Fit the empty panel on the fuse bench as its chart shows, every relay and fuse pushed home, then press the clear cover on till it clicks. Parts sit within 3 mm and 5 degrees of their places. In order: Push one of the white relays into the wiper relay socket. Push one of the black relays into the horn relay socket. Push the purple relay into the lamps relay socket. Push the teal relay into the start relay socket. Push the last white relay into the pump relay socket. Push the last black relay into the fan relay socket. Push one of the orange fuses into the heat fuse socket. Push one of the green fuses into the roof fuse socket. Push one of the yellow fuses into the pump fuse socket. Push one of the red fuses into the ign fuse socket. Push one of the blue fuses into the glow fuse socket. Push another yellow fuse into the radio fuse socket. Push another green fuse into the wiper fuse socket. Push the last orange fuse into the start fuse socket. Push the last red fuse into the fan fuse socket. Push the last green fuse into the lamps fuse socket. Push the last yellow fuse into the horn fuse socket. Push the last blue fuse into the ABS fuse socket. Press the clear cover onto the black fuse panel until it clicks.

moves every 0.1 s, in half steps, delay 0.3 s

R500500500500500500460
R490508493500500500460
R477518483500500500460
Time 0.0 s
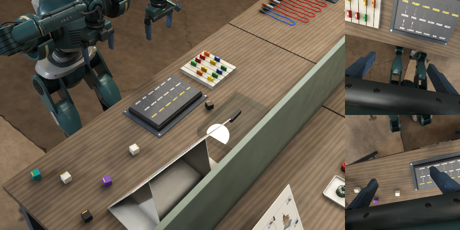C546 R440745562500600499565500576110e376702523 L496749604500600500434500425110e510706677

R459532468500500500460
R446542455500500500460
R436550448501500501467
R432554447
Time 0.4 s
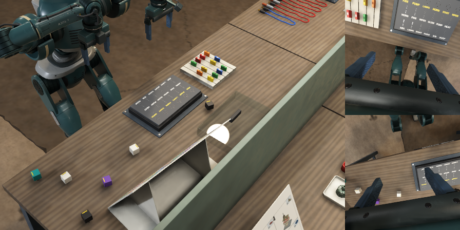C546 R437747560501600499565500576086e374704522 L496749604500600500434500425110e510706677

R432554447e415558487
R432554447e412558495
R433554445
R433554445
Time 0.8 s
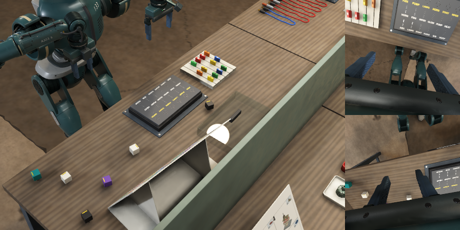C546 R424758549500600500565500576050e359715517 L496749604500600500434500425110e510706677

R430554445
R432554447
R432554447
R433554445
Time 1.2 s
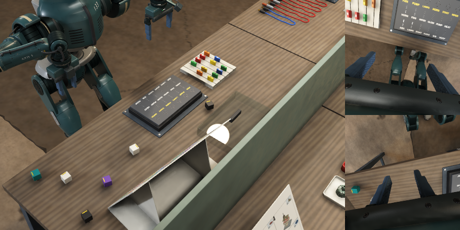C546 R410769537500600500566500576048e341728517 L496749604500600500434500425110e510706677

R433552445
R436552448500500500500
R446544455
R459532465e469530531
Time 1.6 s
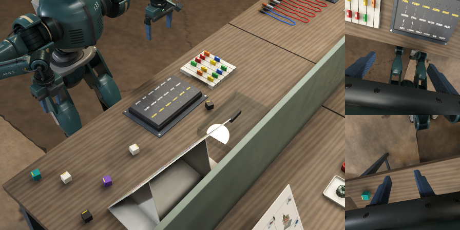C546 R395781525500600500566500575048e324743524 L496749604500600500434500425110e510706677

R476518479e486522517
R490508490
R499502499
hold
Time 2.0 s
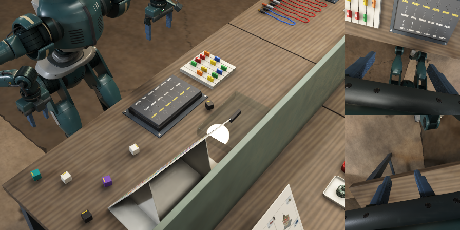C546 R385789516500600501566499575048e314752532 L496749604500600500434500424110e510706677

hold
hold
B501500500
B510501500
B524502500
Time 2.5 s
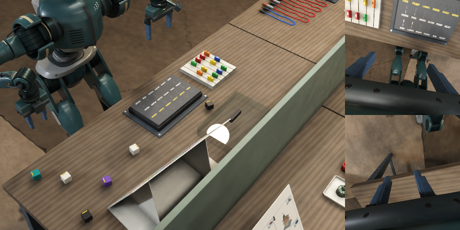C546 R384790516500600500566500575048e313753533 L496749604500600500434500425110e510706677

B540503500
B551503501
B557504501
B557504501
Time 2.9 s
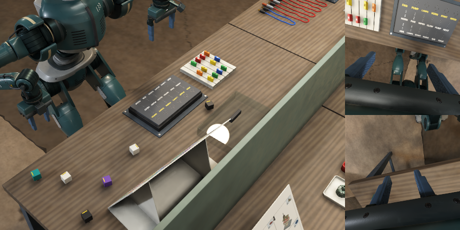C546 R391790511500600500566500575048e320753528 L502749599500600500434500425110e517706671

B551503500
B540502500
B524502500
hold
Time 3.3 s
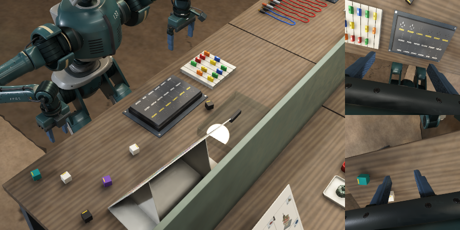C546 R411790496500600500565500576048e339753514 L522749585500600500435500424110e536706657

hold
hold
hold
hold
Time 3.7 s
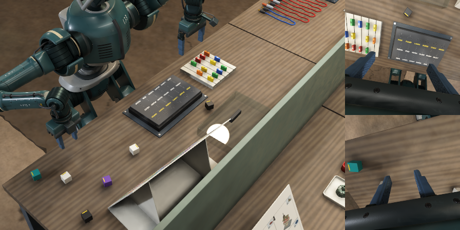C546 R415790493500600500565500576048e344753510 L526749581500600500435500424110e541706654

hold
hold
E503499
E518497
E536494
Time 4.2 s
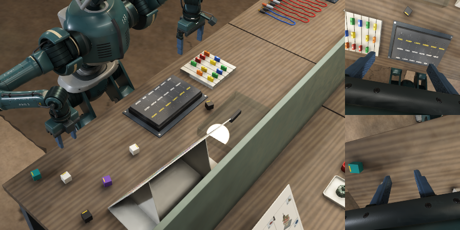C546 R415790493500600500565500576048e344753510 L526749581500600500435500424110e541706654

E544492
E535494
hold
hold
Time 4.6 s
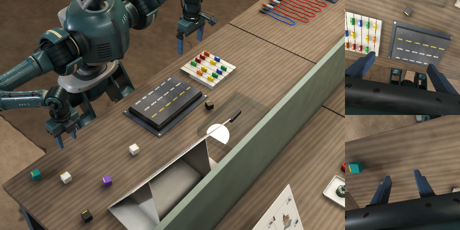C546 R415790493500600500565500576048e344753510 L526749581500600500435500424110e541706654

hold
hold
hold
hold
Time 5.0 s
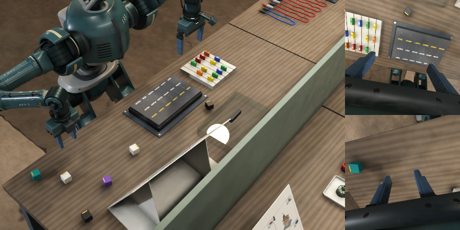C546 R415790493500600500565500576048e344753510 L526749581500600500435500424110e541706654

R499508481500502500500 L507512520500500500460
R498516460500506500500 L514526541500500500460
R501524438500508500500 L523540564500500500460
R500528424500510500500 L528548578500500500460
R500534417498510501500 L532554587500500500460e501552592
R498536421498510501500 L532556590500500500460e493556595
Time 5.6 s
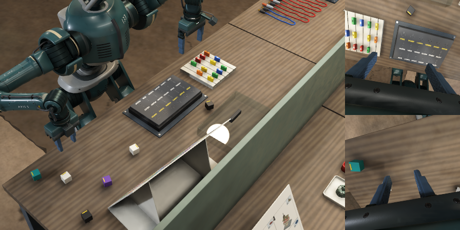C546 R415791489500600500567500574048e344753510 L528751585500600500435500424099e542709658

R499538442497508500500 L532554590500500500460e487562592
R499534467 L532556590501500502462e480568590
R500522486 L532556590
R501508494500502500500 L532556590
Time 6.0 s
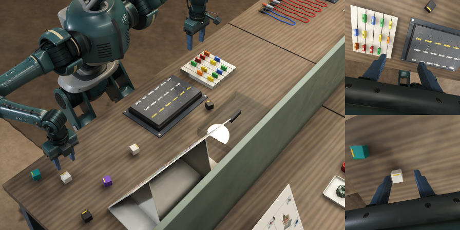C546 R415799471500600501573500569048e348749505 L535764605500600499434500424058e541723682

L532554590502500499500
R500498500500500500500 L532554590
L530554589
L530552584
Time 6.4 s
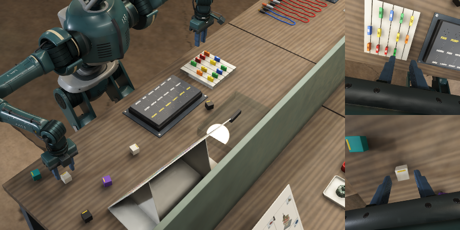C546 R415803468500600500574500568048e349749505 L541774622499600499435499424027e536735696

L526542568
L517530549e464538525
L508516526
L504504509
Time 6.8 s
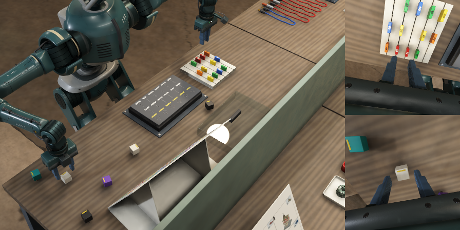C546 R415803468500600500574500568048e349749505 L547785641500600500434500424025e524749710

R500500500
hold
R500504500
R500516500
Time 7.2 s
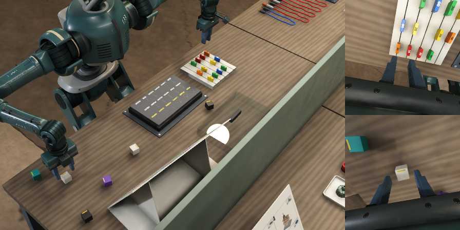C546 R415803468500600500574500568048e349749505 L549790648500600500434500424025e519754713

R502530499
R502532499
R500526500
R500514500
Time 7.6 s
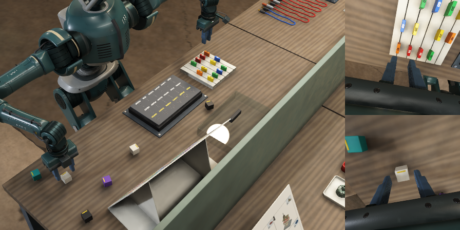C546 R415805468500600500574500568048e349749505 L549790648500600500435500424025e519754713

R500506500
hold
R500500500500500500460
R500500500500500500460
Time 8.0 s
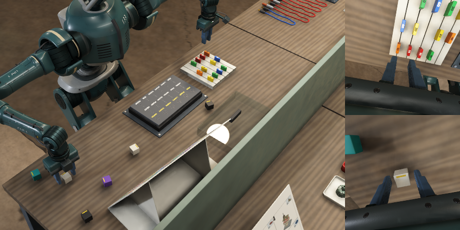C546 R415809468500600500574500568048e349749504 L549790648500600500435500424025e519754713

R500500500500500500460
R500500500500500500464
hold
hold
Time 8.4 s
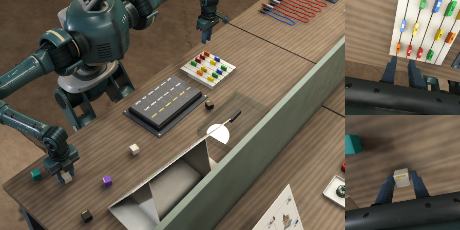C546 R415810468500600500574500568032e349749504 L549790648500600500435500424025e519754713

R500496500
R500476500
R505454504
R528446522
R554450545500498500500
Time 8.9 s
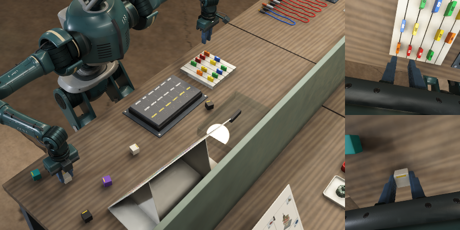C546 R415809468500600500574500568027e349749504 L549790647500600500435500424025e519754713

R573468561500496500500
R581486573
R583496573500498500500e559462466
R584496575500496500500
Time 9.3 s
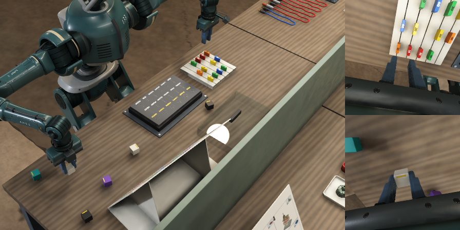C546 R421799472500600500573500568027e351747503 L549789647500600500435500424025e519754713

R585494572502496499500
R585496575
R586494574502496499500
R585494575e602464478
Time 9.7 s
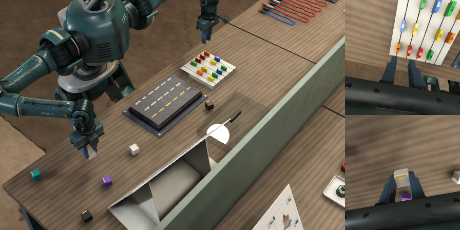C546 R438797488500600499572501570027e363740495 L549789647500600500435500424025e519754713

R585494572500496500500e603464484
R585496572e609468492
R585496572502498499500e610472501
R585496572502496499500e609476509
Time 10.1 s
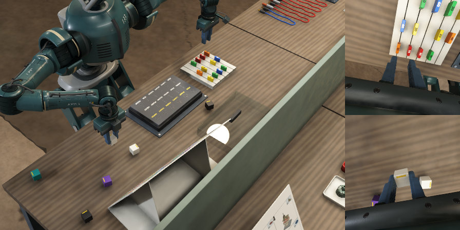C546 R456796504499600500570500572027e383733489 L549790647500600500435500424025e519754713

R585494572e610480518
R585496572499496498500e608486525
R584496571e605490531
R576502566500496500500e595496534
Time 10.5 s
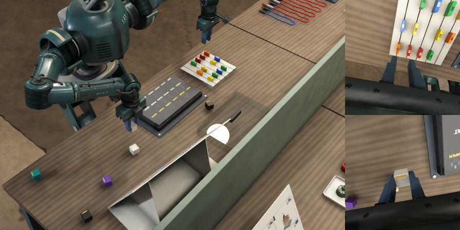C546 R474795520499600500568500573027e406726489 L549790647500600500435500424025e519754713

R555512547e567504526
R532524529e540510516
R515518511
hold
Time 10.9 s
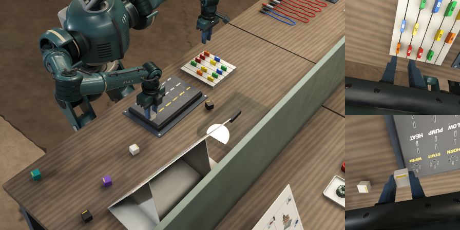C546 R491795535499600500566501575027e429724495 L549789647500600500435500424025e519754713

hold
hold
hold
R501498502500498497500
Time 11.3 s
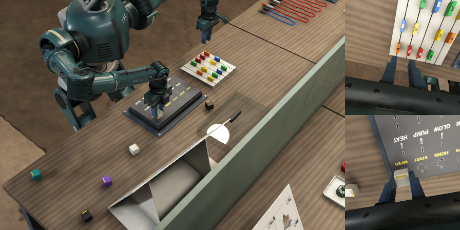C546 R496798539499600500566500575027e435726498 L549790648500600500435500424025e519754713

hold
R500504503
R500510500
R500514500
R500516500
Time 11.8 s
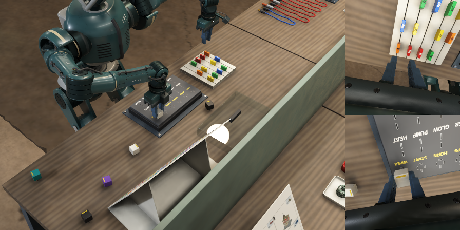C546 R496798539500600501565499576027e434726498 L549790648500600500435500424025e519754713

R500524500
R499532498
R499532498
R499532498
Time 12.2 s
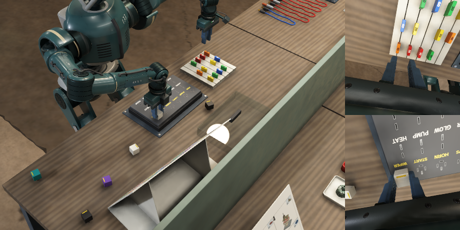C546 R496801539501600501565499576027e435727497 L549789648500600500435500424025e519754713

R499512498
R499500498
R499496498
hold
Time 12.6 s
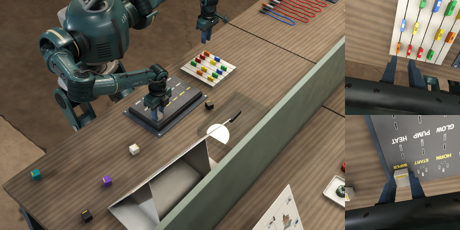C546 R496802539501600501565499576027e435728497 L549789648500600500435500424025e519754713

hold
hold
R499496498500500500515
hold
hold
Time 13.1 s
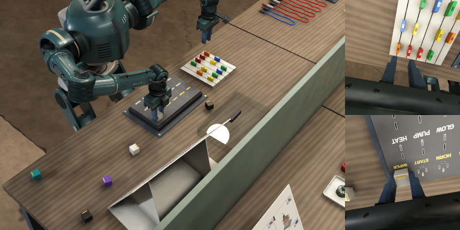C546 R496802539501600501565499576027e435728497 L549790648500600500435500424025e519754713

hold
R502496499
R502472499
R500450497500500500506
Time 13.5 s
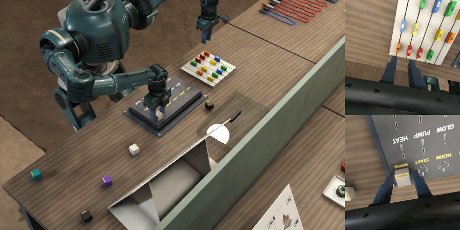C546 R495802539501600501565499576042e435728497 L549789647500600500435500424025e519754713

R492454486500496500500 L500500500
R481472467500488500500e465484488
R467490440500478500500
R456500416500470500500
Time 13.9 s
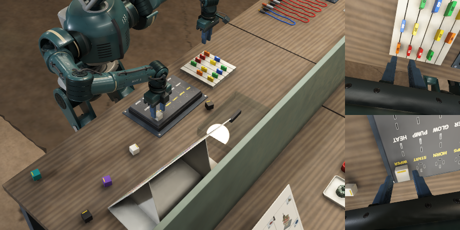C546 R496795539501600501565499576047e432725497 L549790648500600500435500424025e519754713

R451506405500466500500
R449506404500466500500
R448506402498466501500e421514482
R448506402498466501500e425514487
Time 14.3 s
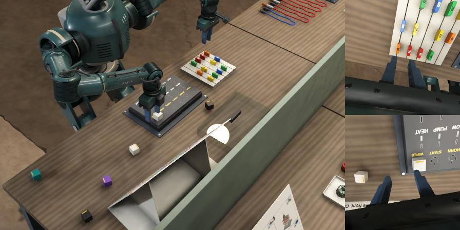C546 R490793527501600501554499584048e423725493 L549790647500600500435500424025e519754713

R448504402500464500500e430518491
R448504402500464500500e435518494
R448506402498466501500e440516498
R449506404498466501500e451516500
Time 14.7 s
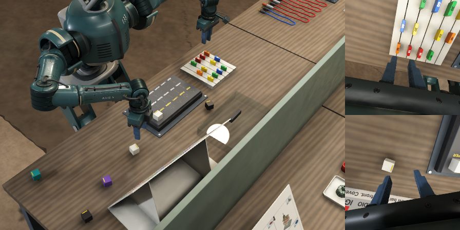C546 R479794507501600501531499595048e406729488 L549790647500600500435500424025e519754713

R448506402500464500500e457516501
R450506401500464500500e462514502
R448506402498464501500e468512503
R448504402498464501500e475512503
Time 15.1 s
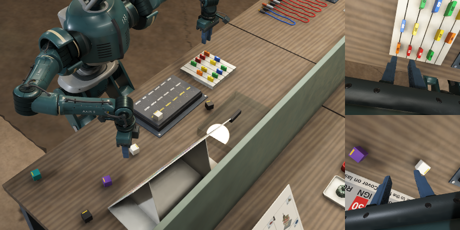C546 R468795486500600501506499600048e393733488 L549790648500600500435500424025e519754713

R449504404500466500500e484510502
R450504401500466500500e493510500
R450506401497464500500e502504499
R449506404497464500500
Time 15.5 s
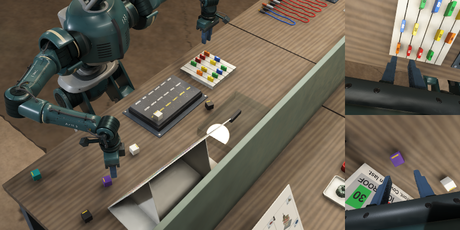C546 R457796465500600501480499598048e386736488 L549790647500600500435500424025e519754713

R451506405498466501500
R454508410498468501500
R466518431498474501500
R480524458497484500500
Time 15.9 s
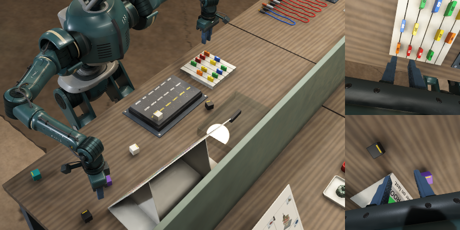C546 R445797442500600501454499589048e387738488 L549790647500600500435500424025e519754713

R493518480497492500500
R498506494
R502500499
hold
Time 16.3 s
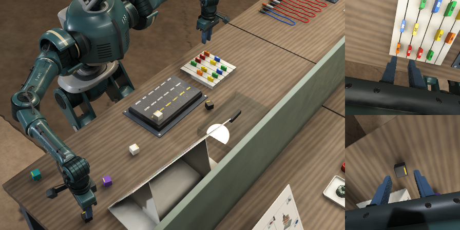C546 R439801429500600501441499581048e391741487 L549790647500600500435500424025e519754713

R502504499
R504520502
R506536505500498500500
R505540507
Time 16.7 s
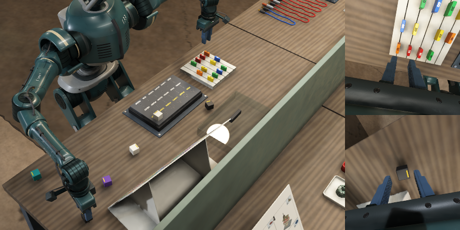C546 R439801429500600500440500580048e391741487 L549790647500600500435500424025e519754713

R502534503
R500520500
hold
hold
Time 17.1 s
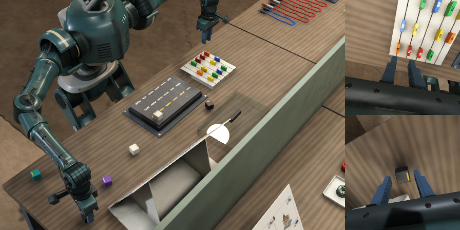C546 R440807430500600500439500580048e391743487 L549790647500600500435500424025e519754713

R500500500500500500460
R500500500500500500460
R500500500500500500460
R500500500500500500462
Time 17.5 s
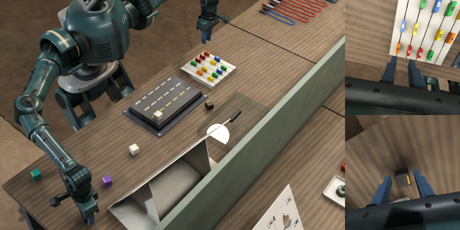C546 R440810430500600500440500580047e392744487 L549790647500600500435500424025e519754713

hold
hold
R500496500
R500476500
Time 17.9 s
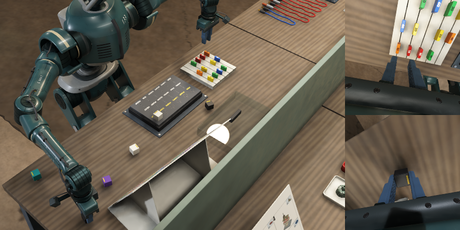C546 R440810430500600500440500580027e392744487 L549790647500600500435500424025e519754713

R501450502e497472502
R507422510500498500500
R514408524
R527428549500496500500
R543456575
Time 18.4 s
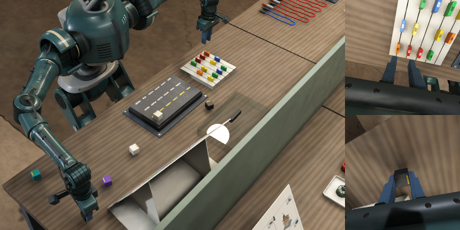C546 R440805430500600500440500580027e391742487 L549790647500600500435500424025e519754713

R553480592501496502500
R557494599503496500500
R556502600502494499500e498490501
R556502600
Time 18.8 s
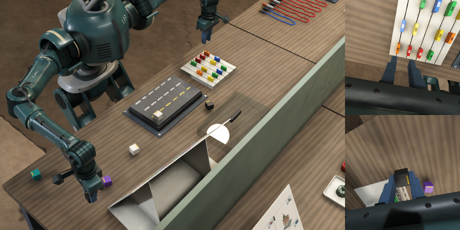C546 R447789442500600499438501578027e386736488 L549790647500600500435500424025e519754713

R556500600502496499500
R557502599503496500500
R557500599503494500500e535488497
R557500599e540484498
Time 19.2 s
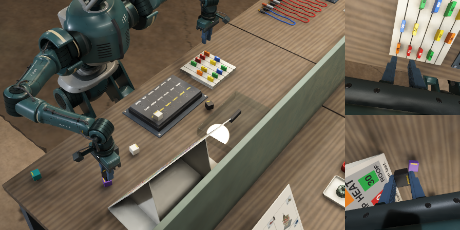C546 R457789460500600499435501576027e386734488 L549789647500600500435500424025e519754713

R556500600500496500500e546484499
R556500600500496500500e554486501
R556500597502496499500e561486504
R556500597502496499500e566484507
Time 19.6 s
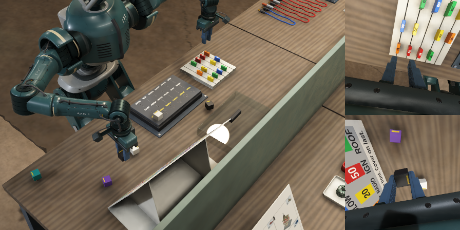C546 R468789481499600500433500574027e393732488 L549789647500600500435500424025e519754713

R556500597500494500500
R555498599
R555498599500496500500
R555500596502496499500e582488526
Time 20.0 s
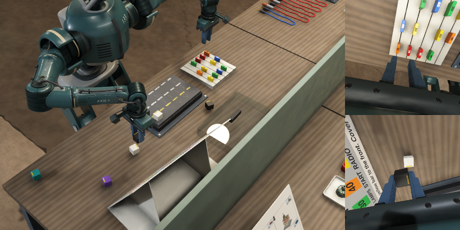C546 R480789502499600500431500572027e406729488 L549790647500600500435500424025e519754713

R556500597502496499500e585486533
R556500597500496500500e582490537
R556498597500494500500e585494545
R555500596e582496550
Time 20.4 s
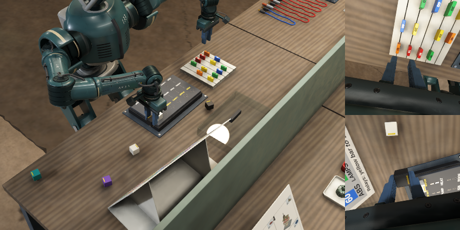C546 R492789523499600499428500570027e423726493 L549789647500600500435500424025e519754713

R553510592502496499500e576500552
R547522584499496498500
R532534556499496498500
R514540527
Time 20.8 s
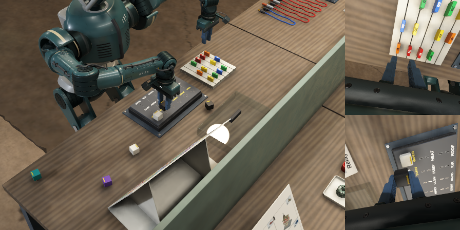C546 R503789543499600499426500567027e441724502 L549790647500600500435500424025e519754713

R503528505
hold
hold
hold
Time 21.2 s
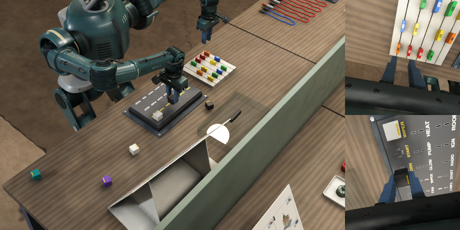C546 R510796556499600499425500566027e452727510 L549790648500600500435500424025e519754713

R498504501
R500508503
R500510503
R500510500
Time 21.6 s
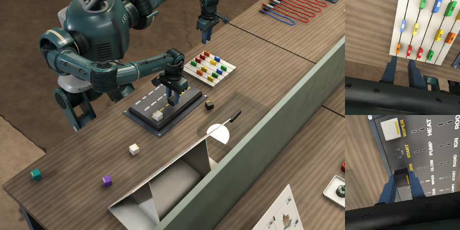C546 R510797556500600499425500566027e452728510 L549790647500600500435500424025e519754713

R500514500
R500518500
R500522500
R499530498
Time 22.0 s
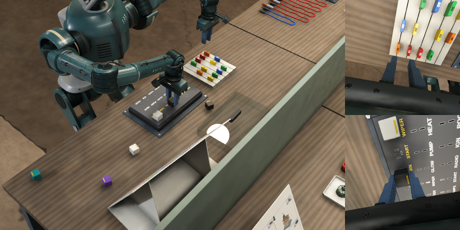C546 R510800556500600499424500566027e453730510 L549790647500600500435500424025e519754713

R499532498
R499530498
R499510498
R499498498
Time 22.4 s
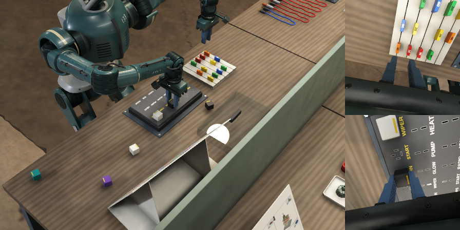C546 R510802556500600499425501566027e453731510 L549789648500600500435500424025e519754713

R499494498
hold
hold
hold
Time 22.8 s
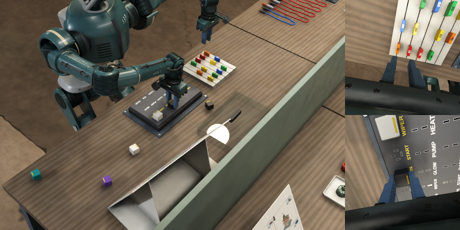C546 R510802556500600499424500566027e453731509 L549790647500600500435500424025e519754713

R499494498500500500515
hold
hold
hold
R501496502e501488504
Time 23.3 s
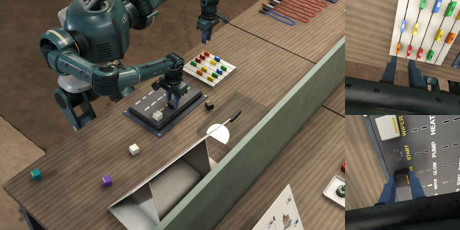C546 R510802556500600500424500566032e453732509 L549789647500600500435500424025e519754713

R501472502
R499450498500500500506
R491454484500496500500
R481474469500490500500
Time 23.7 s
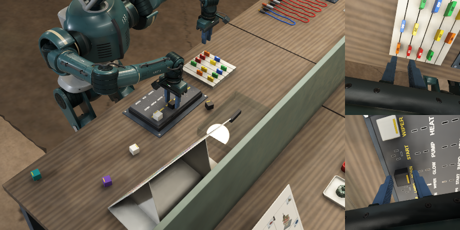C546 R510801556500600499424500566042e453730510 L549790647500600500435500424025e519754713

R465490446501480502500
R451500427501472502500
R443506413500468500500e423506446
R442506411500468500500e416504449
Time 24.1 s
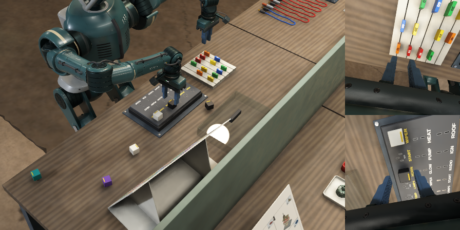C546 R507793552500600499421500562048e449726508 L549790647500600500435500424025e519754713

R442504411500468500500e416508457
R442506411501468502500e416516461
R442508411500468500500e417514468
R442508411500468500500
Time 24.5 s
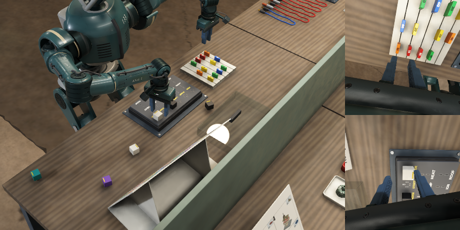C546 R496793534500600500409500542048e434728497 L549790647500600500435500424025e519754713

R442506411498468501500
R442506411498468501500
R442506411500468500500
R442506411500468500500e426512496
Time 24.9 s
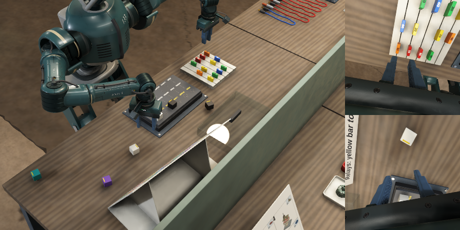C546 R484795515500600500402500520048e415731489 L549790647500600500435500424025e519754713

R444506410500468500500e434508500
R444504410500466500500
R442506411498466501500
R442506411498468501500
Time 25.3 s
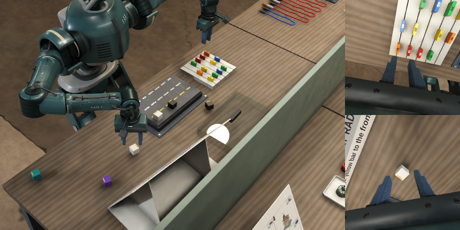C546 R472796496500600500400500497048e398734487 L549790647500600500435500424025e519754713

R446508413500470500500
R450512418500470500500
R462520439500476500500
R476524463498486501500
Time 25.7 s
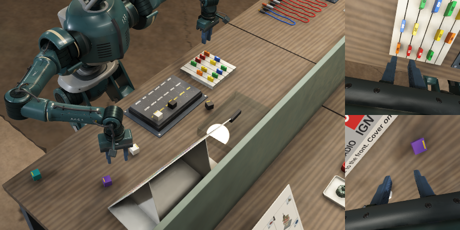C546 R460797477500600500404500473048e386737488 L549790647500600500435500424025e519754713

R489518484498494501500
hold
hold
hold
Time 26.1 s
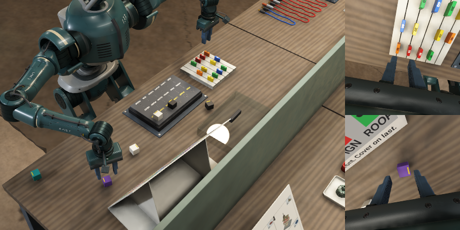C546 R453801465500600500408500460048e381740488 L549790647500600500435500424025e519754713

hold
R500518500e500500500
R500536500502498499500e500504500
R497540500e500504500
R497532500e500504500
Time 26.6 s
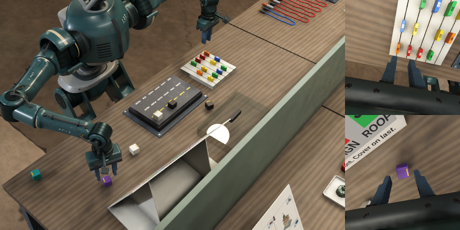C546 R453803465500600500409500460048e381741488 L549789647500600500435500424025e519754713

R500516500e500502500
R500506500e500502500
Re500500500
R500500500500500500460
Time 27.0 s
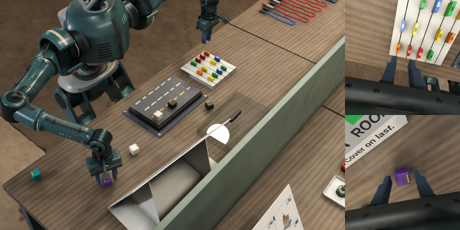C546 R452809465500600500409500459048e381741488 L549790647500600500435500424025e519754713

R500500500500500500460
R500500500500500500460
R500500500500500500461
hold
hold
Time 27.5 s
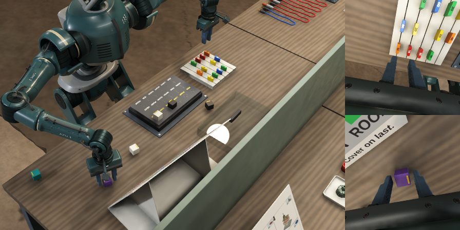C546 R452809465500600500409500459039e382741488 L549790647500600500435500424025e519754713

R500496500
R500476500
R503452500
R506424508500508500500
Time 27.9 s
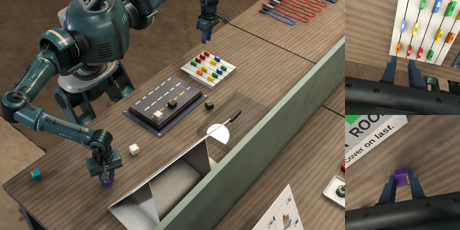C546 R452809465500600500409500459027e382741488 L549790647500600500435500424025e519754713

R515412521500518500500
R532426546500524500500
R548456572501526502500
R557480587501528502500e543478495
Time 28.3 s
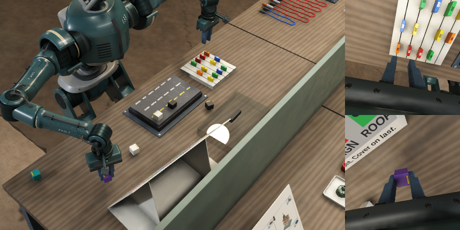C546 R453800465500600500408501461027e381739489 L549790647500600500435500424025e519754713

R560492592500528500500e548476495
R561500594500528500500
R563502593500530500500
R563500593500530500500
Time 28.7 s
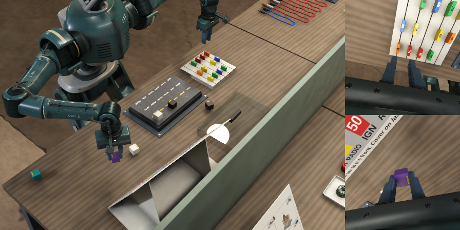C546 R462789479500600500402500479027e386735488 L549789647500600500435500424025e519754713

R560498592502528499500
R560500592502528499500e577482509
R560500592500528500500e585476516
R562500591500528500500e588480521
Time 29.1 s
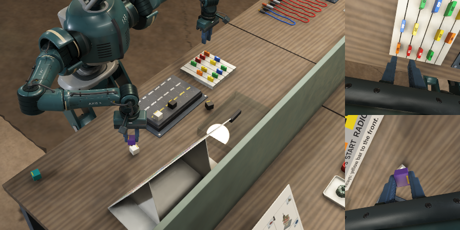C546 R474789499500600499400500500027e400732487 L549790647500600500435500424025e519754713

R562500591502530499500e587484527
R560500592502530499500
R563498593500528500500
R563498593500528500500
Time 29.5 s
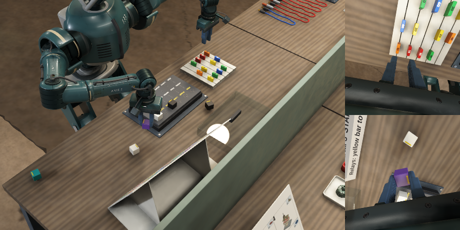C546 R489789521500600500402500522027e422727492 L549789647500600500435500424025e519754713

R562500591500528500500e586490552
R560500592500530497500e580488559
R562500591500530497500e576492564
R558510586500528500500e573502566
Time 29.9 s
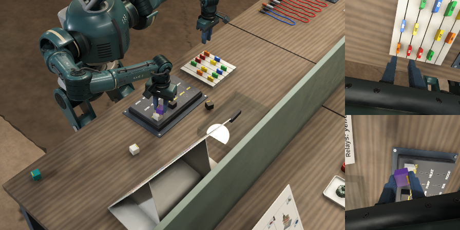C546 R500789538499600500408500540027e436726499 L549790647500600500435500424025e519754713

R551522576500524500500e565512562
R533534550500518500500e543520541
R514540524500512497500e523522518
R505528507e504510502
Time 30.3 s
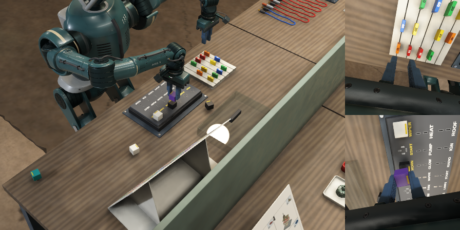C546 R513790557500600500419500558027e453724512 L549790647500600500435500424025e519754713

hold
hold
hold
R500502500
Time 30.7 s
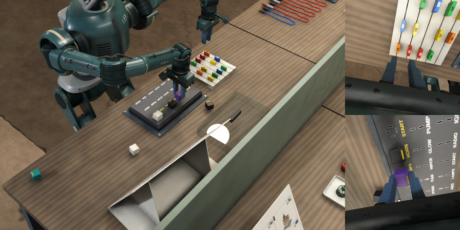C546 R517797565500600500425500566027e459728518 L549790647500600500435500424025e519754713

R500506500501498502500
R500510500
R500512500
R500514500
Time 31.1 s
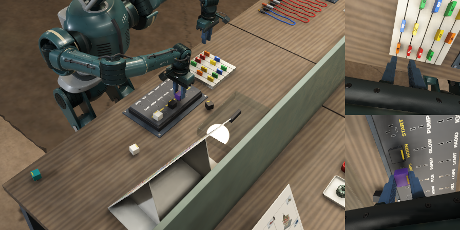C546 R517797565501600500425500566027e459727518 L549790647500600500435500424025e519754713

R500518500
R500522500
R500530500
R500532500
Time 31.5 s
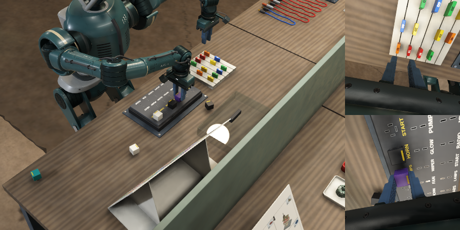C546 R517800565500600501424499565027e459729518 L549790647500600500435500424025e519754713

R500530500
R499512498
R499498498
R500496500
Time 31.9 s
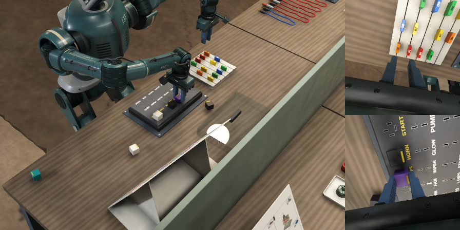C546 R517802565501600501424500565027e460731518 L549789648500600500435500424025e519754713

hold
hold
hold
R500496500500500500515
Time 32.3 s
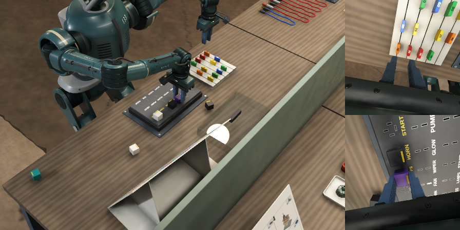C546 R517802565500600501424499565027e460731517 L549790647500600500435500424025e519754713

hold
hold
hold
R500496500
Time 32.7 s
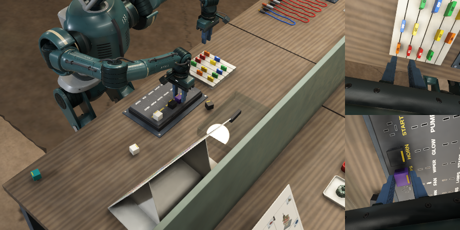C546 R517801565500600501424500565042e460731517 L549789647500600500435500424025e519754713

R500472500
R498450497500500500506e490468500
R485452489
R468472479500502500500
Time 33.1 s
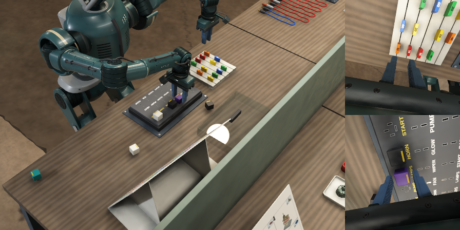C546 R517799565500600501424499565042e459730517 L549790647500600500435500424025e519754713

R444490459500504500500
R424500444500506500500
R412502437500506500500e421488436
R410504438501506502500e414490441
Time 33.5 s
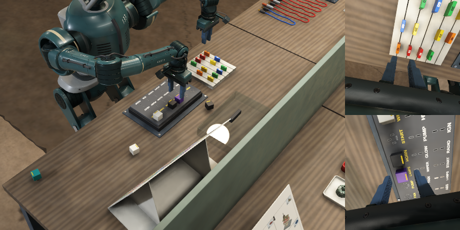C546 R513792562500600501425500566048e456725515 L549790648500600500435500424025e519754713

R409504437500506503500e409496444
R408504435500506503500e403502449
R408504435500506500500e395504454
R409506437500506500500e389508461
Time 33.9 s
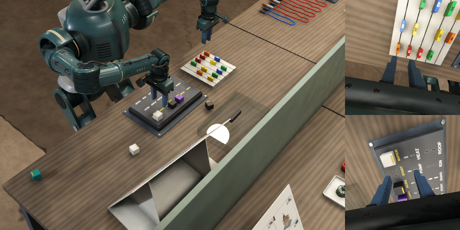C546 R495793548501600501428500569048e440723502 L549790647500600500435500424025e519754713

R411504436500506503500e388512469
R411504436500506503500e383518477
R409504437500506503500e376522484
R408504435500506500500e374526498
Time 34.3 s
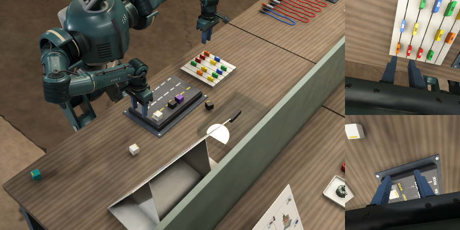C546 R476794534501600501431501572048e418724492 L549790647500600500435500424025e519754713

R411506436500506500500
R411504436500506503500
R411504436500506503500
R411504436498506501500
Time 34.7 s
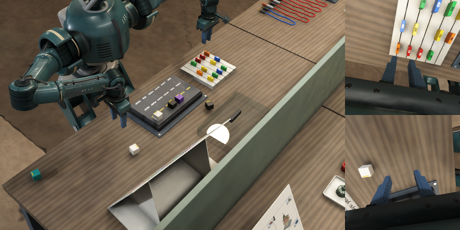C546 R457794521501600501434500575048e392728489 L549790647500600500435500424025e519754713

R410506434498506501500
R411504433498506501500
R410504431500508503500
R408504432500506503500
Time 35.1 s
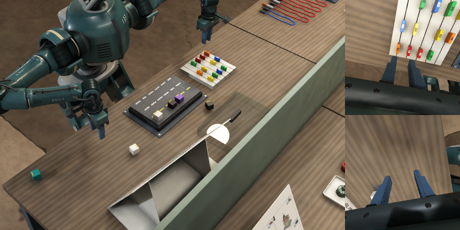C546 R438795507501600500438500578048e366739494 L549790647500600500435500424025e519754713

R410506434498506501500e438546561
R411506433498506501500e453548555
R410504431498506501500
R410504431500506503500
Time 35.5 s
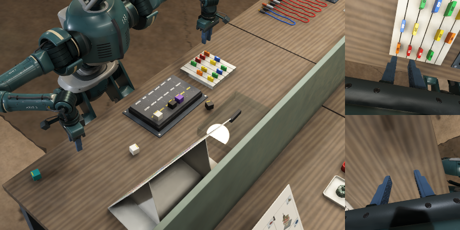C546 R419796493500600501441500581048e347750507 L549790647500600500435500424025e519754713

R410506434500506503500
R415508438498506501500
R435518453498506501500
R459526470
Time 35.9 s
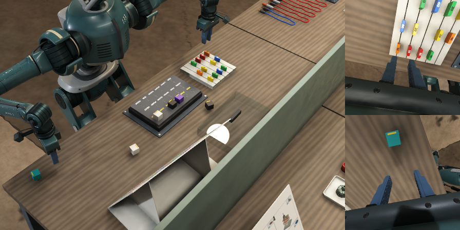C546 R400797480500600500445500584048e338758518 L549790647500600500435500424025e519754713

R481518484
hold
hold
hold
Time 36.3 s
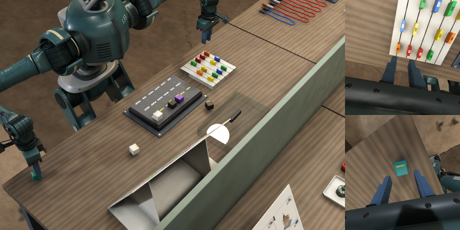C546 R389801471500600500448500585048e335760523 L549790647500600500435500424025e519754713

R500520500
R500538500
R499542498
R499532498
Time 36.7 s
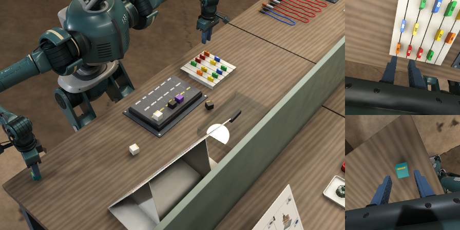C546 R388801471500600500448500585048e335759523 L549790647500600500435500424025e519754713

R500518500
hold
R500500500
R500500500500500500460
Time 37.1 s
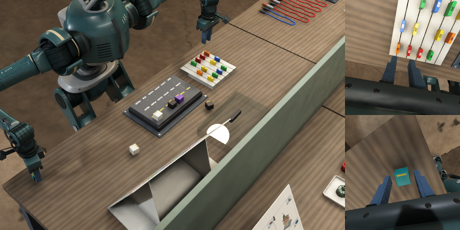C546 R388809470500600500448500585048e334759523 L549790647500600500435500424025e519754713

R500500500500500500460
R500500500500500500460
R500500500500500500464
hold
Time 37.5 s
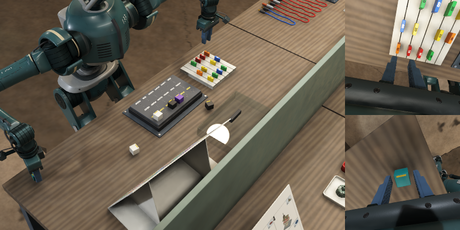C546 R388810471500600500448500585041e334759524 L549790647500600500435500424025e519754713

hold
R500496500
R500476500
R503452500500502500500
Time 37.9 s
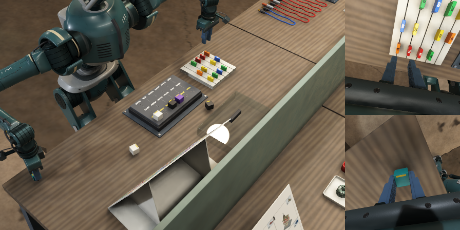C546 R388810471500600500448500585027e334759524 L549790647500600500435500424025e519754713

R508426504500508500500
R518412512500514500500
R542426529500522500500
R568454545501526502500
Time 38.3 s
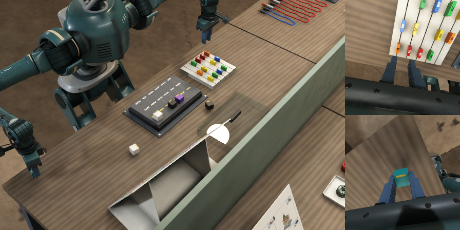C546 R389800471500600500450500586027e335758523 L549790647500600500435500424025e519754713

R584478553501526502500
R589494560502526499500
R590500562502528499500
R590500562502528499500
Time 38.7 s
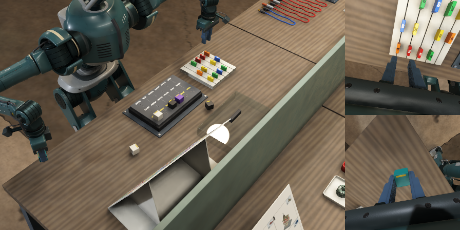C546 R401789479499600499465500594027e339754516 L549790647500600500435500424025e519754713

R591500560502526499500
R593500562502526499500
R593502562502528499500
R591502560500528500500
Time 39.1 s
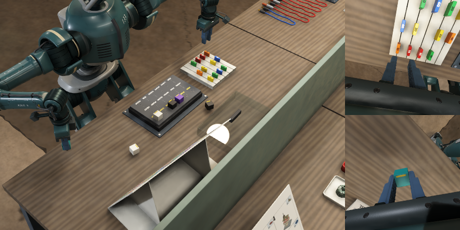C546 R417789490499600500482500598027e344750509 L549790647500600500435500424025e519754713

R591500560500526500500
R593500562502526499500e603458455
R591500560502528499500
R590500559499528498500
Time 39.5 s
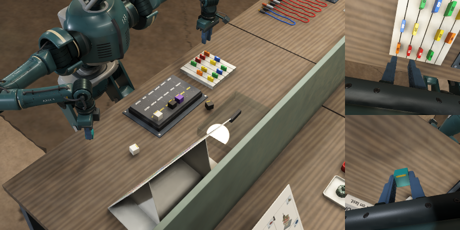C546 R437789503499600500501500600027e360743497 L549790647500600500435500424025e519754713

R591500560500528497500
R593500559502526499500e621470491
R593500559502526499500e620470501
R593500559499528498500e617472510
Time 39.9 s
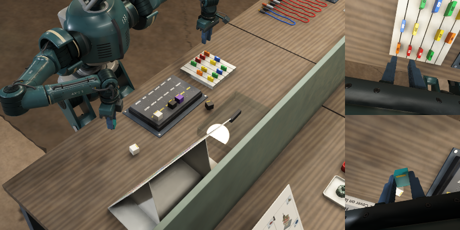C546 R456789516499600499521501598027e383735489 L549790647500600500435500424025e519754713

R591500560499528498500
R592500558499526498500
R592500558502526499500
R592504558502526499500
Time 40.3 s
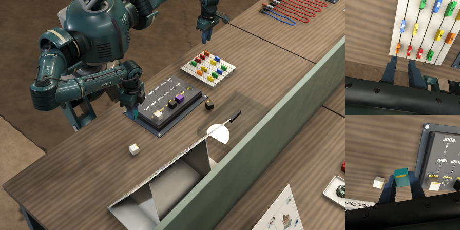C546 R475789529499600500540501592027e408728489 L549790647500600500435500424025e519754713

R588512556499526498500e593496545
R576524549499524498500e580502544
R549534532500518497500
R524540513500510497500
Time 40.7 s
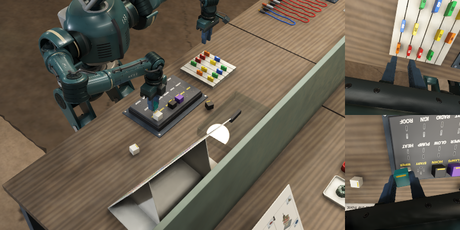C546 R496790544499600500558500581027e436727498 L549790647500600501435500424025e519754713

R508526501
R502510499500502500500
hold
hold
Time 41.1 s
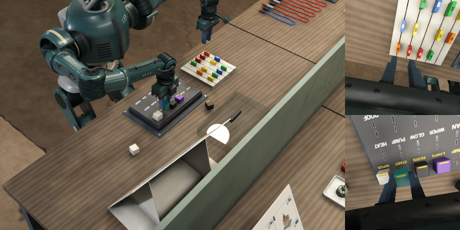C546 R503797548500600500565500576027e444730502 L549790647500600500435500424025e519754713

R500504497
R500506497499498498500
R502510499
R500510500
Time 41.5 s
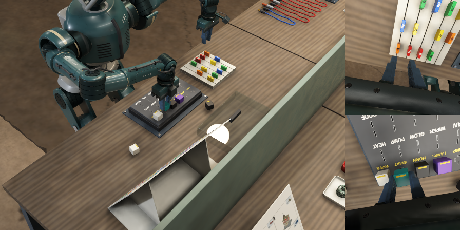C546 R503797548500600500566500575027e444730502 L549790647500600500435500424025e519754713

R500514500
R500518500
R500524500
R499530498
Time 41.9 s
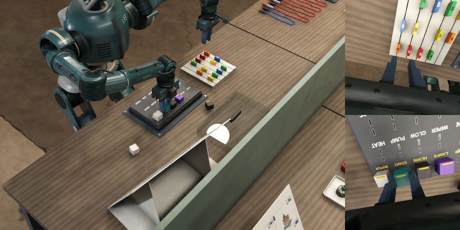C546 R503799548501600500565500576027e444731502 L549790647500600500435500424025e519754713

R499532498
R499530498
R499510498
R499498498
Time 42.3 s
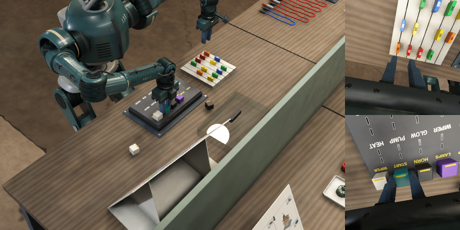C546 R503802548501600500565499576027e444732502 L549789648500600500435500424025e519754713

R499496498
hold
hold
hold
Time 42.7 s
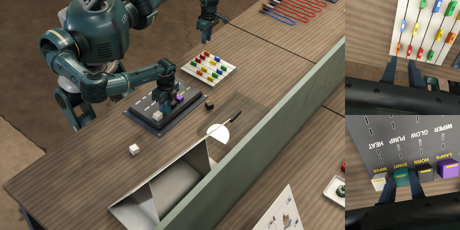C546 R503802548501600500565500576027e444733502 L549790647500600500435500424025e519754713

R500496500498500501510
R500496500498500501507
hold
R500498500
R500494500
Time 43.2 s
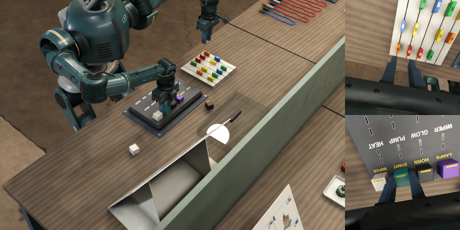C546 R503802548500600499565500576032e444732502 L549789647500600500435500424025e519754713

R500472500e493478500
R498450497500502500514
R490454485
R479474466500504500500
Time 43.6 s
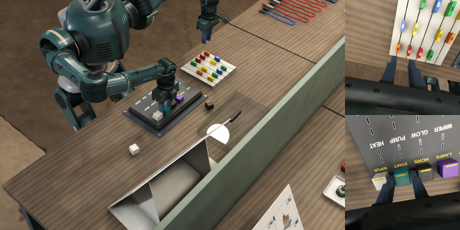C546 R503801548500600499565500576034e444732502 L549790647500600500435500424025e519754713

R462494439502508499500
R448506419500512500500
R440512408501514502500e414510458
R439512406501514502500e411508464
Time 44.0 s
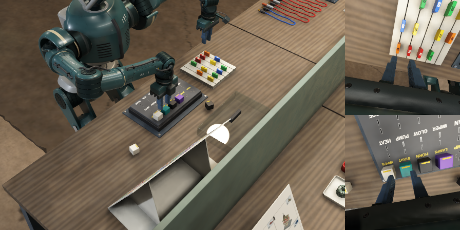C546 R500793543501600499567500574034e436728498 L549790648500600500435500424025e519754713

R441512405500514500500e408510470
R439512406500514500500e413512478
R440514408501514502500
R445516414500512503500
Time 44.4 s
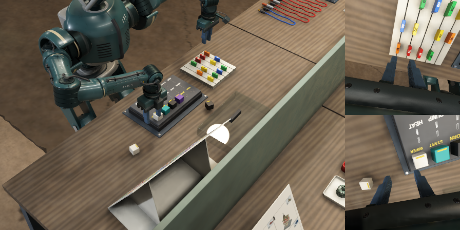C546 R489794526501600500573499568048e422729492 L549790647500600500435500424025e519754713

R458524434498510501500
R474528460500506500500
R489520481
hold
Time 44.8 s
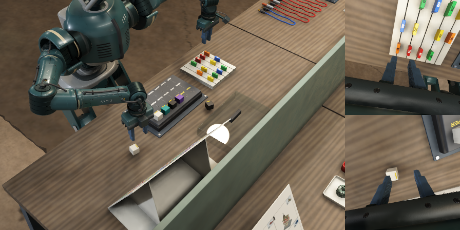C546 R477797506500600500579500561048e404733487 L549789647500600500435500424025e519754713

R500502500
hold
hold
hold
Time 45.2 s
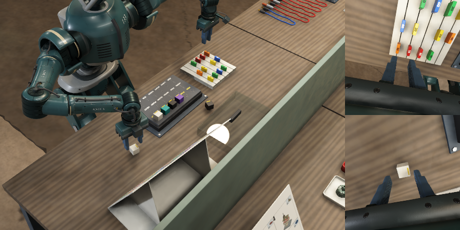C546 R474801501500600501581499559048e400735487 L549790647500600500435500424025e519754713

R501518502498502501500
R502534503
R502540503
R502532503500500500460
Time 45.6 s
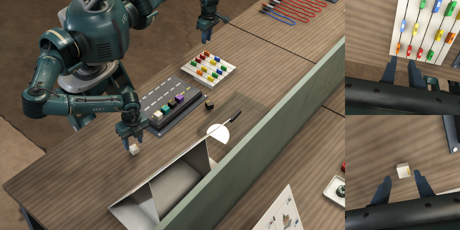C546 R474802501500600500581500559048e400735487 L549790647500600500435500424025e519754713

R501518502500500500460
R501506502500500500460
R500500500500500500464
hold
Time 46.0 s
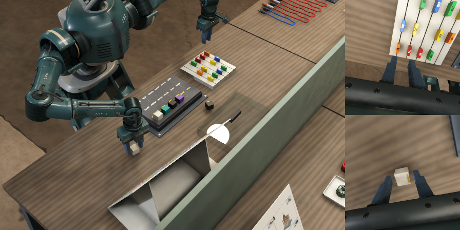C546 R474809501500600500582500558036e402738487 L549790647500600500435500424025e519754713

hold
R500496500
R500476500e497482502
R502448503500496500500
R508420511500480500500
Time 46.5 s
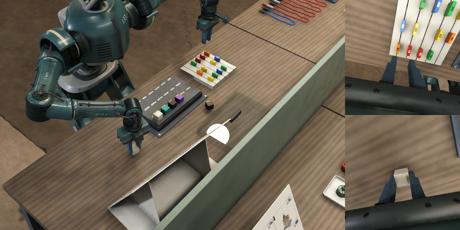C546 R474809501500600500582500558027e402738487 L549790647500600500435500424025e519754713

R519408523500462500500
R536428548500448500500
R553460572500442500500
R564484587501440502500e588482517
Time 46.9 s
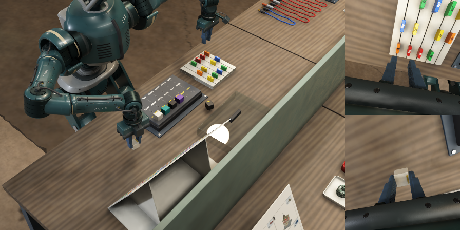C546 R475797503500600500576500566027e402732488 L549789647500600500435500424025e519754713

R567496592501438502500e594486522
R567500592502438499500e593492528
R566500593502440499500e592500533
R567500592502440499500e593500542
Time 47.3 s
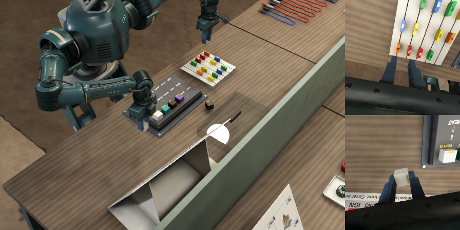C546 R485789516499600499547501588027e414729490 L549789647500600500435500424025e519754713

R567500592500438500500e593504549
R567500592499438498500e588504556
R567500592500438497500e585506562
R567500592502438499500e579506567
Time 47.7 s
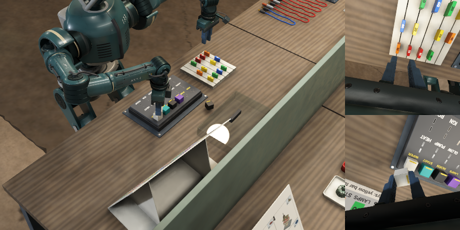C546 R498789536499600500504500600027e434728497 L549790647500600500435500424025e519754713

R567500592500440500500
R565510589500442500500
R556522580502444499500
R538534551500458497500
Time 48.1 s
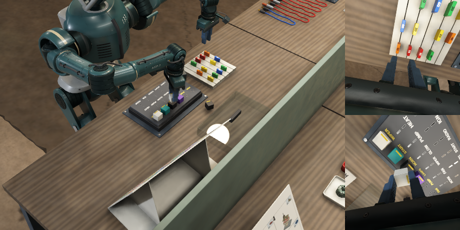C546 R512789556499600500459500591027e453729510 L549789647500600500435500424025e519754713

R519540523499474498500
R506528505
hold
R500500500502500499500
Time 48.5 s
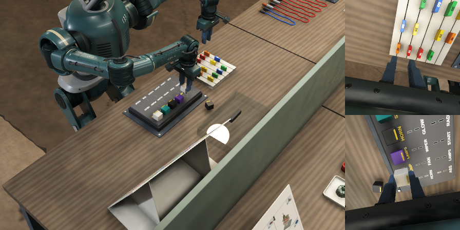C546 R524793572499600500428499569027e465734525 L549790648500600500435500424025e519754713

R499500498
R499500498500500500500
hold
hold
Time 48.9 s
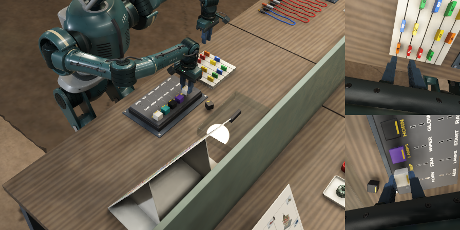C546 R524797573499600499425500566027e466736525 L549790647500600500435500424025e519754713

R501502502
R501506504
R501510504500500497500
R500510503
R499514498500500500500
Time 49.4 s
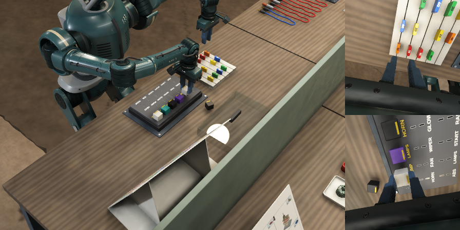C546 R524797573499600499425500566027e466736525 L549790647500600500435500424025e519754713

R499518498e501502502
R500524500
R500530500
R500532500
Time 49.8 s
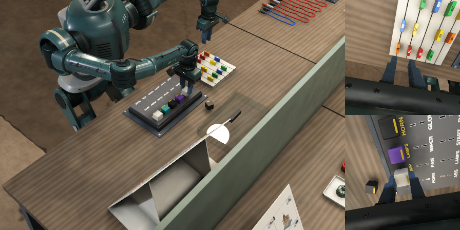C546 R524799573500600499425501566027e466737525 L549790647500600500435500424025e519754713

R500532500
R500512500
R500500500
R500496500
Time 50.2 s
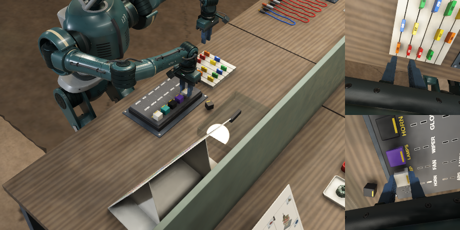C546 R524802573500600499425501566027e466738525 L549789647500600500435500424025e519754713

hold
hold
hold
R501496502500500500515
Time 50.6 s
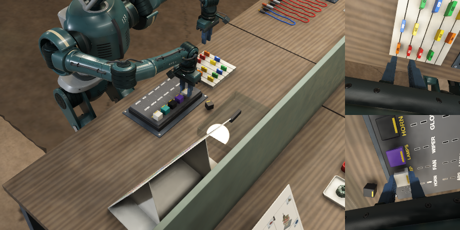C546 R524802573500600499425500566027e466738525 L549790647500600500435500424025e519754713

hold
R500498500
hold
R500496500 L499502496500498500523
R500472500 L499502478500492500500
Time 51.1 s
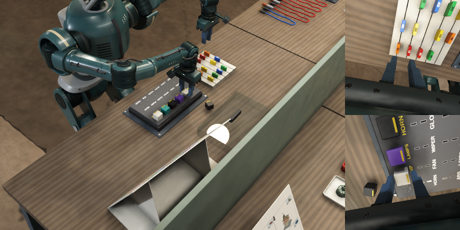C546 R524801573500600499425501566040e466738525 L549789647500600500435500424025e519754713

R499450498 L501504456500484500500
R485452489 L501508428500472500500
R469470477e477476470 L500510410500464500500
R445486460e460482447 L499510398500460500500
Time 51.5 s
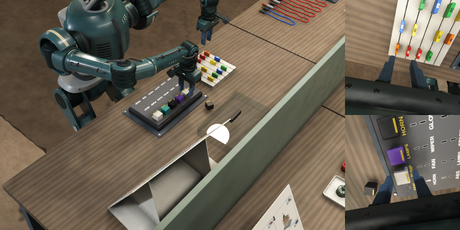C546 R524799573500600499425501566042e466737525 L549790646500600500436500423037e521753712

R425494445e442486428 L499512394500460500500
R413496439e430490422 L500510392497458500500
R411498436501500502500e423492425 L499510394497458500500
R412498437e417496431 L500512395498458501500e544454396
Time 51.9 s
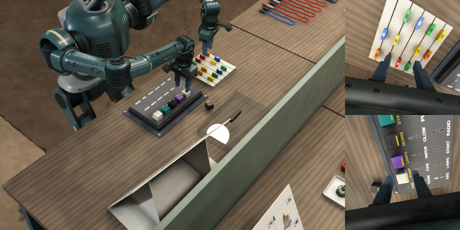C546 R518792569500600499425501566042e461732519 L549792628500600501456501410048e533742701

R409498437e415500438 L501512394500460500500
R409498437e408502442 L500510392499458498500
R409498437e399500446 L499510394499458498500
R409498437e395502454 L501510394498458501500
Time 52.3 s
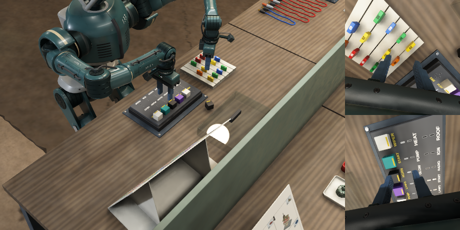C546 R500791556501600500425501566042e445730503 L549794606500600501485501401048e544732680

R411498436501500502500e390508462 L501510394498460501500
R412498437e386512470 L501512397497460500500
R412498437e380512479 L501516404499464498500
R412496437e377514489 L501522428499472498500
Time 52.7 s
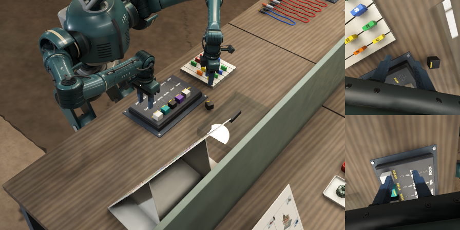C546 R481790542501600499425501566042e424730492 L549797584500600501515501401048e549727657

R412496437e378520500 L501526456499482498500
R412496437e372526509 L502518482
R411498436e374526522
R412498437
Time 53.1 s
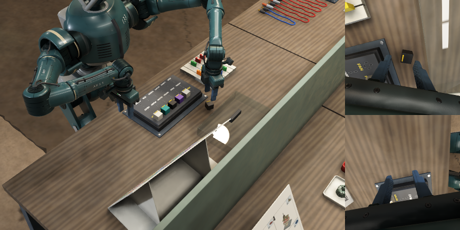C546 R463790528501600500425501566042e399733487 L549800565500600501539501408048e548727637

R412498437 L500500500
R414498436
R414498436
R414498436501500502500
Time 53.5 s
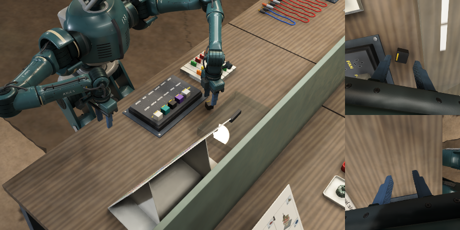C546 R444789515500600500425501566042e372739491 L549803562500600501542500409048e548728635

R419498440
R434498451
R452498463
R475498478
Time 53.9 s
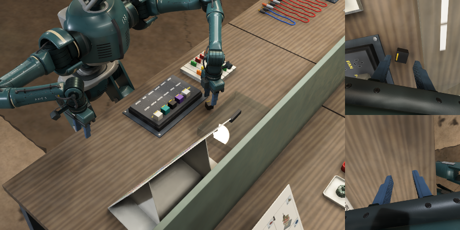C546 R426789502500600500425500566042e351746503 L549803562500600500542500409048e548728635

R493500493
hold
hold
R500500500 L501520502498498501500
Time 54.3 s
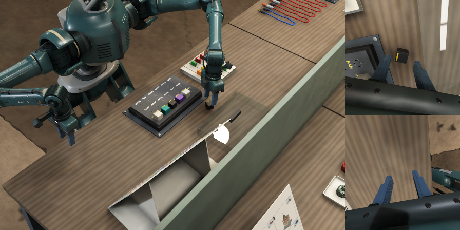C546 R415788494500600500425500566042e343749510 L549803562500600500542500409048e548728635

L500540503
L501546504
L500534503500500500460
L501518502500500500460
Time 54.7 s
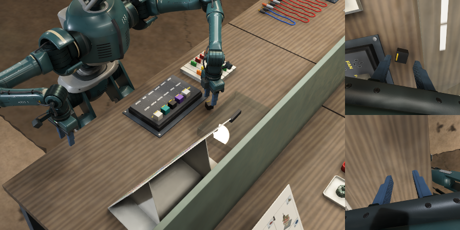C546 R415788494500600500425500566042e343749510 L549805562500600500543500410048e549730635

L500506500500500500460
L500500500500500500462
hold
L500500500
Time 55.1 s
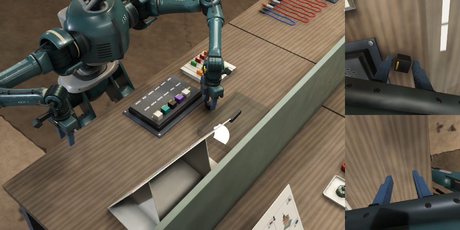C546 R415788494500600500425500566042e343749510 L549811563500600500543500410033e549733634

L500496500
L500482500
L498462501500498500500
L486446512500492500500
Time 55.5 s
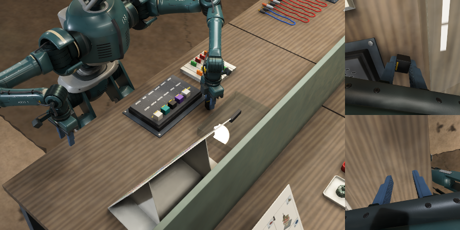C546 R415788494500600500425500566042e343749510 L549811563500600500543500410027e549733634

L472440527500482500500
L455450544500470500500
L443466557502460499500
L439480560503458500500e495470545
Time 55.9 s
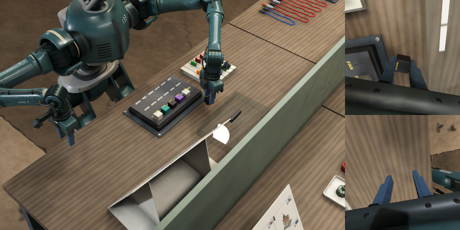C546 R415788494500600500425500566042e343749510 L547803565500600500547500412027e549730636

L443488555501462502500
L459502539501474502500
L477516523501486502500
L491516509
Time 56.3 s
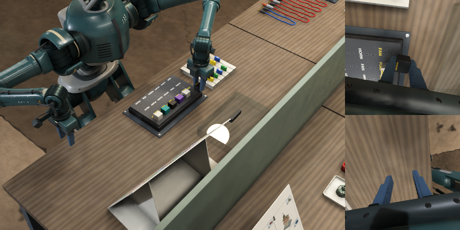C546 R415788494500600500425500566042e343749510 L535796577500600500571499430027e548722649

L497506502500498500500
hold
L500500500
hold
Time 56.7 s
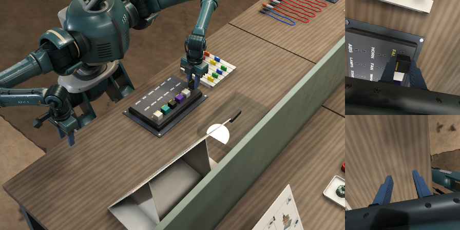C546 R415788494500600500425500566042e343749510 L532798580500600500576500434027e548722650

L501504502500502500500
L501508504
L501510504500502500500
L501512502
L500514500
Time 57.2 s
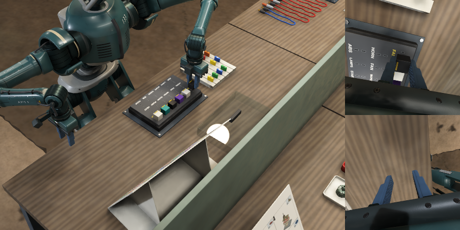C546 R415788494500600500425500566042e343749510 L532798580500600500575500434027e548722650

L500518500
L500522500
L500528500
L500530500
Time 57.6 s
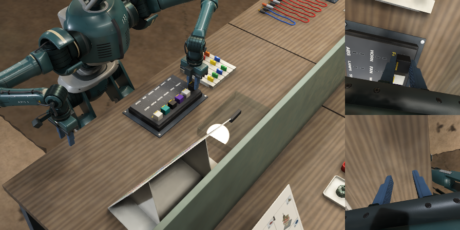C546 R415788494500600500425500566042e343749510 L532801581500600500575500434027e549724651

L500530500
L500510500
L500498500
L500494500
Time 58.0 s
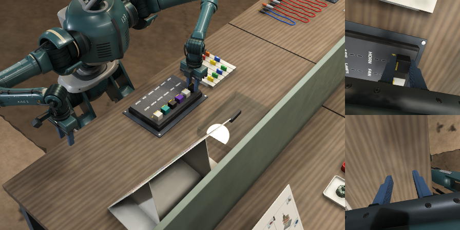C546 R415788494500600500425500566042e343749510 L532804581501600500575500434027e549725650

hold
hold
hold
L500494500500500500515
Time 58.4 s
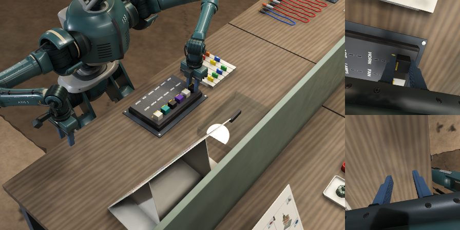C546 R415788494500600500425500566042e343749510 L532804581500600500575500434027e549725650

hold
hold
hold
L500498500
L500474500
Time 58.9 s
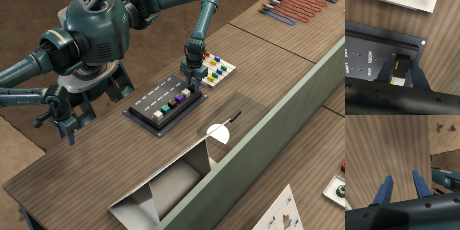C546 R415788494500600500425500566042e343749510 L532803581500600500575500434040e549725650

L501450502500502500483e492474513
L502454510500512500500
L505474521500524500500
L511494536500544500500
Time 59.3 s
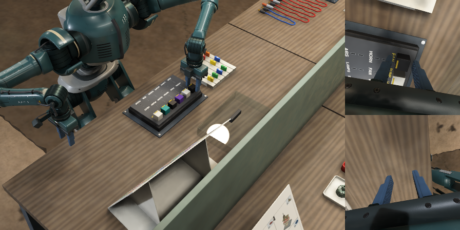C546 R415788494500600500425500566042e343749510 L532801581500600500575500434042e549724651

L514504548500562500500
L516508555500572500500
L517508556500576500500e494518561
L517510556502576499500
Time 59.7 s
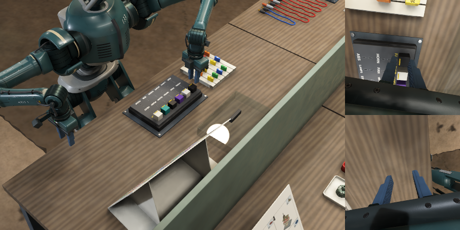C546 R415788494500600500425500566042e343749510 L533794586500600500557500418025e548723660

L517510556502576499500
L517510556500576500500
L517510556500576500500
L515512553502574499500
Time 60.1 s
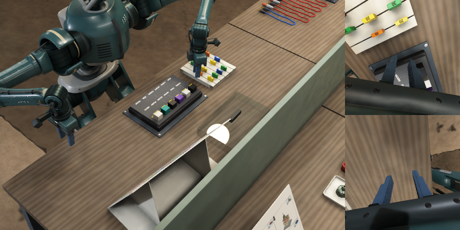C546 R415788494500600500425500566042e343749510 L536796597500600500513500401025e547727670

L514516548502570499500e482520547
L511522536500552500500
L509524523500534500500
L505518511502516499500
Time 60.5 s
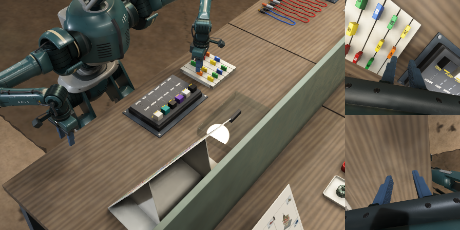C546 R415788494500600500425500566042e343749510 L540798608500600500459500409025e544733683

hold
hold
L500500500500500500500
hold
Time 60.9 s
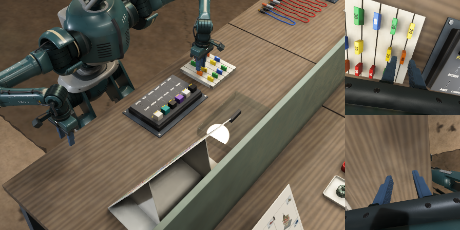C546 R415788494500600500425500566042e343749510 L542802614500600500436500423025e541736688

hold
L497516500
L497534500501500502500
L497538500
L499530498
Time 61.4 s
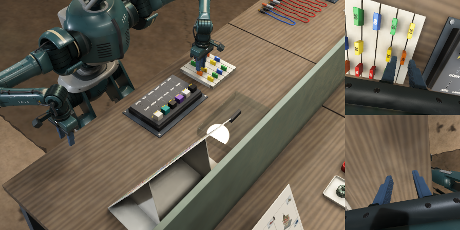C546 R415788494500600500425500566042e343749510 L542803614500600500436500423025e542736688

L499516498
L500506500
hold
L500500500500500500475
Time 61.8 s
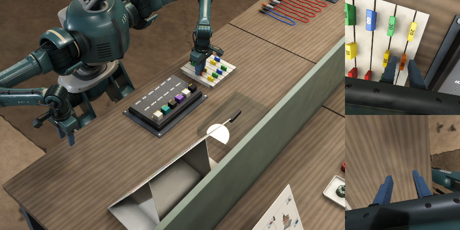C546 R415788494500600500425500566042e343749510 L541809614500600501436500424025e542738687

hold
hold
hold
hold
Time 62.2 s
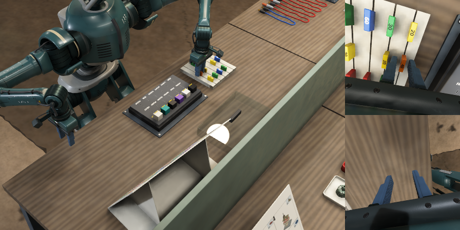C546 R415788494500600500425500566042e343749510 L541810614500600501436500424020e543738687

hold
L500496500
L500476500
L495454496
L476444473
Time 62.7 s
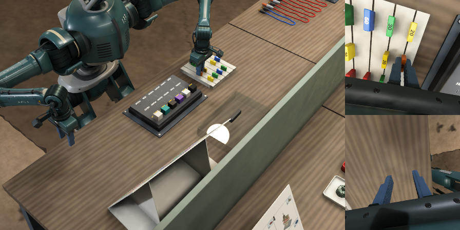C546 R415788494500600500425500566042e343749510 L541810614500600501436500424008e543738686

L455450446500502500500e520458445
L439470423e528450412
L430486415e527456393
L426494412e520464383
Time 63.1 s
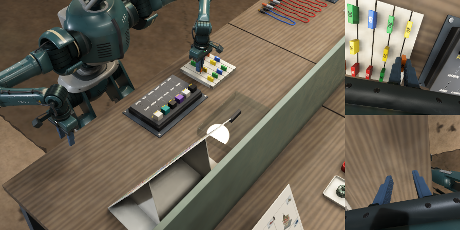C546 R415788494500600500425500566042e343749510 L539802612500600500436500423008e543736686

L426494412e512470382
L425494411e503474378
L427496410e493478378
L428496411e482484381
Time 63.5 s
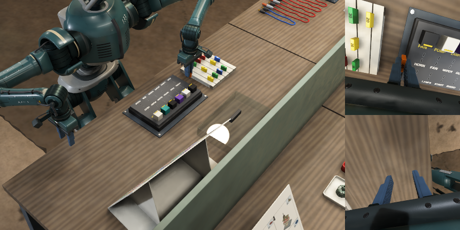C546 R415788494500600500425500566042e343749510 L524798593500600501435501424008e548724658

L428494411e476490385
L426494412e466490389
L428496411
L429496413497502500500
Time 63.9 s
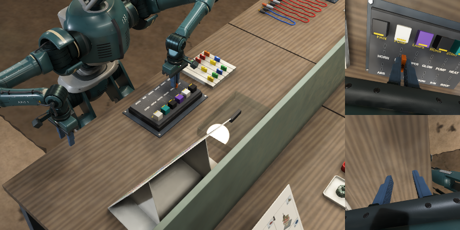C546 R415788494500600500425500566042e343749510 L508796574500600501435501424008e545721632

L434500419
L451512441
L472522464
L489518484
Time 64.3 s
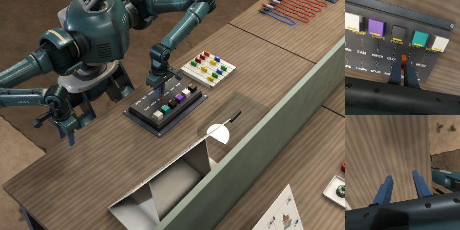C546 R415788494500600500425500566042e343749510 L495795558500600500435500424008e538720615

L497508495500500500500
hold
hold
L503502500
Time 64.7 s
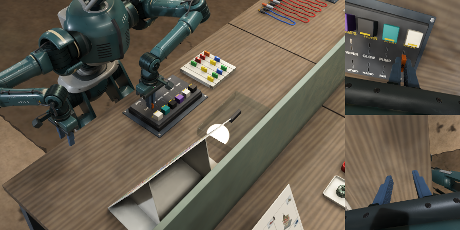C546 R415788494500600500425500566042e343749510 L488799549500600500434500425008e533723605

L504504499
L503508500
L501510502
L500514500
L500518500
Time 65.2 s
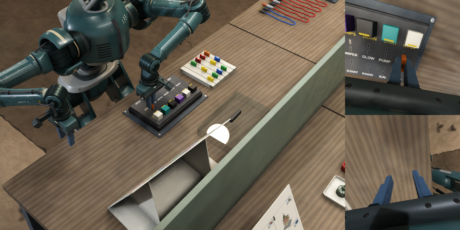C546 R415788494500600500425500566042e343749510 L488799549500600500434500425008e533723605

L500522500
L501526502
L501524502
hold
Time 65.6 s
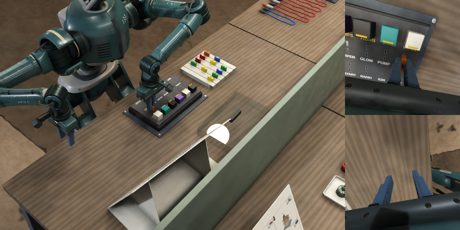C546 R415788494500600500425500566042e343749510 L488802549500600500434500425008e533724604

L501506502e496494498
L501496502
L501494502
hold
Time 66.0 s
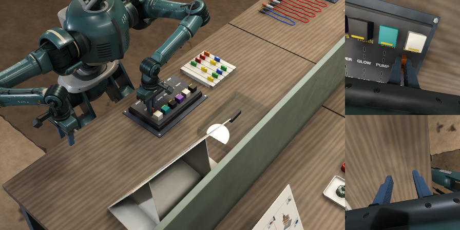C546 R415788494500600500425500566042e343749510 L488804549500600500434500425008e533726604

hold
L501494502500500500516
hold
hold
hold
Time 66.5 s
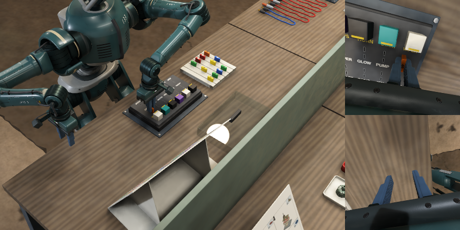C546 R415788494500600500425500566042e343749510 L488804549500600500434500425008e533725604

hold
hold
L500484500
L500458500
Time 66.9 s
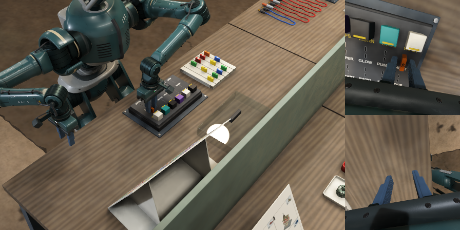C546 R415788494500600500425500566042e343749510 L488803549500600500434500425024e533724604

L505448507
L512462521
L524482542
L539496566
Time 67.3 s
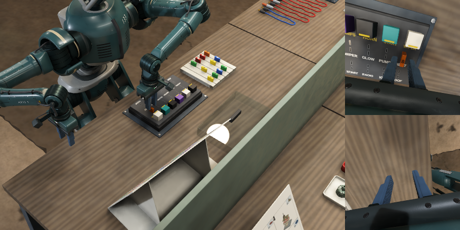C546 R415788494500600500425500566042e343749510 L488798549500600500434500425024e533723605

L549502583
L550504589e539494590
L552504591502498499500e533494596
L552506591e530502601
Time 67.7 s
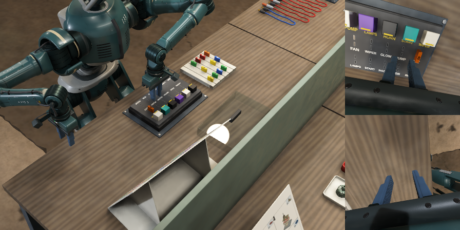C546 R415788494500600500425500566042e343749510 L494795559500600499434500425024e538720614

L553506592e525510609
L553504590e518514612
L553504590e510520618
L553506590e500526622
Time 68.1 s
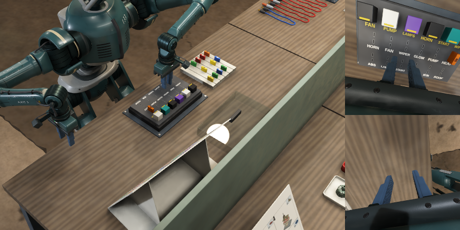C546 R415788494500600500425500566042e343749510 L505796579500600500435500424024e546719635

L552506591e490532625
L552504591e479538627
L553504590e468546625
L553504590e457554620
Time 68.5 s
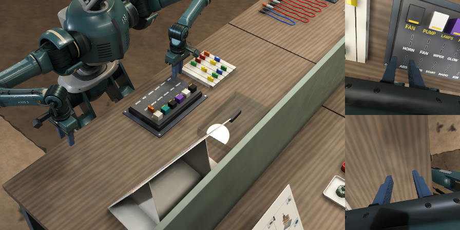C546 R415788494500600500425500566042e343749510 L516797598500600500435500424024e548724661

L552506588e448562614
L551508586e441564600
L545514574e445556578
L532524549502498499500
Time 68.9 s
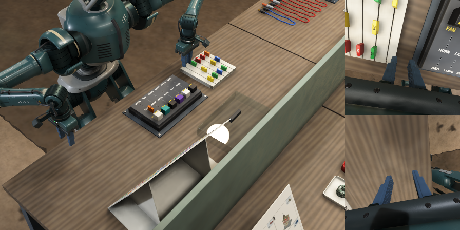C546 R415788494500600500425500566042e343749510 L527797616500600499435500424024e541734687

L517524527
hold
hold
hold
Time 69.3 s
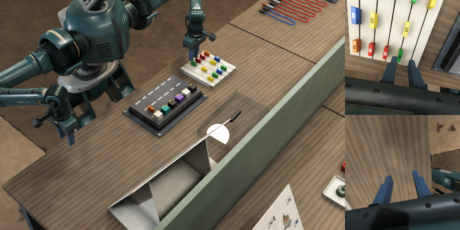C546 R415788494500600500425500566042e343749510 L535801630500600500436500424024e530745704

L502518499
L503538500500502500500
L503542500
L502532499500500500500
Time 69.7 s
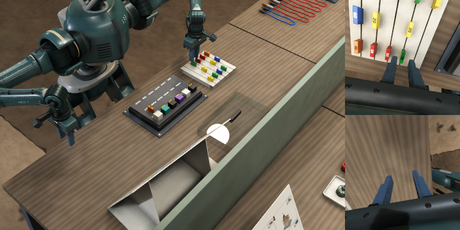C546 R415788494500600500425500566042e343749510 L535803630500600500436500423024e529746705

L502518499
L500506500
hold
L500498500500500500476
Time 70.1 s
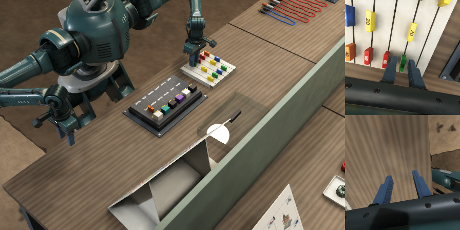C546 R415788494500600500425500566042e343749510 L535810630500600500435500424024e530747705

hold
hold
hold
hold
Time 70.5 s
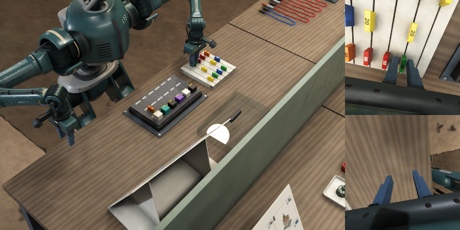C546 R415788494500600500425500566042e343749510 L535810630500600501435500424014e530747705

hold
L500496500
L500476500
L495456496
L479448473
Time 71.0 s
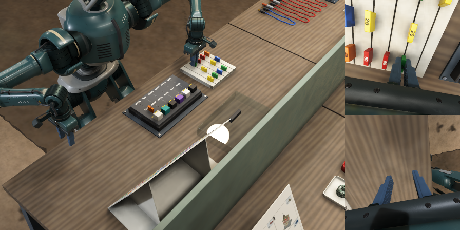C546 R415788494500600500425500566042e343749510 L536810630500600501435500424008e530747704

L458452447
L443468425
L434486417
L432494413
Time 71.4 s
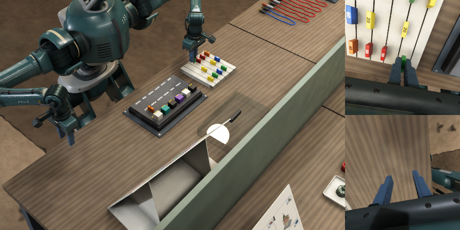C546 R415788494500600500425500566042e343749510 L533801627500600500435500424008e531745703

L429496413
L431496412
L431496412e520458361
L432496411e504462360
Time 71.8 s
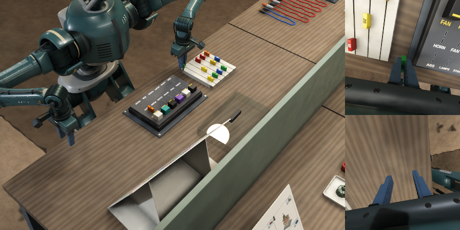C546 R415788494500600500425500566042e343749510 L519798609501600501435501424008e544733682

L430496410498502501500e494474363
L430496410e481480369
L431496412
L432494411
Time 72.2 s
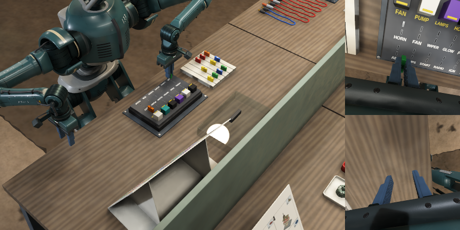C546 R415788494500600500425500566042e343749510 L505797591501600501435501424008e549723652

L432496411
L433498412
L439502420e451500412
L456512441
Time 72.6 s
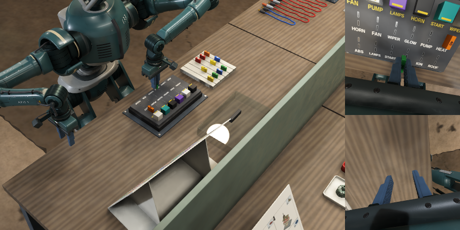C546 R415788494500600500425500566042e343749510 L490796573500600501434501425008e543720625

L475524464497500500500
L489520484
hold
hold
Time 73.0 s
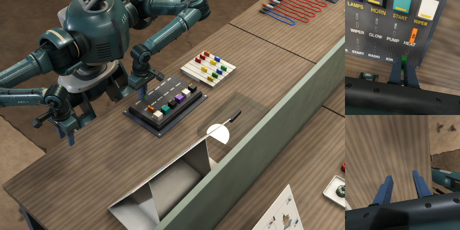C546 R415788494500600500425500566042e343749510 L479797558500600501434501425008e533721607

hold
L504502499
L504504499
L503508498
L502510499
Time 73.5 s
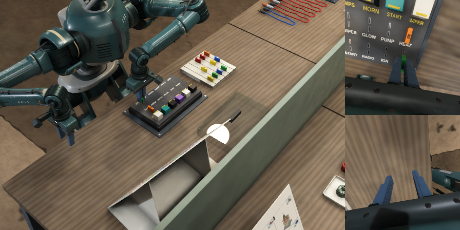C546 R415788494500600500425500566042e343749510 L478799557500600500434500425008e532722604

L500514500
L498518501
L498522501
L500526500
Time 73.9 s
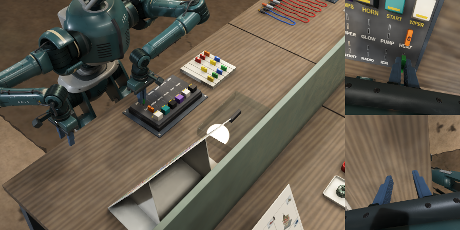C546 R415788494500600500425500566042e343749510 L479800557500600500434500425008e532723604

L502524499
hold
L502504499
L501496502
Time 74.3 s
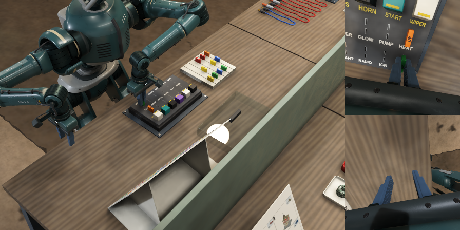C546 R415788494500600500425500566042e343749510 L478804557501600499434500425008e532725603

L500494500
hold
hold
hold
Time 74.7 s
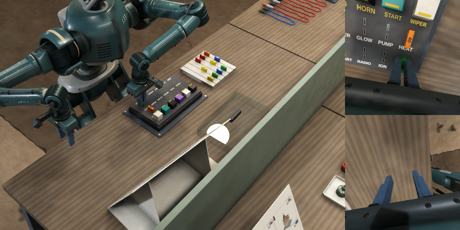C546 R415789494500600500425500566042e343749510 L478804557500600500434500425008e532725603

L500494500499500498516
hold
hold
L501500502
L501496502
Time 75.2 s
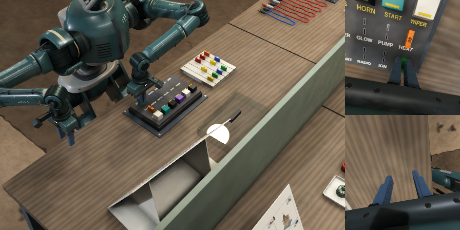C546 R415788494500600500425500566042e343749510 L478804557501600500434500425008e532725603

L500472500
L503450500
L516454508
L532474521
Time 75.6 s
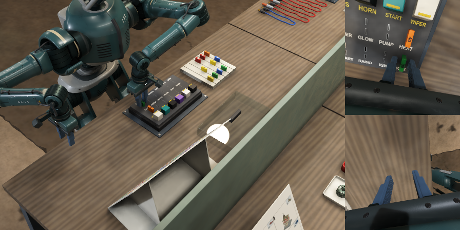C546 R415788494500600500425500566042e343749510 L478803557501600499434500425024e532724603

L558490537e538494561
L578500548501500502500e546498580
L590504554
L593506557
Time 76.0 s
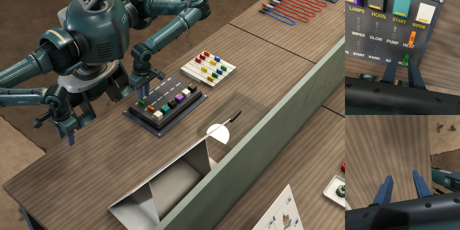C546 R415788494500600500425500566042e343749510 L482795559501600499434500425024e535721609

L593506559
L592504558502498499500
L593506559e520516601
L593506557e512514601
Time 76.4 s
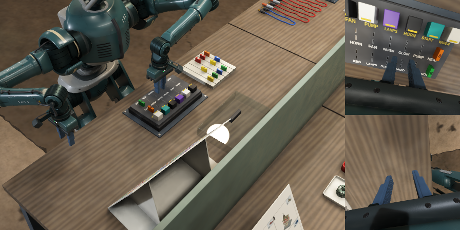C546 R415788494500600500425500566042e343749510 L500795570500600499434500425024e544722627

L593504557500498500500e505516597
L593504557e499520593
L593506559e494522585
L592506558
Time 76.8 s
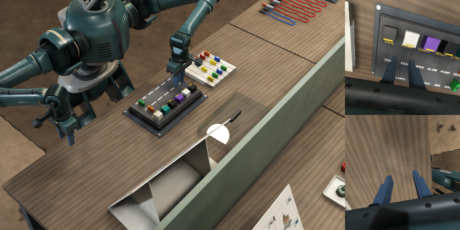C546 R415788494500600500425500566042e343749510 L519796582500600500435500424024e549726649

L591506556
L586510552
L565520540
L539526524
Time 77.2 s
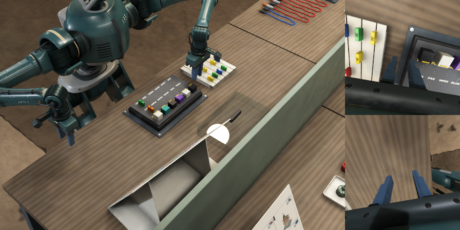C546 R415788494500600500425500566042e343749510 L539797595500600500436500424024e548730668

L517518510
L507506503
hold
hold
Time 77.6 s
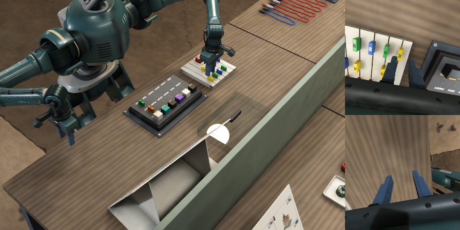C546 R415788494500600500425500566042e343749510 L552801603500600500436500424024e546735677

hold
hold
hold
L499500498
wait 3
L498518501
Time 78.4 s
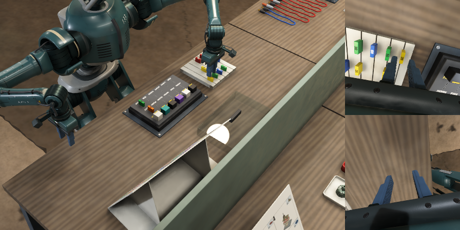C546 R415788494500600500425500566042e343749510 L553802603500600500436500423024e546735677

L500538503
L501542502
L501532502
L500518500
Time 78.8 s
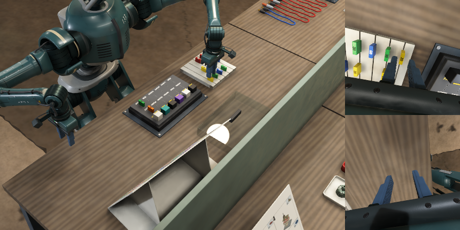C546 R415788494500600500425500566042e343749510 L553804604500600500436500423024e546735677

hold
hold
L500500500500500503476
Le499492498
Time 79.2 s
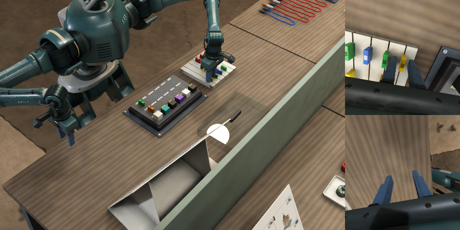C546 R415788494500600500425500566042e343749510 L553810604500600500436500424024e547738677

L500500500500500500500
hold
hold
hold
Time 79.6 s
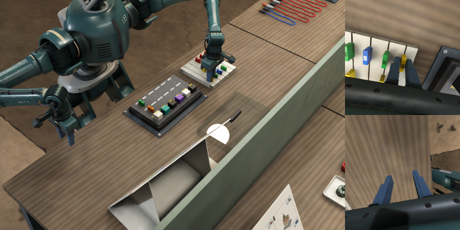C546 R415788494500600500425500566042e343749510 L553810604499600500436499424009e547737676

L500496500
L500478500
L496456498
L470446489
L441450478
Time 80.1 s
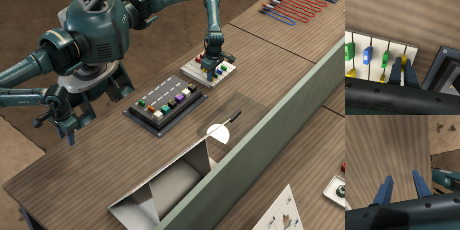C546 R415788494500600500425500566042e343750510 L553809604500600500436500424008e547737676

L418466467500502500500
L406484463
L401494460e511472439
L402496454
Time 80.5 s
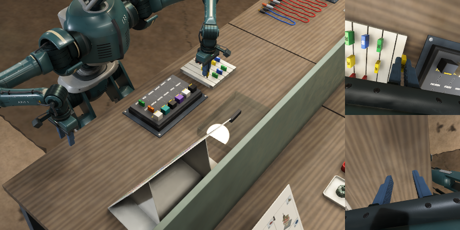C546 R415788494500600500425500566042e343750510 L545799600500600500435500424008e547733676

L406494446500500500500
L411494440
L417494431
L426494422e487480387
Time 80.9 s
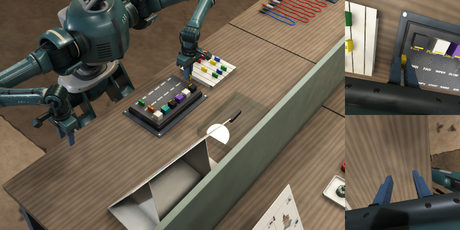C546 R415788494500600500425500566042e343749510 L524797591500600500435500424008e549728663

L431494416e477482387
L439494413498502501500e470486394
L443496413
L450500418
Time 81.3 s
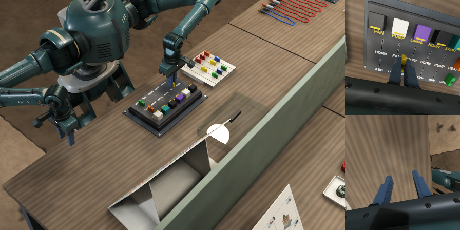C546 R415788494500600500425500566042e343749510 L507796576500600500435500424008e548724640

L463512440
L479522466
L492518486
hold
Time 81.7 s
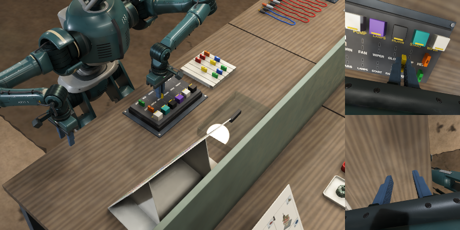C546 R415788494500600500425500566042e343749510 L495796558500600500434500425008e540723615

hold
hold
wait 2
L501500502
hold
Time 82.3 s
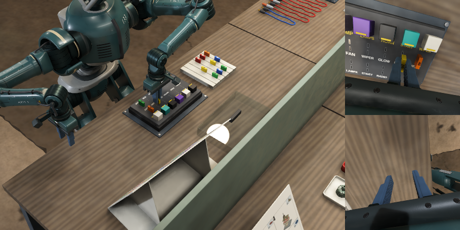C546 R415788494500600500425500566042e343749510 L494799556500600500434500425008e539724613

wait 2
L500506500502500499500
L501512502
L501512502
L500512500
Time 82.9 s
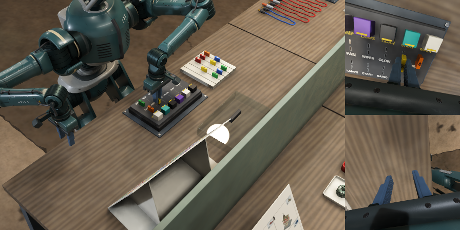C546 R415788494500600500425500566042e343749510 L494799556500600500434500425008e539724614

L500514500
L500518500
L502522499499500498500
L500528500
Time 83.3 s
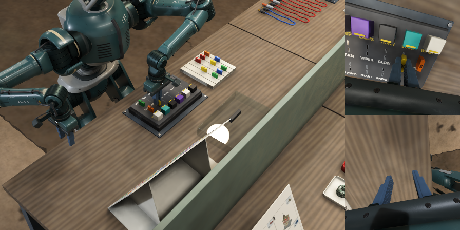C546 R415788494500600500425500566042e343749510 L494801556500600500434500425008e539726613

L502526499
hold
L502508499
L500500500
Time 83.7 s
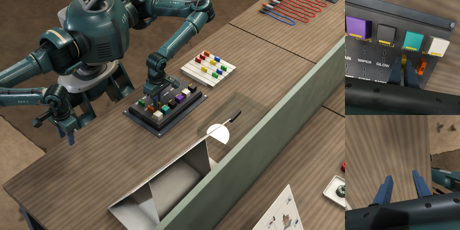C546 R415788494500600500425500566042e343749510 L494804556501600500434501425008e539727612

L500498500500500500500
hold
hold
hold
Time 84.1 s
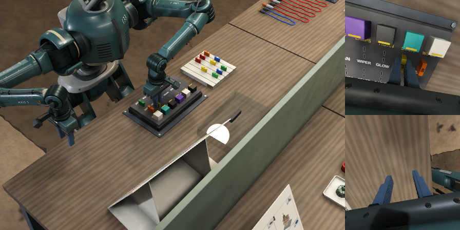C546 R415788494500600500425500566042e343749510 L494805556501600500434501425008e539727612

L500498500500500500516
hold
hold
hold
L502496499
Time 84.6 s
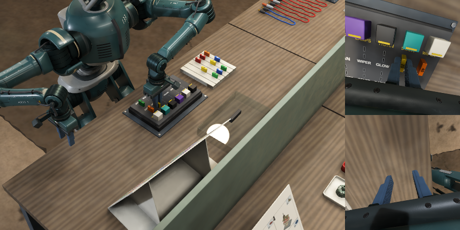C546 R415788494500600500425500566042e343749510 L494804556501600500434501425016e539727612

L500472500
L502448503
L510452518
L521472537e514478541
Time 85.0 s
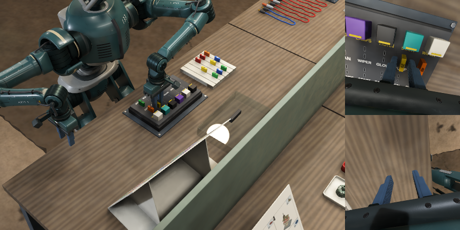C546 R415788494500600500425500566042e343749510 L494802556501600500434500425024e539726612

L536492565
L550500585
L556504597
L557504599
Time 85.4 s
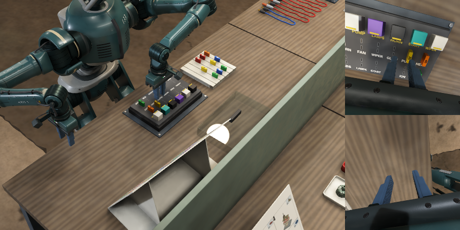C546 R415788494500600500425500566042e343749510 L497795561501600500434500425024e541723618

L556504600e519510624
L557504599500498500500e506516627
L558506601e495524633
L558506601e484530638
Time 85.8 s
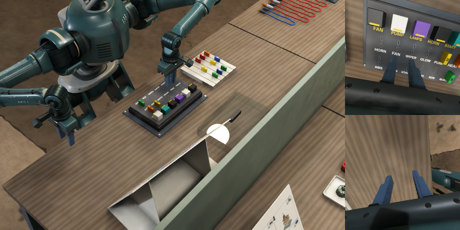C546 R415788494500600500425500566042e343749510 L509796582501600500434500425024e548724640

L558504601
L558504601
L558504601503498500500
L559504598
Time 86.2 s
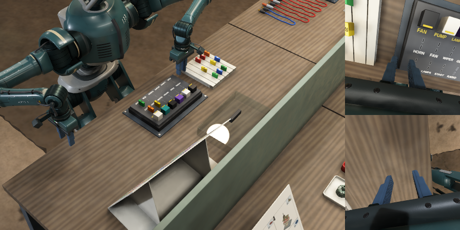C546 R415788494500600500425500566042e343749510 L521797603500600499435499424024e548728669

L559506598
L556510593
L543518572
L528526546
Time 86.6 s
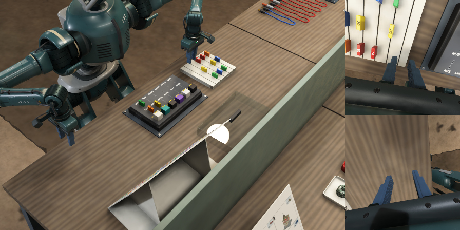C546 R415788494500600500425500566042e343749510 L533798623500600500436499423024e537740696

L515520521
hold
hold
hold
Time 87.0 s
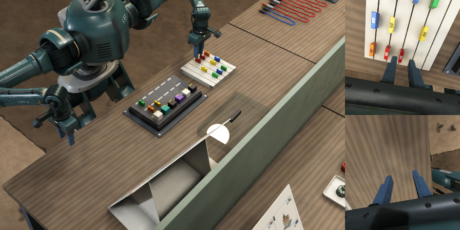C546 R415788494500600500425500566042e343749510 L541802637500600500436500423024e524750710

L500518500500498500500
L500536497
L500540497500498500500
L500532500
L500518500
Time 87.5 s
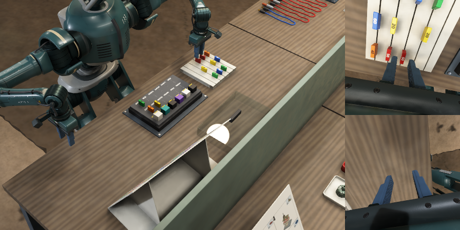C546 R415788494500600500425500566042e343749510 L541803637500600500436500423024e524749710

L500506500
hold
L500500500500500500476
hold
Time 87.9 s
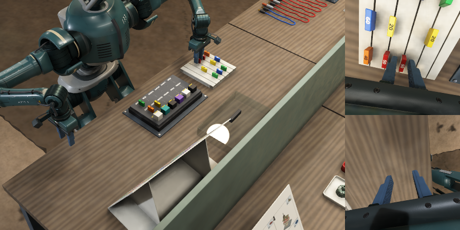C546 R415788494500600500425500566042e343749510 L541810637500600500437500423024e525749710

hold
hold
hold
hold
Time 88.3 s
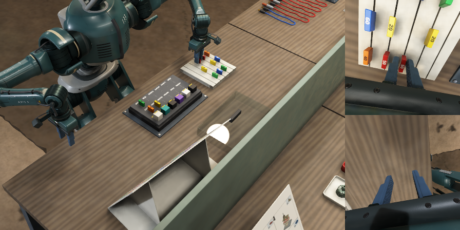C546 R415788494500600500425500566042e343749510 L541810637500600500437500423013e525749710

L500496500
L498478501
L496456498
L480446475
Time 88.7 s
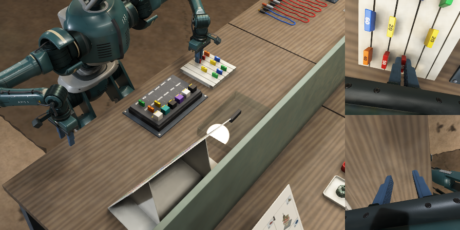C546 R415788494500600500425500566042e343749510 L541810637500600500437500423008e525749710

L460450447
L444468427500502500500
L435484418e566446420
L433494415e565436405
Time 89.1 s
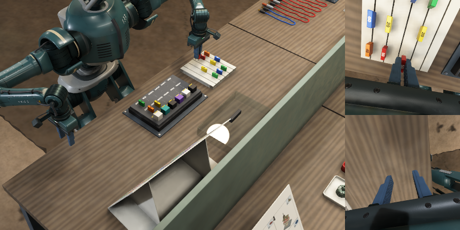C546 R415788494500600500425500566042e343749510 L538801633500600500437500423008e526748709

L432496413e560434387
L432496413
L431496412498502501500
L431496412
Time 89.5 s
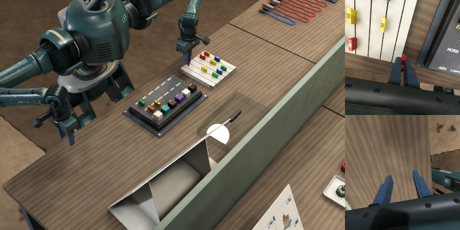C546 R415788494500600500425500566042e343749510 L523798614501600501436501423008e542734686

L431496412e514464360
L432496413e499466364
L433494412498502501500e487472367
L433494412e478482374
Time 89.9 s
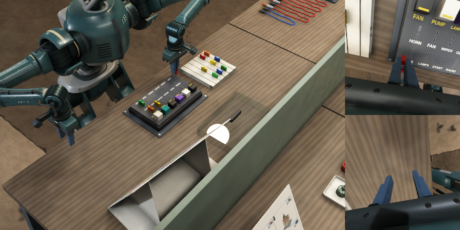C546 R415788494500600500425500566042e343749510 L509797596501600500435501424008e549725657

L433496412e470490381
L435498414e465496390
L439502420e460498401
L455514443
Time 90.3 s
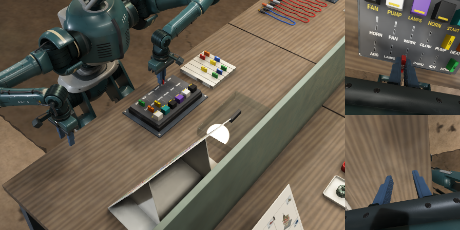C546 R415788494500600500425500566042e343749510 L496796580501600500435501424008e546721636

L474522467498502501500
L491518484
hold
hold
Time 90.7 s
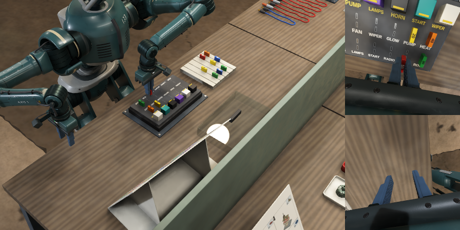C546 R415788494500600500425500566042e343749510 L485798565500600500434500425008e538721614

hold
L502502499
L502504499500498497500
L502508499
L500510500
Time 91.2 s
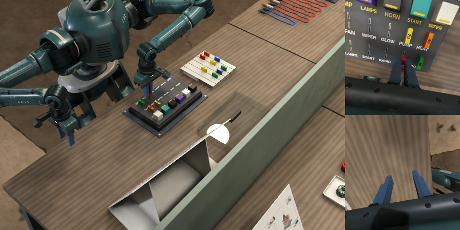C546 R415788494500600500425500566042e343749510 L485799565500600500434500425008e538722613

L500514500
L500518500
L500522500
L500526500
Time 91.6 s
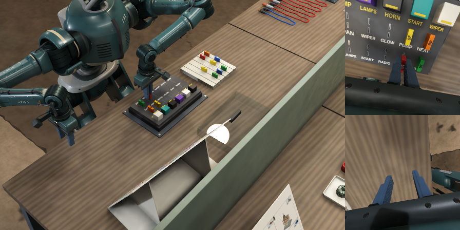C546 R415788494500600500425500566042e343749510 L485801565501600500435501424008e538722612

L500524500
hold
L500504500
L500496500
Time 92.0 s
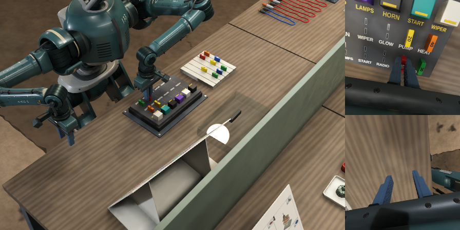C546 R415788494500600500425500566042e343749510 L485804564501600500434501425008e538724611

L500494500
hold
hold
hold
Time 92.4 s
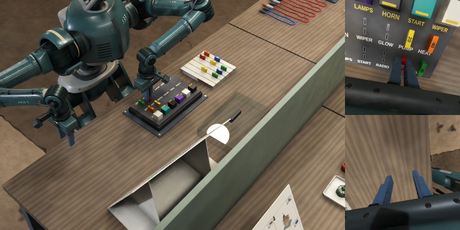C546 R415789494500600500425500566042e343749510 L485804564501600500434501424008e538725611

L500494500500500500516
hold
hold
hold
L500496500
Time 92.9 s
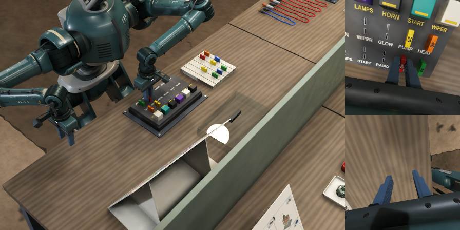C546 R415788494500600500425500566042e343749510 L485804564501600500434500425017e538724611

L500472500
L502450503
L514454510
L528472519e512480538
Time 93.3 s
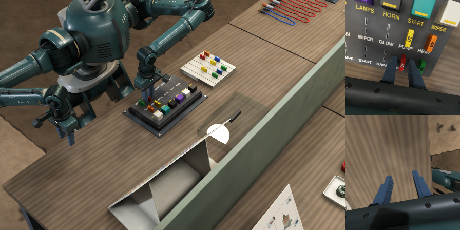C546 R415788494500600500425500566042e343749510 L485803564501600500434501424024e538724611

L554490535
L573500549
L585504555
L588504556
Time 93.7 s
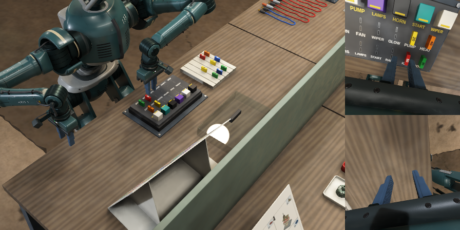C546 R415788494500600500425500566042e343749510 L489794567501600500434500425024e539720617

L587504558
L587506558500498500500e516516606
L589506557e506516603
L586504557e500520598
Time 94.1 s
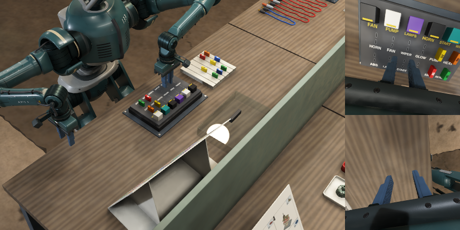C546 R415788494500600500425500566042e343749510 L507795579501600500434500424024e547722636

L587504558e495524594
L589504557e490526587
L589504557e486524581
L588504556
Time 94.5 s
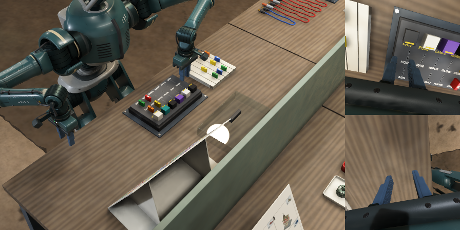C546 R415788494500600500425500566042e343749510 L527796593500600499435500424024e549728664

L589504557
L588506556501498502500
L585508555
L580510551
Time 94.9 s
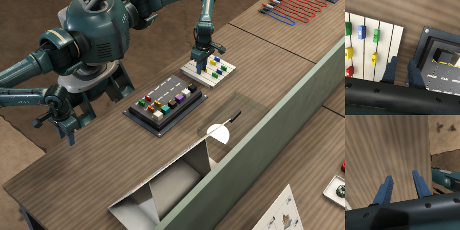C546 R415788494500600500425500566042e343749510 L546797605500600499435500424024e545733680

L559518539500500497500
L536524524
L516518508
hold
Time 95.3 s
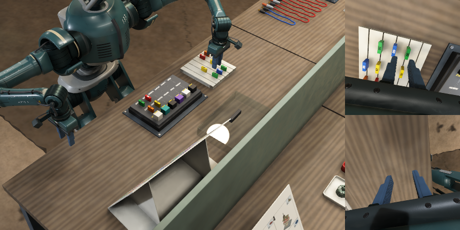C546 R415788494500600500425500566042e343749510 L561799615499600500436499423024e543737686

L500500500
hold
L500502500
L500518500
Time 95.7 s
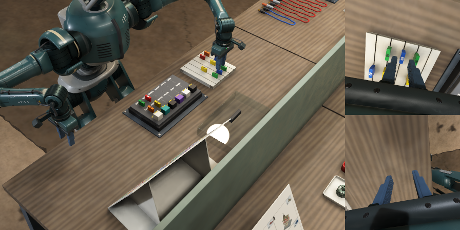C546 R415788494500600500425500566042e343749510 L564802616500600500436500423024e542738688

L500536500e502498496
L500540500e504502492
L500532500e502504496
L498520501
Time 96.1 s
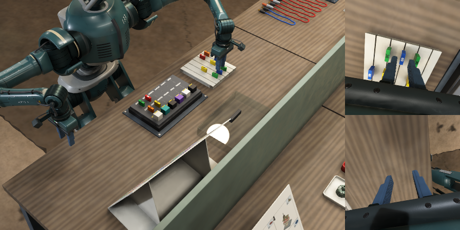C546 R415788494500600500425500566042e343749510 L564804617500600500436500423024e542739688

hold
hold
L500500500500502500476
hold
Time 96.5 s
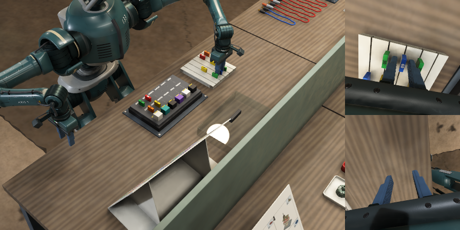C546 R415788494500600500425500566042e343749510 L564810617500600500436500423024e543739687

L500500500500500500500
hold
hold
hold
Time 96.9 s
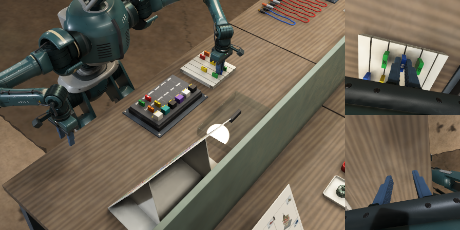C546 R415788494500600500425500566042e343749510 L564810617500600500435500424009e543739687

L500496500
L500474500
L495452496
L465446485
L433452471
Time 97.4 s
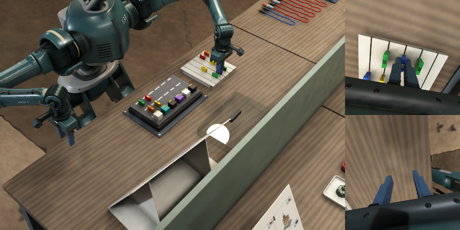C546 R415788494500600500425500566042e343749510 L564809617500600500435500424008e542739687

L409468461
L399486456
L396496453e518474449
L397496448500502503500e520466435
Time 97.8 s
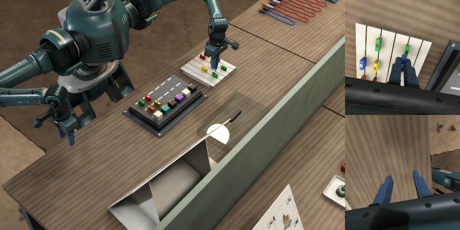C546 R415788494500600500425500566042e343749510 L552798611501600500435501424008e543736686

L401494440
L407494433
L414494423
L421494416
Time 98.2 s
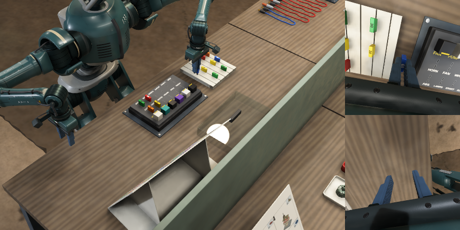C546 R415788494500600500425500566042e343749510 L531797600501600500435500424008e547730673

L427494410e496472373
L432494406e486474376
L437496407
L442500411
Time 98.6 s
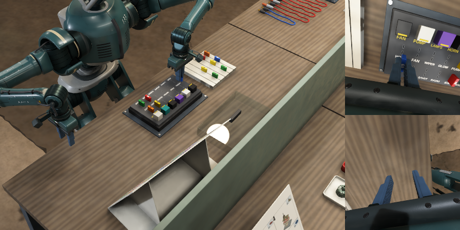C546 R415788494500600500425500566042e343749510 L516796586500600500435500424008e549726654

L458512434500502500500
L476522458
L492518481
hold
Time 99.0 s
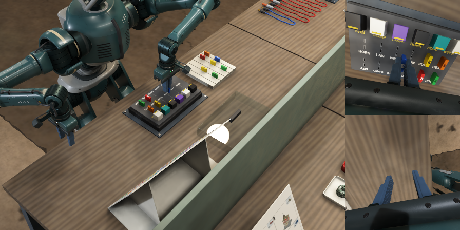C546 R415788494500600500425500566042e343749510 L503796567500600500435500424008e545723629

L500502500
hold
hold
L501506502
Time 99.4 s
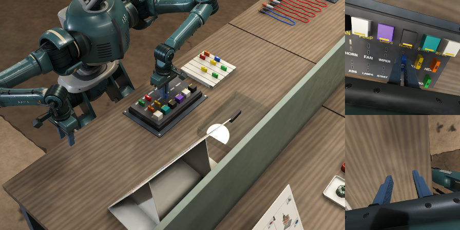C546 R415788494500600500425500566042e343749510 L501799564500600500434500425008e543724622

L501510502499500498500
L503512500
L500512500
L500514500
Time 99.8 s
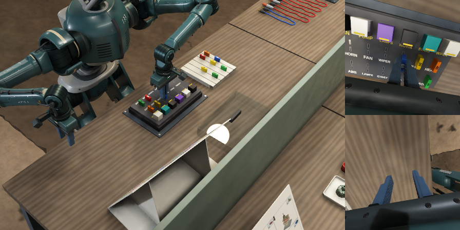C546 R415788494500600500425500566042e343749510 L501800564500600500434500425008e543725622

L500518500
L500522500
L500528500
L501526502
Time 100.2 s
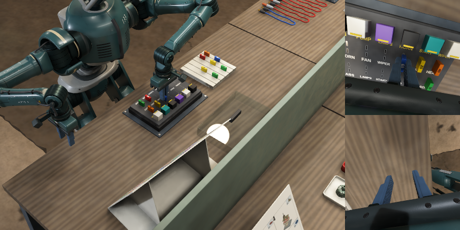C546 R415788494500600500425500566042e343749510 L501802564501600500434500425008e544726622

L503522500
L503510500e500498500
L501502502
L500500500
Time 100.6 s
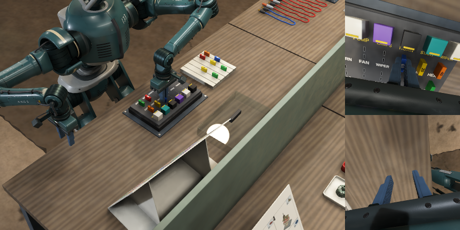C546 R415788494500600500425500566042e343749510 L501804564501600499434500425008e544727621

hold
hold
L500500500500500500516
hold
hold
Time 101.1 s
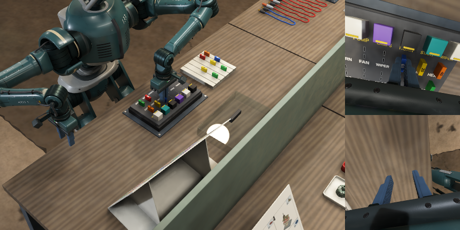C546 R415788494500600500425500566042e343749510 L501804564501600500434500425008e544726621

hold
hold
hold
L500484500
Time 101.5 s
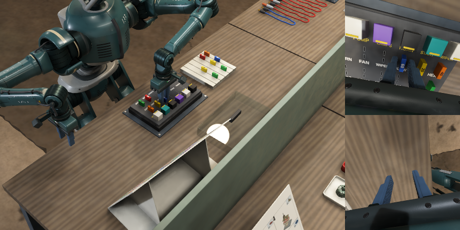C546 R415788494500600500425500566042e343749510 L501804564501600500434500425024e544726621

L500458500
L507448507
L517462520
L532482539
L549496559500498500500
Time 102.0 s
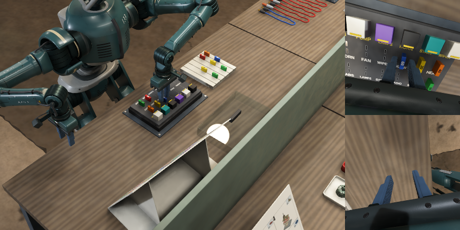C546 R415788494500600500425500566042e343749510 L501800564501600500434500425024e543725622

L560502575e523506599
L565504582e518508609
L566504581501500502500e511514612
L566506581e503520613
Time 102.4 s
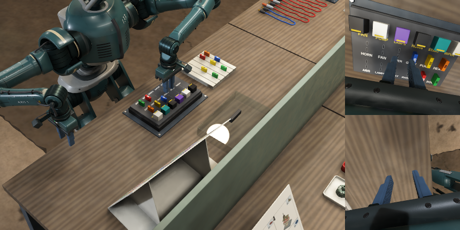C546 R415788494500600500425500566042e343749510 L507795571501600499434500424024e547723633

L567506582e495524611
L566506583502498499500
L566506581
L566506581
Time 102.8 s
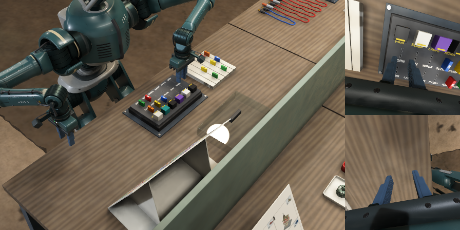C546 R415788494500600500425500566042e343749510 L521796588500600499435499424024e549726657

L566506581
L562508578
L553514565
L537522542502498499500
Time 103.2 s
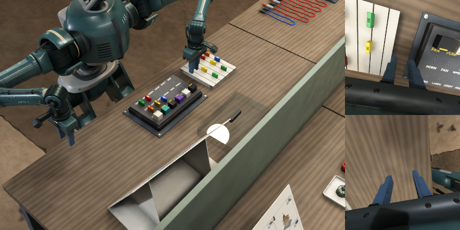C546 R415788494500600500425500566042e343749510 L537798608500600500436500424024e543735685

L521522522
hold
L501504502500500500500
hold
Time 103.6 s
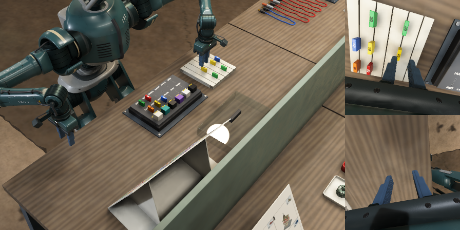C546 R415788494500600500425500566042e343749510 L546800619500600500436500423024e538740694

hold
L500518500500502500500
L502538499
L502542499500502500500
L500532497e504498495
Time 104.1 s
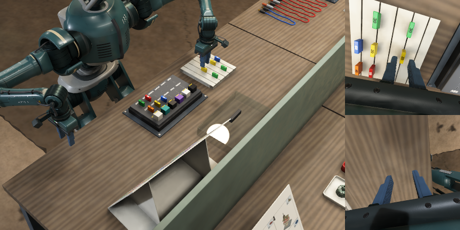C546 R415788494500600500425500566042e343749510 L547802620500600500436500423024e538741695

L499518498
hold
hold
L500500500500500500476
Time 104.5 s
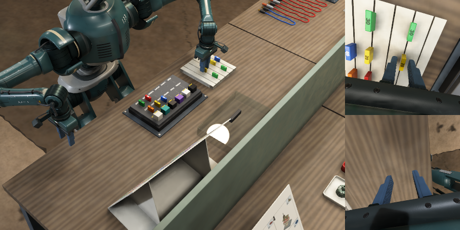C546 R415788494500600500425500566042e343749510 L547810620500600500435500424024e539741693

hold
hold
hold
hold
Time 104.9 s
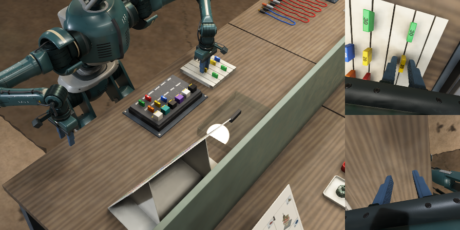C546 R415788494500600500425500566042e343749510 L547810620500600500435500424021e539741693

hold
L500496500
L500478500
L496458498
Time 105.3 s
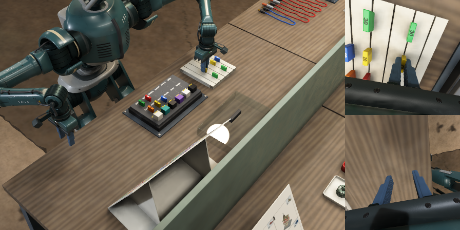C546 R415788494500600500425500566042e343749510 L547810620500600500435500424008e539741693

L479448483
L459448465
L439464448
L427484439e532462434
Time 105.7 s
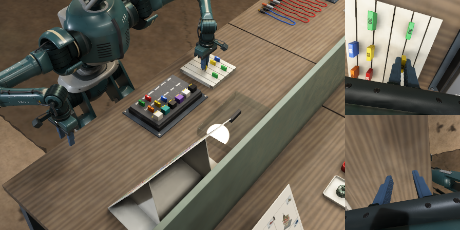C546 R415788494500600500425500566042e343749510 L546805620500600500435500424008e538741694

L421494433e533460418
L421494433e529462409
L421494433e524466402
L421494433e517468395
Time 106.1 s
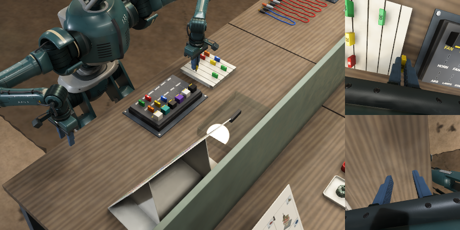C546 R415788494500600500425500566042e343749510 L531798607501600500435501424008e545732679

L421494433e508472387
L423494432e500474385
L423494432e491476386
L422494435498502501500e483480389
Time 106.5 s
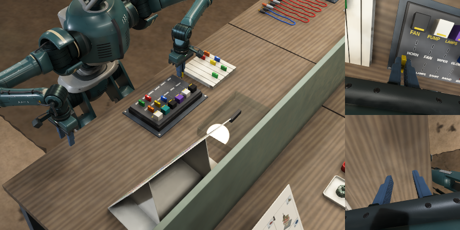C546 R415788494500600500425500566042e343749510 L515797593501600500435501424008e549725657

L426496437e475482395
L433502442e472490405
L450514457
L471522476
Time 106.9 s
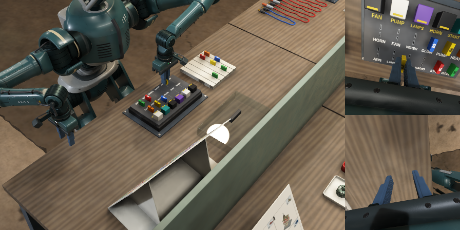C546 R415788494500600500425500566042e343749510 L500796580501600500434501425008e547722639

L489516491
L498506497
hold
hold
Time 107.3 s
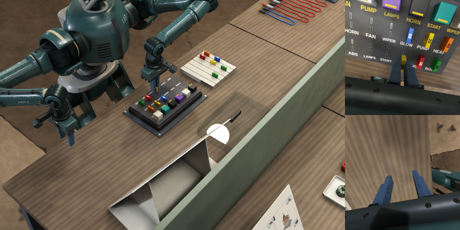C546 R415788494500600500425500566042e343749510 L491799572500600500434500425008e543721623

L503504500502500499500
L503508500
L502512499
L500512500
L500514500
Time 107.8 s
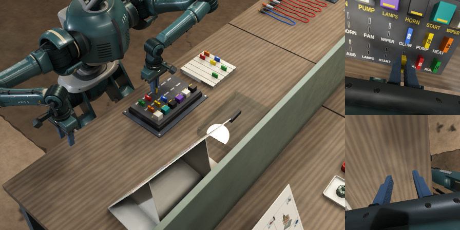C546 R415788494500600500425500566042e343749510 L491799572501600500434500425008e542722622

L500516500
L500522500
L501526502
L501524502
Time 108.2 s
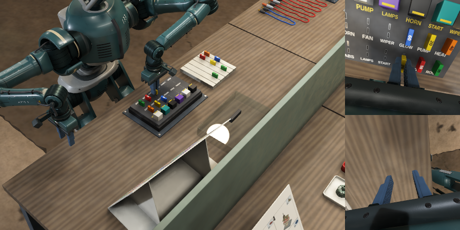C546 R415788494500600500425500566042e343749510 L491802572500600500434500425008e543724621

L501522502
L501506502
L501498502
L501496502
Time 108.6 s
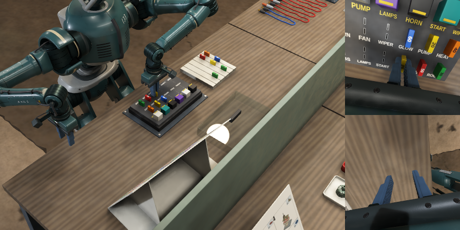C546 R415788494500600500425500566042e343749510 L491805572501600500434500425008e543725621

hold
hold
hold
L500496500502500499516
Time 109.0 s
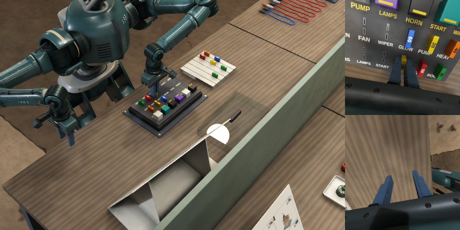C546 R415788494500600500425500566042e343749510 L491805572500600500434500425008e543725621

hold
hold
hold
L500496500
L500472500
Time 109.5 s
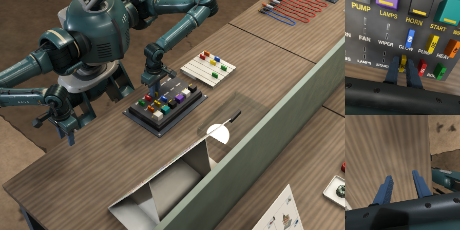C546 R415788494500600500425500566042e343749510 L491804572501600501434501425021e543725620

L504450502
L517454510
L534472520
L560490533e522496573
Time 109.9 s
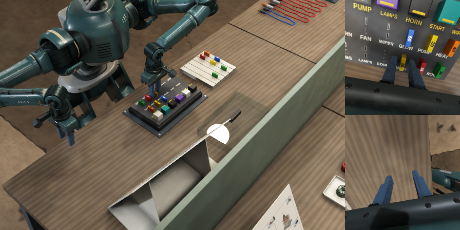C546 R415788494500600500425500566042e343749510 L491802572501600501434501425024e543724621

L581500546
L593504552498498501500
L597504554
L597506554e508520605
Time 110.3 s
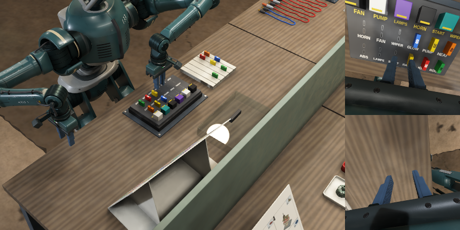C546 R415789494500600500425500566042e343749510 L501795577501600500434501425024e547721637

L596506553
L597504554
L597506554
L597506554502498499500
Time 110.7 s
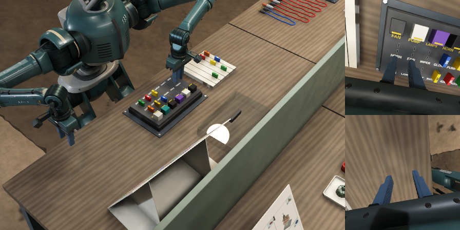C546 R415788494500600500425500566042e343749510 L521796589500600500435500424024e549727659

L596506553
L596506553e483514556
L589510550
L564518536
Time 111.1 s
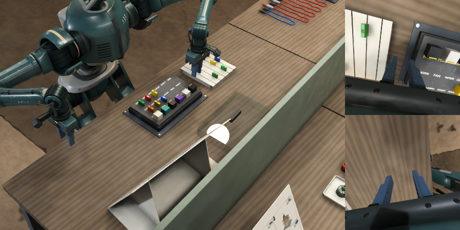C546 R415788494500600500425500566042e343749510 L541797600500600500435500424024e546733676

L541526523
L519518509
L507506503
hold
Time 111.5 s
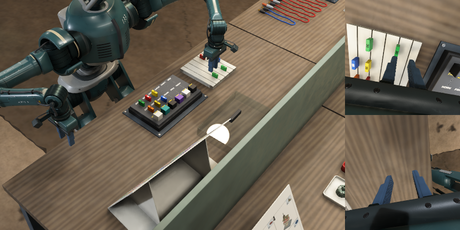C546 R415788494500600500425500566042e343749510 L556800609500600500436500424024e544735682

hold
hold
L499520498498500501500
L499538498
L501542502
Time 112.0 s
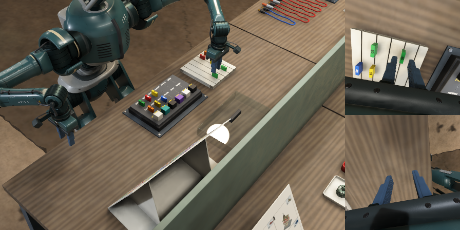C546 R415788494500600500425500566042e343749510 L559802610500600501436501424024e544736683

L502532499
L500518500
L500506500
hold
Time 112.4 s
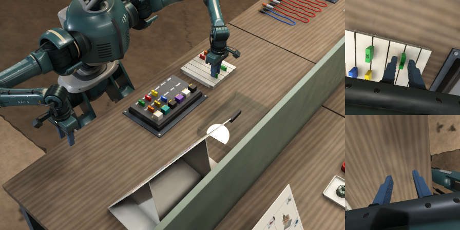C546 R415788494500600500425500566042e343749510 L559809610500600500435500424024e545738682

L500500500500500500476
hold
hold
hold
hold
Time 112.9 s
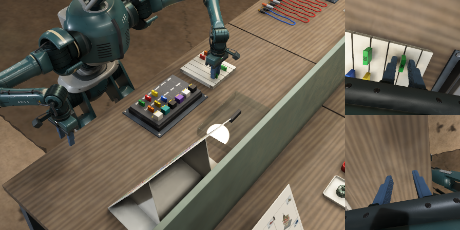C546 R415788494500600500425500566042e343749510 L559810610500600500435500424018e545738682

hold
L500496500
L500476500
L498452497
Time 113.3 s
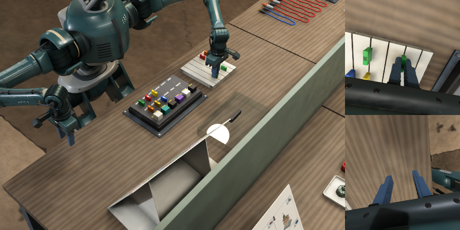C546 R415788494500600500425500566042e343749510 L559810610500600500435500424008e545738682

L485430489
L469422477e500470490
L444444459e508468470
L424472444500502500500e514468446
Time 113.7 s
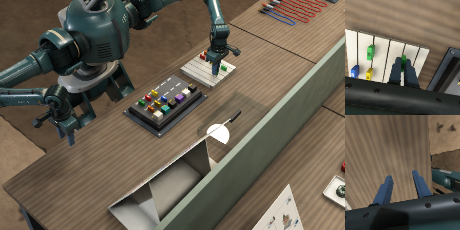C546 R415788494500600500425500566042e343749510 L558804610500600500436500424008e544737683

L414492436
L411498433
L411502433
L411502433e509474408
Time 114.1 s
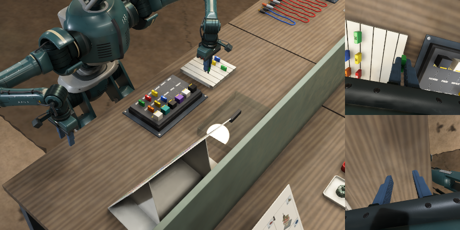C546 R415788494500600500425500566042e343749510 L546793600500600500435500424008e546731677

L411500433e503472403
L411500433500502500500e496476397
L414506436e492486398
L423512442e487494404
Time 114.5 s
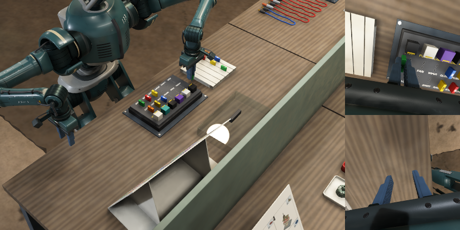C546 R415788494500600500425500566042e343749510 L527793586500600500435500424008e549726659

L446522457e489500432
L469530477
L490522492
hold
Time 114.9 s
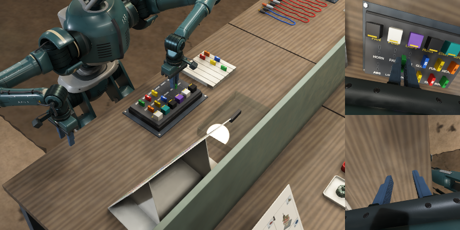C546 R415788494500600500425500566042e343749510 L510795573501600500434501425008e547722638

L500500500
hold
L500500500
L502504499
L502510499
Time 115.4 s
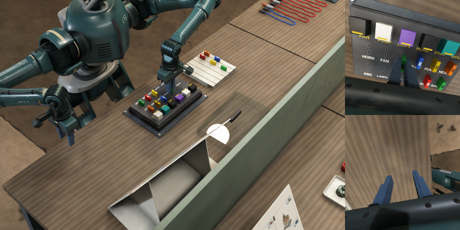C546 R415788494500600500425500566042e343749510 L507799571500600500434500425008e546723632

L502512499
L500512500499500498500
L500514500
L501518502
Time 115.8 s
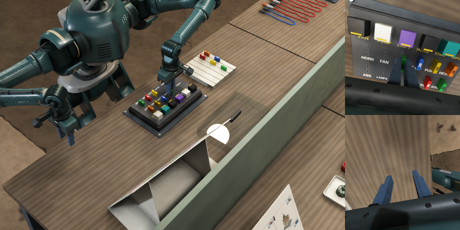C546 R415788494500600500425500566042e343749510 L508800571500600500434500425008e546724632

L500522500
L500526500
L500524500
L500522500
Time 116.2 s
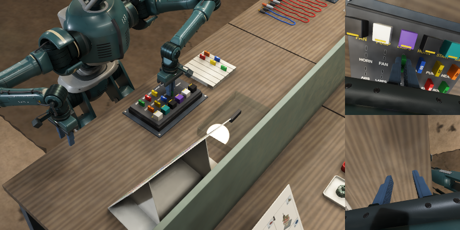C546 R415788494500600500425500566042e343749510 L508803571501600499434500425008e547725631

L500508500
L500500500
L500498500
hold
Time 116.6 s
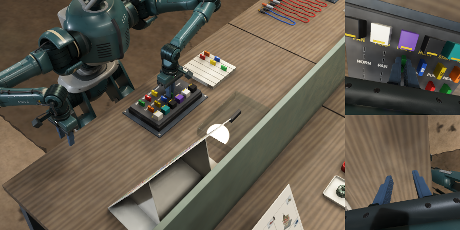C546 R415788494500600500425500566042e343749510 L508804571501600499434500425008e547726631

hold
hold
L500498500500500500516
hold
hold
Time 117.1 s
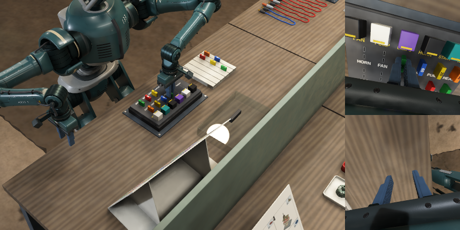C546 R415788494500600500425500566042e343749510 L508804571501600499434500425008e547727631

hold
L500494500
L500472500
L502450503
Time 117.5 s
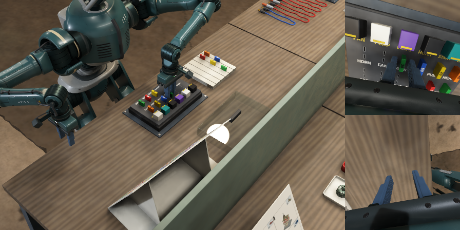C546 R415788494500600500425500566042e343749510 L508804571501600499434500425024e547726631

L509454516
L520472535
L535490561e511494578
L547498582
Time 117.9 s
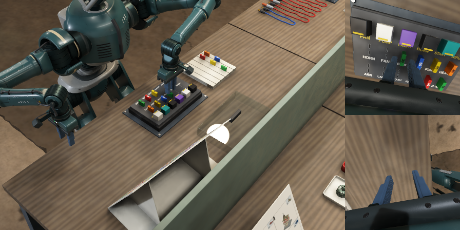C546 R415788494500600500425500566042e343749510 L508797572501600499434500425024e547724633

L554504594
L555506599
L555506599501498502500
L556504597e474534626
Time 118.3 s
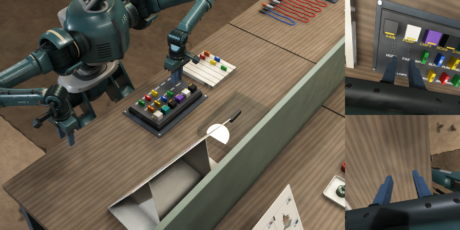C546 R415788494500600500425500566042e343749510 L516795585501600499434500425024e548723648

L556504597e463538624
L556504597e452546617
L555506599
L557506599
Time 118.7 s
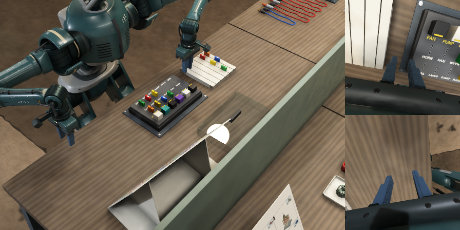C546 R415788494500600500425500566042e343749510 L529796609500600499435499424024e544732682

L557506599
L559504598502498499500
L555506596
L552510591
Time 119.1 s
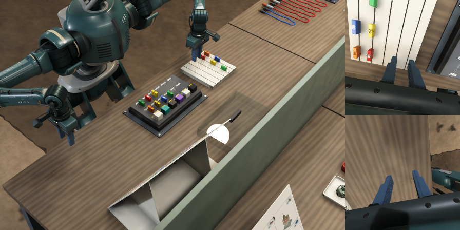C546 R415788494500600500425500566042e343749510 L539797627500600499435499424024e534742700

L541518569e456534528
L528524544
L514518520
hold
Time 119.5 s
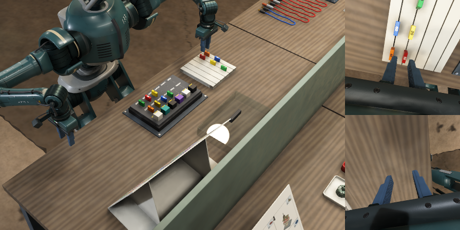C546 R415788494500600500425500566042e343749510 L550800647500600499436499424024e517754714

hold
hold
hold
L502518499
L502538499
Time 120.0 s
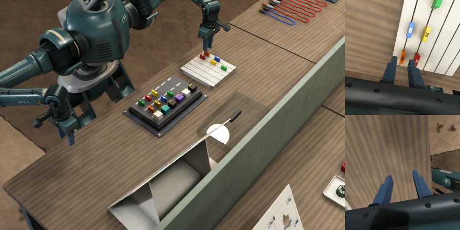C546 R415788494500600500425500566042e343749510 L552802650500600500436500424024e516756715

L500542500
L500532500
L500518500
hold
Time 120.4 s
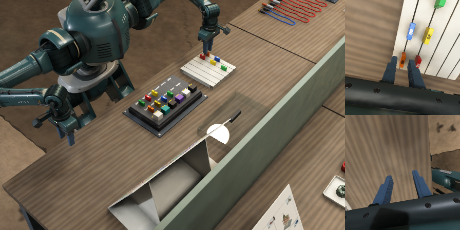C546 R415788494500600500425500566042e343749510 L552807650500600500436500424024e516755715

hold
L500498500500500500476
hold
hold
hold
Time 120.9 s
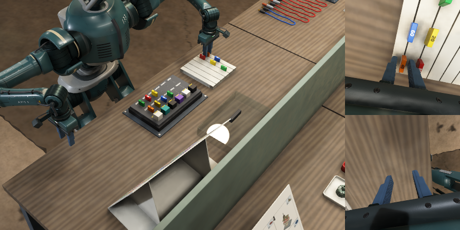C546 R415788494500600500425500566042e343749510 L552810650500600500436500424024e516755716

hold
hold
L500496500
L500478500
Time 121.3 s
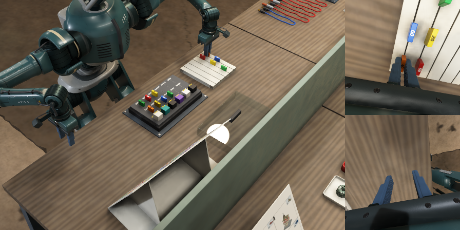C546 R415788494500600500425500566042e343749510 L552810650500600500435500424008e516755716

L497458495
L481448477
L462450453
L447466432
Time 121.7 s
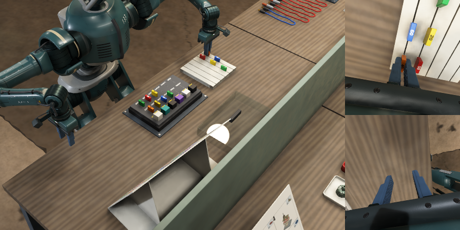C546 R415788494500600500425500566042e343749510 L552807650500600500436500424008e516755716

L438484422501500502500
L434494417
L434496417
L433496415e566444420
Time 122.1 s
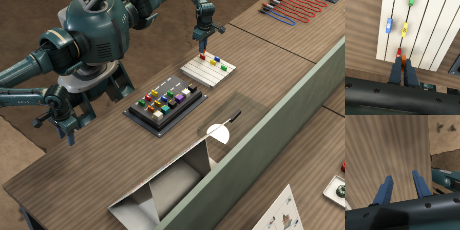C546 R415788494500600500425500566042e343749510 L542798637500600501436501424008e525749709

L433496415498502501500e563434405
L436494416
L434496417
L433496415
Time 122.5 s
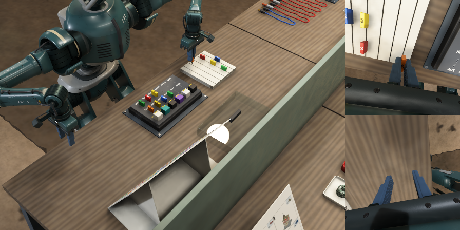C546 R415788494500600500425500566042e343749510 L530797621500600501435501424008e536741698

L433496412e528452366
L433494412e515456365
L435494414e503464368
L437498417498502501500e493476375
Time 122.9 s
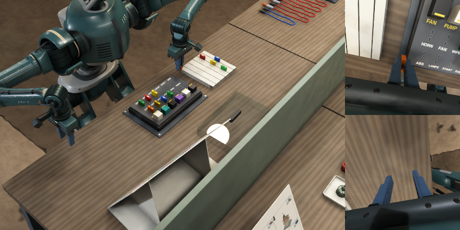C546 R415788494500600500425500566042e343749510 L514796601500600501435501424008e548726666

L443504423e487484387
L457514442e487498416
L476520466
L490516485
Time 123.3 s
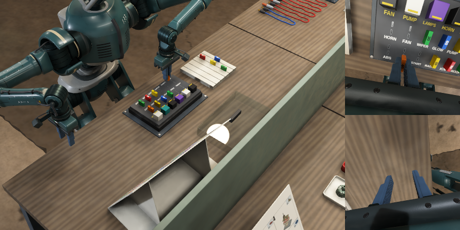C546 R415788494500600500425500566042e343749510 L502796586500600501434501425008e548721646

hold
hold
hold
L502504499499500498500
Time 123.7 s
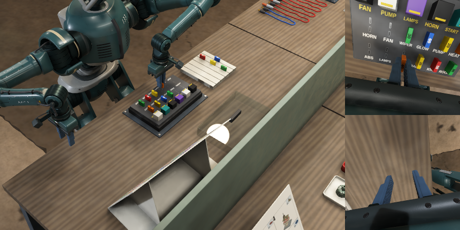C546 R415788494500600500425500566042e343749510 L498799580500600500434500425008e546721633

L503510498498500497500
L502512499
L500512500
L500514500
L500518500
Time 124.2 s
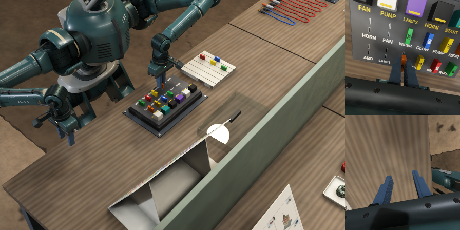C546 R415788494500600500425500566042e343749510 L498800580501600499434500425008e546721633

L500522500
L502526499
L502524499
L502520499
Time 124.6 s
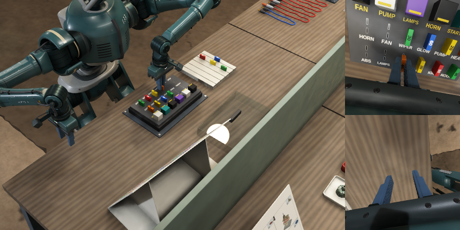C546 R415788494500600500425500566042e343749510 L498802580501600499434500425008e546723632

L502508499
L502500499
L500498500
hold
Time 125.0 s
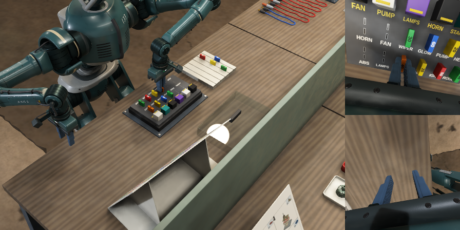C546 R415788494500600500425500566042e343749510 L498804580501600499434500425008e546724631

hold
hold
L502498499500500500516
hold
hold
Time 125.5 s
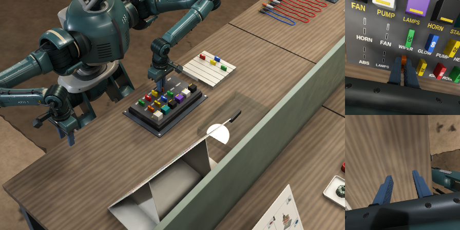C546 R415788494500600500425500566042e343749510 L498804580501600499434500425008e546724631

hold
hold
hold
L500484500
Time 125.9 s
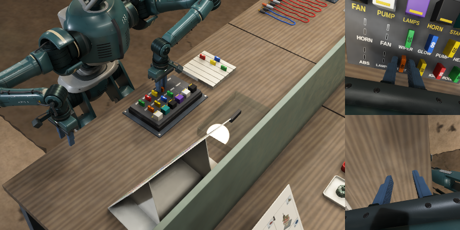C546 R415788494500600500425500566042e343749510 L498804580501600499434500425024e546724631

L500458500
L506448508
L516462523e501478543
L535482546
L552496571
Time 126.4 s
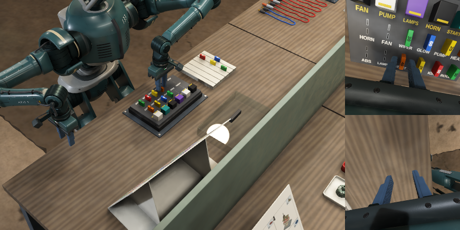C546 R415788494500600500425500566042e343749510 L498798580501600499434500425024e546721634

L564504584
L568506589e499528638
L569506591503498500500
L569506591
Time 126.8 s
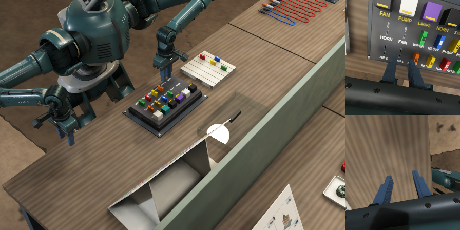C546 R415788494500600500425500566042e343749510 L505795589501600499434500425024e548721648

L569506591
L570506590
L572506591
L572506591
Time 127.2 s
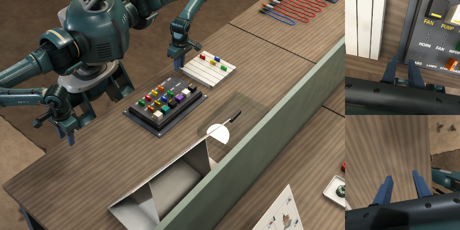C546 R415788494500600500425500566042e343749510 L519796607500600499435500424024e545729677

L569506591
L568508589
L558514576503498500500
L542524553e464532525
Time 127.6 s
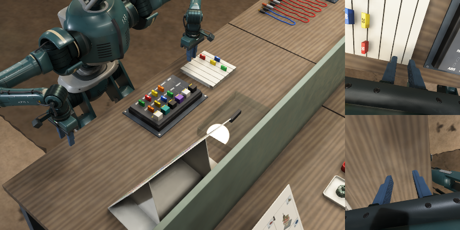C546 R415788494500600500425500566042e343749510 L533797626500600499435500424024e532743702

L526524530
hold
L502504503
hold
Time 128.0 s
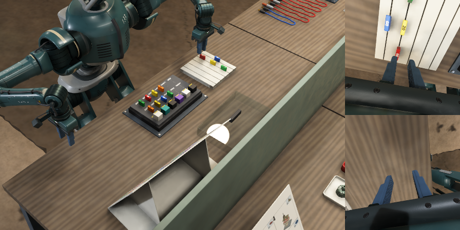C546 R415788494500600500425500566042e343749510 L545800642499600500436500423024e520752713

hold
L502518499499502498500
L502538499
L502542499
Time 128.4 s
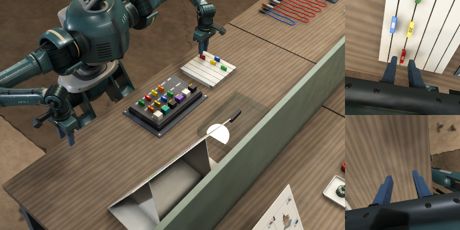C546 R415788494500600500425500566042e343749510 L546802644500600500436500424024e520754713

L502532499
L499518498
hold
L500500500
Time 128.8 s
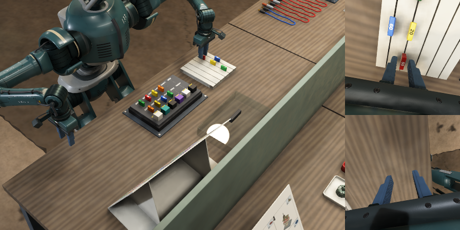C546 R415788494500600500425500566042e343749510 L546809643500600500435500424024e519754713

L502498499500500500476
L500500500
L500500500
hold
hold
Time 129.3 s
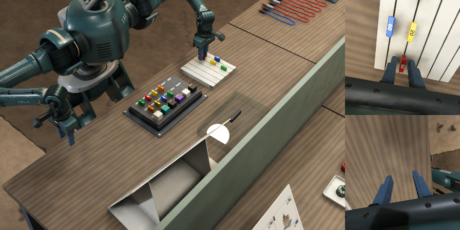C546 R415788494500600500425500566042e343749510 L546810643500600500435500424024e519753713

hold
L500496500
L500476500
L497454495
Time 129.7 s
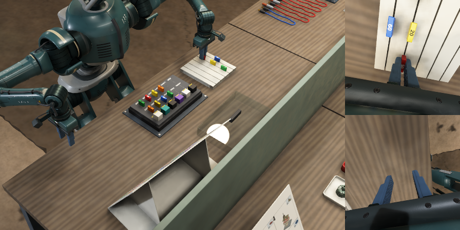C546 R415788494500600500425500566042e343749510 L546810643500600500435500424008e519753713

L483444468
L468450437
L456468413
L451484402
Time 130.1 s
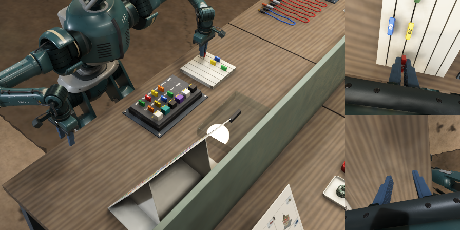C546 R415788494500600500425500566042e343749510 L546804642501600500435500424008e520753713

L448492398e574432407
L448494398e566430392
L448494398e556436382
L448494398e545444373
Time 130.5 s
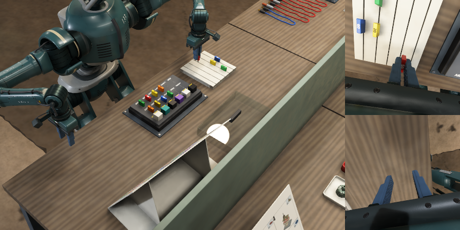C546 R415788494500600500425500566042e343749510 L537798624501600501435501424008e533743701

L449494396e534452371
L449494396e522462372
L450496398498502501500e511470373
L453500406e502480384
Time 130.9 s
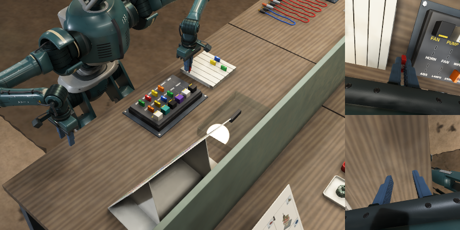C546 R415788494500600500425500566042e343749510 L525796600501600501435501424008e547726670

L465512429e498494413
L479522456e499504447
L493518480
hold
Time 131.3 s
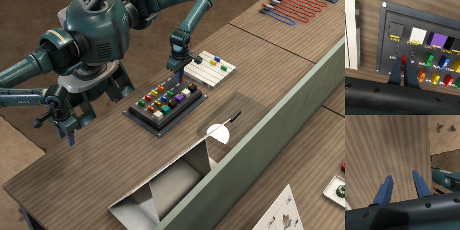C546 R415788494500600500425500566042e343749510 L516796583501600501434501425008e548722650

L500500500
hold
L500500500
L500504500
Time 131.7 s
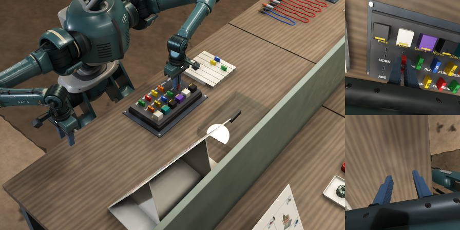C546 R415788494500600500425500566042e343749510 L514799579500600500434500425008e548723642

L500508500499500498500
L500510500
L500512500
L502514499
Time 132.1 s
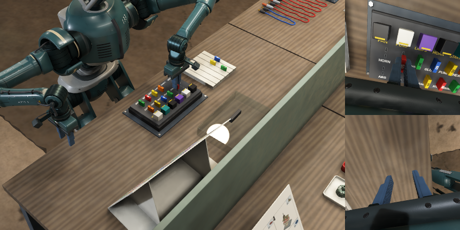C546 R415788494500600500425500566042e343749510 L514800579501600500434500425008e548723642

L501518502
L501522502
L500530500
L500524500
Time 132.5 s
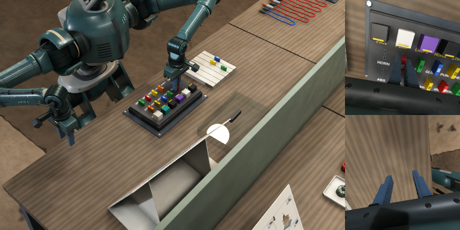C546 R415788494500600500425500566042e343749510 L514802579501600499434500425008e548724642

L500520500
L500506500
L500498500
L500496500
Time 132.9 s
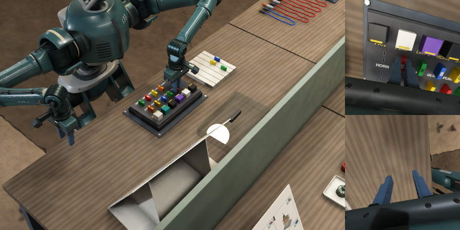C546 R415788494500600500425500566042e343749510 L514804579502600499434500425008e549726641

hold
hold
L500494500
L500494500500500500516
hold
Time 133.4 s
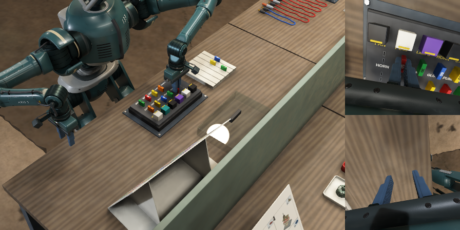C546 R415788494500600500425500566042e343749510 L514804579501600499434500425008e549726641

hold
hold
L498498501
L498474501
L501450502
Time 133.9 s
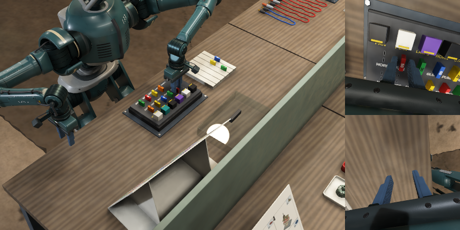C546 R415788494500600500425500566042e343749510 L514804579501600499434500425024e549725641

L514452510
L528472522e500488542
L549490539e503502564
L567500553500498500500e503514584
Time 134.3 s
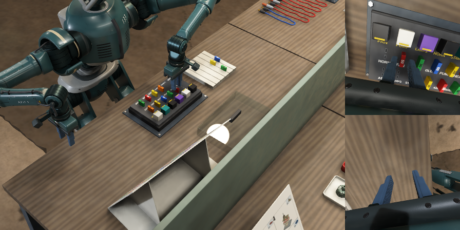C546 R415788494500600500425500566042e343749510 L514797579501600499434500425024e548722645

L577506561e499524593
L580506561e494526589
L581506563e489528586
L581506563e485526579
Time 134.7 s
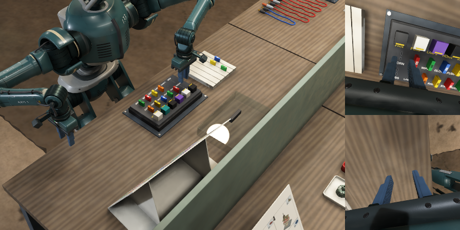C546 R415788494500600500425500566042e343749510 L524795586501600499435500424024e548723656

L582506565501498502500e482526571
L582504565
L579506564
L579506564
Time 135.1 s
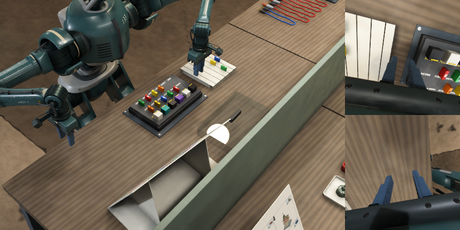C546 R415788494500600500425500566042e343749510 L540796600501600499435500424024e546729674

L578508562
L573510556502498499500
L553520541
L532524524
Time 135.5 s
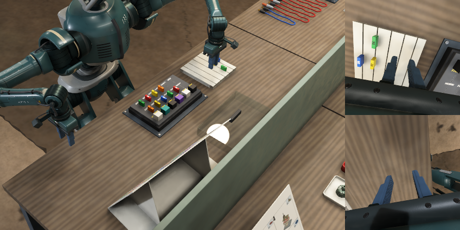C546 R415788494500600500425500566042e343749510 L557797613499600499435499424024e542735687

L515518511
hold
hold
L499500498
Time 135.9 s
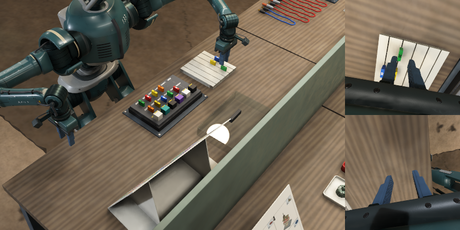C546 R415788494500600500425500566042e343749510 L569802623499600500436500423024e540739691

hold
hold
hold
L499500498
hold
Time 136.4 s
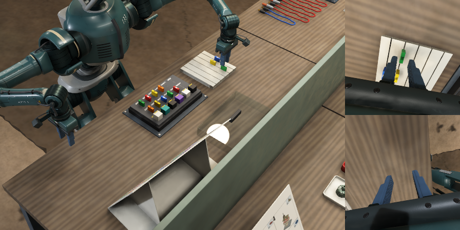C546 R415788494500600500425500566042e343749510 L570802623500600500436500423024e540739691

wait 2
L500520500500502500500
L501538502500504500500
L501542502e502502499
L501534502e502498496
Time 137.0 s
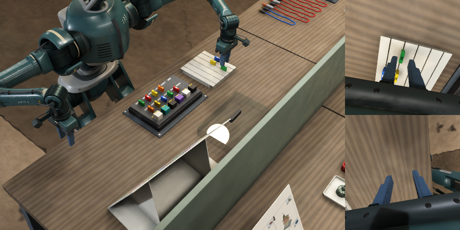C546 R415788494500600500425500566042e343749510 L569802623500600500436500423024e540739691

L501518502
hold
hold
L500500500500500500476
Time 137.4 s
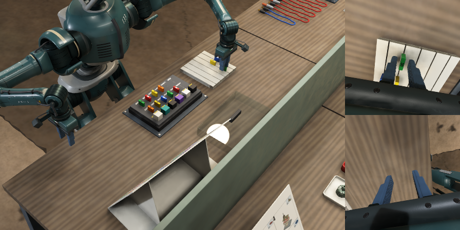C546 R415788494500600500425500566042e343749510 L570810623500600500435500424024e541739690

hold
hold
hold
hold
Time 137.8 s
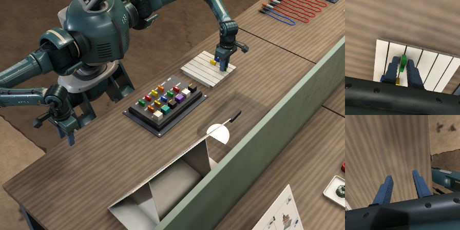C546 R415788494500600500425500566042e343749510 L570810623500600500435500424010e541739690

hold
L500496500
L500478500
L495458496
L475448486
L450448474
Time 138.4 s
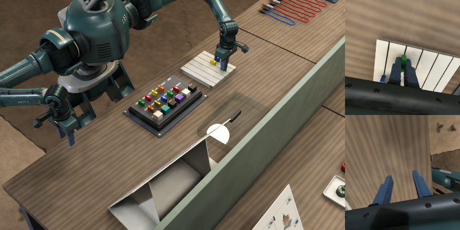C546 R415788494500600500425500566042e343749510 L570810623500600500435500424008e541739690

L428464460
L415484452
L408494452
L408494452e515474462
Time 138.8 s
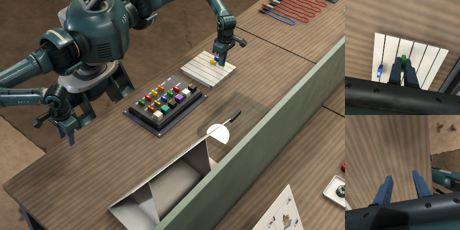C546 R415788494500600500425500566042e343749510 L565800620500600500435500424008e540738691

L408494450
L408494450
L409496451
L409494451
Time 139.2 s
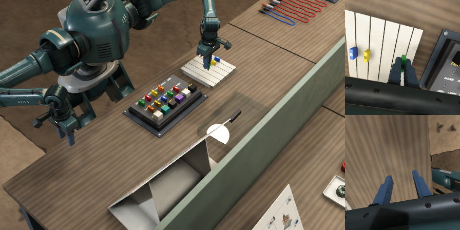C546 R415788494500600500425500566042e343749510 L546798610500600500435501424008e543734685

L409494451e512466413
L408494452e507464405
L412496452e503468403
L420502456498502501500e498478406
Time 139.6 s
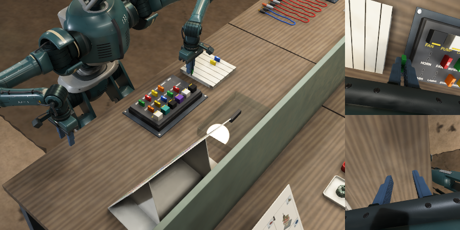C546 R415788494500600500425500566042e343749510 L527796600500600500435501424008e547728671

L441514468
L465522481
L485516493
L498506497
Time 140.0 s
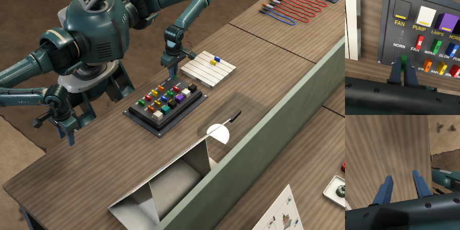C546 R415788494500600500425500566042e343749510 L509796590501600500434501425008e548721651

hold
hold
hold
hold
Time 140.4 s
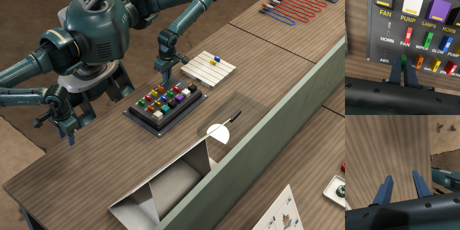C546 R415788494500600500425500566042e343749510 L504799587500600499434500425008e548722644

L501500502
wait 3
L500502500502500499500
L500506500
L500510500
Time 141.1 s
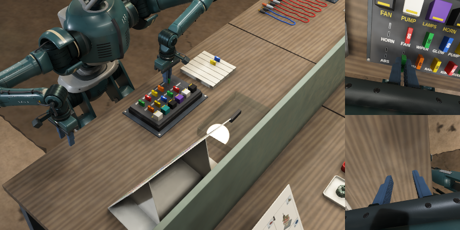C546 R415788494500600500425500566042e343749510 L504799587500600500434500425008e548722645

L500510500
L500514500
L500518500
L500522500
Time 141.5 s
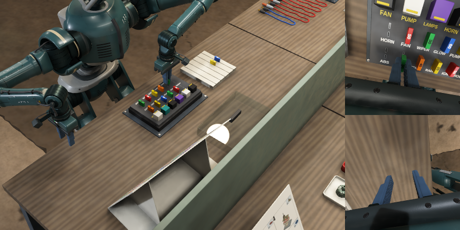C546 R415788494500600500425500566042e343749510 L504800587500600500434501425008e548722644

L500524500
L500522500
L500520500
L500506500
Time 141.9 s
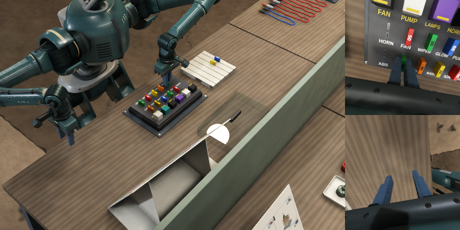C546 R415788494500600500425500566042e343749510 L504803587501600500434501425008e548724643

L501496502
L500494500
hold
hold
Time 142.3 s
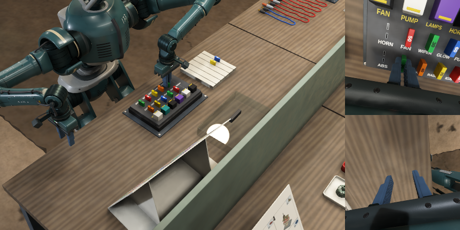C546 R415789494500600500425500566042e343749510 L504804587501600500434501425008e549725642

hold
L500494500500500500516
hold
hold
hold
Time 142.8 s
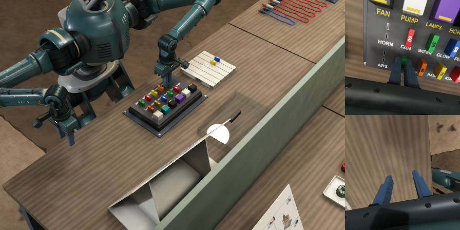C546 R415788494500600500425500566042e343749510 L504804587500600500434500425008e549725642

L501496502
L500472503
L501450502e492472516
L511454509e492472530
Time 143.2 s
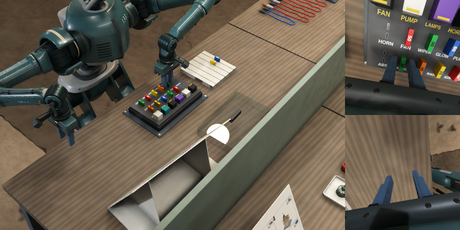C546 R415788494500600500425500566042e343749510 L504804587500600500434500425024e549724643

L525472522e498492546
L546490541500498500500e503514574
L565500554e501526599
L576506564e495534611
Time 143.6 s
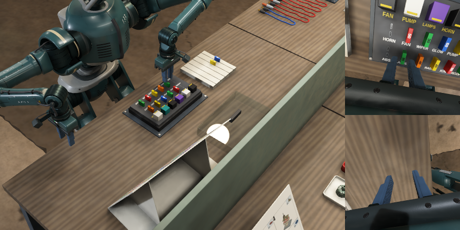C546 R415788494500600500425500566042e343749510 L505796588500600500434500425024e547720647

L579508567e486538612
L579508567e479538605
L580506566
L580506566502498499500
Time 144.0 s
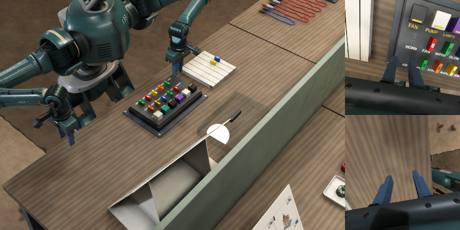C546 R415788494500600500425500566042e343749510 L519795600500600500435500424024e546727672

L579506567
L579506567
L580506566500500500500
L579508564
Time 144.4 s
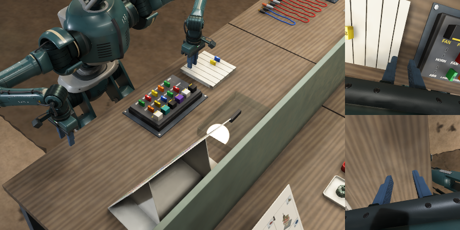C546 R415788494500600500425500566042e343749510 L536797614500600500435500424024e540736691

L571512560
L553520544502498499500
L533526526
L515518511
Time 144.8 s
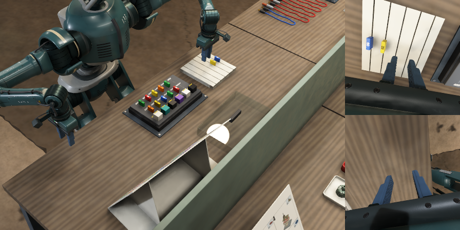C546 R415788494500600500425500566042e343749510 L550798627499600500435499424024e534742700

hold
L500500500
hold
hold
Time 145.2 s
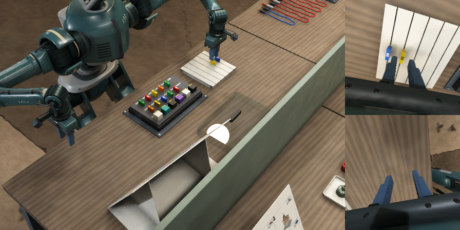C546 R415788494500600500425500566042e343749510 L558802633499600500436500423024e531745703

hold
L499518498499502498500
L499536498
L500540500
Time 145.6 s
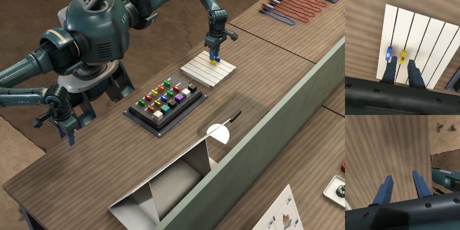C546 R415788494500600500425500566042e343749510 L558802633500600500436500423024e531745703

L502532499
L499518498
L500506500500502500500
hold
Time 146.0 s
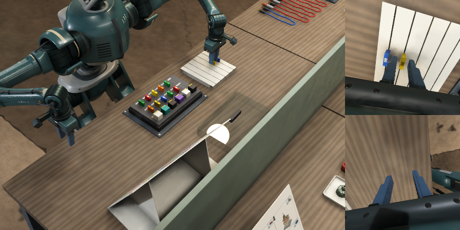C546 R415788494500600500425500566042e343749510 L558809633500600500435500424024e531745703

L500500500500500500476
hold
hold
hold
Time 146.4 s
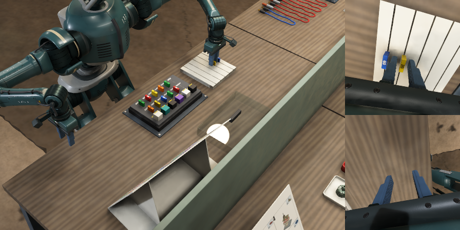C546 R415788494500600500425500566042e343749510 L558810633500600500435500424024e532745703

hold
hold
L500496500
L500476500
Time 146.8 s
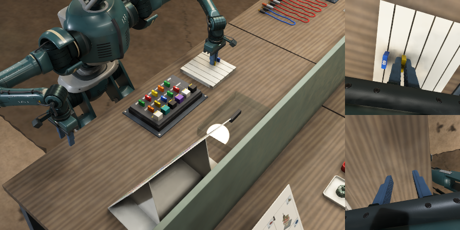C546 R415788494500600500425500566042e343749510 L558810633500600500435500424008e532745703

L497452495
L478444472
L455450446
L440468425e538462449
L431482416
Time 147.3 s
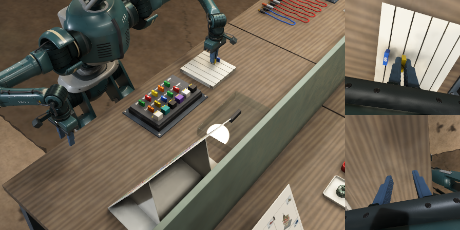C546 R415788494500600500425500566042e343749510 L558805633500600500435500424008e531745703

L429490413
L428494411
L428494411498502501500e538456400
L427492410e531456395
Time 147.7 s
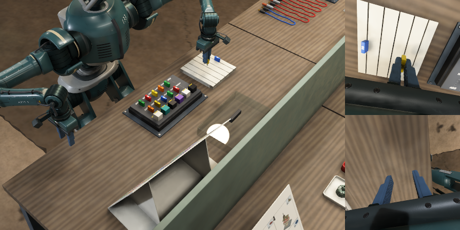C546 R415788494500600500425500566042e343749510 L546798619501600500435501424008e539738693

L429494413e522462389
L435500418e515472396
L452510438
L471522462
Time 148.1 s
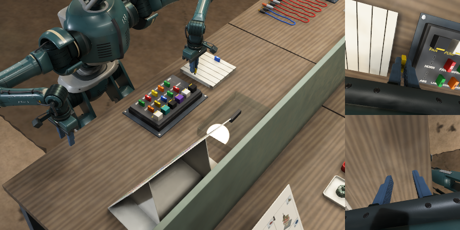C546 R415788494500600500425500566042e343749510 L531796600501600500434501425008e547729672

L489518484
hold
hold
hold
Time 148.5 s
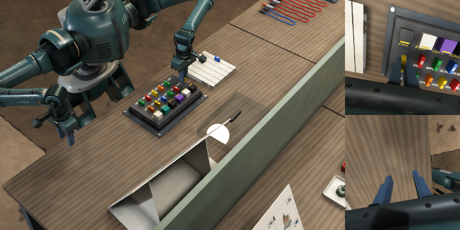C546 R415788494500600500425500566042e343749510 L521798587501600500434501425008e549725654

L502504499
L502508499
L502512499
L500512500
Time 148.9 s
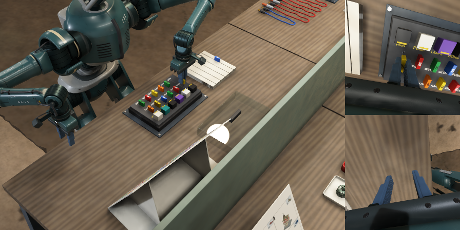C546 R415788494500600500425500566042e343749510 L520799586501600500434500425008e549726654

L500514500
L500518500
L500522500
L500526500
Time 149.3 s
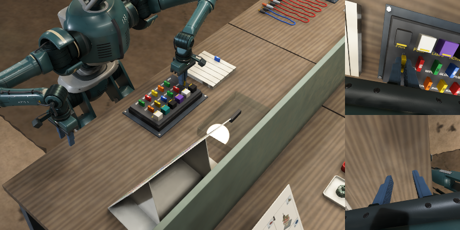C546 R415788494500600500425500566042e343749510 L521801586501600500434500425008e549727653

L500524500501500502500
L500522500
L500506500
L500498500
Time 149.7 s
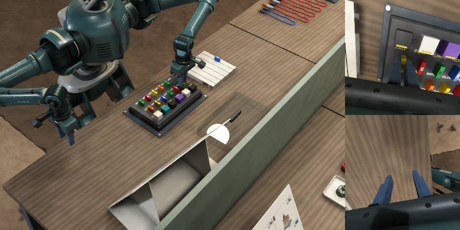C546 R415788494500600500425500566042e343749510 L521804586501600500434500425008e550728652

L500496500
hold
hold
hold
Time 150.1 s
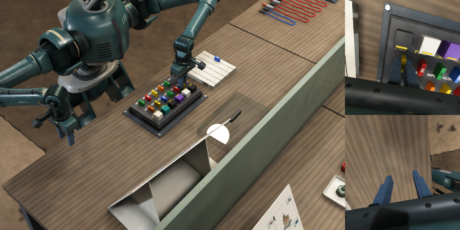C546 R415789494500600500425500566042e343749510 L521804586500600500434500425008e550729652

L500496500500500500516
hold
hold
hold
L500496500
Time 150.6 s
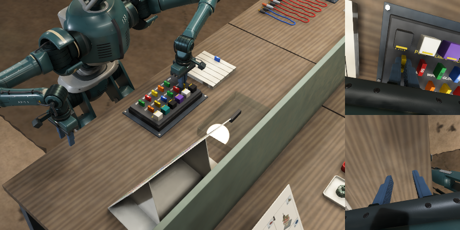C546 R415788494500600500425500566042e343749510 L521804586500600500434500425016e550728652

L500472500
L502450503e492472513
L511454516
L525474532
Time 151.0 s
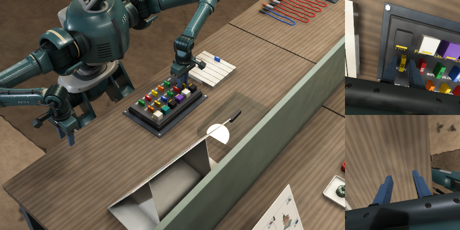C546 R415788494500600500425500566042e343749510 L521804586500600500434500425024e550728652

L546492555
L563500576
L569506588
L570508590
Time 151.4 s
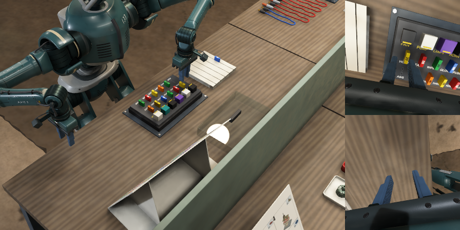C546 R415788494500600500425500566042e343749510 L523795589500600500434500425024e549725659

L572506589500498500500
L572506589
L572506589
L575508589
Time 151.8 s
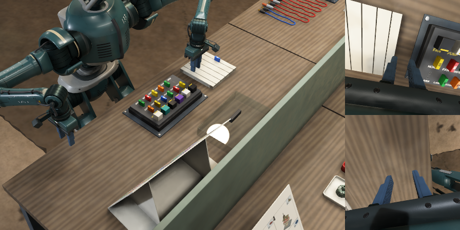C546 R415788494500600500425500566042e343749510 L539796609500600500434500425024e542735686

L573508586502498499500
L567510582
L551520562
L533528540
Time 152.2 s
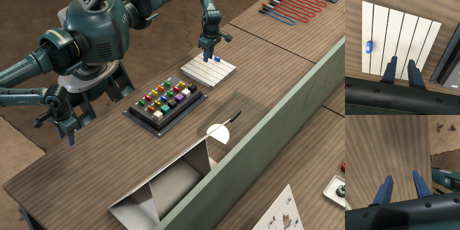C546 R415788494500600500425500566042e343749510 L552797625499600499435499424024e535742699

L515520518
hold
hold
hold
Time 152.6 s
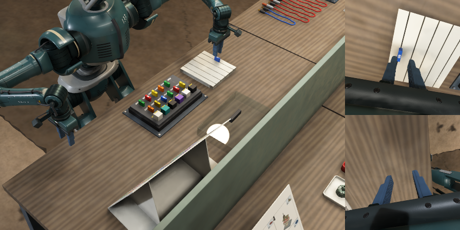C546 R415788494500600500425500566042e343749510 L563801639499600500436500424024e529746706

hold
L502518499
L502536499499502498500
L500542500
L499532498
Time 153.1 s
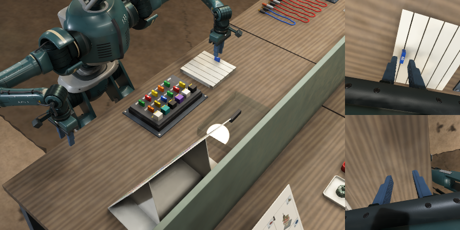C546 R415788494500600500425500566042e343749510 L564802640500600500436500423024e529747706

L499518498
hold
hold
L500500500500500500476
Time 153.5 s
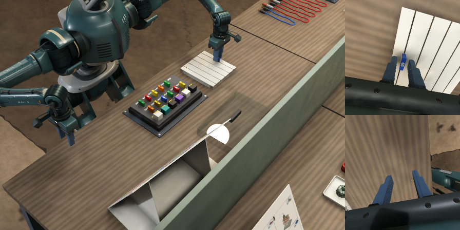C546 R415788494500600500425500566042e343749510 L564809640500600500435500424024e529747706

hold
hold
hold
hold
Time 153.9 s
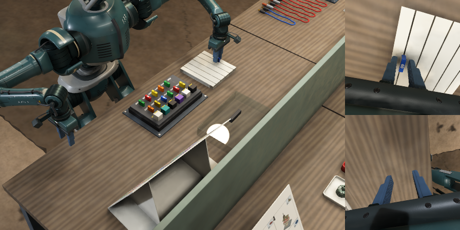C546 R415788494500600500425500566042e343749510 L564810640500600500435500424016e529747706

hold
L500496500
L500476500
L496454498
L475446478
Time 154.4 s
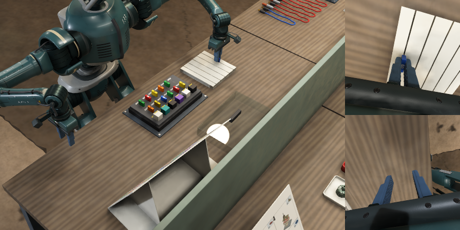C546 R415788494500600500425500566042e343749510 L564810640500600500435500424008e529747706

L448450458
L429466440
Re499500498 L418484433e530472467
L416494429e535462453
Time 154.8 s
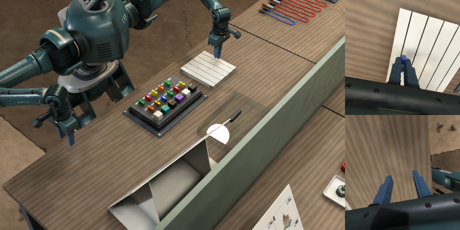C546 R415788494500600500425500566042e343749510 L560801637501600500435500424008e530746705

L416494429
L416494429
L413494429
L413494429
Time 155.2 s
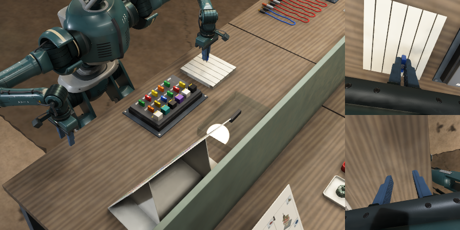C546 R415788494500600500425500566042e343749510 L546798624501600500435501424008e535741699

L416494429e534452398
L418496428498502501500e528452390
L422500435e519462391
L442512453e511478414
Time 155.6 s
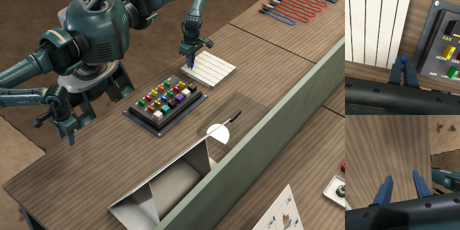C546 R415788494500600500425500566042e343750510 L528796610501600500435501424008e544732682

L465522471e507496444
L485518486
hold
hold
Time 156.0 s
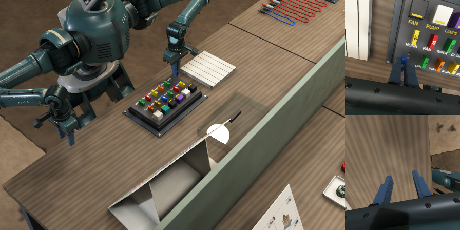C546 R415788493500600500425500566042e343750510 L512797596501600500434501425008e548724658

hold
L502502499
L503506498
L500508497
L500510497
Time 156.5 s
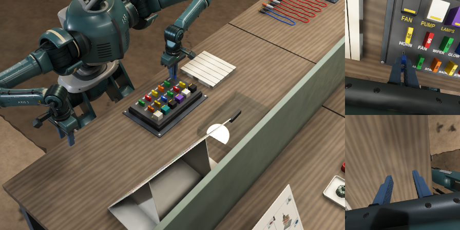C546 R415788494500600500425500566042e343750510 L511799595501600499434500425008e549725657

L500514500
L501518502
L500522500
L500524500
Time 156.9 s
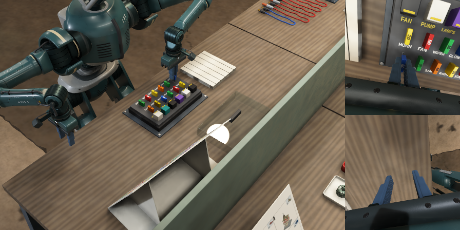C546 R415788494500600500425500566042e343750510 L511800595501600499434500425008e549725656

L502522499
L502520499501500502500
L502506499
L500496500
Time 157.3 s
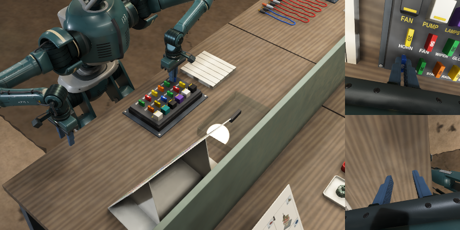C546 R415788494500600500425500566042e343750510 L511803595501600499434500425008e549727656

L500494500
hold
hold
hold
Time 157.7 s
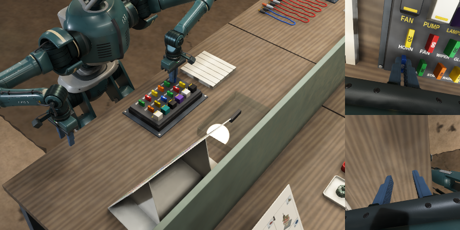C546 R415789494500600500425500566042e343750510 L511804595500600500434500425008e550728655

L500494500500500500516
hold
hold
hold
L500496500
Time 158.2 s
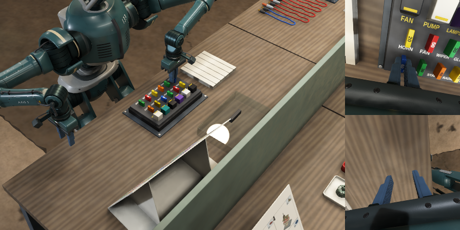C546 R415788494500600500425500566042e343750510 L511804595500600500434500425013e549727655

L500472500
L503450498500498500510
L512452489500492500500
L524470478500484500500e494480499
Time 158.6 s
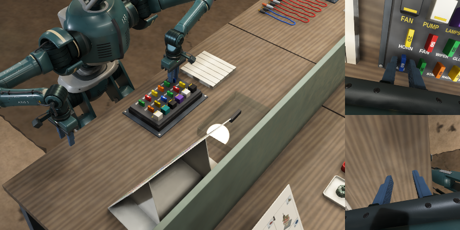C546 R415788494500600500425500566042e343750510 L511803595500600500434500425024e549726656

L544484459500468500500
L562492442500454500500
L573496434500446500500
L577498432500444500500
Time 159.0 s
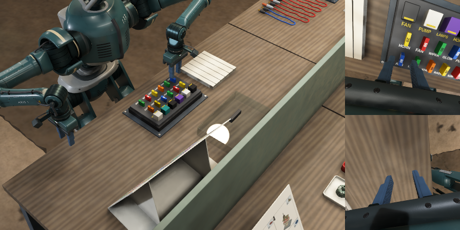C546 R415788494500600500425500566042e343750510 L513795593500600500439500421034e548723657

L578496430500442500500e498496452
L577496429500442500500e496496449
L577496429499442498500e495500445
L577498432499444498500e494506443
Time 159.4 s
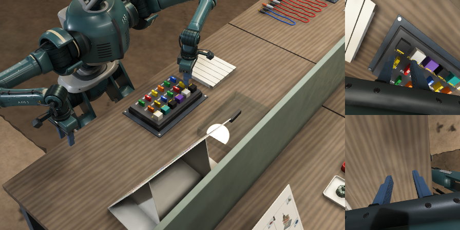C546 R415788494500600500425500566042e343750510 L528793580500600500471500404034e548723650

L578496430499444498500e491506438
L578498430499442498500
L578498430499442498500
L575498430500444500500
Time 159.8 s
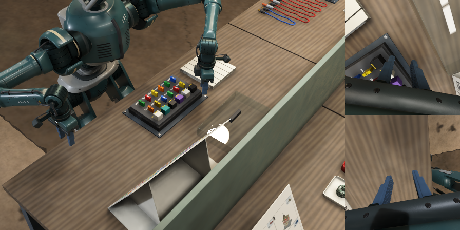C546 R415788494500600500425500566042e343750510 L544792565500600500513501401034e547723638

L572498432499446498500
L568502437499450498500
L553514453499462498500
L533524470499476498500
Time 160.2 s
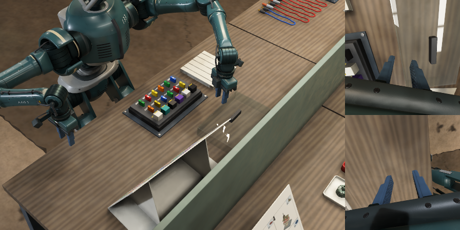C546 R415788494500600500425500566042e343750510 L560792550499600501552501415034e544727623

L515520487499488498500
hold
L502500499
hold
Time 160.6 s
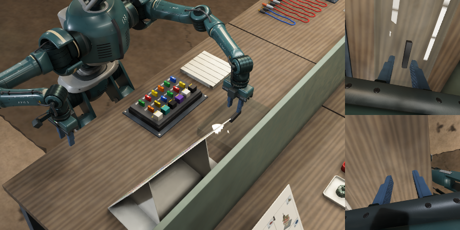C546 R415788494500600500425500566042e343750510 L571794540499600500574501433034e538734607

hold
L502522499500496500500
L504540499500492500500
L504546499
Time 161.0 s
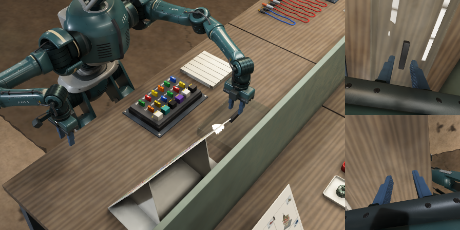C546 R415788494500600500425500566042e343750510 L572795540500600500575500434034e537735606

L504534499
L502520499
hold
hold
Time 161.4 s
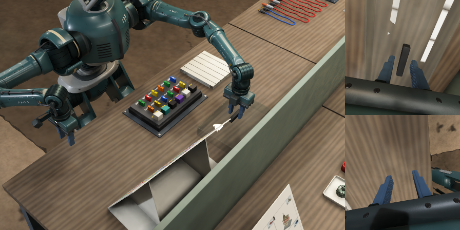C546 R415788494500600500425500566042e343750510 L573802540500600500577500437034e537738606

L501500502500500500466
hold
hold
hold
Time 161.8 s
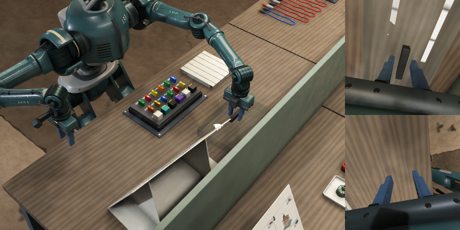C546 R415788494500600500425500566042e343750510 L573804540500600500577500437033e537740605

hold
hold
L500494500
L500476500
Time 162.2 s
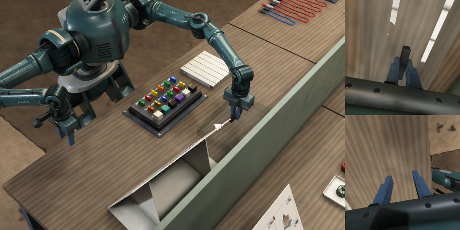C546 R415788494500600500425500566042e343750510 L573804540500600500577500437014e537740605

L500448500
L499418498
L494400502
L471404511
L443424523e517430556
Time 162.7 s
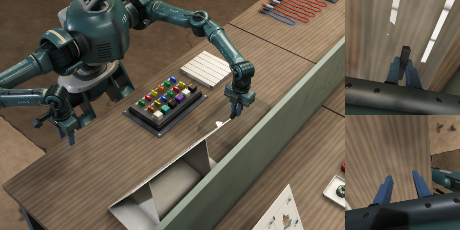C546 R415788494500600500425500566042e343750510 L573797540500600500577500437014e537738606

L418458536500502500500e523434574
L402484542
L395498545
L393500543
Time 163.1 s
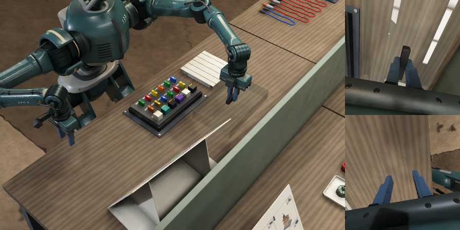C546 R415788494500600500425500566042e343750510 L565780543501600500577499437014e538726611

L395500545501502502500
L393500543e498472536
L393500543e495472528
L393500543e493474522
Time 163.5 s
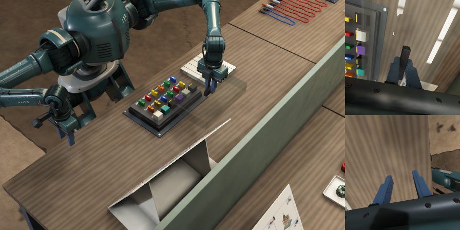C546 R415788494500600500425500566042e343750510 L541779553501600500577499436014e542715628

L395500542500502503500e492476516
L398504542e490480507
L407522538501502502500e492486496
L424544531e494498485
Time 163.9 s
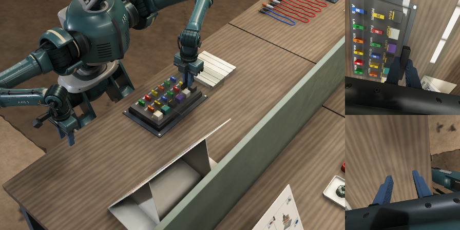C546 R415788494500600500425500566042e343750510 L522779561501600500576499435014e541711632

L455552517e499510481
L483548507e503516483
L498528501
L500510500
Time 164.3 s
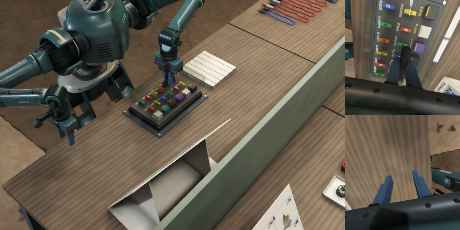C546 R415788494500600500425500566042e343750510 L504785568500600500575500434014e539708632

hold
hold
L500502500
L500506500498500501500
L500508500
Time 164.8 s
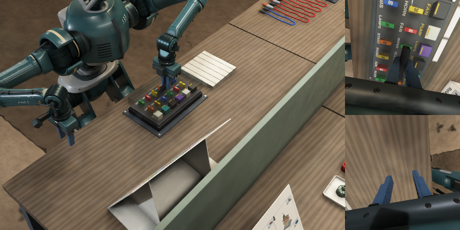C546 R415788494500600500425500566042e343750510 L503790568500600500575500434014e540710629

L500508500
L500512500
L500518500
L500524500
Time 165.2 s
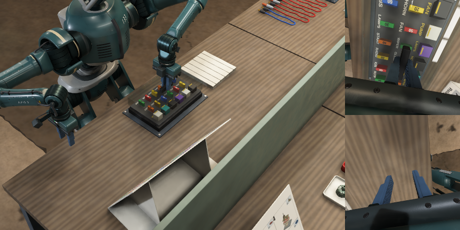C546 R415788494500600500425500566042e343750510 L503792568499600499575500434014e540711629

L500530500
L499526498
L499526498
L499512498
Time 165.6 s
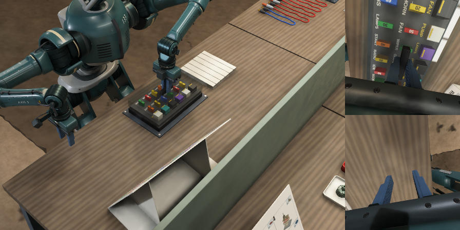C546 R415788494500600500425500566042e343750510 L504796568499600499575500434014e541713628

L499496498
L499492498
hold
hold
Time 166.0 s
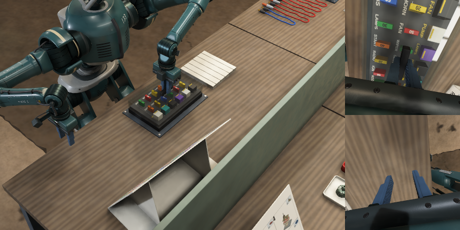C546 R415788494500600500425500566042e343750510 L504796568500600499575500434014e541713628

L499492498
L499494498500500500527
hold
hold
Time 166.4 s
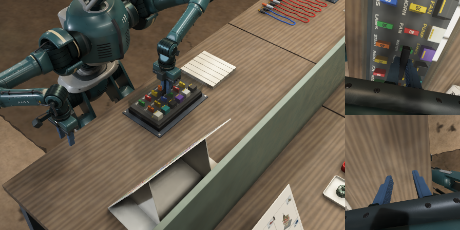C546 R415788494500600500425500566042e343750510 L504796568500600499575500434014e541713628

hold
hold
hold
L500496500
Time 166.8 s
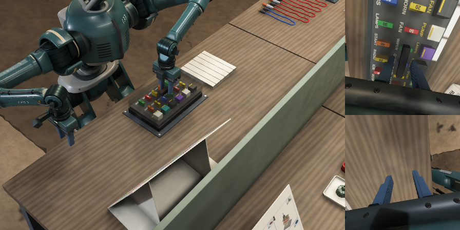C546 R415788494500600500425500566042e343750510 L503795568500600499575500434038e541713628

L500476500
L501452502e494476519
L508430514e493466539
L517422532
L533436557
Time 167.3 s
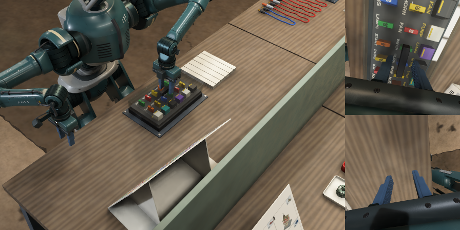C546 R415788494500600500425500566042e343750510 L503793568500600499575500434041e541712628

L548460579
L554476591
L557484595e507524622
L556486593e500530618
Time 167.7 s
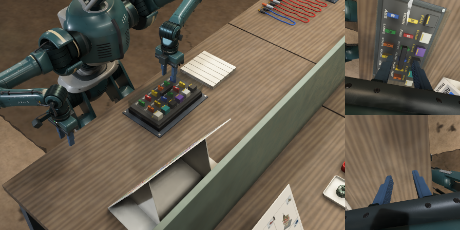C546 R415788494500600500425500566042e343750510 L507779574500600499576499434041e540707640

L552486588e494536609
L542490571
L531494551
L517498527
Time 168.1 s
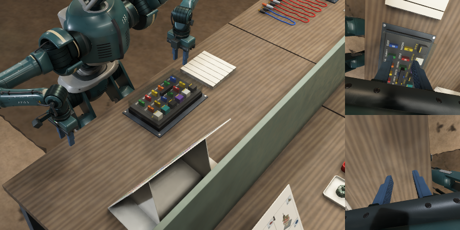C546 R415788494500600500425500566042e343750510 L519774594499600498576499434041e542712666

L507498510500500500500
L500500500
hold
hold
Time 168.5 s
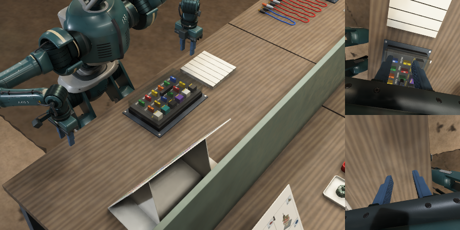C546 R415788494500600500425500566042e343750510 L525773605499600499576500434041e541719680

hold
hold
hold
hold
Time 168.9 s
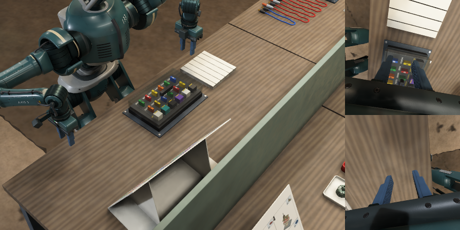C546 R415788494500600500425500566042e343750510 L525773605499600499576500434041e541718679

hold
hold
hold
hold
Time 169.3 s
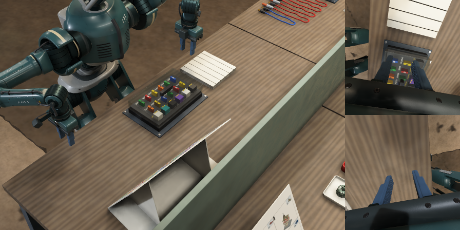C546 R415788494500600500425500566042e343750510 L525773605499600499576500434041e541718679

hold
hold
hold
hold
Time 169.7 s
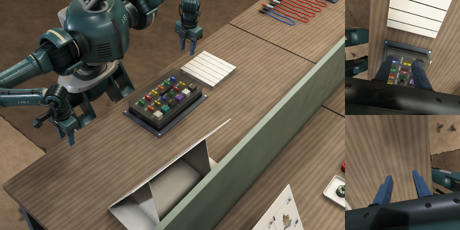C546 R415788494500600500425500566042e343750510 L525773605499600499576500434041e541718679

done
